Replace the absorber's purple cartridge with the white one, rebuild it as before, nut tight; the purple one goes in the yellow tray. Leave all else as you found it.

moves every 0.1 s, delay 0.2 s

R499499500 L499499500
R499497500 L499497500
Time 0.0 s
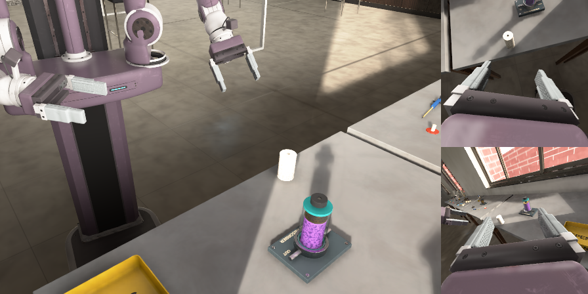C532 R438577416598509485484513402094e373506443 L515598489537573442407522469094e469492520

R499492500e500492500 L499491500e500492500
R500484500e501484499 L499484500e501484500
R500477500e500478501 L500478500e499479500
R499474501e499476504 L500474501e496477500
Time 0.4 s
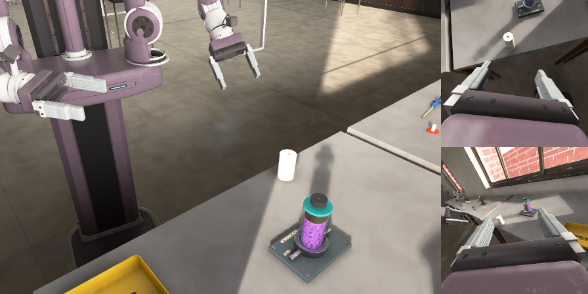C532 R438574416598509485484513402094e373505443 L515595489537573442407522469094e468490520

R499475501e499477502 L499475501e497477500
R499477500e500478500 L499477500e500478500
R499479500e500479499 L500478500e501479500
R500478500e500479500 L500478500e500478500
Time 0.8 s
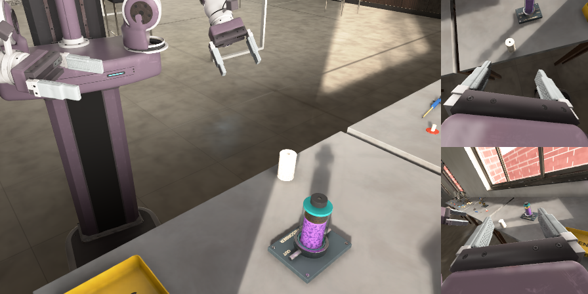C532 R438564416598509485484513402094e372495444 L515585490537573442407522469094e467481520

R500479500e500479499 L499478500e501479500
R499480500e501481498 L499480500e503480500
R499485500e502484495 L499485500e506483501
R499491500e502491496 L500491500e505490501
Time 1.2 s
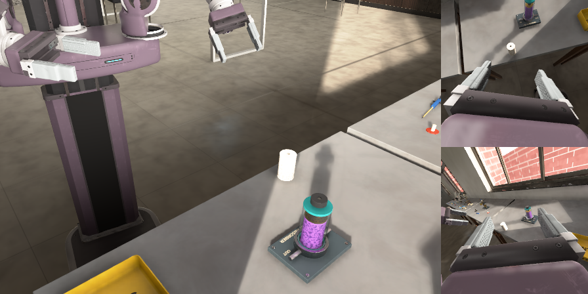C532 R438554416598509485484513402094e373485444 L515575490537573442407522469094e467471520

L500497500
hold
hold
hold
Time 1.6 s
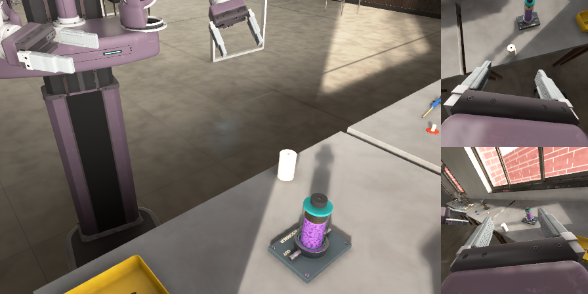C532 R438552416598509485484513402094e373481443 L515573489536573442407522469094e469466520

B501501501
B507504503
B517510507
B527517512
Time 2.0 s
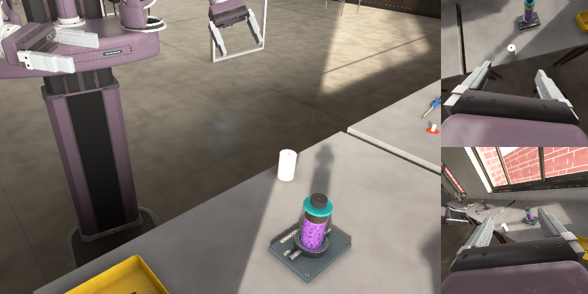C532 R438551416599509485484513402094e373481443 L516572490537573442408522469094e469466520

B536523517
B544528520
B550532522
B553534524
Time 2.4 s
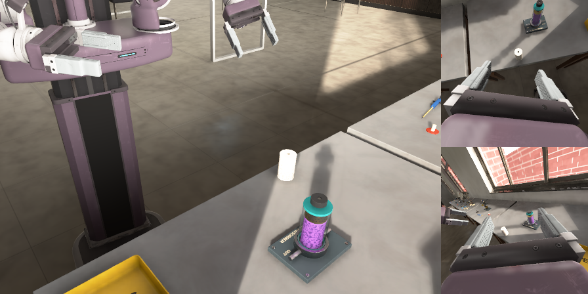C532 R454551410599508489488513402094e386481436 L529572487539573444409522465094e479466516

B555535525
B554535525
B550533523
B545529520
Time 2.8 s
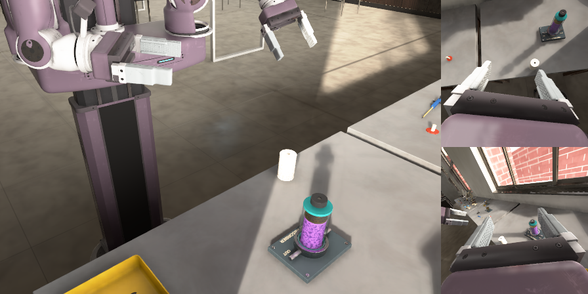C532 R486551401600509496495513401094e415481422 L555572483543573447412522459094e502466509

B539525518
B531519514
B522513510
B511507505
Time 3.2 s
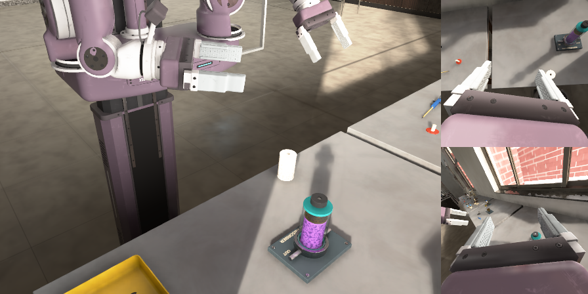C532 R513552396600509502501514401094e441481412 L576573482546573449414522454094e522466504

hold
hold
R498499501
hold
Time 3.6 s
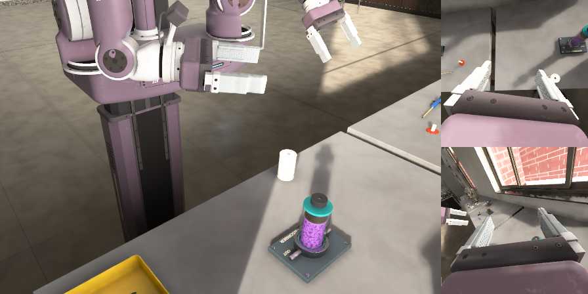C532 R518551395600509504503513401094e449481409 L581572482547573450415522453094e528466503

hold
hold
hold
hold
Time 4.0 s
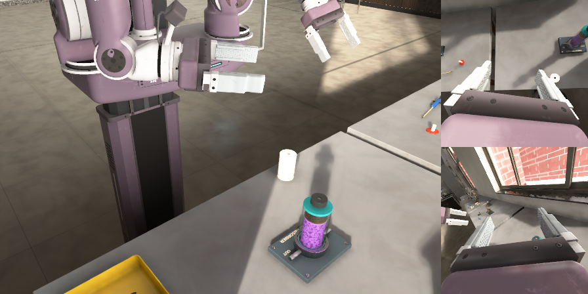C532 R518551395600509504503513401094e449481409 L580572482547573450415522453094e529466503

R498500500 L498499500
R498503498500500502500 L498501496500502501500
R498508494499500505500 L496503490500504503500
R498516489499500509500 L493505480500507505500
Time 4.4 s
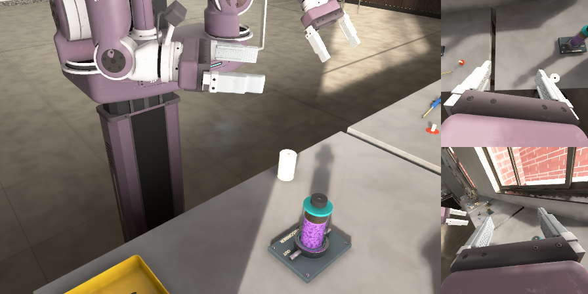C532 R518552395600509504503513401094e449481409 L580572482546573450415522453094e529466503

R496523485499500513500 L490508471500511507500
R494529481498499517500 L488511464500514508500
R493532479497499519500 L486512460500516509500
R493534478497500520500 L486512458501517510500
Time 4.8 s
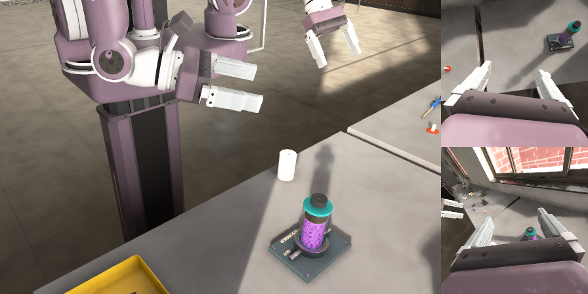C532 R516560390597525504501512401094e449481407 L577576472533577445408514465094e532467501

R493534478497500520500 L485513458502517510500
R492534478497500520500 L484513458503516510500
R491533478497500520500 L484513457505516509500
R491532478497500520500 L484513457507516508500
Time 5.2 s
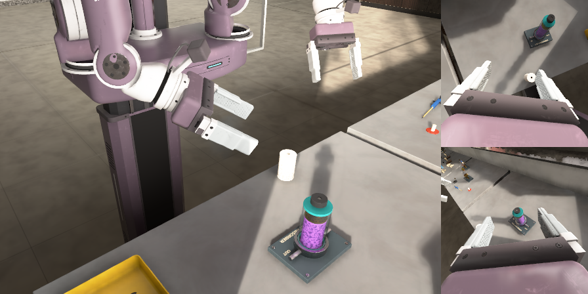C532 R514575380586551504499508400094e450482403 L571582454507582443401500489094e541470492

R491532478497500520500 L485513457508516507500
R490533478497500520500 L485514455510516505500
R491531478497500519500 L485515455511515503500
R491527481498500517500 L485515455512514501500
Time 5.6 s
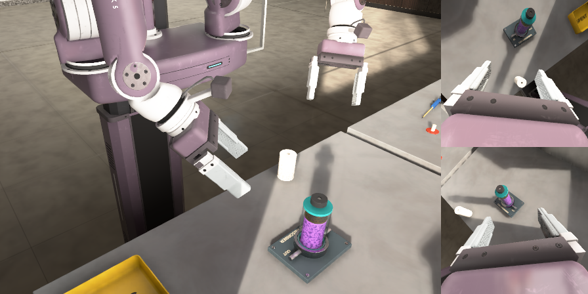C532 R510590371567575502498504400094e455485397 L564588435484588454401488512094e548474477

R492523484498500515500 L486514454512513498500
R494516489498500511500 L487515453512512495500
R496510494498500507500 L487516451511512492500
R498504498 L488516450510512490500
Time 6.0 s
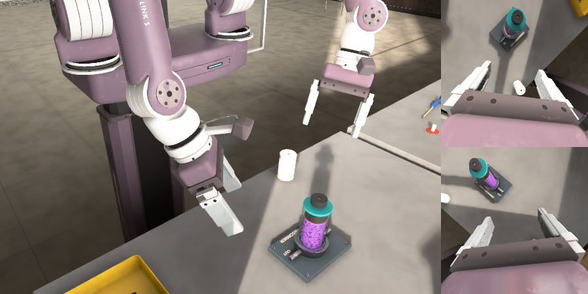C532 R507602362547588500498501400094e462489390 L558595415477594476406485529094e547480458

L488515450509512489500
L490513455507510488500
L492512462505508489500
L495508473503505492500
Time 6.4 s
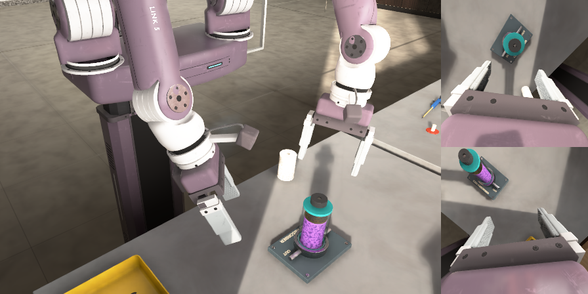C532 R506604361543590499498500400094e464490389 L553602394489599495411492544094e539491439

L497505484501503495500
L499501493500502497500
hold
L500499501
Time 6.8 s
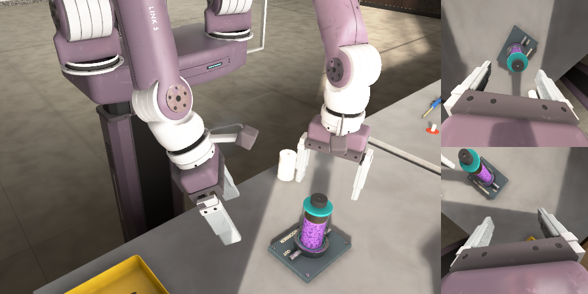C532 R506604361543590499498500400094e464490389 L551606384499600500414499550094e533500430

hold
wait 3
R499498503 L500498502
hold
hold
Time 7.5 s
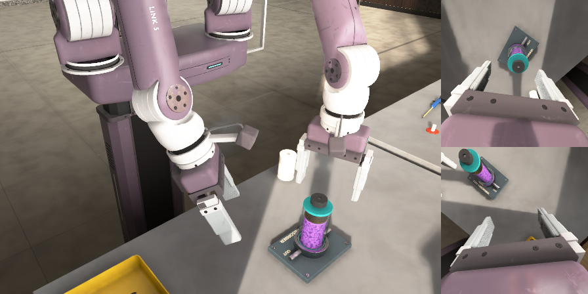C532 R506604361543590499498500400094e464490389 L551606383500600500414500551094e533500430

hold
hold
L499501502500502500460
L498504503500505500460
L498507504500508500460
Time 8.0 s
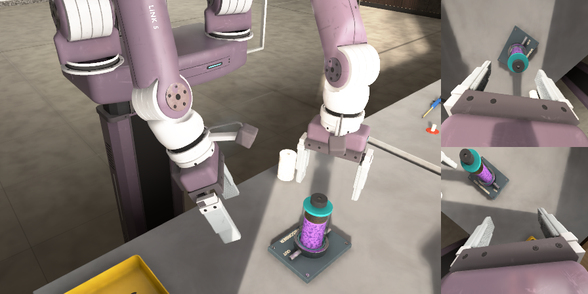C532 R506604361543590499498500400094e464490389 L551606384500600500414500551094e533500430

L498510505500512500489
L497514507500516500500
L496516507499518500500
L497516505499516500500
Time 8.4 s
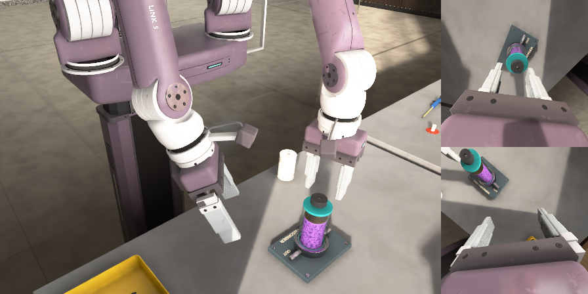C532 R506604361543590499498500400094e464490389 L550609385500600500421500561050e533501429

L499515503500513500500
L500511501500509500500
L500507501500510500500
L500503501500524500500
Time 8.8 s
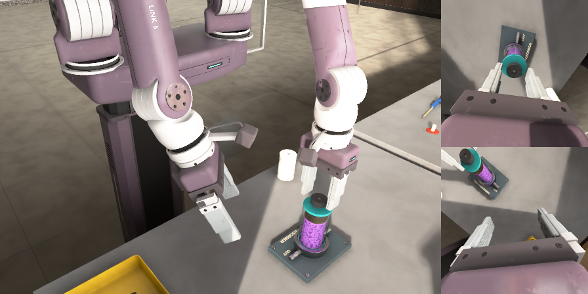C532 R506604361543590499498500400094e464490389 L549616386500600500437500578050e533505428

L499500502500541500500
L499499502499549500500
L500499501499551500500
L500499500500551499500
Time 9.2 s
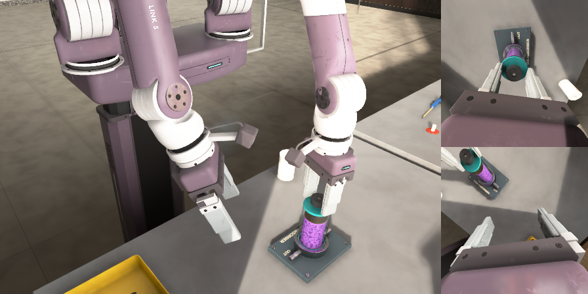C532 R506604361543590499498500400094e464490389 L549618386500600500469499595050e534507427

L500499501500551499500
L500499501500550500500
L500499501500551500500
L500499501500550500500
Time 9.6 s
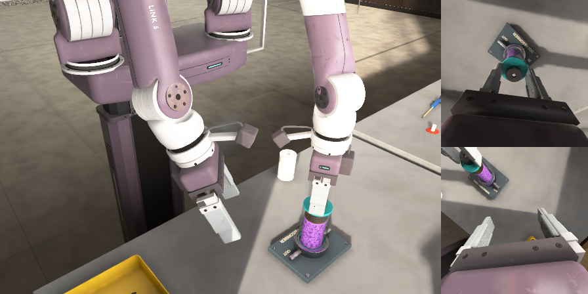C532 R506604361543590499498500400094e464490389 L549618386500600500544500590050e533507427

L500499501500550499500
L500499501500551499500
L499499501500548500500
L499499501500530500500
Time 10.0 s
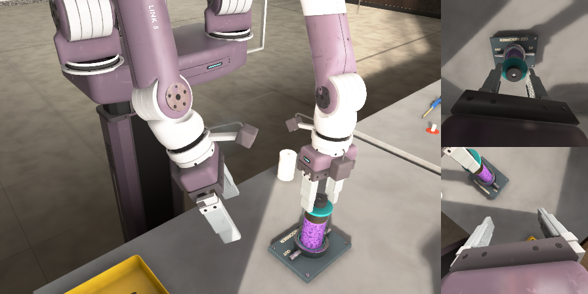C532 R506604361543590499498500400094e464490389 L550618386500600500594500534050e534507427

hold
L500499502
L500499502500500500460
L500499501500500500460
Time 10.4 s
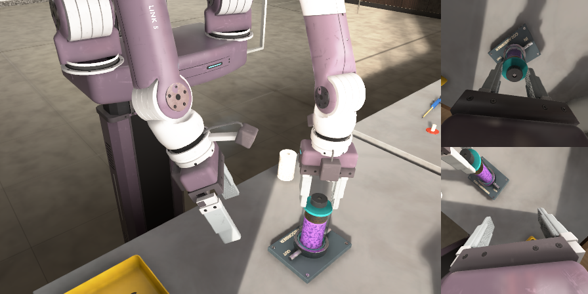C532 R506604361543590499498500400094e464490389 L549618386500600500599500489050e533507427

L500499501500500500468
hold
L500499501500496500500
L500499501500478500500
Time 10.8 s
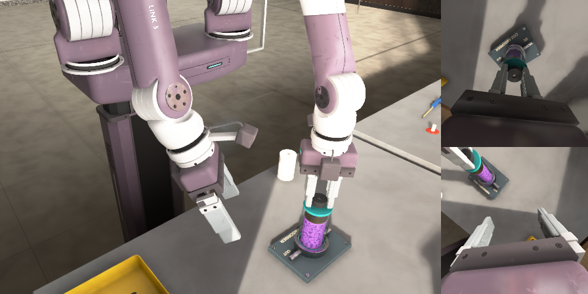C532 R506604361543590499498500400094e464490389 L549618386500600500599500488030e533507427

L500499501500460500500
L500499501500451500500
L500499501500450500500
L500499501500450500500
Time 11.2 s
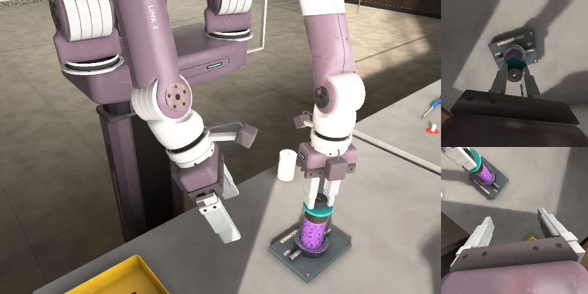C532 R506604361543590499498500400094e464490389 L549618386500600500596500529030e533507427

L501499501500449501500
L501499501500449501500
L501499501500450500500
L501499502499450500500
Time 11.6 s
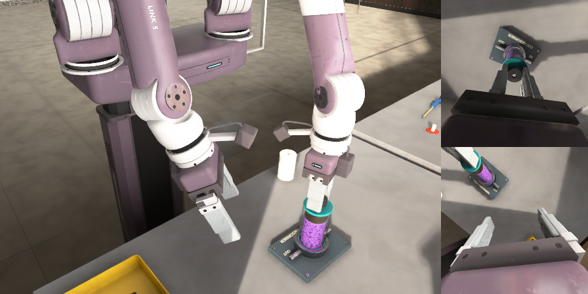C532 R506604361543590499498500400094e464490389 L549618386500600501549500587030e533507427

L501499502499450500500
L501499502499450500500
L501499503499450500500
L501499503499450500500
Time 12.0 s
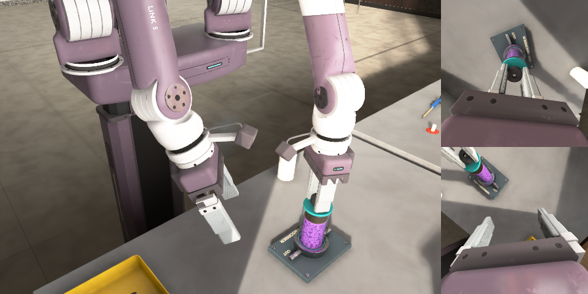C532 R506604361543590499498500400094e464490389 L549618386500600501476500597030e533507427

L501499503499450500500
L501499503499449500500
L501499504499449500500
L501499504500450500500
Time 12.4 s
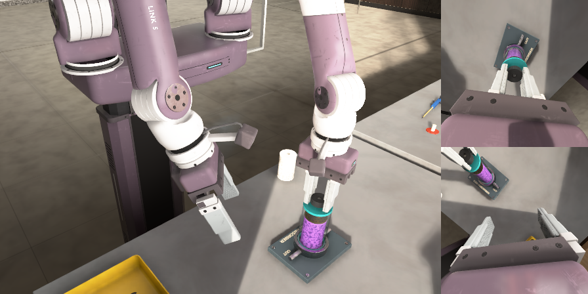C532 R506604361543590499498500400094e464490389 L549618386500600500416500554030e533507427

L500499504500452500500
L500499504500470500500
hold
hold
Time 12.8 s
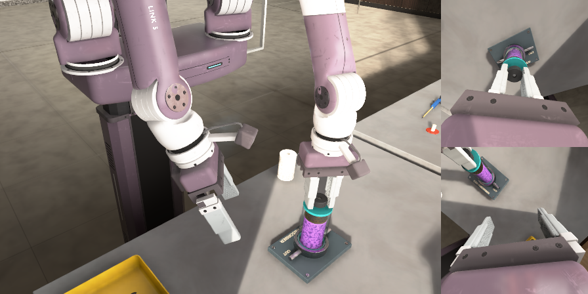C532 R506604361543590499498500400094e464490389 L549618386500600500401500487030e533507427

hold
L500499504500522500510
L500499504500544500509
L500499504500552500500
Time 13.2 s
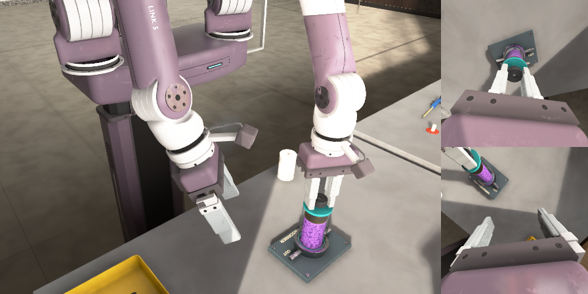C532 R506604361543590499498500400094e464490389 L549618386500600500401500487030e533507427

L500499501500552500500
L500500500500552500500
L500500500500552500500
L500499501500551499500
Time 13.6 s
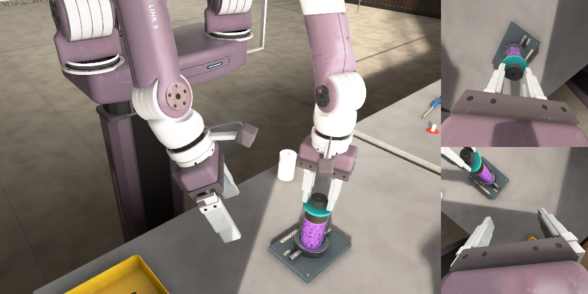C532 R506604362543590499498500400094e464490389 L550618387500600500420500560039e533507428

L499499502500551499500
L499499502500552500500
L500499501500552500500
L500499501500552500500
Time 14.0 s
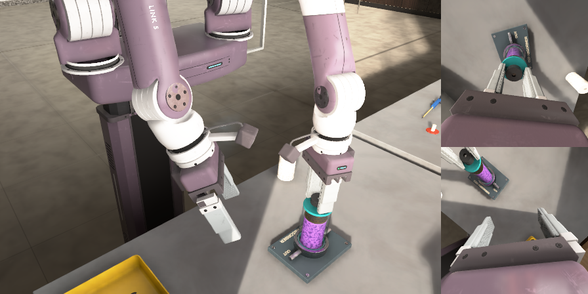C532 R506604361543590499498500400094e464490389 L549618386500600500484500599039e533507428

L500499501500552500500
L500499501500551500500
L499499501500552500500
L499499501500552500500
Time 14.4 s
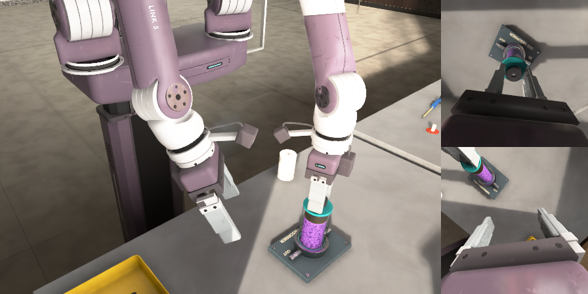C532 R506604361543590499498500400094e464490389 L550618386500600500559500581039e533507428

L500499501500552499500
L500499501500551499500
L500499501500552500500
L500499501500552500500
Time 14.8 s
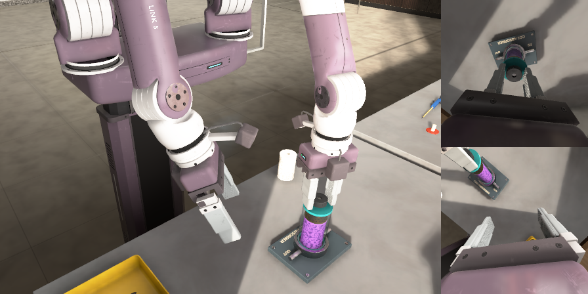C532 R506604361543590499498500400094e464490389 L549618386500600500599500516039e533507428

L500500502500551500500
L500499501500552500500
L500499501500551499500
L499499501499552499500
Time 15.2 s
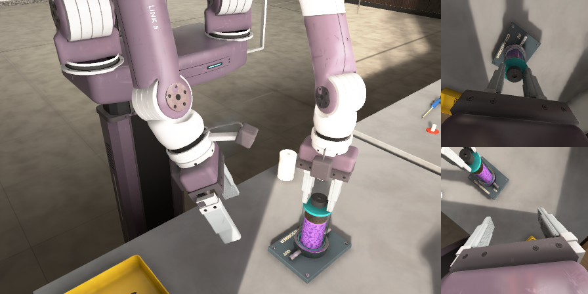C532 R506604361543590499498500400094e464490389 L550618387500600501581501442039e533507428

L499499501500552500500
L500499501500552500500
L500499501500551500500
L500499501500552500500
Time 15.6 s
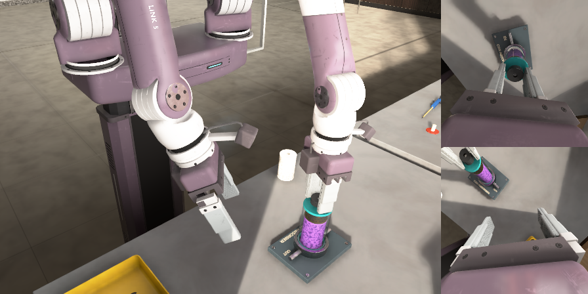C532 R506604361543590499498500400094e464490389 L549618386500600501517501401039e533507428

L500499501499552500500
L500499501499552500500
L500499501500545499461
L499499502500507499500
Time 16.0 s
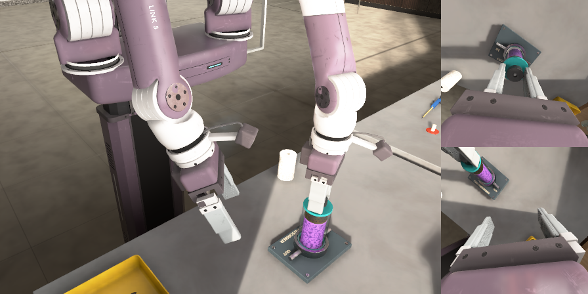C532 R506604361543590499498500400094e464490389 L550618386500600500443500418039e533508428

L500499502500466500500
L500499502500447501500
L500499502500443501500
L500499502500444500500
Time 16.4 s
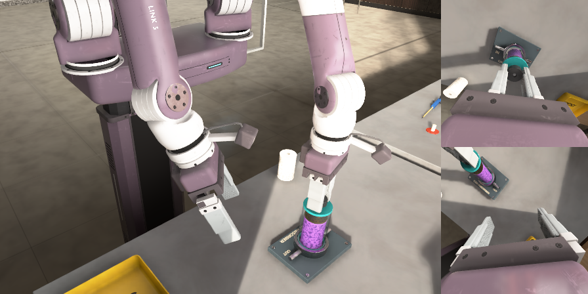C532 R506604361543590499498500400094e464490389 L549618386500600500449500414030e533507428

L500499502500444500500
L500499502500445500500
L500499502500444500500
L500499502500444501500
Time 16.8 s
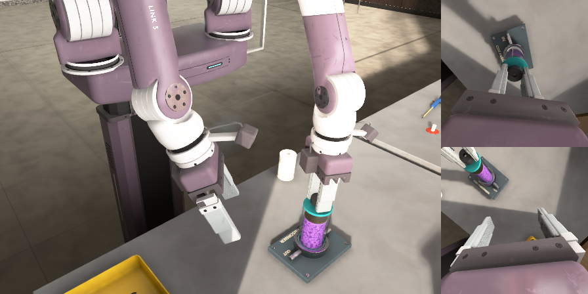C532 R506604361543590499498500400094e464490389 L549618386500600500529500404030e533508428

L500499502499445501500
L500499502500444500500
L500499503500445500500
L500499502500445501500
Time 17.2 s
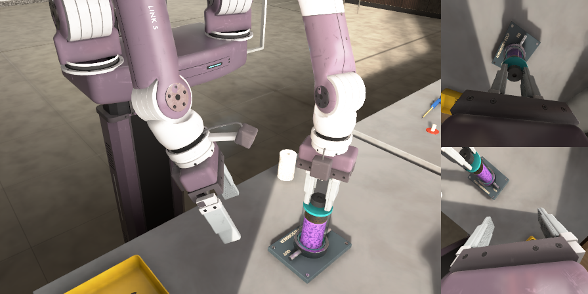C532 R506604361543590499498500400094e464490389 L549618386500600500591500458030e533508428

L500499502500444501500
L500499502500445501500
L500499502500444501500
L500499502499444501500
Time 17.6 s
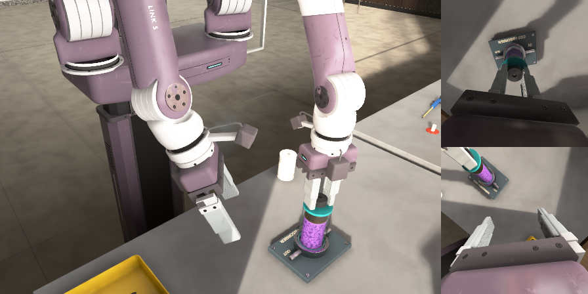C532 R506604361543590499498500400094e464490389 L549618386500600500592499539030e533508428

L500499502499445501500
L500499502499445501500
L500499502499444501500
L500499502499444501500
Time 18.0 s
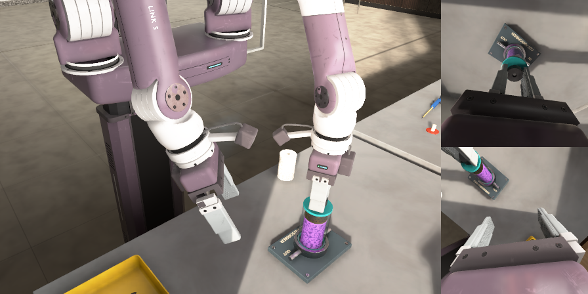C532 R506604361543590499498500400094e464490389 L549618386500600501533499594030e533508428

L500499502499444500500
L500499502499445500500
L500499502499445500500
L500499502500445500500
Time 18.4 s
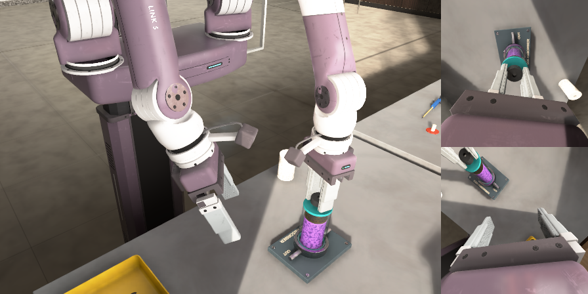C532 R506604361543590499498500400094e464490389 L549618386500600500452500587030e533508428

L500499502500445500500
L500499502500444500500
L500499502500448500500
L500499502500467500500
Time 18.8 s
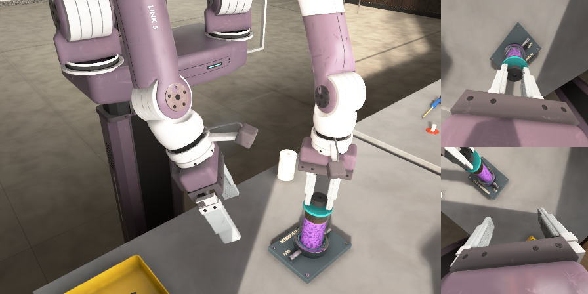C532 R506604361543590499498500400094e464490389 L549618386500600500403500524030e533508428

Le502496497
L500499502499498500500
hold
hold
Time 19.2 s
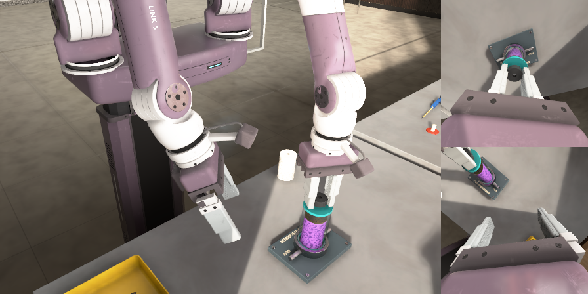C532 R506604361543590499498500400094e464490389 L549618386500600500401500484030e533508428

L500499502500524500510
L500499502500547500509
L500499502500555500500
L500499501500555500500
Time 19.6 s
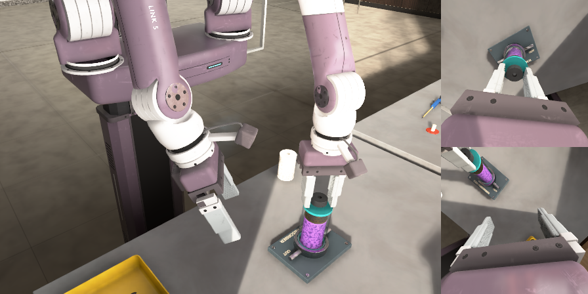C532 R506604361543590499498500400094e464490389 L549618386500600500400500508040e533507428

L500499500500556500500
L500499501500556500500
L499499501500555500500
L499499501500556500500
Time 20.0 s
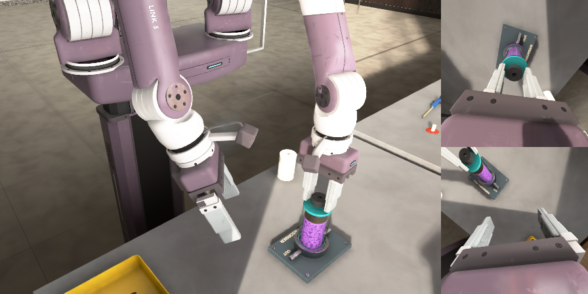C532 R506604361543590499498500400094e464490389 L550618386500600500439500579039e533508428

L500499501500555500500
L500499501499555500500
L500499501499555500500
L500499501500555499500
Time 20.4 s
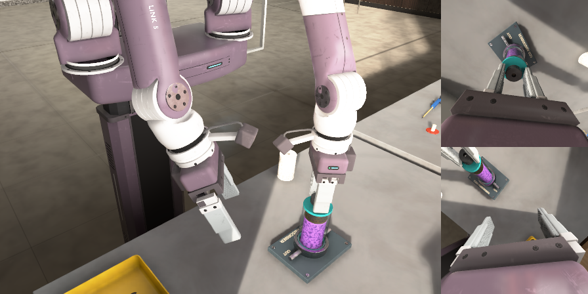C532 R506604361543590499498500400094e464490389 L549618386500600500517500598039e533508428

L500499501500555499500
L499499501500556500500
L500499501500555500500
L500500502500556499500
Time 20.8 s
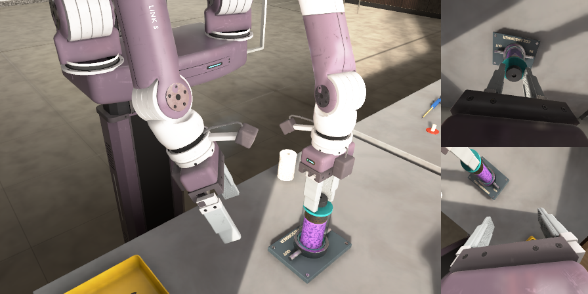C532 R506604361543590499498500400094e464490389 L549618386500600500585500553039e533508429

L500500502500555499500
L499499501500555500500
L500499501500556500500
L500499501500555499500
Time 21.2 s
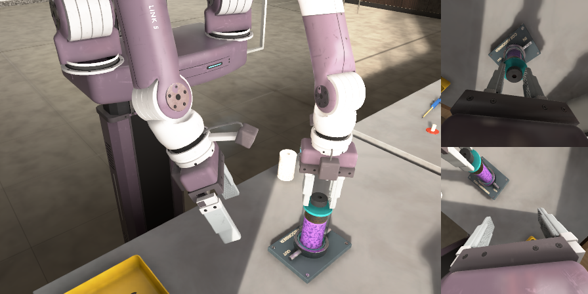C532 R506604361543590499498500400094e464490389 L549618386500600500596500473039e533508429

L500499501500555499500
L499499501500555500500
L500499501500556500500
L500499501500556500500
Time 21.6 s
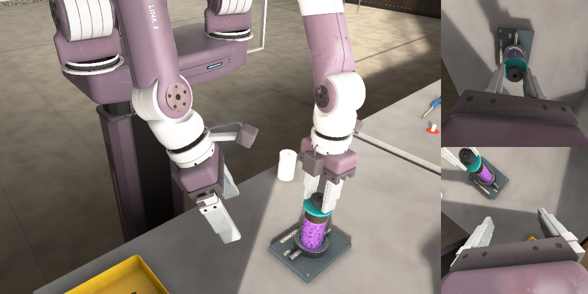C532 R506604361543590499498500400094e464490389 L550618386500600500545500411039e533508429

L500499501500555500500
L499499502500556499500
L499499502499556499500
L500499501499548500461
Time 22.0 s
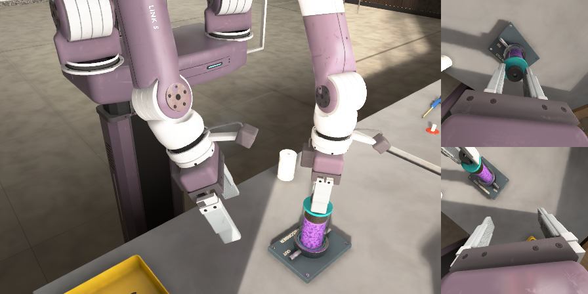C532 R506604361543590499498500400094e464490389 L550618386500600501464500407039e533508429

L500499501500510500500
L500499501500468500500
L500499502500448500500
L501499502500444500500
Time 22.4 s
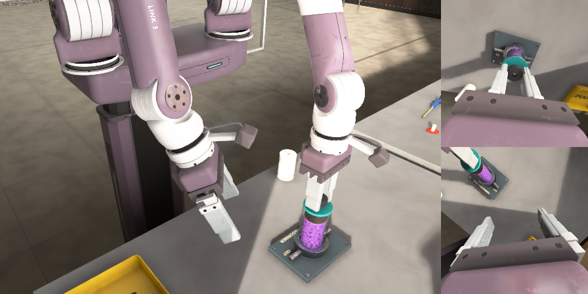C532 R506604361543590499498500400094e464490389 L549618386500600500432500426031e533508429

L501499502500444501500
L501499502500444501500
L501499502500444500500
L501499503500444500500
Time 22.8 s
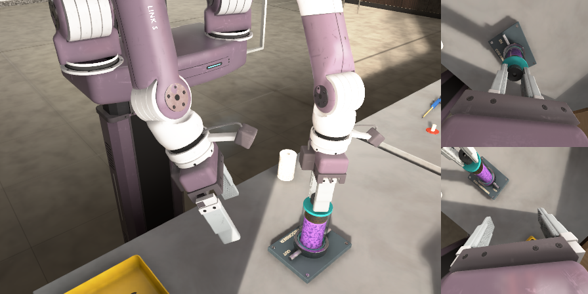C532 R506604361543590499498500400094e464490389 L549618386500600500509500400030e533508429

L501499503500444500500
L501499503500443501500
L500499503500444501500
L500499503500445500500
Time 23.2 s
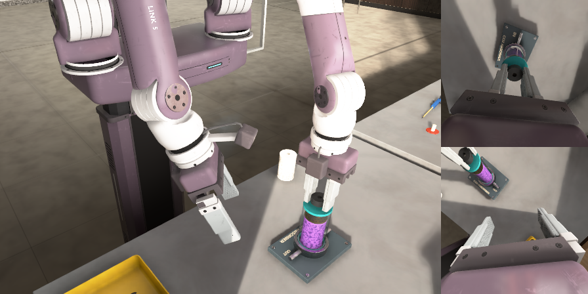C532 R506604361543590499498500400094e464490389 L549618386500600500580500440030e533508429

L500499503500444501500
L500499503500443501500
L500499503500444501500
L500499503500445501500
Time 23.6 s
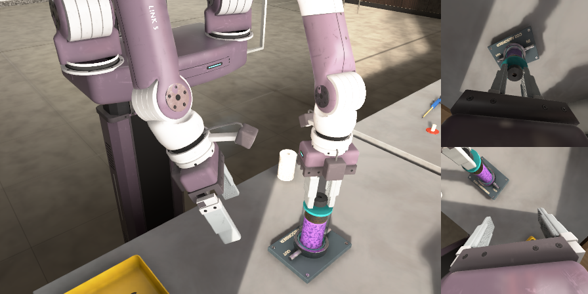C532 R506604361543590499498500400094e464490389 L549618386500600500598500519030e533508429

L499499503500445501500
L499499503500443501500
L499499503499444501500
Re501501500 L499499503499444501500e503498498
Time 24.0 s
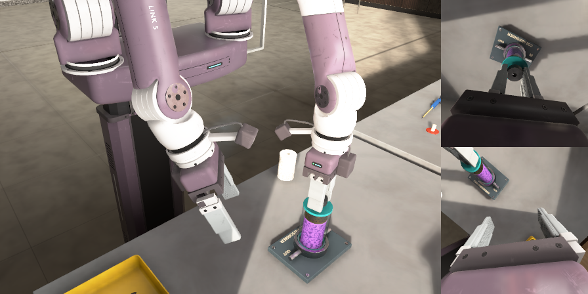C532 R506604361543590499498500400094e464490389 L550618386501600501552499585030e533508429

L499499503499444501500
R500499501 L499499502499444501500
L499499502499443501500
L499499502499444500500
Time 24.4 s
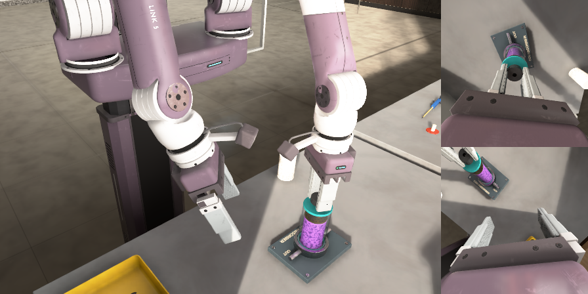C532 R506604361543590499498500400094e464490389 L550617386500600500462500593030e533507428

L499499502500445500500
L499499502500444500500
L500499502500444500500
L500499502500448500500
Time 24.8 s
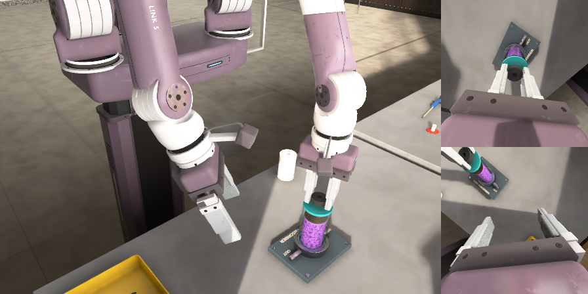C532 R506604361543590499498500400094e464490389 L550617386500600500410500544030e533507428

L500499502500467500500
hold
L500499501500498500500
hold
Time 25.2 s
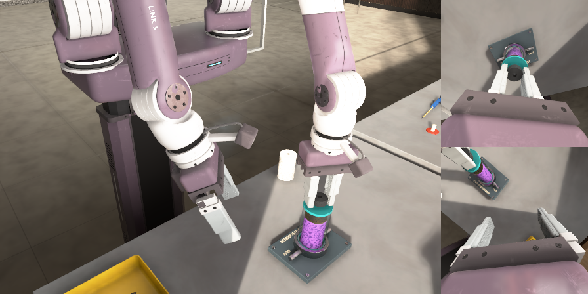C532 R506604361543590499498500400094e463490389 L549617386500600500401500485030e533507429

hold
L500499502500524500510
L500499502500547500509
L500499501500555500500
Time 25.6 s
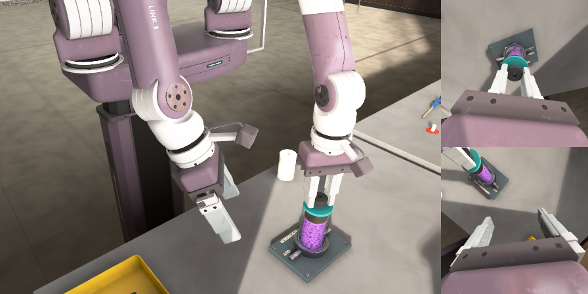C532 R506604361543590499498500400094e464490389 L549617386500600500401500488031e533507428

L500499501500555500500
L499500501500556500500
L500499501499555500500
L500499501500555500500
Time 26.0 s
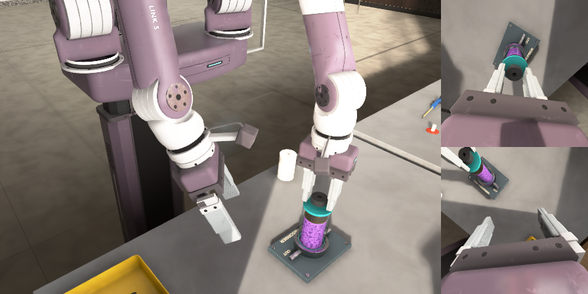C532 R506604361543590499498500400094e464490389 L550617387500600500424500565039e533507429

L500499501500556500500
L499499501500555500500
L500499501500555500500
L500499501500556500500
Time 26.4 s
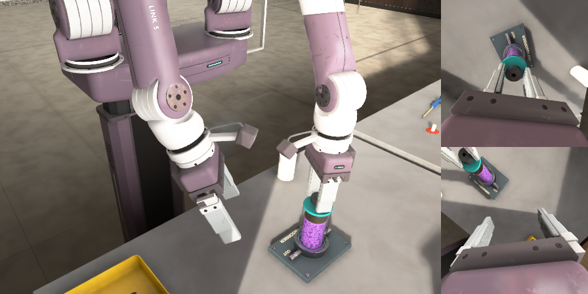C532 R506604361543590499498500400094e464490389 L549618386500600500497500600039e533508429

L500499501500556500500
L500499501500555499500
L500499501500555499500
L499499501500555500500
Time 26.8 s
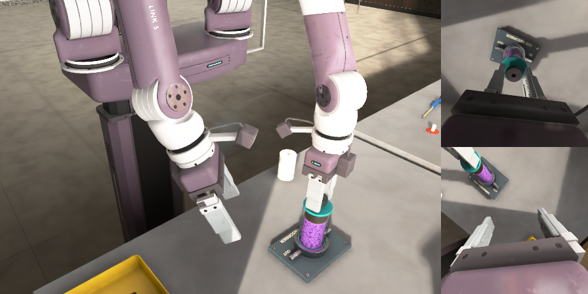C532 R506604361543590499498500400094e464490389 L550617386500600500572500569039e533508429

L499499501500555500500
L500499502500555500500
L500499502500556500500
L500499501500555500500
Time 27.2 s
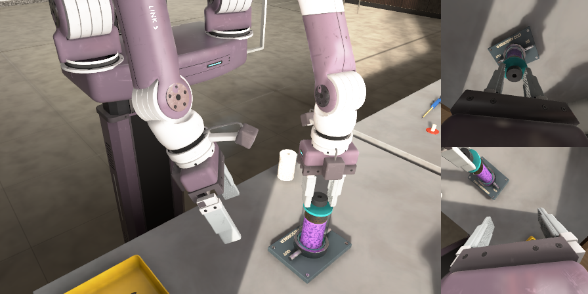C532 R506604361543590499498500400094e464490389 L549617386500600500600500493039e533508429

L500499501500555499500
L500499501500555499500
L499499501500556500500
L499499501500556500500
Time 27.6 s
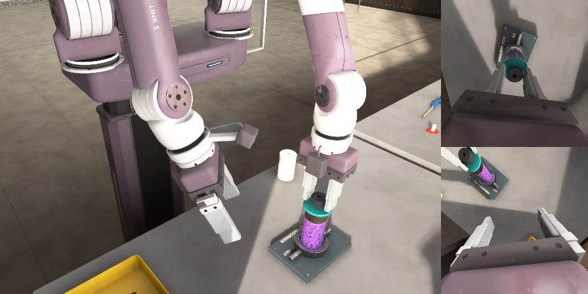C532 R506604361543590499498500400094e464490389 L550617386500600501562500422039e533508429

L500500501500556500500
L500499501499556500500
L500499501499555500500
L500499501500555499500
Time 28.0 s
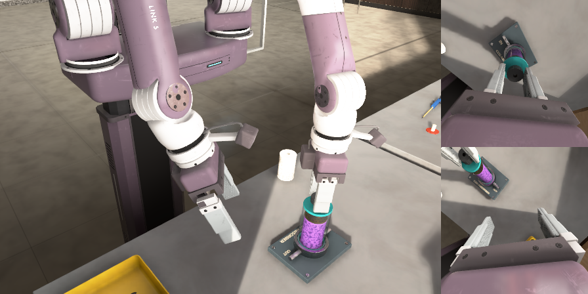C532 R506604361543590499498500400094e464490389 L549618386500600501483501402039e533508429

L500499501500547499461
L500499501500509500500
L500499501500468501500
L500499502500447501500
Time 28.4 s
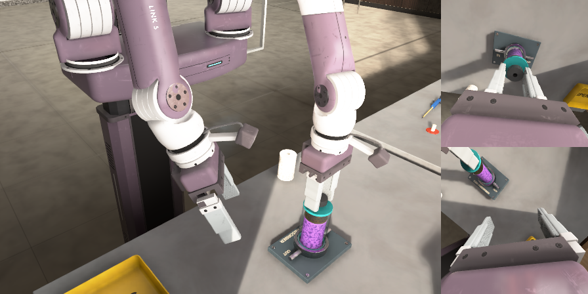C532 R506604361543590499498500400094e463490389 L549618386500600500426500432031e533508429

L500499502500444500500
L500499502500444500500
L501499502500443500500
L501499502500444500500
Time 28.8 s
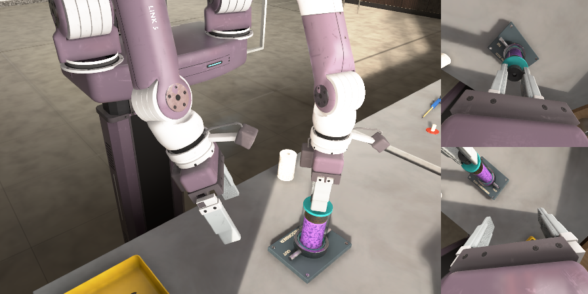C532 R506604361543590499498500400094e464490389 L549617386500600500487500401031e532508429

L501499503500444500500
L500499503499443500500
L500499503499445500500
L500499503500444500500
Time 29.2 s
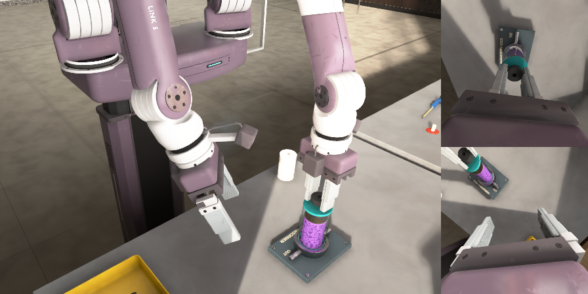C532 R506604361543590499498500400094e463490389 L549617386500600501565500424031e533508429

L500499503500444500500
L500499503500444501500
L500499503500444501500
L500499503500444500500
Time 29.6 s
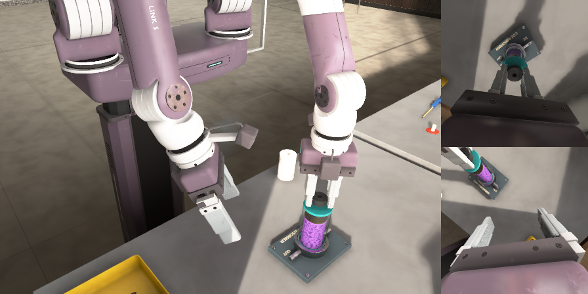C532 R506604361543590499498500400094e463490389 L549617386500600500600500497031e532508429

L500499503500444501500
L500499503500444501500
L499499503499444501500
L499499503499444501500
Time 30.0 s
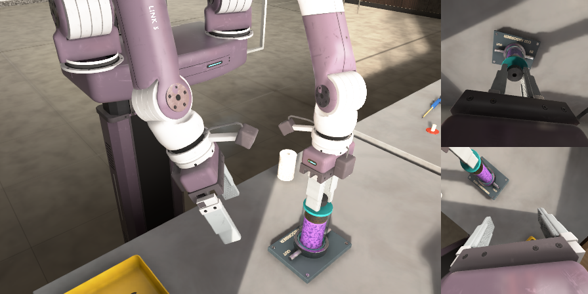C532 R506604361543590499498500400094e463490389 L550617386500600501569499572031e533508429

L499499503500444501500
L499499503499443501500
L499499502499443500500
L499499502500443500500
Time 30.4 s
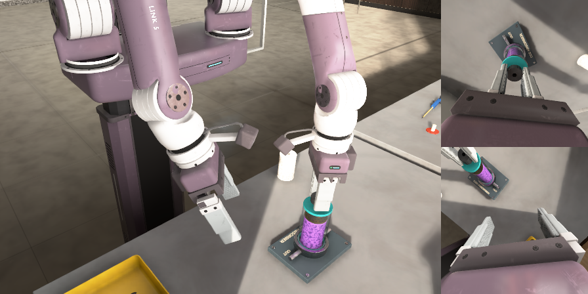C532 R506604361543590499498500400094e463490389 L550617386500600500493500600031e533508429

L499499502499444501500
L499499502499444500500
L500499502500444500500
L500499502500443500500
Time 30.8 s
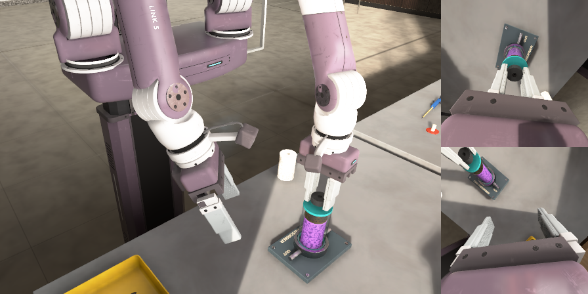C532 R506604361543590499498500400094e464490389 L550617386500600500421500562031e533508429

L500499502500449500500
L500499502500469500500
L500499502500488500500
hold
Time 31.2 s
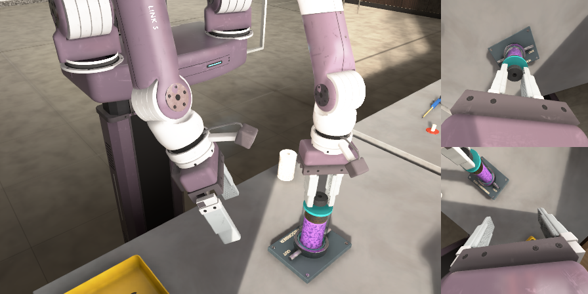C532 R506604361543590499498500400094e463490389 L549617386500600500401500489031e533508429

hold
L500499502500524500510
L500499502500547500508
L500499501500555500500
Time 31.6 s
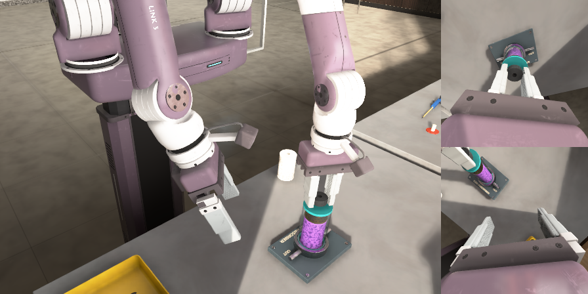C532 R506604361543590499498500400094e463490389 L549617386500600500401500489031e532508429

L500499501500556500500
L500499501500555500500
L500499501500556500500
L499499501500556500500
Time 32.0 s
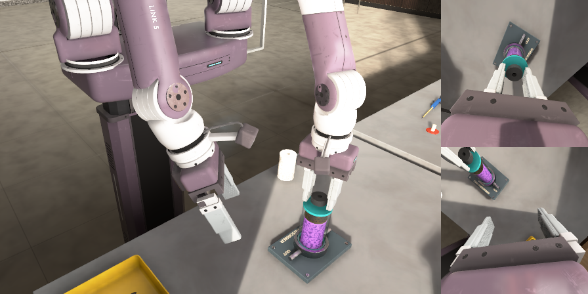C532 R506604361543590499498500400094e464490389 L550617387500600500424500565039e533508429

L499499501500556500500
L500499501500556500500
L500499501500554500500
L500499501499555500500
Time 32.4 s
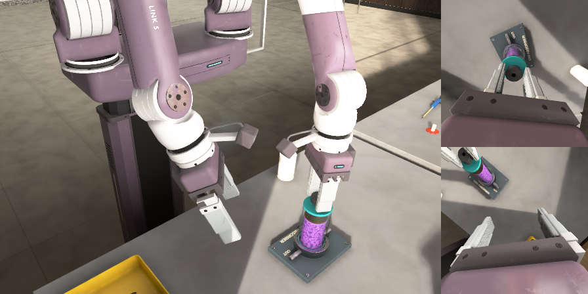C532 R506604361543590499498500400094e464490389 L549617386500600500497500600039e533508429

L500499501499555500500
L500499501500555499500
L500499501500556499500
L499499501500556500500
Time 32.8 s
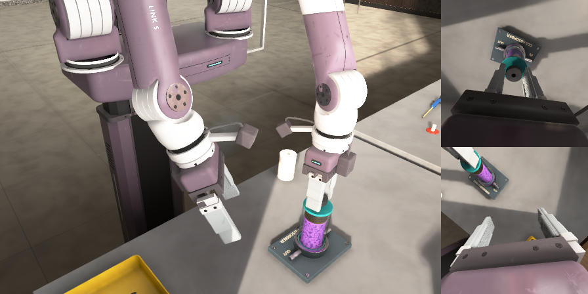C532 R506604361543590499498500400094e464490389 L550617386499600500572500570039e533508429

L499499501500555500500
L500499501500555499500
L500499501500555499500
L500499501500555500500
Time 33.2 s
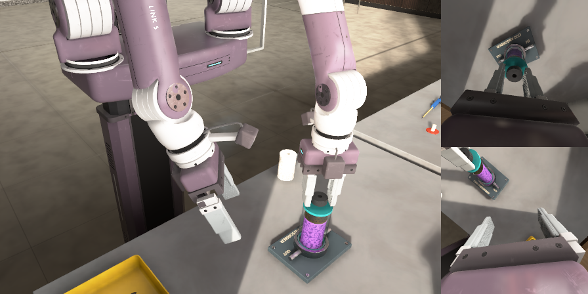C532 R506604361543590499498500400094e464490389 L549617386500600500600500493039e533508429

L500499501500556500500
L500499501500556499500
L500499501500555499500
L499499501500555500500
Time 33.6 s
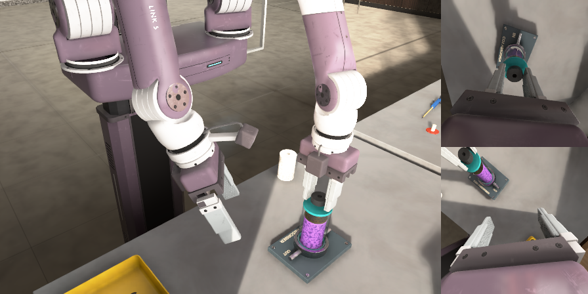C532 R506604361543590499498500400094e464490389 L550617386500600501562500421039e533508429

L500499501500556500500
L500500501499555500500
L500499501499555500500
L500499501500555500500
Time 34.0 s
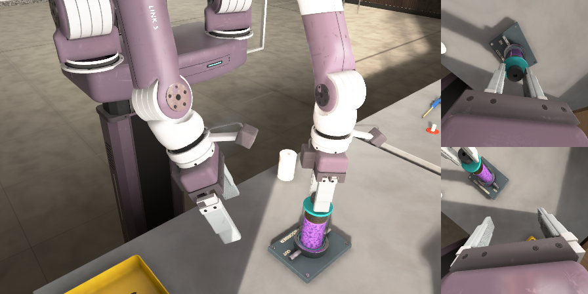C532 R506604361543590499498500400094e464490389 L550617386500600500483500401039e532508429

L500499501500548499461
L499499501500509500500
L500499502500467500500
L500498502500448500500
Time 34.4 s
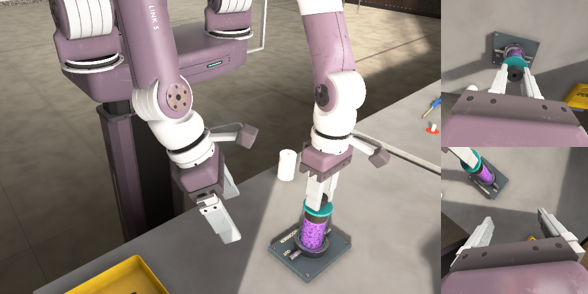C532 R506604361543590499498500400094e464490389 L549617386500600500423500436031e532508429

L500498502500445500500
L500498502500444500500
L500498502500444501500
L500498502500445501500
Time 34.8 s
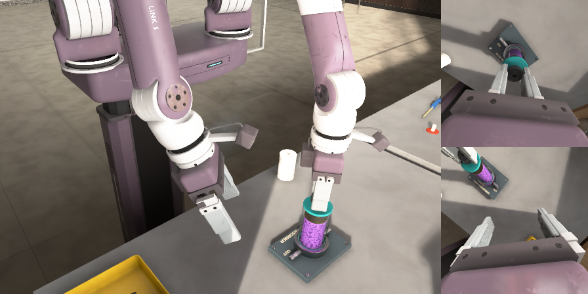C532 R506604361543590499498500400094e463490389 L549617386500600500488500401031e532508429

L500498502500444500500
L500498502500444500500
L500498502499445500500
L500497502500445500500
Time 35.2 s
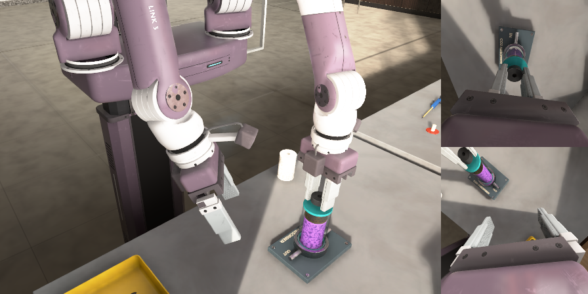C532 R506604361543590499498500400094e463490389 L549617386500600501566500424031e532508429

L500497502500444500500
L500497502499444500500
L500497502499445500500
L500497502500445501500
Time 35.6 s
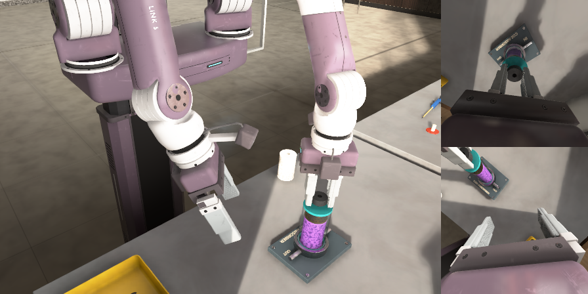C532 R506604361543590499498500400094e463490389 L549617386500600501600500498031e532508429

L500497502500445501500
L500497502500444500500
L500497502499444500500
L500496502499444500500
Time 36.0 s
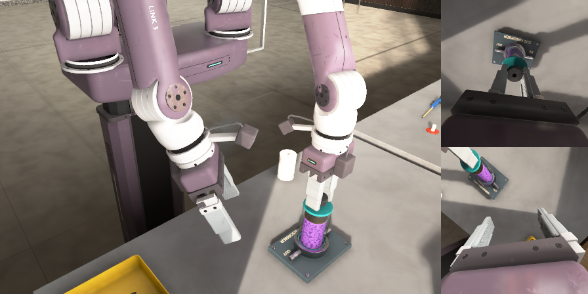C532 R506604361543590499498500400094e463490389 L549617386500600501569500572031e532508430

L500496502499445501500
L500496502499445501500
L500496502499445500500
L500496502499445500500
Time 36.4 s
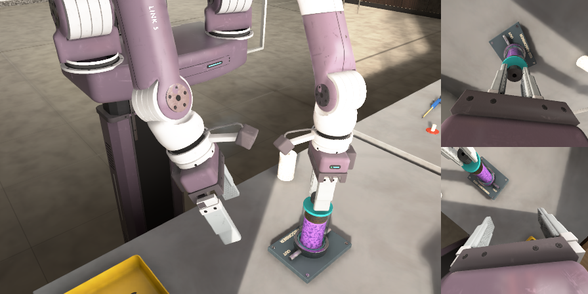C532 R506604361543590499498500400094e463490389 L549617386500600500492500600031e532508430

L500496502499444500500
L500496502499444500500
L500498502500445501500
L500499502500445501500
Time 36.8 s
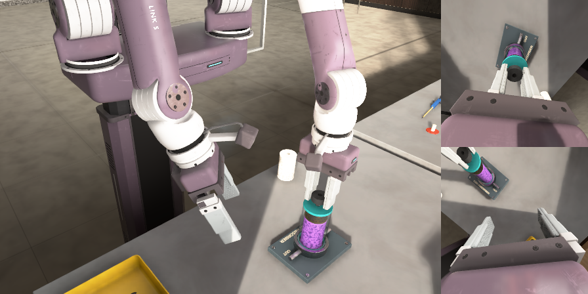C532 R506604361543590499498500400094e463490389 L549616386500600500421500561031e532507430

L500499502500448500500
L500499502500467500500
hold
hold
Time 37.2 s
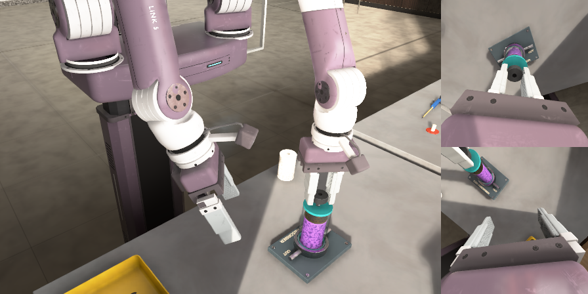C532 R506604361543590499498500400094e464490389 L549616386500600500401500489031e532507430

hold
R504500505 L500494502
R510500508500499500500 L501488502
R518501514500497500500 L504483504
R526502520500496500500 L509484507
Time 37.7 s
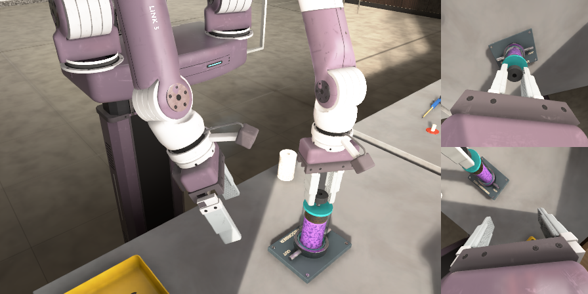C532 R508604362543590500498500400094e465490390 L549615386500600500401500485031e532505431

R534503525500496500500 L520499512
R541503528500495500500 L530516517
R543504529500494500500 L537526521
R542504529500494499500 L539528523
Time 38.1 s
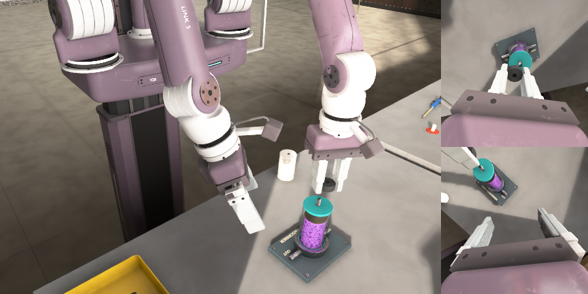C532 R518605369543590502503500400094e471492393 L554611389500600500401500485031e535503433

R537503526500495499500 L540528524500500499500
R530501521500496499500 L539528524
R520500515500497499500 L537529522
R512500510500498499500 L535532520
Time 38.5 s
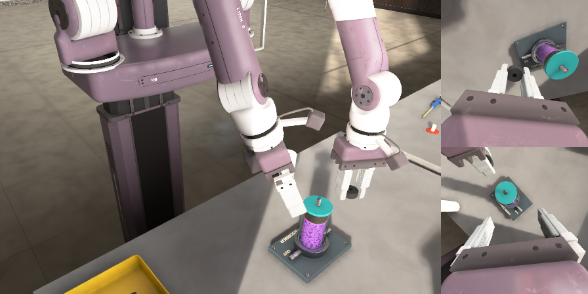C532 R536607381542591505511500401094e483495399 L571623398499600500401499485031e546513435

R505500505 L526536515
L515537509
L506529504
L501521502
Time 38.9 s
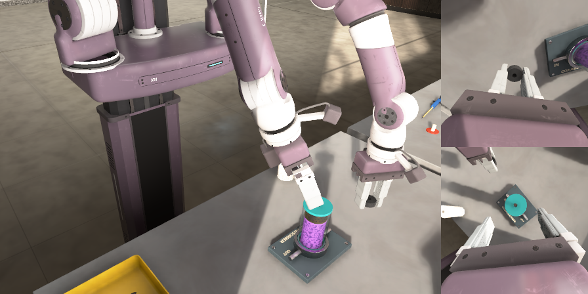C532 R543608386542590506515500401094e487497402 L586638406499600500401499485031e557526439

L499515501
L499510500
L499505500
hold
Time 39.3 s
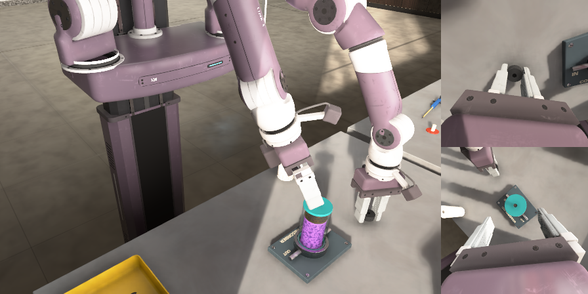C532 R543608386542590507515500401094e487497402 L588649408500600500401500485031e559537439

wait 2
R499499500
R499499499
R498499499
hold
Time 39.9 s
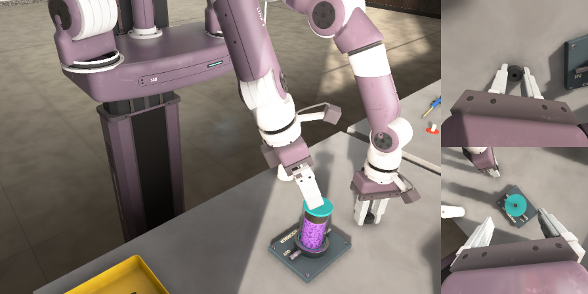C532 R543608386542590507515500401094e487497402 L588650407500600500401500485031e558538439

hold
hold
R502505501500499500484 L499499500500500500529
R505511501
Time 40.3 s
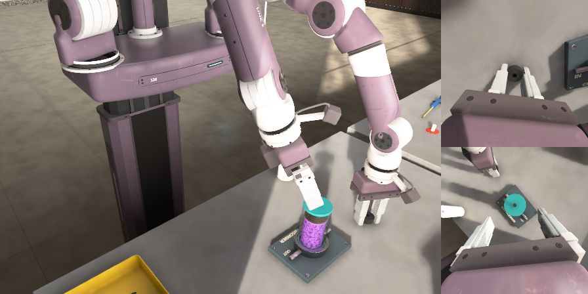C532 R542608385542590507515500401094e487497402 L588650407500600500401500485031e558538439

R510521501
R513528502 L499499500
R513529502
R512525502499500499500
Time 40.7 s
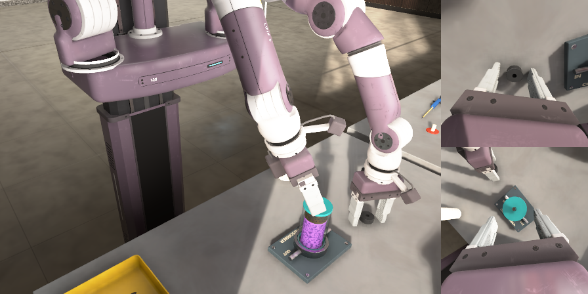C532 R546615385542590507516501401078e490502401 L588650407500600500401500485060e558538439

R508518502
R505511501
R502505501
hold
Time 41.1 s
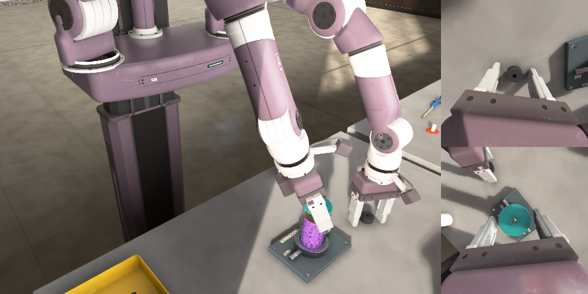C532 R551625386542590507516500401078e494513401 L588650407500600500401500485060e558538439

hold
R499499500500500500475
hold
hold
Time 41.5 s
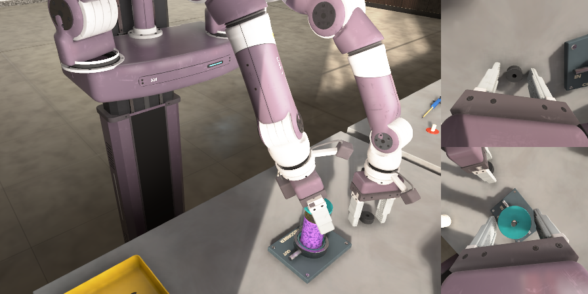C532 R551626386543590506516500401078e495514401 L588650407500600500401500485060e558538439

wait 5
R499499501
R499494501
R499487501 L499498501
R499477501 L499493501
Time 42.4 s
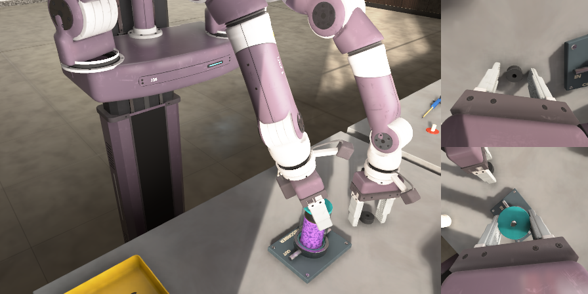C532 R551626386542590507516500401057e495514401 L588650407500600500401500485060e558538439

R498467501 L498486500
R498461500 L497474500
R499459500 L494464499499502500504
R499457500500500499500 L484459493494505500500
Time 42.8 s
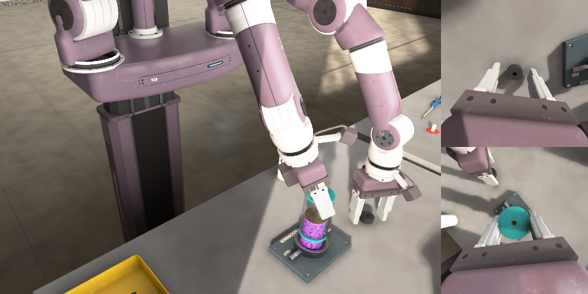C532 R551617386542590506516500401057e493506402 L588647407500600500401500485060e558535439

R499458501 L471459487490507500500
R498458501 L461463483487509500500
R496462498500501500500 L456466481486511500500
R486484489500504500500 L455469482486512501500
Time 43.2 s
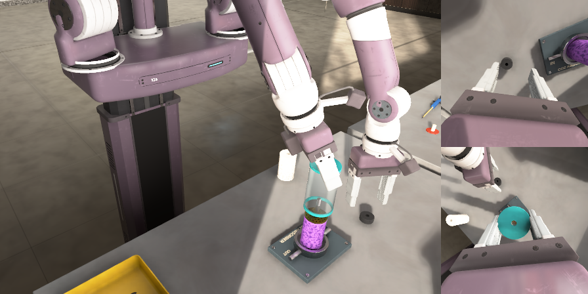C532 R551599386543590506515500401057e489492404 L581631404500600491400499491064e554518440

R475508480500507500500 L456470482485512501500
R469524475500508500500 L460473483486510501500
R467531473500509500500 L465476485488509501500
R465534473500510501500 L474482490492507501500
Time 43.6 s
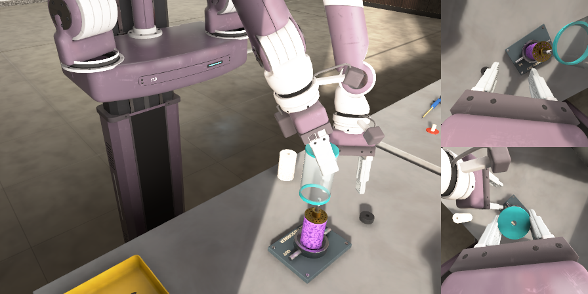C532 R544593380543590504508500400057e483488402 L560616396496595468400499510064e540503446

R466533474500510501500 L484489494495504501500
R469535477499509500500 L492495497497502501500
R474539481499507500500
R483540488499505500500
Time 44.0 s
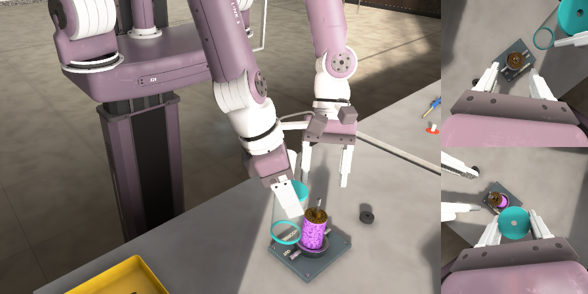C532 R532606370543590499496501400057e480495395 L551610392493591459402500518064e535501450

R491538495
R496529499 L500499501
R499521501500500500500
R500514501
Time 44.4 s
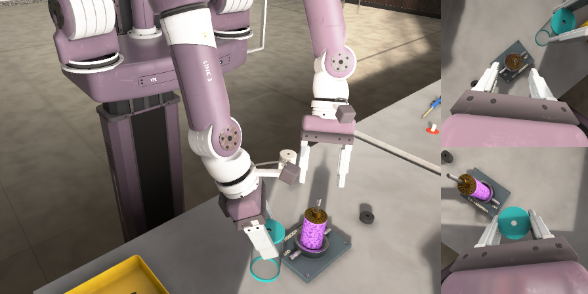C532 R524624364543590495488500401057e477509390 L550610391492590458402500518064e534501450

R500510501
R500504501
hold
hold
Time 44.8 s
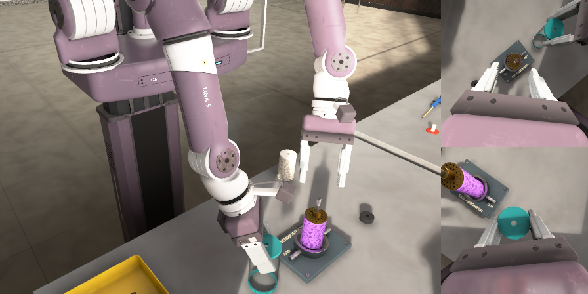C532 R524631364543590495488500401057e478517389 L551610391492590458402500519064e534501450

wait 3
L499499500
hold
L499499501
R499500501
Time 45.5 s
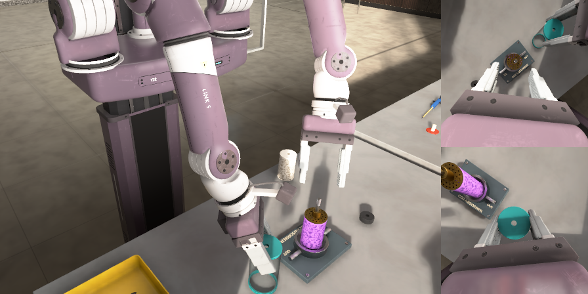C532 R524631364543590495488500401057e478517389 L550610391492590458402500519064e534501450

L499499501
R499500501500500500527 L499501500500500499469
L499505498
L498512495
L497520491
L497523489
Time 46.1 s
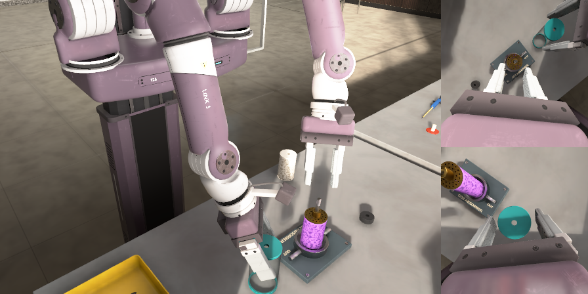C532 R524632364543590495488500401084e478517389 L550611391492591458402500519033e534502449

L497521490
L497517493
L498512495
L499506497
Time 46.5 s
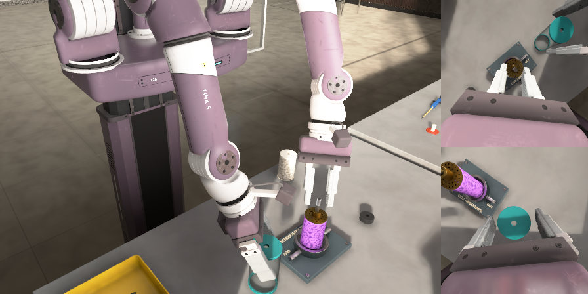C532 R524632364543590495488500401084e478517389 L549620386492591459402500519033e535511445

hold
hold
hold
L499500501500500500467
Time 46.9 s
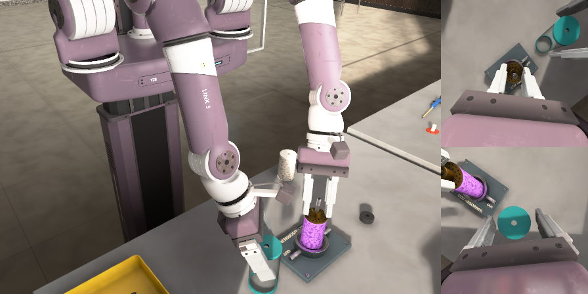C532 R524631364543590495488500401084e478517389 L549624384492591458402500519033e535515443

hold
hold
hold
hold
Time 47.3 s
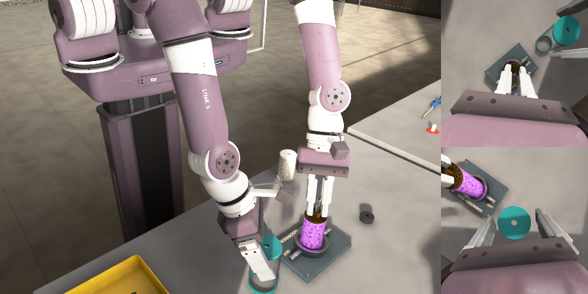C532 R524631364543590495488500401084e478517389 L549624384492591458402500519017e535515443

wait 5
R500499502
hold
R500499501
hold
hold
R499495501500500500510 L500494501
R498488501 L500487501
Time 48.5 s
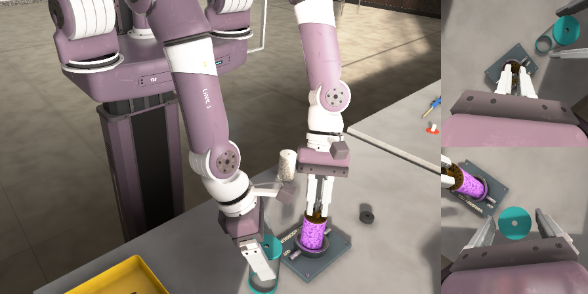C532 R524631364543590495488500401084e478517389 L549624385492591458402500519017e535515443

R498478501 L500478500
R499470503 L499471501
R507468512500496501500 L499468501
R518471522500492501500 L500469502
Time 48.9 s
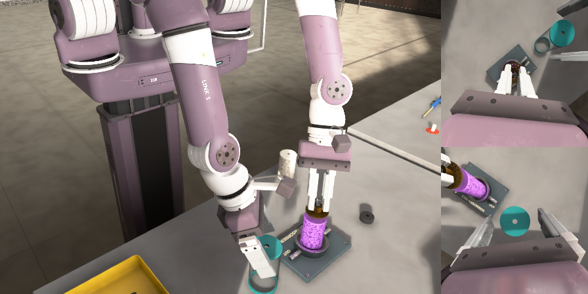C532 R524626364543590495488500401094e477512390 L549619384493591458402500518017e534510444

R527481531500488501500 L507474508
R531490535500487501500 L516481516
R529495533500488501500 L526491527
R525496528500490500500 L533498536
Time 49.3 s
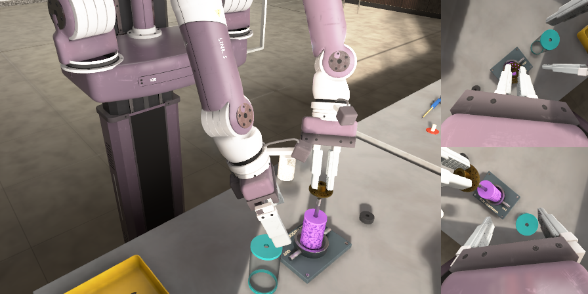C532 R531615372543590499499500400094e481502395 L550607386493591458402501518017e534499447

R516497519500493500500 L535501539
R509497512500496500500 L537501541
R503498506501498500500 L538501540
R500499501 L536501539
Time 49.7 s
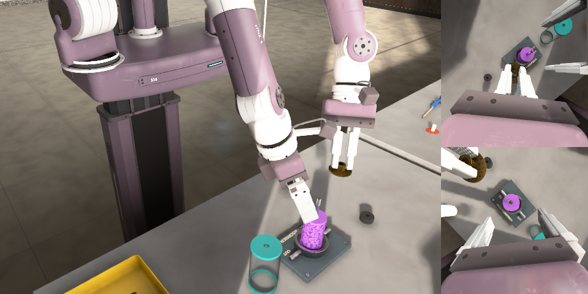C532 R541614384541591505514499401094e488501400 L563605399492590458402500519017e541497456

L532501535
L527501530
L519501521
L511500513
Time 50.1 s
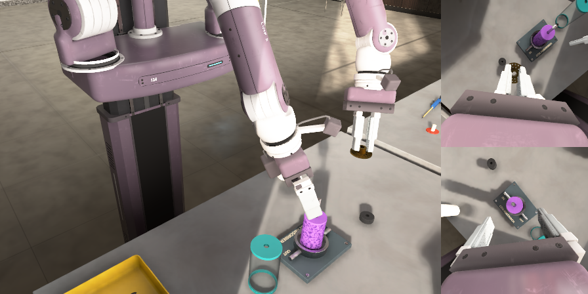C532 R543613385540591507516500401094e489501400 L579605416492590458402500519017e550498465

L504499506
hold
hold
hold
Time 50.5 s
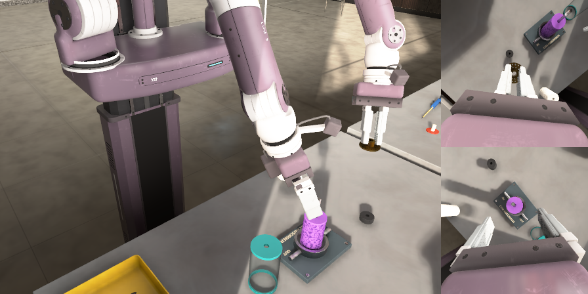C532 R543613385540591507516500401094e489501400 L585606422492590458402500519017e553498468

hold
hold
R498499500
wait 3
R501505501500500500472
R504512501
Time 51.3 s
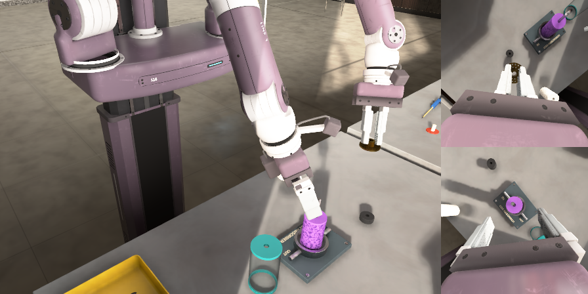C532 R542613385540591507516500401094e489501400 L585606422492591458402500519017e553498468

R509523502
R513532503
R514533503499501499500
R512527502
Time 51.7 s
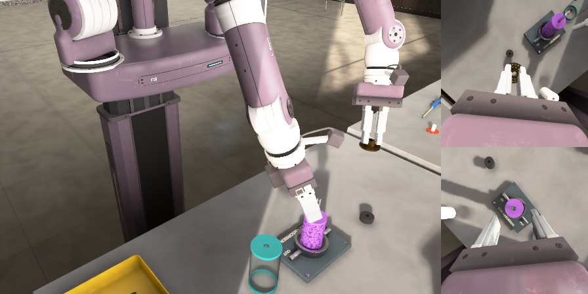C532 R546621385540591507516500401066e491506400 L585606422492591458402500518017e553498468

R508520502
R505513502
R501506501
hold
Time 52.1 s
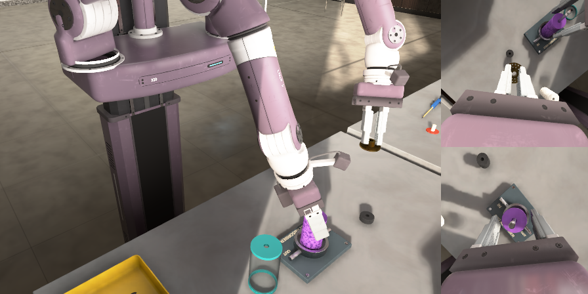C532 R551632386541591506515500401066e496519400 L585606422492591458402500518017e553498468

R499499500
R499499500500500500475
hold
hold
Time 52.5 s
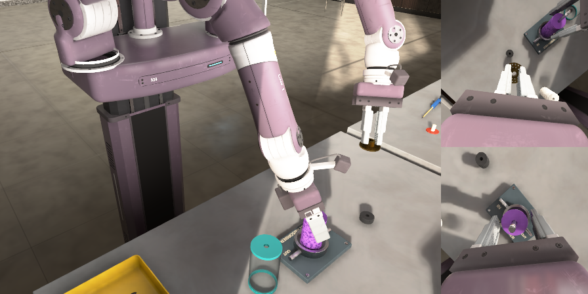C532 R551633386541591506515499401066e497521400 L585606422492591458402500519017e553498468

hold
R498499501
R498494501
R499486500
R499474500
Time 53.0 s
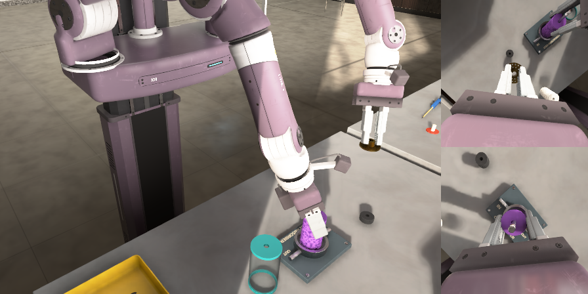C532 R551633386541591506515500401046e497520400 L585606422492591458402500519017e553498468

R499464501
R498459501
R499456500
R499456500
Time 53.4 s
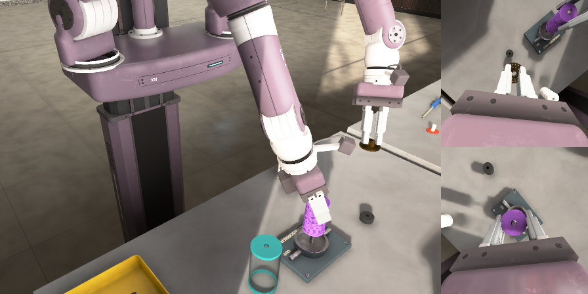C532 R551621386541591505515499401046e496512401 L585606422492591458402500519017e553498468

R499456500
R498457500
R494459498500501499500
R478476492500505499500
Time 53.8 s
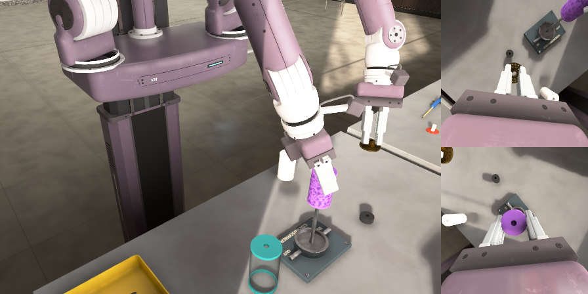C532 R551603386541591505515499401046e491496404 L585606422492591458402500519017e553498468

R461496486501508500500
R452509482501510501500
R449515480500511501500
R447518480500512501500
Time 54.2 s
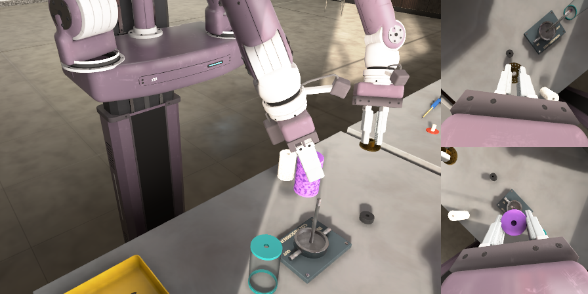C532 R540595382542591503506500400046e483487404 L585606422492590458402500519017e553498468

R448518482500511501500
R448518482499511500500
R448517481499512500500
R448517481500512501500
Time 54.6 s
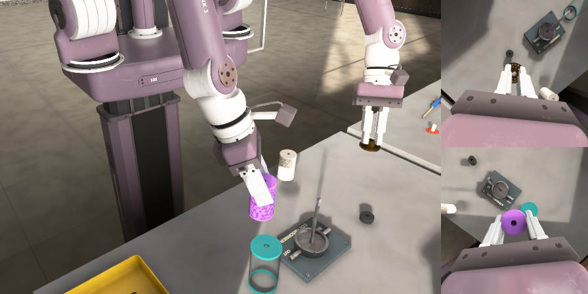C532 R519603373541591496490500401046e473488399 L585606422492590458402500519017e553499468

R449517481500511501500e476511486
R449517481500511501500 L499499500
R449518481500511501500
R450517481499511500500
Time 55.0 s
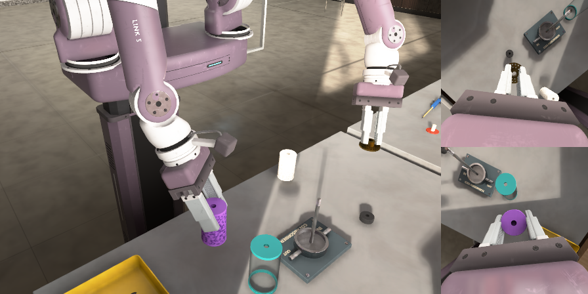C532 R497611365540591489473500404046e461494395 L585606422492590458402500519017e553499468

R449516481499512500500
R449516481500512501500
R450517481500511501500
R456515483500510501500
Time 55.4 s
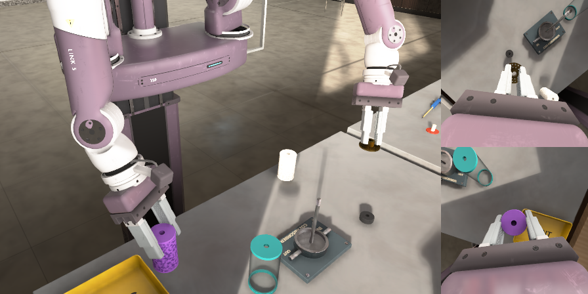C532 R475618357538591482457500410046e448500390 L585605422492591458402500519017e553499468

R462512486499509501500
R472508490499507501500
R482504494500504500500
R491501497500502500500
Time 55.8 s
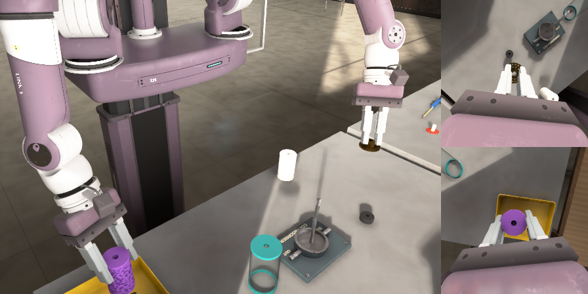C532 R457625350535591477445500417046e436506385 L585605422492591458402500519017e553499468

hold
hold
hold
hold
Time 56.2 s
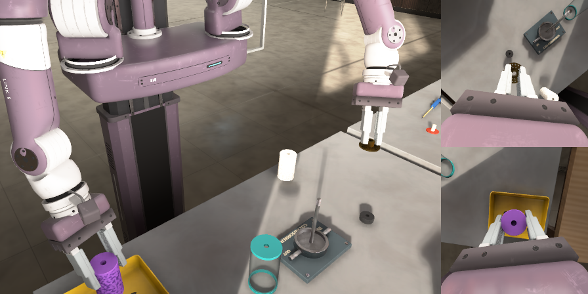C532 R454626349534591476443500418046e433507384 L585605422492591458402500518017e553499468

hold
R500499501
hold
hold
R500499501
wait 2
R500503501
R500508501
R499514500
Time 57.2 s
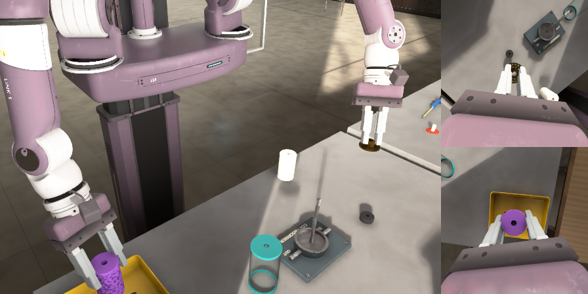C532 R454626349534591476443500418046e434507384 L585605422492591458402500519017e553499468

R499519501
R499519501
R499514501
R499509501
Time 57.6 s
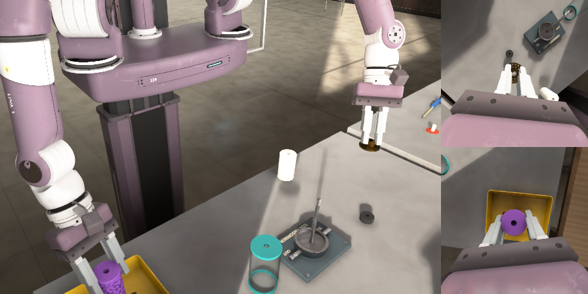C532 R454632349534591476443500418046e434513382 L585605422492591458402500519017e553499468

R500507501
R500503501
R500501501500500500526
hold
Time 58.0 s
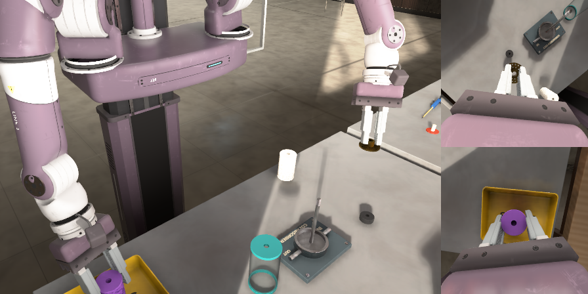C532 R454638348534591476443500418046e434519382 L585605422492591458402500519017e553499468

Re500503507 Le501500500
hold
hold
R499498501
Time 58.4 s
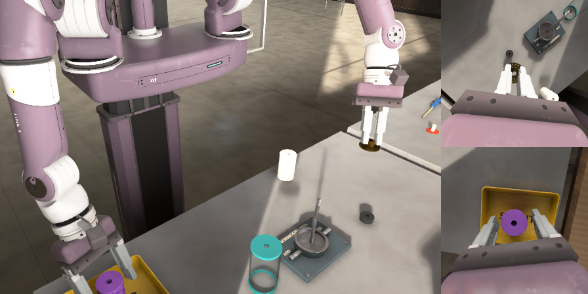C532 R454638348534591476443500418072e434519383 L585606422492591458402500519017e553499468

hold
hold
R500494501500500500522
R499486502
R499475503
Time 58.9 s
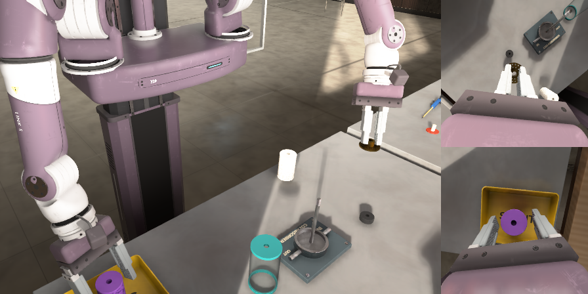C532 R454638349534591476443500418072e434519384 L585605422492591458402500519017e553498468

R501467506500498500500
R514472519500493500500
R527482532500488500500
R535490540500485499500
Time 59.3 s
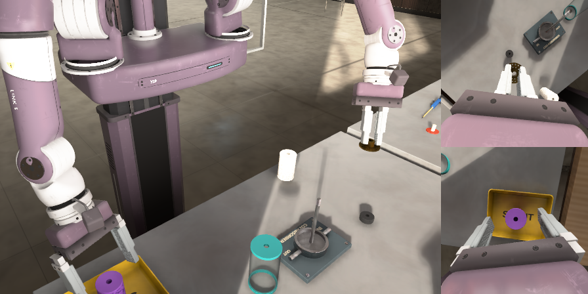C532 R454628350534591476443500418094e434510386 L585605422492591458402500519017e553498468

R537496543501484499500
R537498544501484499500
R538498544501483499500
R537499544501483499500e525498515
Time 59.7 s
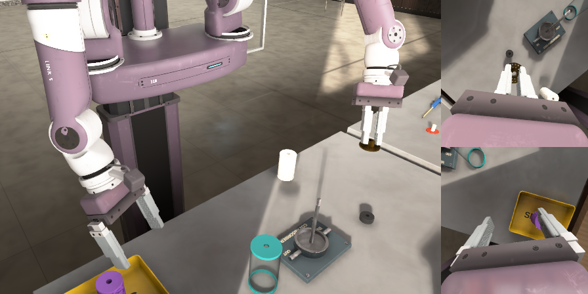C532 R468623365538591483461499408094e441505395 L585606422492591458402500518017e553498468

R537499543500483499500e526498513
R537499543500484499500e526499516
R536499544501484499500e524500519
R536498543501484499500e523501519
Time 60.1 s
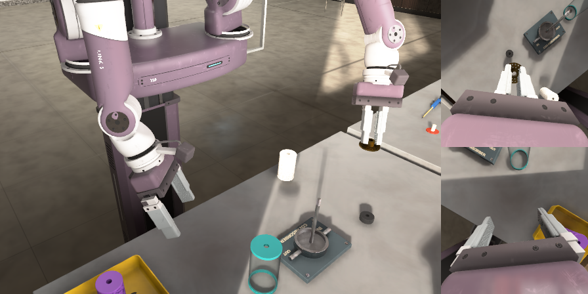C532 R487623385541591494487499401094e454503405 L585605422492591458402500518017e554498468

R537498543501483499500e524501519
R536498544501483499500
R535498543501484499500
R536498542501484498500
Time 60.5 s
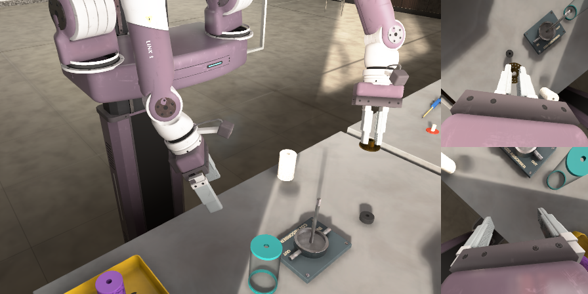C532 R501622401541591503508500400094e462503412 L585605422493591458402500518017e554498468

R537498543501483498500
R536498543501483499500
R536498543501484499500
R536498543501484499500
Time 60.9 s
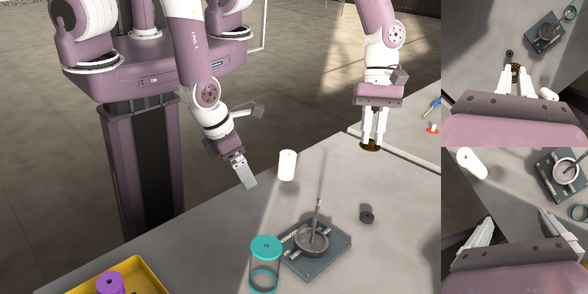C532 R517622419540591513531500405094e472504420 L585606422492591458402500518017e554498468

R535498542501484499500
R530498537500485499500
R524498530500488499500
R518498522501492499500
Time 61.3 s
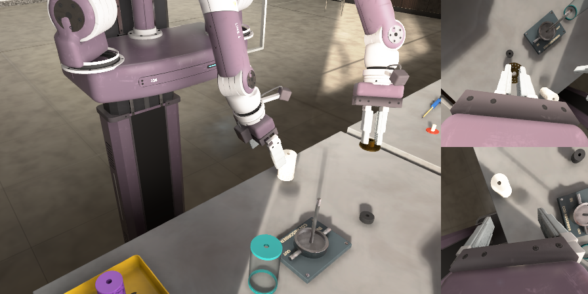C532 R533621437536590522552500415094e486505428 L585606422492591458402500518017e554498468

R512499515501494499500
R506499508
hold
hold
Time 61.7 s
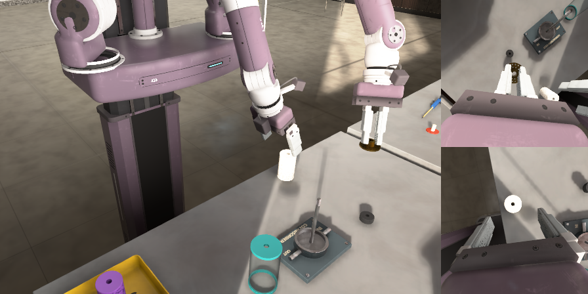C532 R542621447533590527564500423094e493506433 L585606422492591458402500518017e554498468

hold
hold
hold
R498499500
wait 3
R500505501500500500472
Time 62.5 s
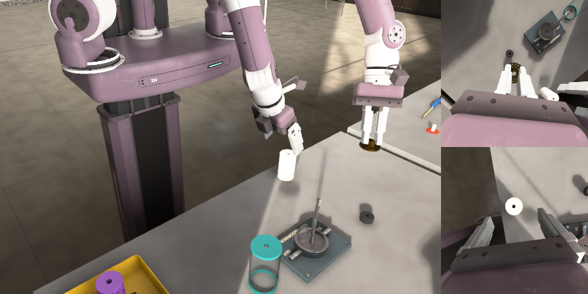C532 R542621448533590528564500423094e493506433 L585606422492591458402500519017e554498468

R502511503
R506521507
R509529510
R509529509
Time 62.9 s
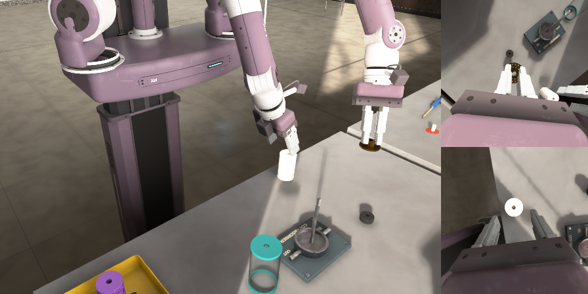C532 R543624449533590528564500423066e494508434 L585606422492591458402500518017e554498468

R507525508
R505517506
R503512504
hold
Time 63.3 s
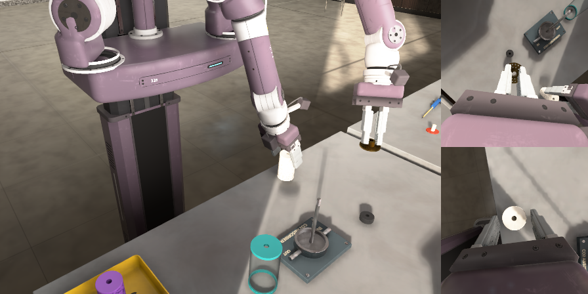C532 R547637453533590528564500423066e498520436 L585606422492591458402500518017e554498468

R499501500
hold
R499499500500500500475
hold
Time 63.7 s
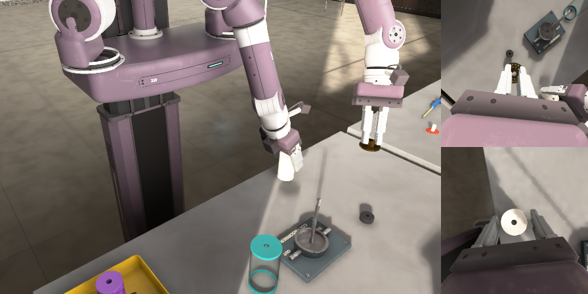C532 R548639453533590528564500423066e499524437 L585606422492591458402500519017e554498468

hold
hold
hold
R499495501
R499489500
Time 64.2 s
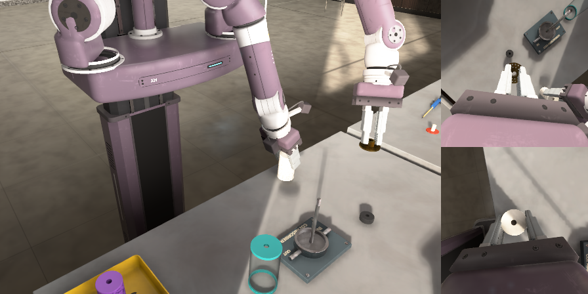C532 R548639453533590528564500423045e499524437 L585606422492591458402500519017e554498468

R499478497500501500500
R499469491500502500500
R500467477500505500500
R500470464500509500500
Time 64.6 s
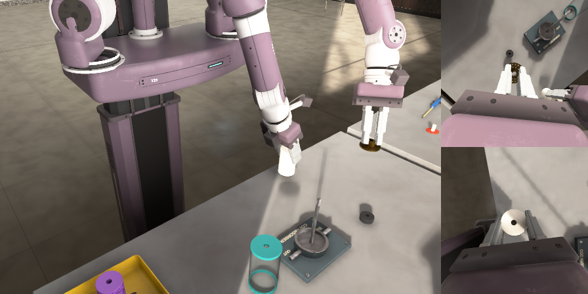C532 R548632452533590527563500423045e499519437 L585606422492590458402500519017e554498468

R501474455500511500500
R502477452500511500500
R502478451500511500500
R501478452499512500500
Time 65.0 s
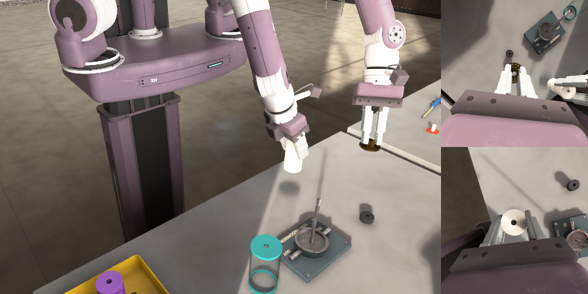C532 R549619433537590523551501414045e496505426 L585606422492590458402500519017e554498468

R501478451499512500500
R501478451499512500500
R501478451500512500500
R502478451500511500500
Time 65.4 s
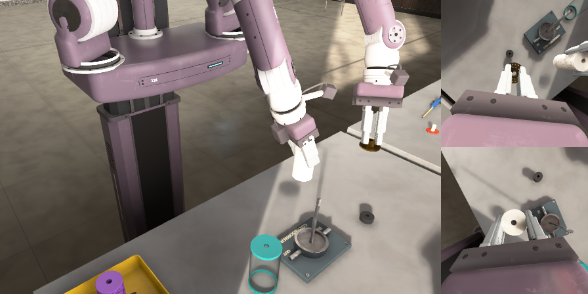C532 R550611415540590517538500407045e493500418 L585606422492590458402500518017e554498468

R501480454499511500500
R501481457499510500500
R501486466500508499500
R500493475500506499500
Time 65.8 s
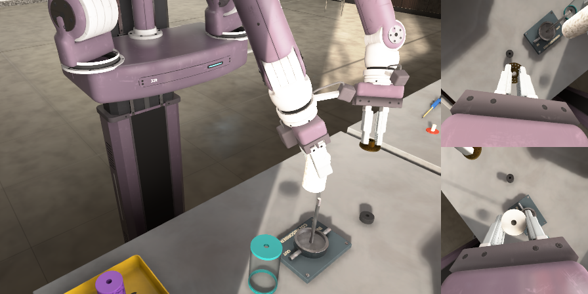C532 R551602395542590510522500402045e490494408 L585606422492591458402500518017e554498468

R499500487499504500500
R499505496
R499505500
hold
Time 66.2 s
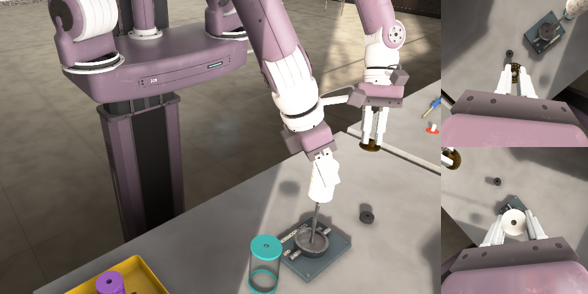C532 R551601386542590506514500401045e489494404 L585606422492591458402500518017e554498468

hold
hold
R498500501
R498502501
R499503501
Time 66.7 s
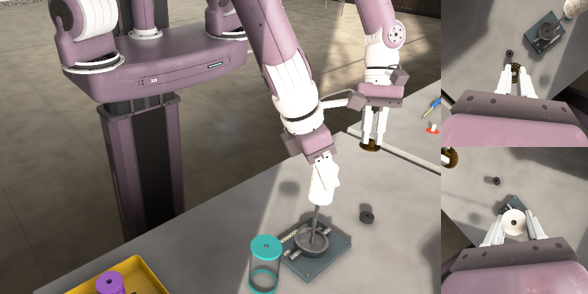C532 R551602386542590506514500401045e489495404 L585606422492591458402500519017e554498468

R498504501
R498505502
R498505503
hold
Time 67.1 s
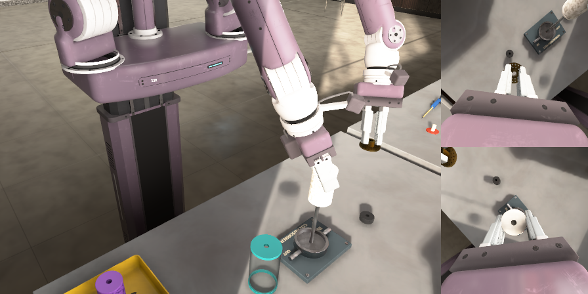C532 R551604386542590506515500401045e490496403 L585606422492591458402500519017e554498468

hold
hold
hold
R498503501
R498506500
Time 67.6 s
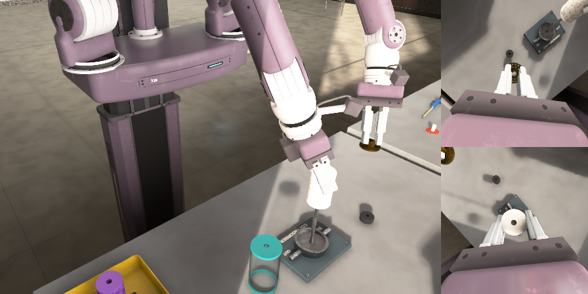C532 R551605386543590506514500401045e490497404 L585606422492591458402500519017e554498468

R499506498
R499503496
R499502500
R498502504
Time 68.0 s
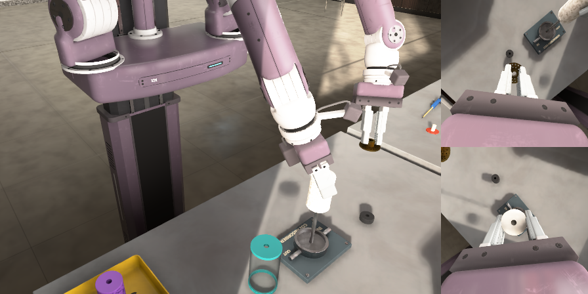C532 R551608386542590506515500401045e491499403 L585606422492590458402500518017e554498468

R498505503
R498510500
R498520499
R499529500
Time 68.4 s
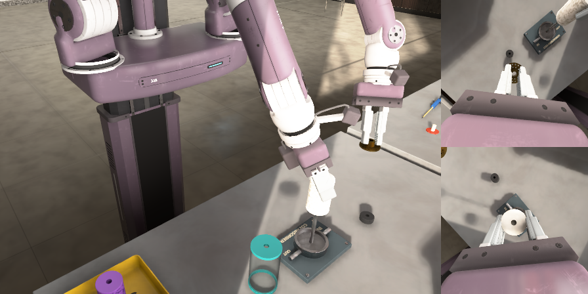C532 R551611386543590506514499401045e492501403 L585606422492591458402500519017e554498468

R498535500
R498536500
R498529500
R498521501
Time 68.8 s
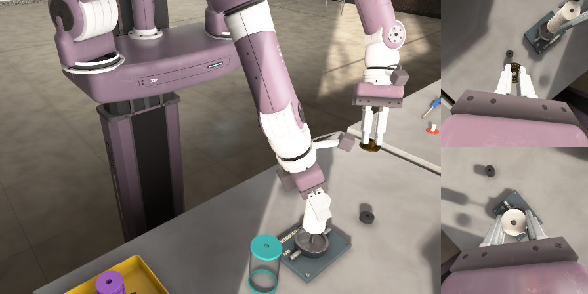C532 R551624386542590506515500401045e494510401 L585606422492591458402500518017e554498468

R498513501
R498509500
R498505500
R499501501500500500527
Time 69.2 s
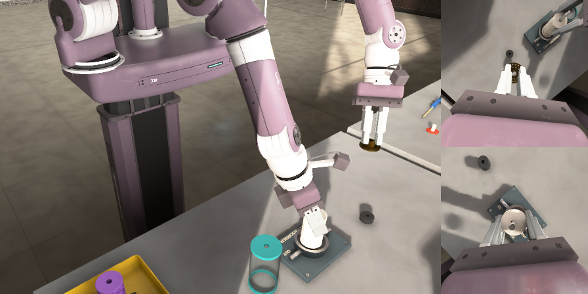C532 R551632386543590506514500401045e496520400 L585606422492591458402500519017e554498468

R498500501
hold
hold
R499499500 L498499499
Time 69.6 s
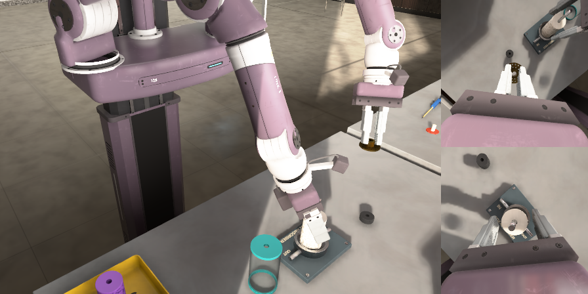C532 R551634386543590506514500401072e496521400 L585606422492591458402500519017e554498468

L494499496
R498498500500500500522 L489499491
R496495500 L481500482
R494490500 L474500474
R490481499 L467500467
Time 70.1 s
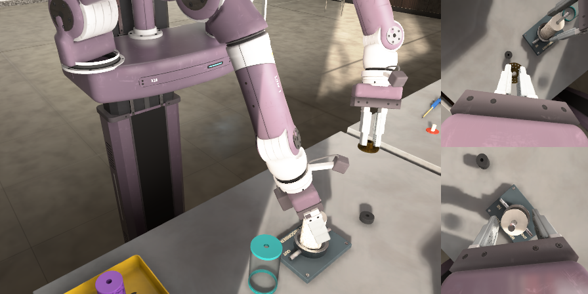C532 R551633386543590506514500401074e496521400 L583606420492591458402500518017e552498467

R486472498 L462500462
R479466495500501500500 L460501461
R473465490500502500500 L460501461
R466477483501506500500 L462500462
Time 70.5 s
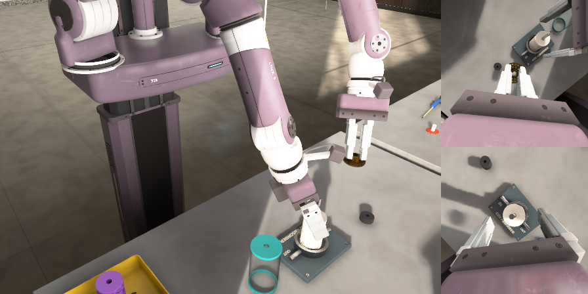C532 R548626386543590506514500401094e493514400 L570607406493591459402500518017e545498458

R461489475501510500500 L464501465
R459494472500511500500 L472503472
R459495472500511500500 L480504480
R464496475500510501500 L490506490
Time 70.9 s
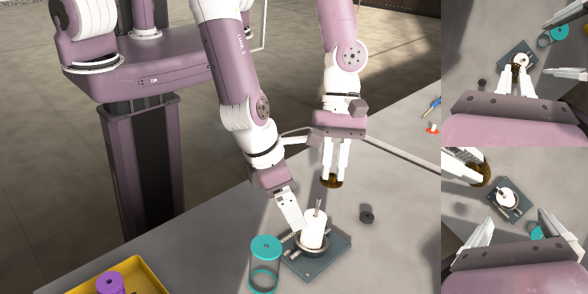C532 R534616378544590503505500400094e482503397 L554608390493591459402501518017e537499448

R470497480500508501500 L496508497
R479499487500506501500 L499506501
R488499492
R493499497500502500500
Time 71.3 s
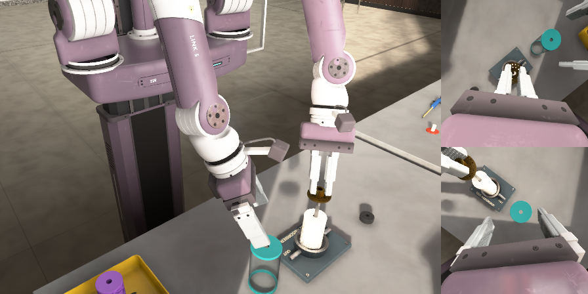C532 R519614367544590497491500400094e472500393 L548611384492591459402500519017e534502444

hold
hold
hold
hold
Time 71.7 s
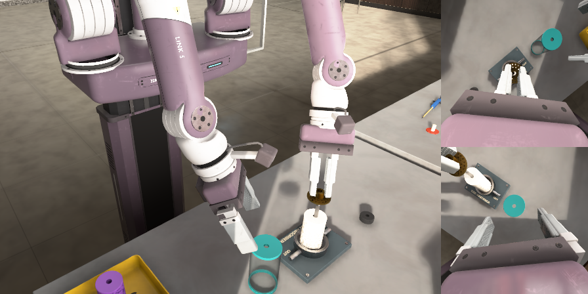C532 R515614365544590495488501401094e470500392 L548611384492591458402500519017e534503444

hold
R501499501 L500499502
hold
L500499501
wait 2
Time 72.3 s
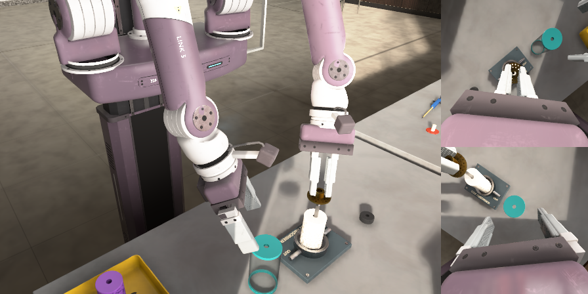C532 R516614365544590495488501401094e470500392 L549611385492591458402500519017e534503444

R501504501500500500484 L500501501
R504511501 L500502501
R509521501499499501500 L500504501
R513528499 L500504501
R513528499 L500504502
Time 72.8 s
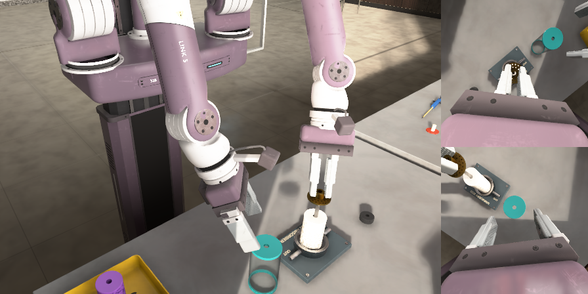C532 R517616365543590495488501401078e471502391 L549612385492591458402500519017e534503444

R511524500 L500505504
R507517500 L500506504
R505511500500500500475 L499508503
R503505501 L499506499
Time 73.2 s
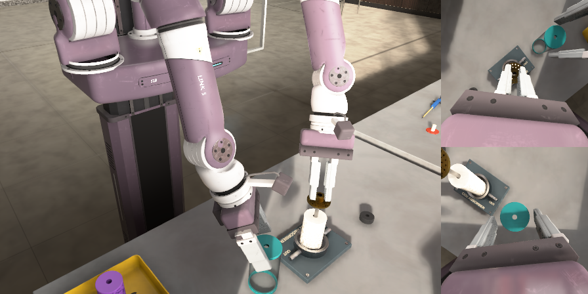C532 R522628364543590495489500401078e476513390 L549615385492590458402500519017e535505444

L498502495
L499500500
L500500505
L500502504
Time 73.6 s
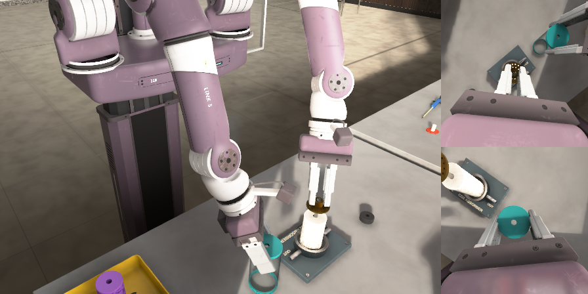C532 R524631364542590495489500401057e478517389 L549617384493591459402500518017e535508443

L499502501
R499500501499500500500 L499501500
hold
hold
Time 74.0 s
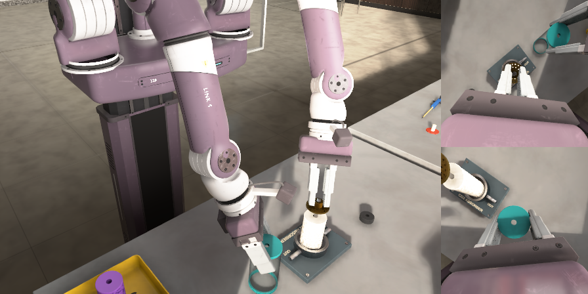C532 R524631364543590495489500401057e478517389 L549618385492590458402500519017e535508443

hold
L499502501
L499506501
L500509501
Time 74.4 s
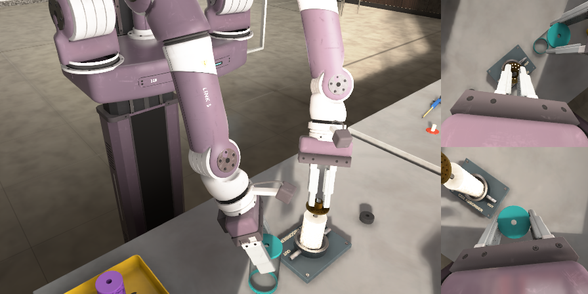C532 R524631364543590495489500401057e478517389 L549618385492591458402500519017e535509443

L500510501
L500509501
L499507501
L499503501
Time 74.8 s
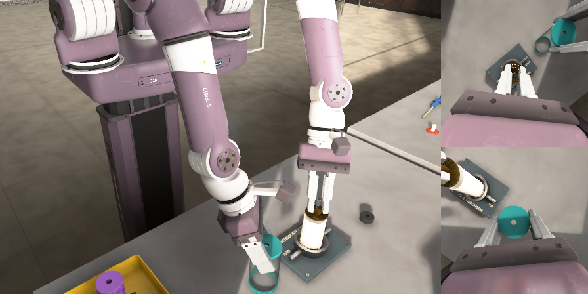C532 R524631364543590495489500401057e478517389 L549623385492591458402500519017e535512443

L499500501500500500528
hold
hold
hold
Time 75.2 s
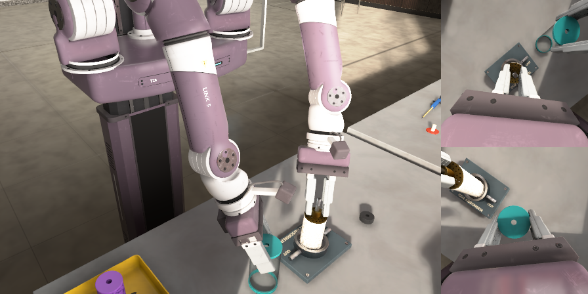C532 R524631364543590495489500401057e478517390 L549624385492591458402500519037e535514442

hold
R499495501
R499488500
R500475500 L500494502
R500465501 L500488503
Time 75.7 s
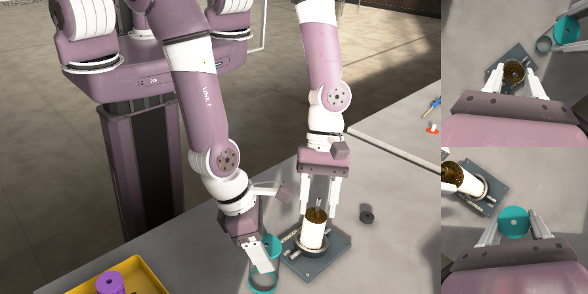C532 R524631364543590495489500401057e477516390 L549624385492591458402500519045e535514442

R502455503 L500478504
R506451506500498500500 L501472506500499500535
R515453514500495500500 L510473511503497500500
R525459521500493500500 L520482515506496500500
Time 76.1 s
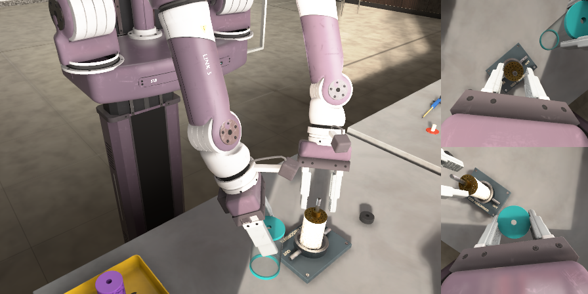C532 R524617364543590494488499401057e476504392 L549619385492591458402500519045e535509444

R534468527501491500500 L530501519510493501500
R537476531501489499500 L537520521512491501500
R537479531500489499500 L539528521513490500500
R534480529500490499500 L539528522513490499500
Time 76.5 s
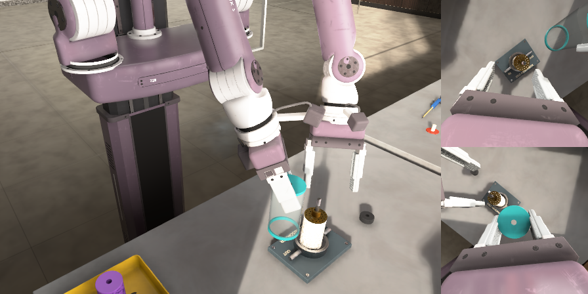C532 R534600372543590499498499400057e479490398 L557613391495594465401499512080e540501443

R527485523501492499500 L537526522513490499500
R519492517500494500500 L536526522513490499500
R509501509500497500500 L533523519512492499500
R503506503 L528519516510493499500
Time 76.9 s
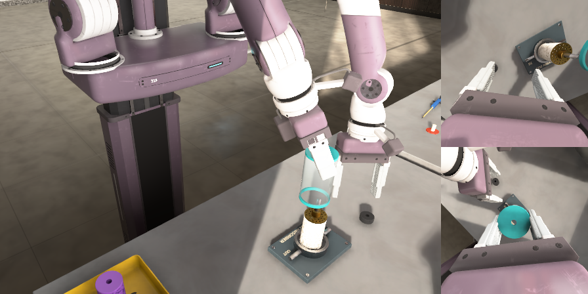C532 R548592384543590505513500401057e485487405 L574625400498599484400497497080e552510439

R499505500 L518513511507495499500
L511508507504497499500
hold
hold
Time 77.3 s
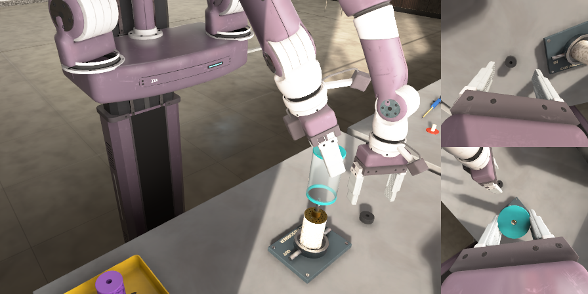C532 R551594386542590506515500401057e487489406 L586633407499600498401498486080e558520439

L499499500500500499500
hold
hold
hold
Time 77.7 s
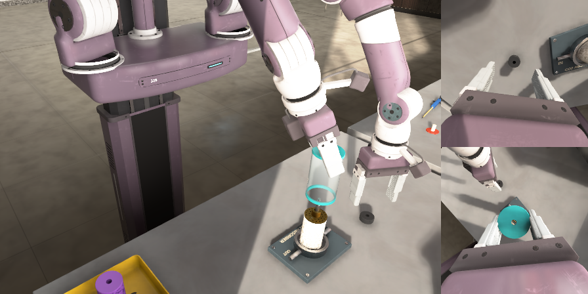C532 R551594386542590506515500401057e487489406 L588634407500600500401500485080e559522439

R499499501
hold
L498498500
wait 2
L499499500
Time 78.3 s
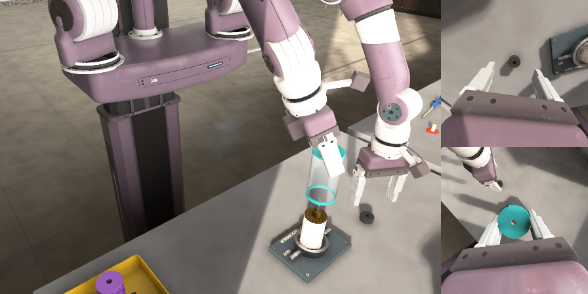C532 R551594386542590506515500401057e487489406 L587634407500600500401500485080e559522439

hold
R498502500 L499502500500500500470
R498507500 L499506501
R498514500 L499513501
R498521500 L499522502
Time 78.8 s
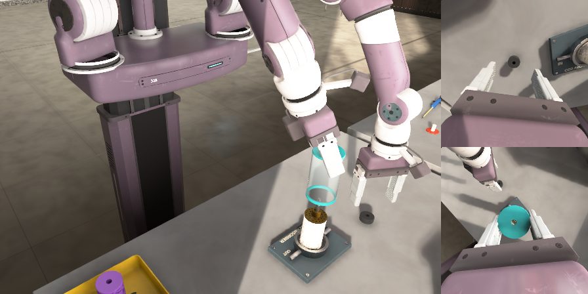C532 R551594386542590506515500401057e487489405 L587634407500600500401500485062e559522439

R498522500 L499526502
R498520500 L499524502
R499518500 L499518501
R499518500 L499513501
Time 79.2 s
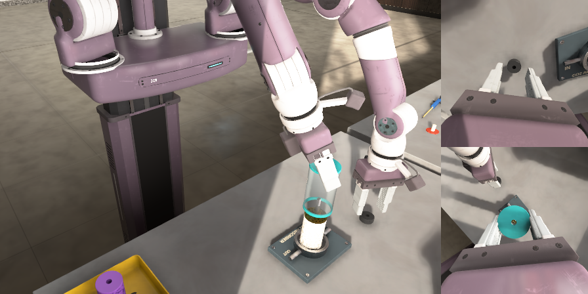C532 R551603386542590506515500401057e490495404 L587643408499600500401499485050e559530438

R498520501 L499507501500500499460
R498522501 L499502501500500499460
R498520501 L498500500500500500469
R499515500
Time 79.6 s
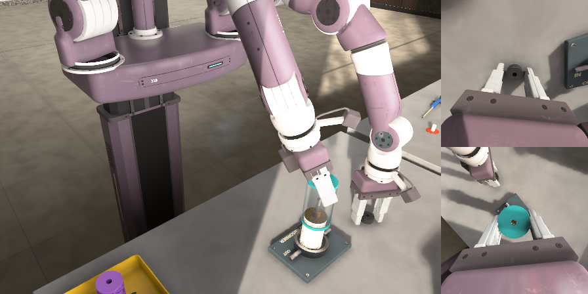C532 R551612386543590506515500401057e492502402 L588650408500600500401500485031e560536438

R499511500
R498509500
R498508500
R496507500
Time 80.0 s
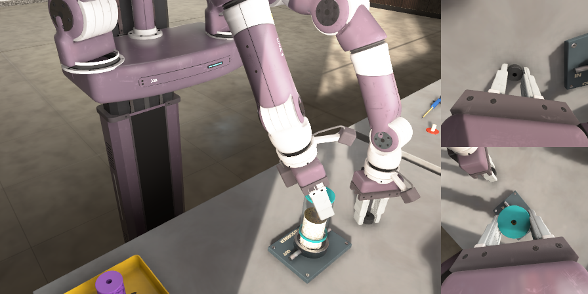C532 R551619386543590506515500401057e494509401 L587650408500600500401500485031e560536438

R496505500
hold
hold
hold
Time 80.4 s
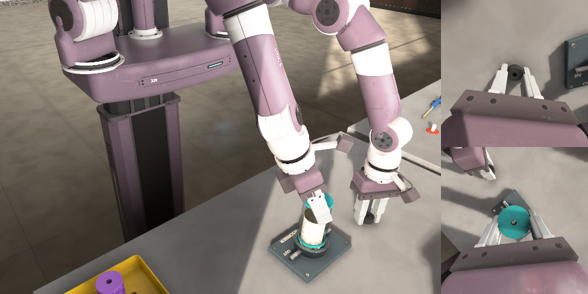C532 R551623386543590506515499401057e494512401 L587650408500600500401500485031e560536438

R498500501 L499500501
R500500501
R500501501
R499502500
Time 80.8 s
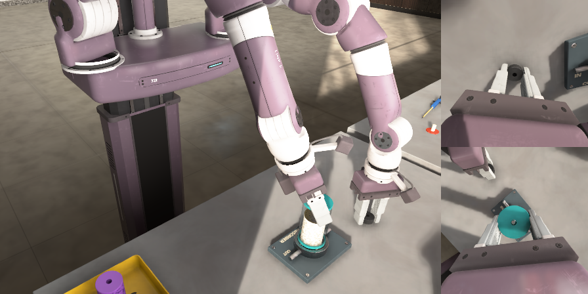C532 R551623386543590506515499401057e494512401 L588650408500600500401500485031e560536438

R499502500
R499502501
R499503501
R499503500
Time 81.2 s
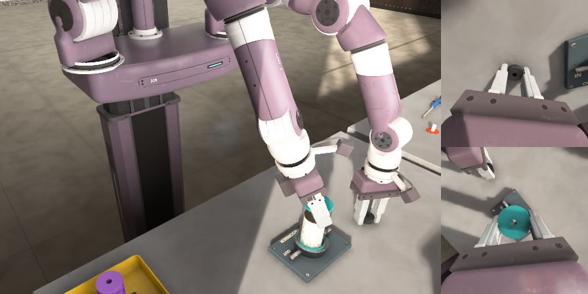C532 R551624386543590506515500401057e494513401 L588650408500600500401500485031e560536438

R499502500
hold
hold
R498500501500500500527 L499494501
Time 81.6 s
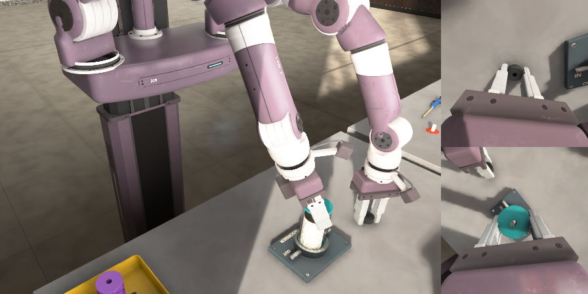C532 R551626386543590506515500401057e495514401 L588650408500600500401500485031e560536438

L498486501
L497474499
R498498500500500500510 L495463497
R496494500 L486457493
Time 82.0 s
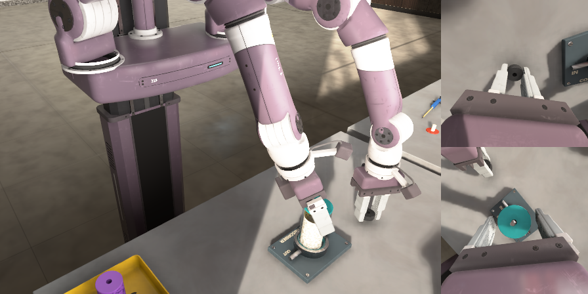C532 R551626386543590506515500401084e495514401 L587646408500600500401500485031e560534438

R493488500 L475457487
R488477498 L466462481
R480470496 L460468477
R468471489 L457472476
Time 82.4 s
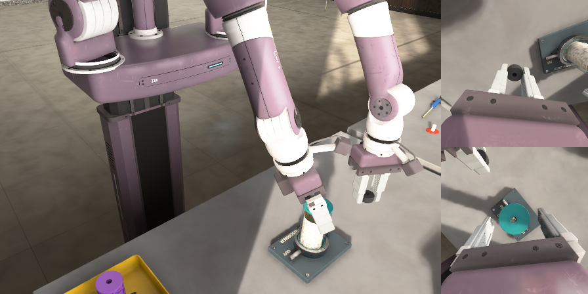C532 R549622386543590506515500401094e494512401 L580629404500600500401500485031e555518437

R458477482 L456474476500499501500
R452483478 L457474476
R450487477 L459476477
R451489476 L467482482
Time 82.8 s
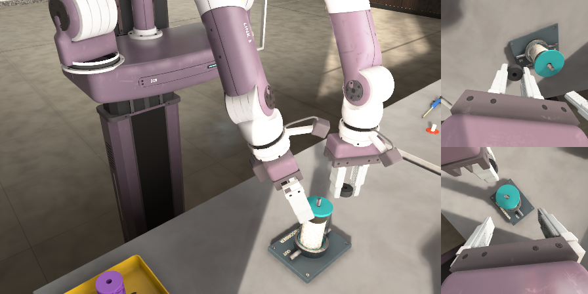C532 R535611380543590506515499401094e484500399 L562617394500600500401500484031e542507433

R452489476e473486481 L476489486e490497497
R457491480 L487499493e493503496
R464492483 L495506498e498507497
R474494488 L499506501
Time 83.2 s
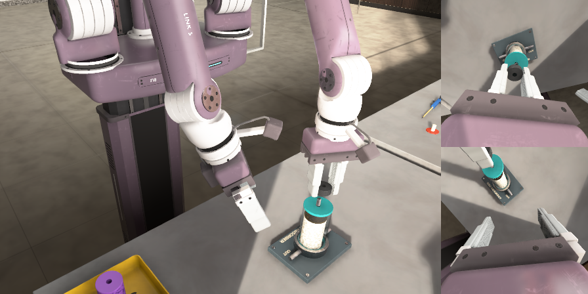C532 R512606368544590506515499401094e468492390 L549611386500600500401500484031e532503430

R484496493
R493498497
R497499500
hold
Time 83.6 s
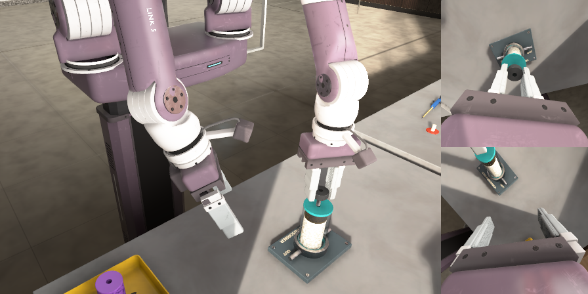C532 R505604364543590506515500401094e463490388 L549613386500600500401500484031e532504430

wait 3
L500499502
L501499502
hold
hold
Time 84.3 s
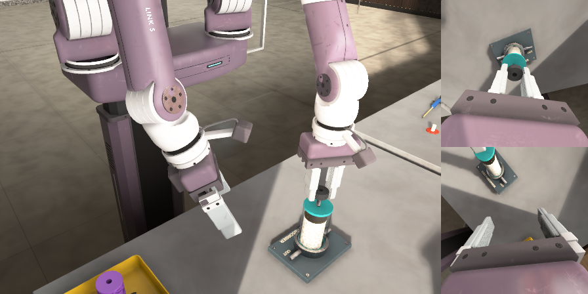C532 R505604364543590506515500401094e463490388 L549613386500600500401500484031e532504430

hold
L499501501
L499503502
L499505502
L500506502
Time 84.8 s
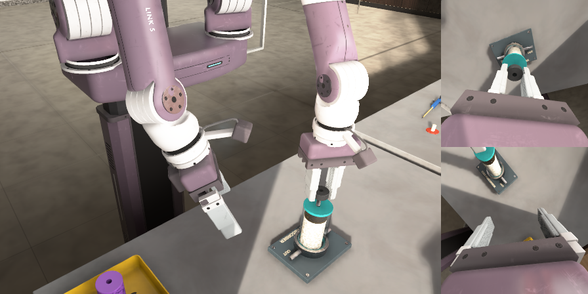C532 R505604364543590506515500401094e463490388 L549613386500600500401500484031e532504430

L500507501
L500507501
L499505501
L499502501500504500500
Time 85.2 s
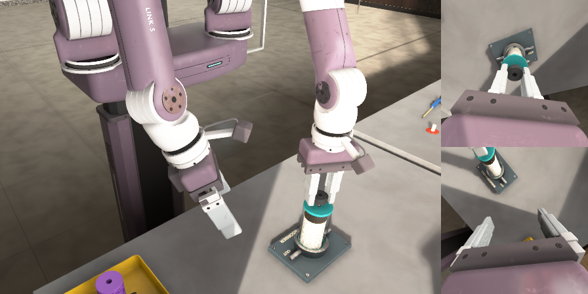C532 R505604364543590506515500401094e463490388 L549617386500600500401500484031e533507429

L499502501500523500500
L499502501500544500500
L499502501500554500500
L499502501499555500500
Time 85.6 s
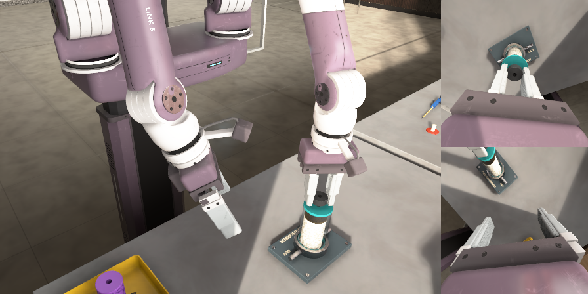C532 R505604365543590506515500401094e463490388 L549617386500600500400500508031e533507429

L499502501499556500500
L499502501500556499500
L498502501500557499500
L498502502499556500500
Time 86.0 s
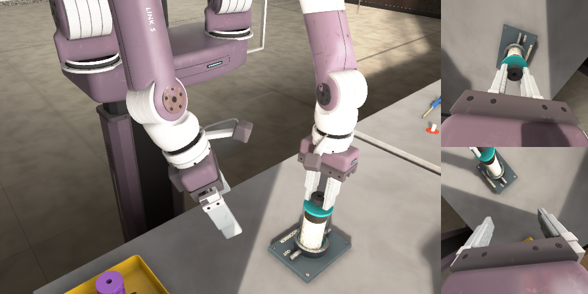C532 R505604364543590506515500401094e463490388 L550617386500600500438500579031e533507429

L498502502499556500500
L498502502500555500500
L498502502500556500500
L498502503500557500500
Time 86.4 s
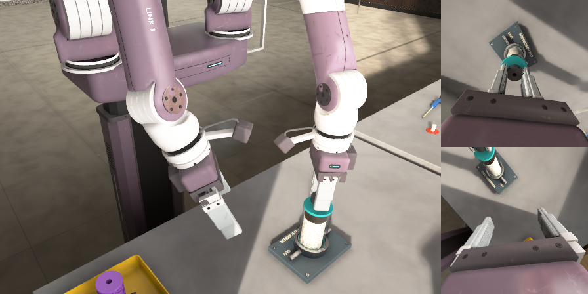C532 R505604364543590506515500401094e463490388 L550617386500600500516500599031e533507429

L498502503500557500500
L498502503500556500500
L498502503500556500500
L498502503500555500500
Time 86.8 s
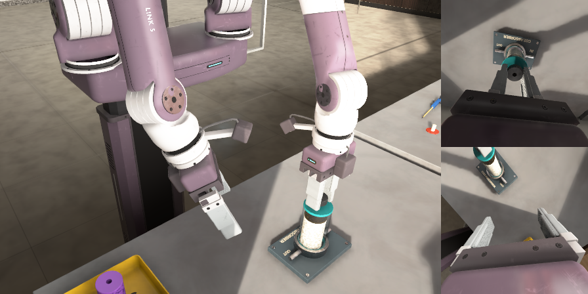C532 R505604364543590506515500401094e463490388 L550617386500600500585500553031e533508429

L499502503500556500500
L499502503500557500500
L499502503500557500500
L499502503500556500500
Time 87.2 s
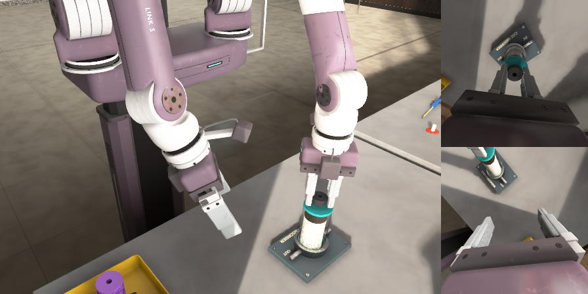C532 R504604364543590506515500401094e463490388 L549617386499600500596501474031e533508429

L500502503500556499500
L500502503499556499500
L500502503499556500500
L500502503500557500500
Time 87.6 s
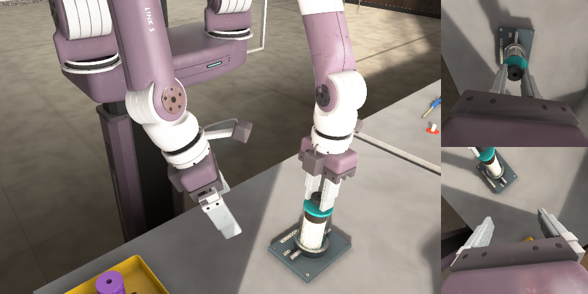C532 R504604364543590506515500401094e463490388 L549617386500600501545501411031e533508429

L500502502500556500500
L500502502500556500500
L500502502499556499500
L500502502499552500500
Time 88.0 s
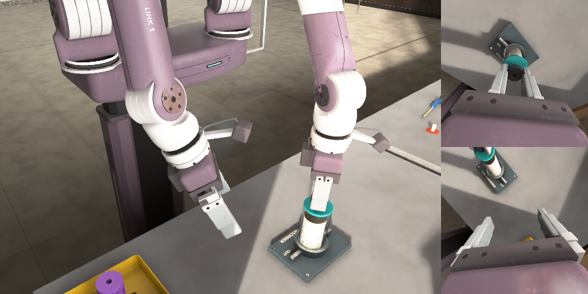C532 R504604364543590506515500401094e463490388 L549617386500600501464501407031e533508429

L500502502500532500500
L500502502500513500500
hold
hold
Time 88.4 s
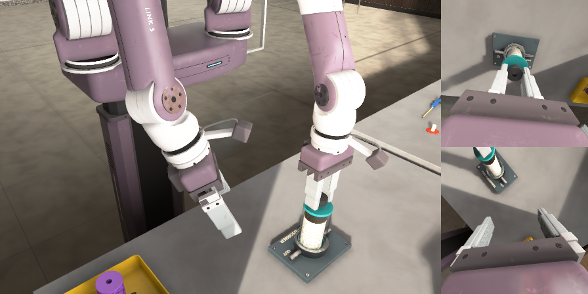C532 R505604364543590506515500401094e463490388 L549617386500600500418500443031e533508429

L500502502500477500510
L500502502500454500509
L500501501500445500500
L499498501500444500500
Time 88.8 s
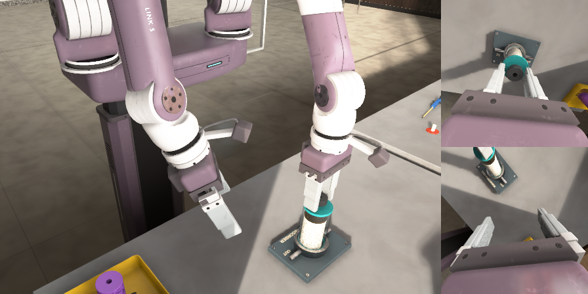C532 R505604364543590506515500401094e463490388 L549618387500600500432500426041e533508429

L499498501500445500500
L500499501500445500500
L500499501500445501500
L500499501500445501500
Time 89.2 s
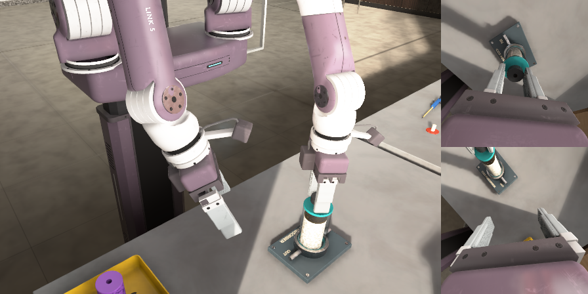C532 R505604364543590506515500401094e463490388 L549618386500600500509500400040e532508429

L500499501500444500500
L499499501500444500500
L499499501500444500500
L500499502500446500500
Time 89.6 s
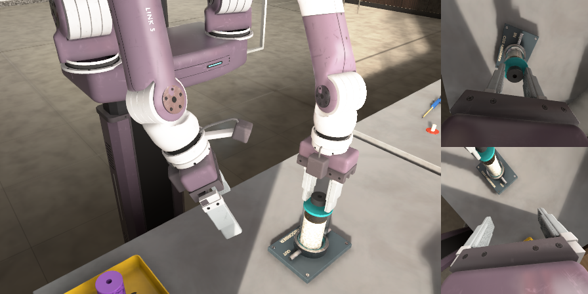C532 R505604364543590506515500401094e463490388 L549618386500600500580500440040e533508429

L500499501500445500500
L500499501500445501500
L500499501500444501500
L500499501500444500500
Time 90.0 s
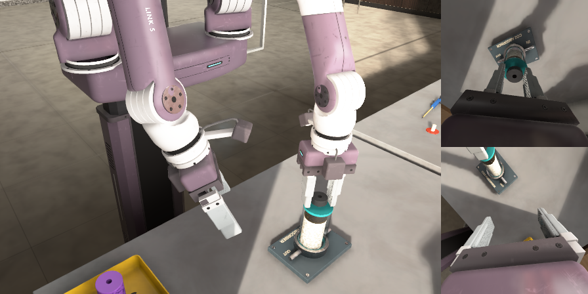C532 R505604364543590506515500401094e463490388 L549618386500600500598500518040e533508429

L499499501500445500500
L499499501500445500500
L500498501500445500500
L500498501500445500500
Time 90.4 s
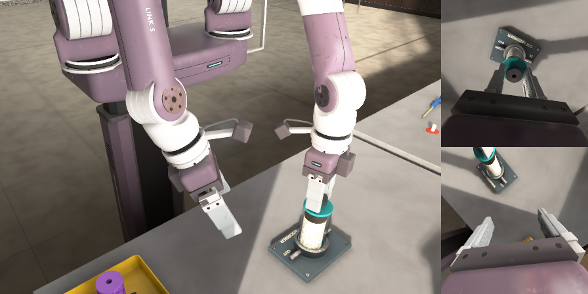C532 R505604364543590506515500401094e463490388 L549618386500600500552500585040e533508429

L500499501500444500500
L500499501499445500500
L500499501499446500500
L500499501500444501500
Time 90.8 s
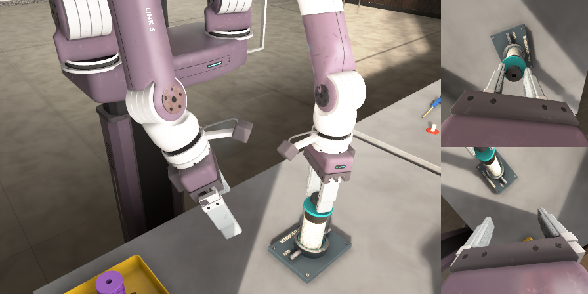C532 R505604364543590506515500401094e463490388 L549617386500600500472500596040e532508429

L499499501500444501500
L499499501500445500500
L500499501500445500500
L500499501500452500460
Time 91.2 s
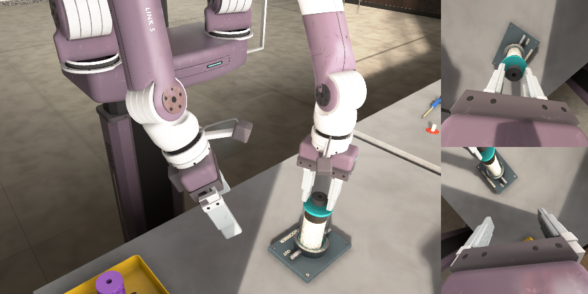C532 R505604364543590506515500401094e463490388 L549617386499600500410500544040e533508429

Re501501500 L500499501500490500500e501498497
L499499502500532500500
R500499501 L499499502500552499500
L499499502500557499500
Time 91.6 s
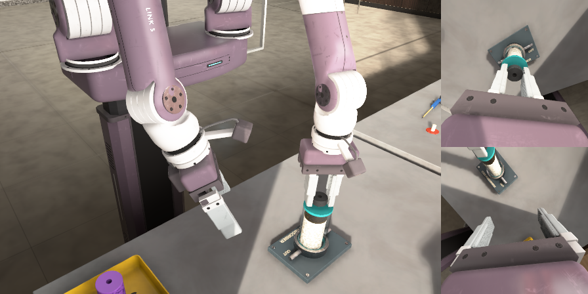C532 R505604364543590506515500401094e463490388 L549617386500600500400500509031e533508429

L499499502500557500500
L499499502500556500500
L499499502499556500500
L499499502499555500500
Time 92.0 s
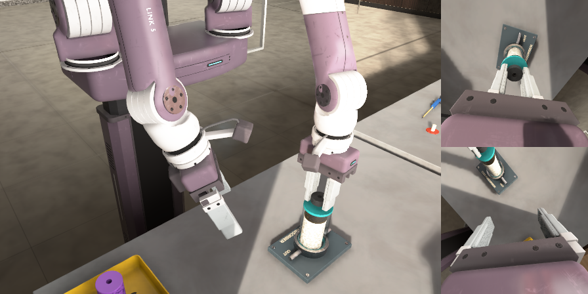C532 R505604364543590506515500401094e463490388 L550617386500600500440500580031e533507429

L498499502499555499500
L498499502499556499500
L498499502500556500500
L498499502500556500500
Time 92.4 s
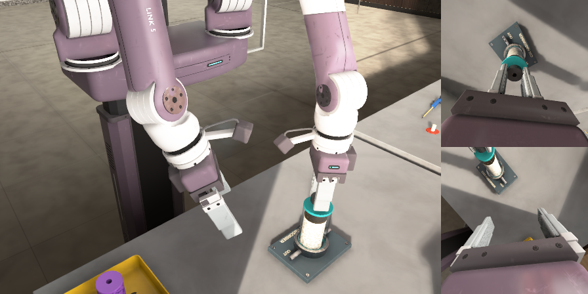C532 R505604364543590506515500401094e463490388 L550617386500600500518500598031e533507429

L498499503500555500500
L499499503500555500500
L499499503500556500500
L499499503500555500500
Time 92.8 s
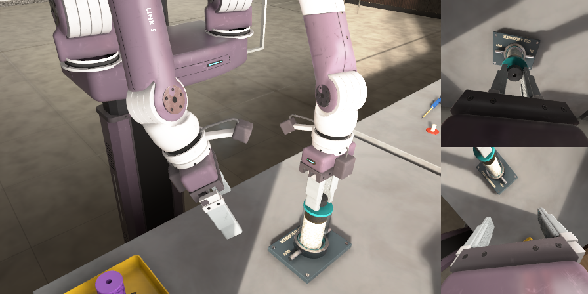C532 R505604364543590506515500401094e463490388 L550617386500600500585500552031e533508429

L499499503500555500500
L499499503500556500500
L499499503500556500500
L499499503500555500500
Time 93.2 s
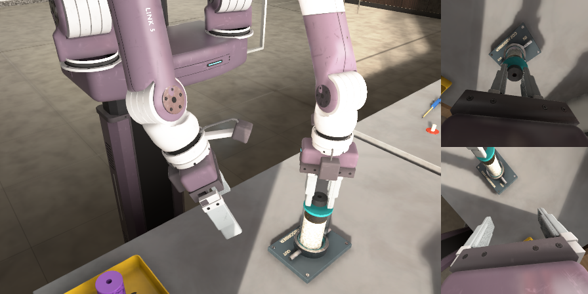C532 R505604364543590506515500401094e463490388 L549617386500600500596501471031e533508429

L499499503500555500500
L500499503499555500500
L500499503499556500500
L500499503499555499500
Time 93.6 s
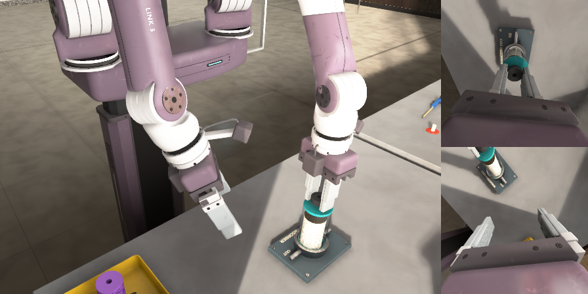C532 R505604364543590506515500401094e463490388 L549617386500600501543501410031e533508429

L500499502499556499500
L500499502499556500500
L500499502499555500500
L500499502499552500500
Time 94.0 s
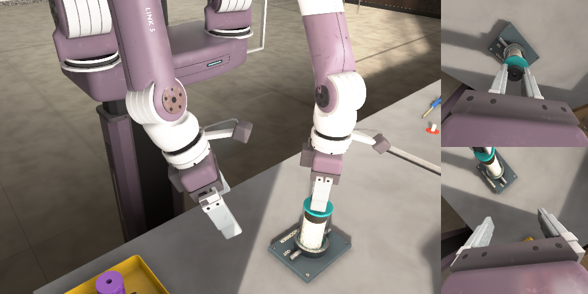C532 R505604364543590506515500401094e463490388 L549617386500600501462501407031e533508429

L500499502499532500500
L500499502499512500500
hold
hold
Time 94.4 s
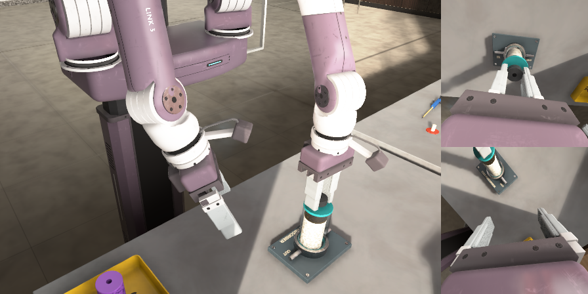C532 R505604364543590506515500401094e463490388 L549617386500600500417500445031e533508429

L499499502500476500510
L499499502500453500509
L500499501499444500500
L500499501499444500500
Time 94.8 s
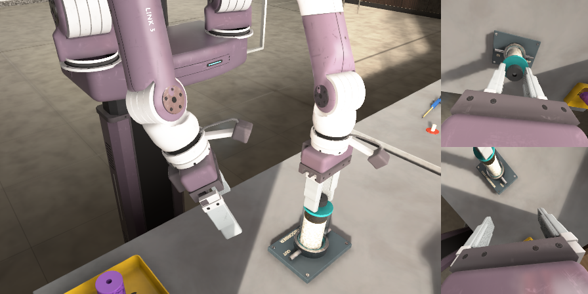C532 R505604364543590506515500401094e463490388 L549618386500600501431501427041e532508429

L500499501500444501500
L500499501500445501500
L500499501500445500500
L500499501500445500500
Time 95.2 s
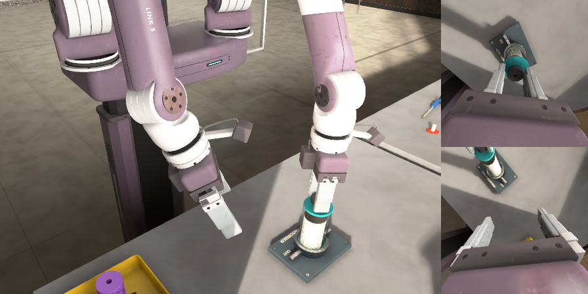C532 R505604364543590506515500401094e463490388 L549617386500600500509500400040e533508429

L499499501500445500500
L499499501500444501500
L500499501500445501500
L500499501500444500500
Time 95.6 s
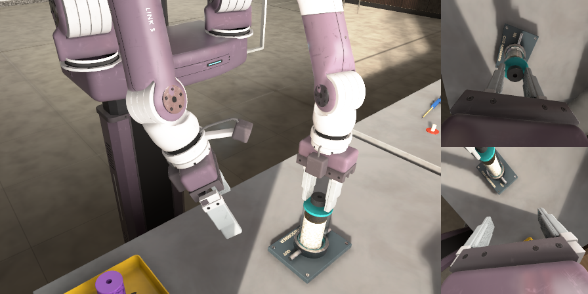C532 R505604364543590506515500401094e463490388 L549617386500600500579500439040e533508429

L500499501500444500500
L499499501500445501500
L500499501500445501500
L500499502500445500500
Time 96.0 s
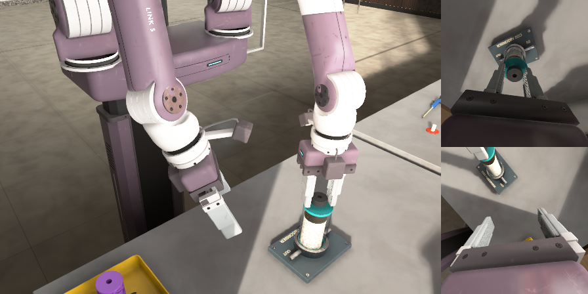C532 R505604364543590506515500401094e463490388 L549617386500600500598500518040e533508429

L500499501500445500500
L499499501500445501500
L500499501500445501500
L500499501500445500500
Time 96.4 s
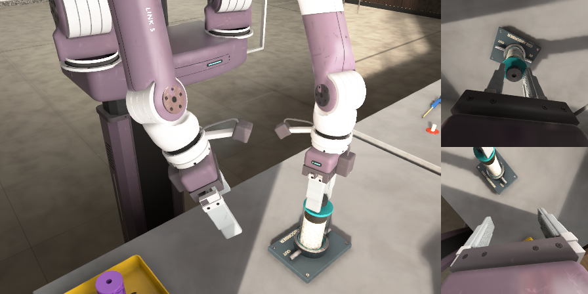C532 R505604364543590506515500401094e463490388 L549617386500600500553500585040e533508429

L500500501500445500500
L499499501500444500500
L500499501500444500500
L500499501500445500500
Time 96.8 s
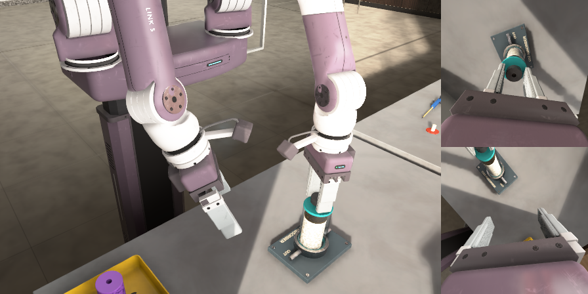C532 R505604364543590506515500401094e463490388 L549617386500600500473500596040e533508429

L500499502500445500500
L500499501500444500500
L500499501500445500500
L499499501500453500460
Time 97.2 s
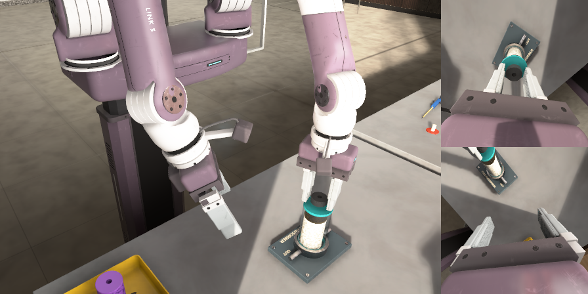C532 R505604364543590506515500401094e463490388 L549617386500600500410500544040e533508429

L499499501499491500500
L499499501499533500500
L499499501500552500500
L499499501500555500500
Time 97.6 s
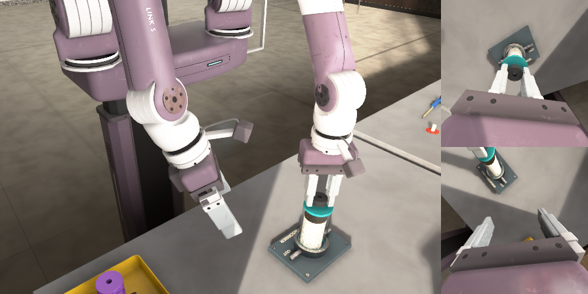C532 R505604364543590506515500401094e463490388 L549617386500600500400500510030e533508429

L499499501500556500500
L499499501500555500500
L498499501499555500500
L498499502499556500500
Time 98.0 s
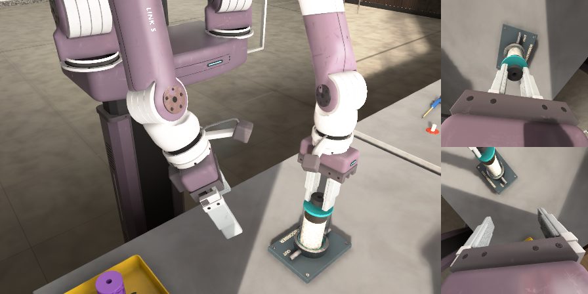C532 R505604364543590506515500401094e463490388 L550617386500600500439500579030e533508429

L498499502499557500500
L498499502499556500500
L498499502499556500500
L498499502499555500500
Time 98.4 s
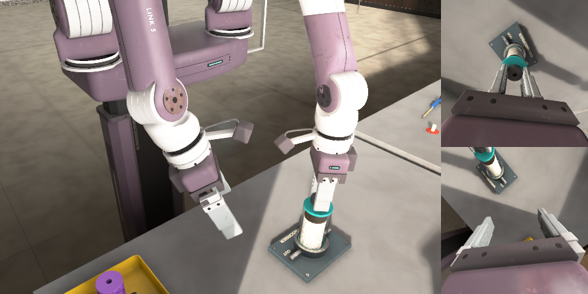C532 R505604364543590506515500401094e463490388 L550617386499600500519500598030e533508429

L498499503499555500500
L498499503499556500500
L498499503500555500500
L498499503500555500500
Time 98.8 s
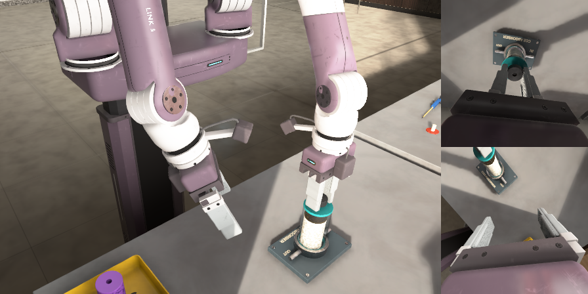C532 R505604364543590506515500401094e463490388 L550617386500600500585500552030e533508429

L499499503500556500500
L499499503500556500500
L499499503500556500500
L499499503500556500500
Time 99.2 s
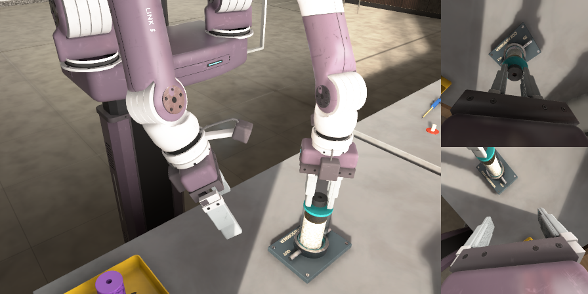C532 R505604364543590506515500401094e463490388 L549617386500600500596500472030e532508429

L500499503500556500500
L500499503500556500500
L500499503500556500500
L500499503500556500500
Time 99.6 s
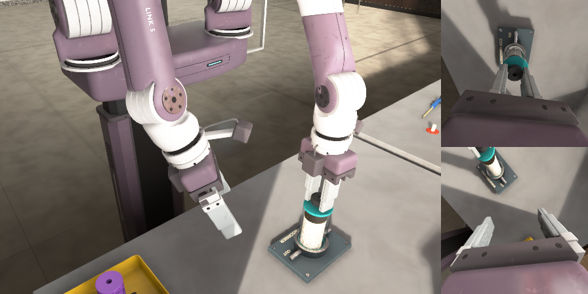C532 R505604364543590506515500401094e463490388 L549618386500600500544501410030e532508429

L500499503500555500500
L500499502500555499500
L500499502499556499500
L500499502499553500500
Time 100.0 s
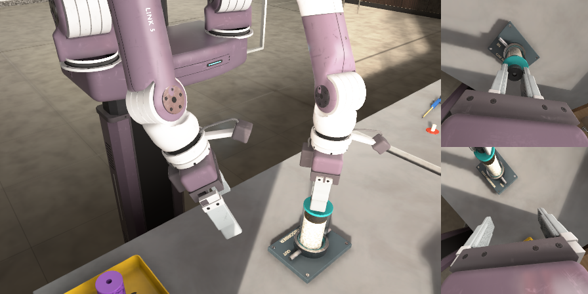C532 R505604364543590506515500401094e463490388 L549618386500600501463500407030e532508429

L500499502500533500500
hold
hold
hold
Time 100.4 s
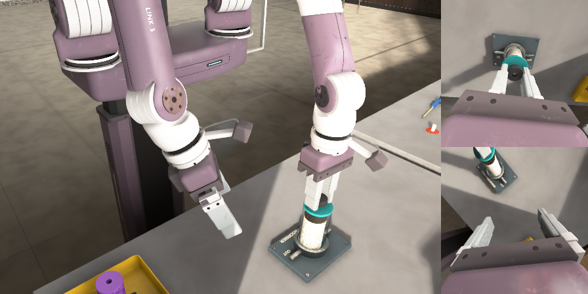C532 R505604364543590506515500401094e463490388 L549618386500600500416500445030e532508429

L500499501500477500510
L500499501500454500509
L500499501500446500500
L500499501500444500500
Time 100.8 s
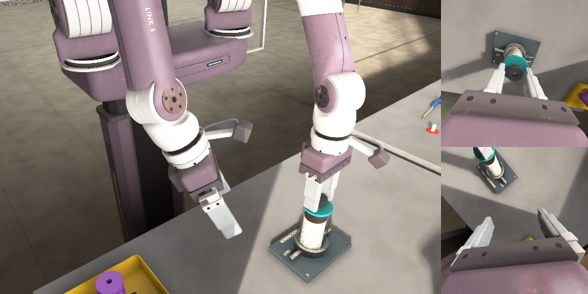C532 R505604364543590506515500401094e463490388 L549618386500600501431500427040e532508429

L500499501500445500500
L500499501500444500500
L499499501500445500500
L499499501500445500500
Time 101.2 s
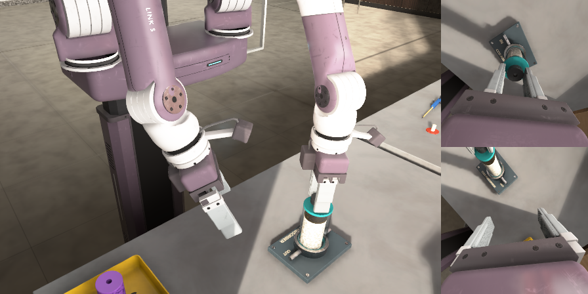C532 R505604364543590506515500401094e463490388 L549618386500600501508501400039e532509429

L500499501500444500500
L500499501500444500500
L500499501500445500500
L500499501500444500500
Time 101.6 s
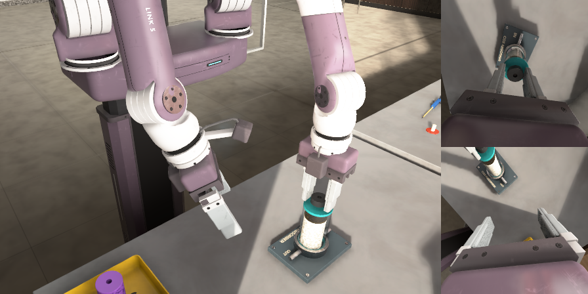C532 R505604364543590506515500401094e463490388 L549618386500600501579500439039e532509429

L500499501500444501500
L499499501500444501500
L499499501500444500500
L500499501500445500500
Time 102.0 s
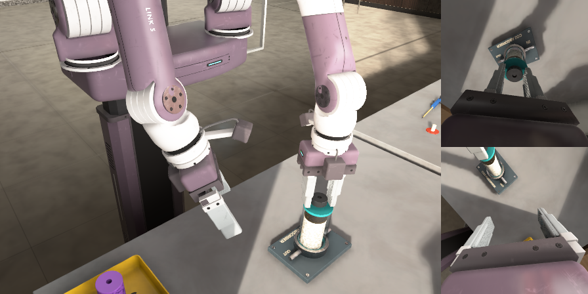C532 R505604364543590506515500401094e463490388 L549618386499600501598501518039e533509429

L500499501500445500500
L500499501500445500500
L500499501500444500500
L500499501500444500500
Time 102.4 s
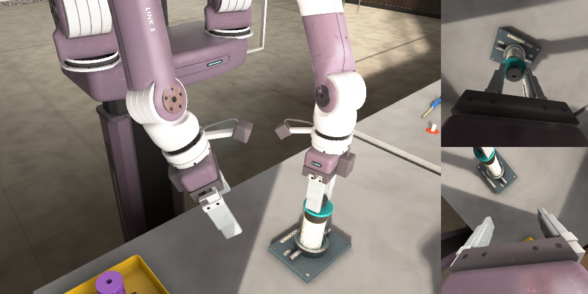C532 R505604364543590506515500401094e463490388 L549618386500600500544500590039e532509429

L500499501499445500500
L499500501499445500500
L499499501500445500500
L500499501500445501500
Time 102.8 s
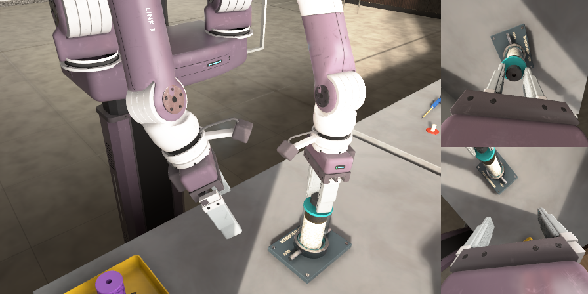C532 R505604364543590506515500401094e463490388 L549618386500600500472500596039e532508429

L500499501500445500500
L500499501500445500500
L500499501500445500500
L500499501500452500461
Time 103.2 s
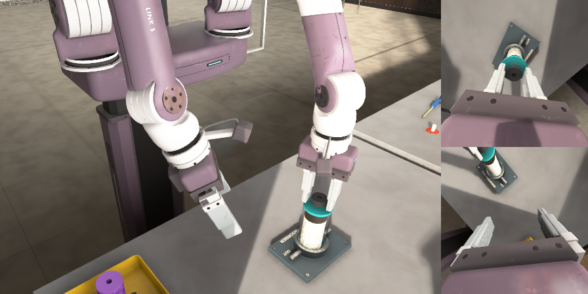C532 R505604364543590506515500401094e463490388 L549618386500600500410500544039e532509429

L499499501500491500500
L499499501499532500500
L499499501499552500500
L499499501500556500500
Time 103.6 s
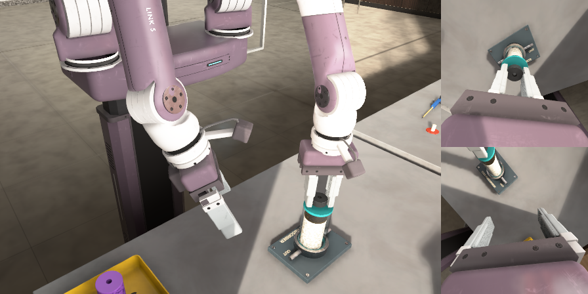C532 R505604364543590506515500401094e463490388 L549618386500600500400500509030e532509429

L499499501500556499500
L499499501500556499500
L498499502500556500500
L498499502499556500500
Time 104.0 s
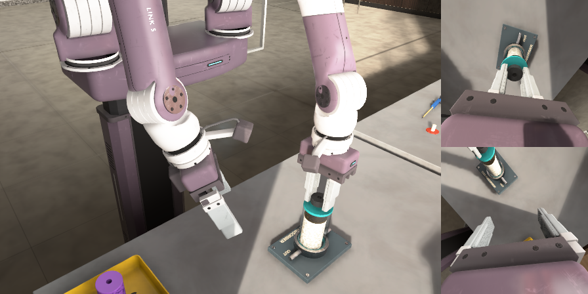C532 R505604364543590506515500401094e463490388 L550618386500600500440500580030e533509429

L498499502499556500500
L498499502500555500500
L498499502500555500500
L498499502499556500500
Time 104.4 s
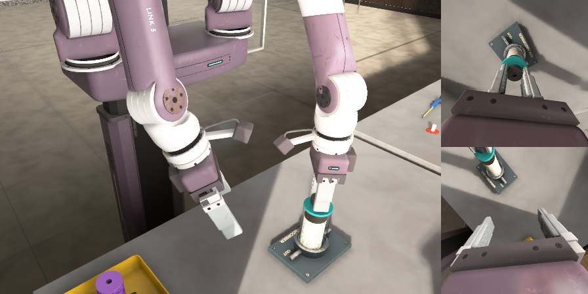C532 R505604364543590506515500401094e463490388 L550618386500600500518500598030e533509430

L498499503500557500500
L498499503500556500500
L498499503500556500500
L499499503500555500500
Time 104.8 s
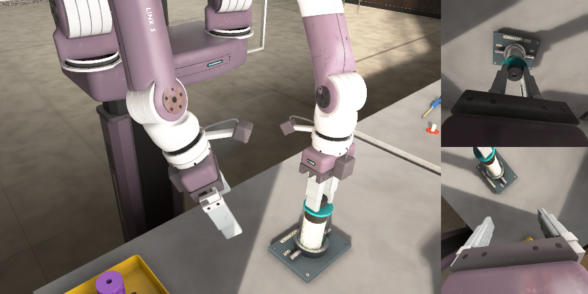C532 R505604364543590506515500401094e463490388 L550618386500600500591500543030e532509430

L499499503500556500500
L499499503500555500500
L499499503500556500500
L499499503500556499500
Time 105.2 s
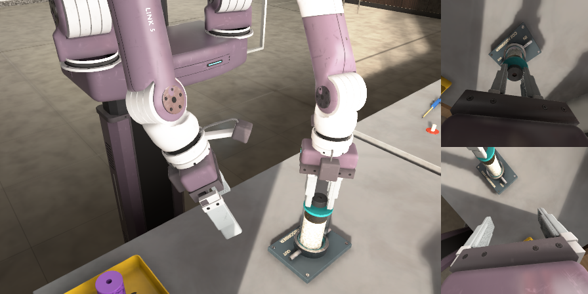C532 R505604364543590506515500401094e463490388 L549618386499600500596501472030e533509429

L500499503500556499500
L500499503500556499500
L500499503500555500500
L500499503499555500500
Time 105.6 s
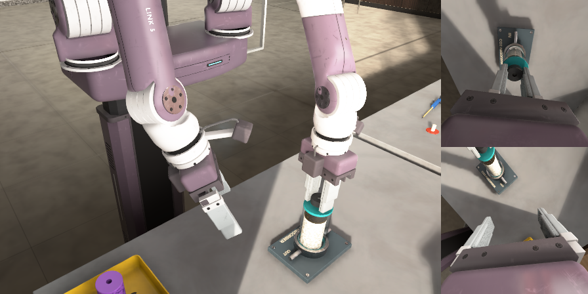C532 R505604364543590506515500401094e463490388 L549618386500600501543501410030e532509429

L500499502499556500500
L500499502499556500500
L500499502499556500500
L500499502499551500500
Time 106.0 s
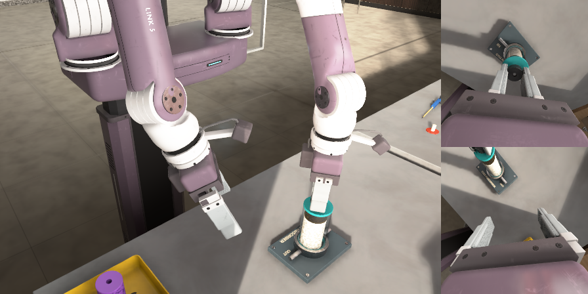C532 R505604364543590506515500401094e463490388 L549618386500600501462501407030e532509429

L500499502499532500500
hold
hold
hold
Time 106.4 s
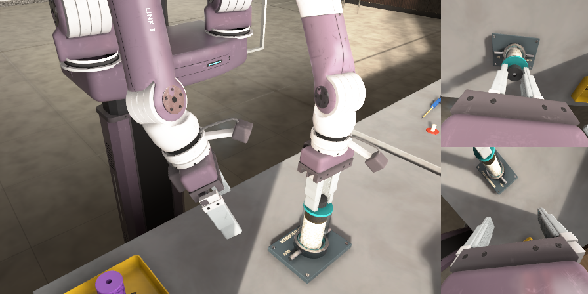C532 R505604364543590506515500401094e463490388 L549618386500600500416500445030e532509430

L500499502500477500510
L500499502500455500509
L500499501500446500500
L500499501500445500500
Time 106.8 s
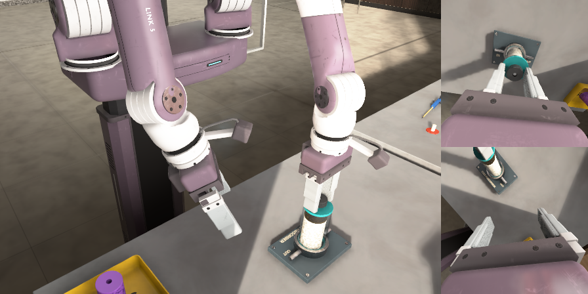C532 R505604364543590506515500401094e463490388 L549618386500600501431500428040e532509430

L499499501500446500500
L499499501500446500500
L500499501500445500500
L500499501500447500500
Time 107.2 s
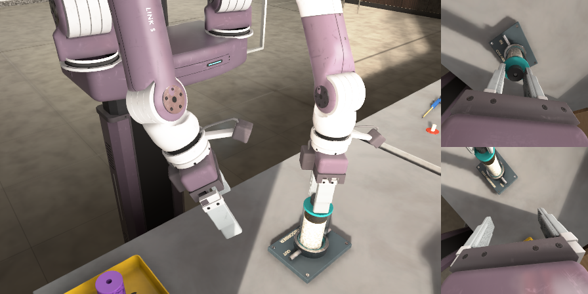C532 R505604364543590506515500401094e463490388 L549618387500600501506501400039e532509430

L500499501500446500500
L499499501500445500500
L499499501500445501500
L500499501500446501500
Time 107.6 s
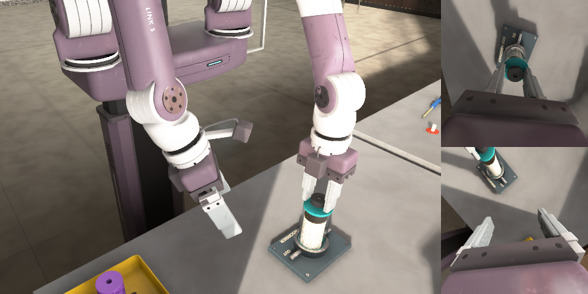C532 R505604364543590506515500401094e463490388 L549618386500600501576500436039e532509430

L500499501500446500500
L500499501500445500500
L500499501500446500500
L500500501500446500500
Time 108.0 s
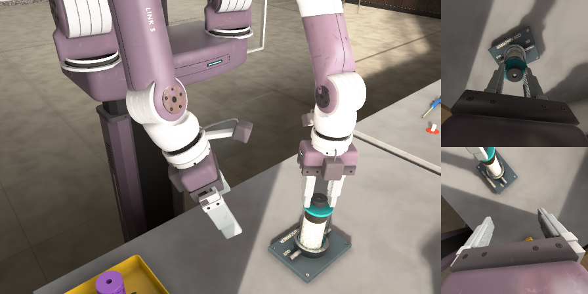C532 R505604364543590506515500401094e463490388 L549618386500600500599500512039e532509430

L499500501500446500500
L499499501500446500500
L500498501500446500500
L500499501499446500500
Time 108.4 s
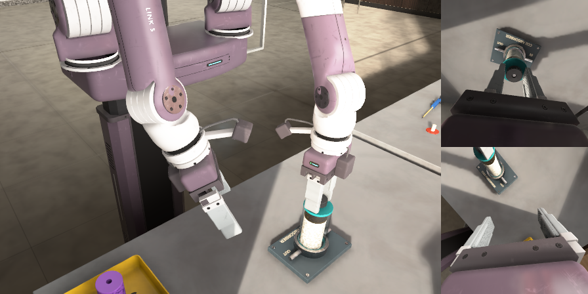C532 R505604364543590506515500401094e463490388 L549618386500600500559500581039e532509430

L500499501499446500500
L500499501500446501500
L500499501500445501500
L500500501500453500461
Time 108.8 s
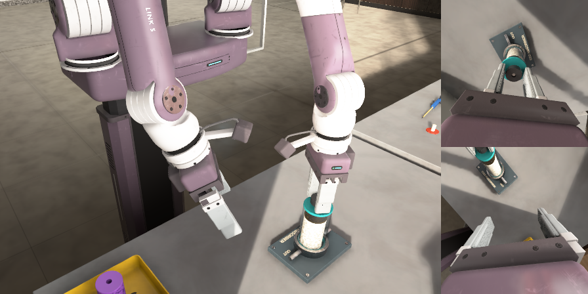C532 R505604364543590506515500401094e463490388 L549618386500600500482500598039e532509430

L499499501500491500500
L499499502500530500500
L499499502500549500500
L499499502500553500500
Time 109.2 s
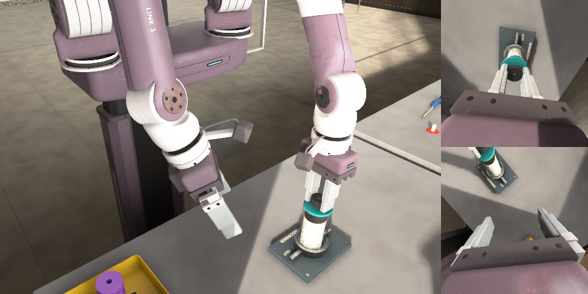C532 R505604364543590506515500401094e463490388 L549618386500600500447500585030e532509430

L499499502500553500500
L499499502500554500500
L499499502500553500500
L499499502499552500500
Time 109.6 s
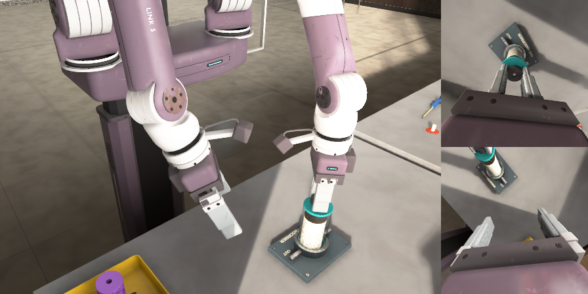C532 R505604364543590506515500401094e463490388 L549618386499600500523500597030e533509430

L499499502499552500500
L499499502500552500500
L499499503500553500500
L499499503500553500500
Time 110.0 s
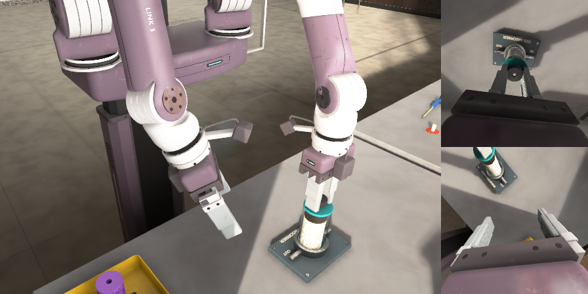C532 R505604364543590506515500401094e463490388 L549618386499600500585500553030e533509430

L499499503500553500500
L499499503500553500500
L499499503500553500500
L499499503500553500500
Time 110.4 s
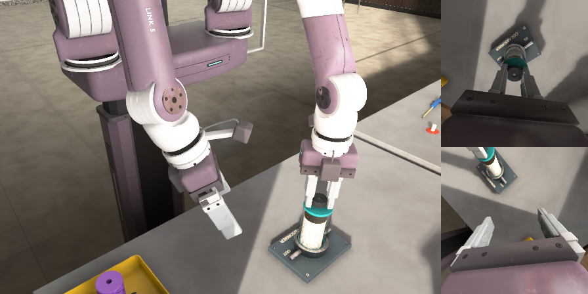C532 R505604364543590506515500401094e463490388 L549618386499600500598501478030e533509430

L499499502500555499500
L499499502500554500500
L498499502500554500500
L498499502500552500500
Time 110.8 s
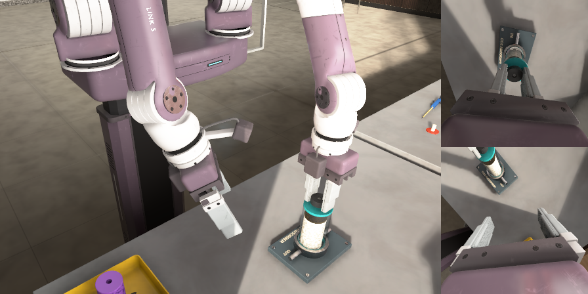C532 R505604365543590506515500401094e463490388 L550618386500600500554500416031e532509430

L498499502500544500500
L499499502500534500500
L500500502500523500500
L500500502500516500500
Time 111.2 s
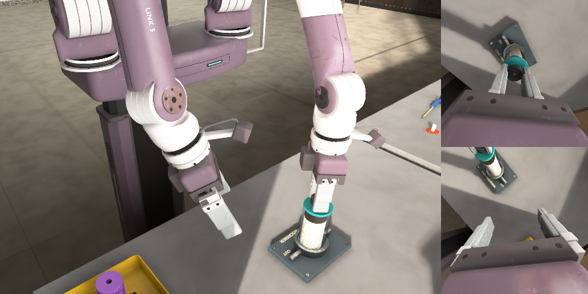C532 R505604364543590506515500401094e463490388 L549618386500600500490500401031e532509430

L500499502500508500500
hold
hold
hold
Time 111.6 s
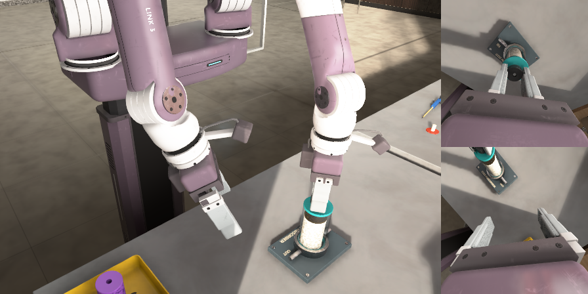C532 R505604364543590506515500401094e463490388 L549618386500600500473500404031e532509430

L500499502500502500525
hold
hold
hold
L500496501500500500538
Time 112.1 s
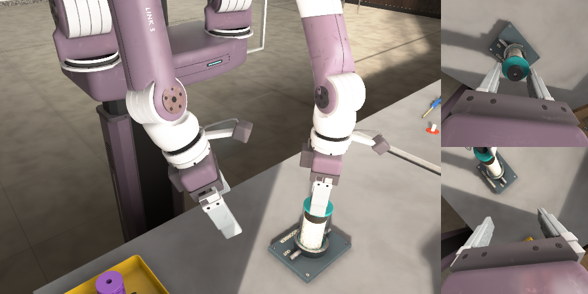C532 R505604364543590506515500401094e463490388 L549618386500600501471500404056e532509430

L499491501
L499481502499500499500
L499469503498500499500
L497465507494500498500
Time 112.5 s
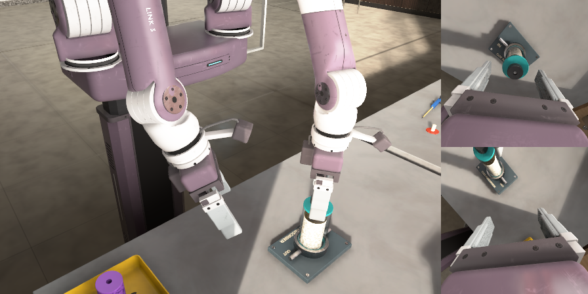C532 R505604364543590506515500401094e463490388 L549616386500600500471500404094e532508430

L495469513488500495500
L494476517485500494500
L494482517485500494500
L495488513488500495500
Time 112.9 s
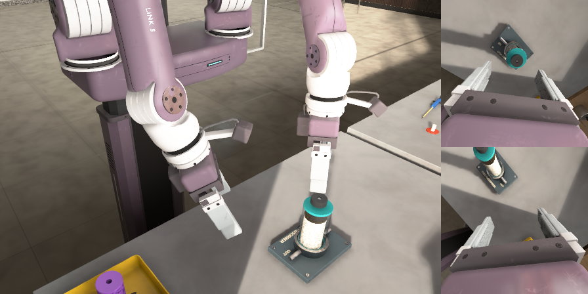C532 R505604364543590506515500401094e463490388 L548602390505599487471489405094e529494438

L497493508493500497500
L499496504497500499500
hold
hold
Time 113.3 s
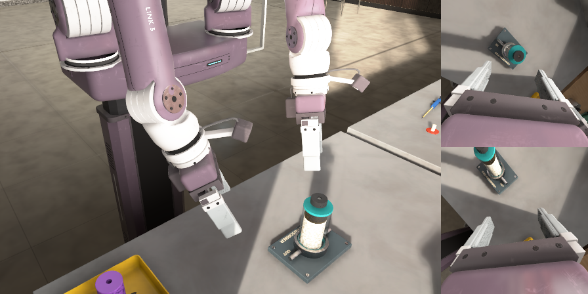C532 R505604365543590506515500401094e463490388 L546598395511595472470476408094e526486446

L499499501
hold
hold
hold
hold
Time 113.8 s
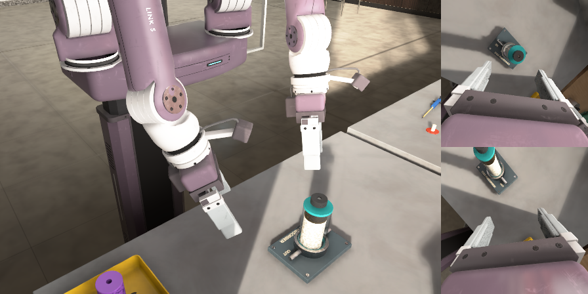C532 R505604364543590506515500401094e463490388 L546598395511595472470476408094e526485447

hold
hold
hold
hold
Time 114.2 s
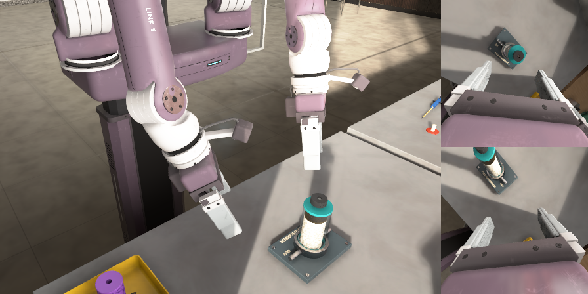C532 R505604364543590506515500401094e463490388 L546598395511595472470476408094e526485447

hold
hold
hold
hold
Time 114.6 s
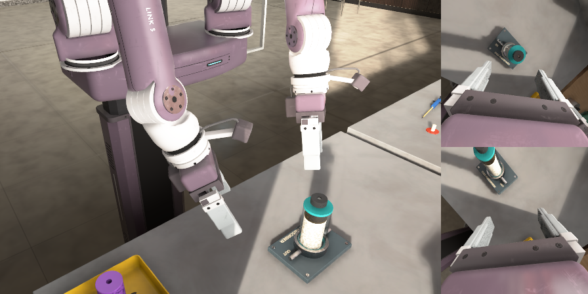C532 R505604364543590506515500401094e463490388 L546598395511595472470476408094e526485447

done
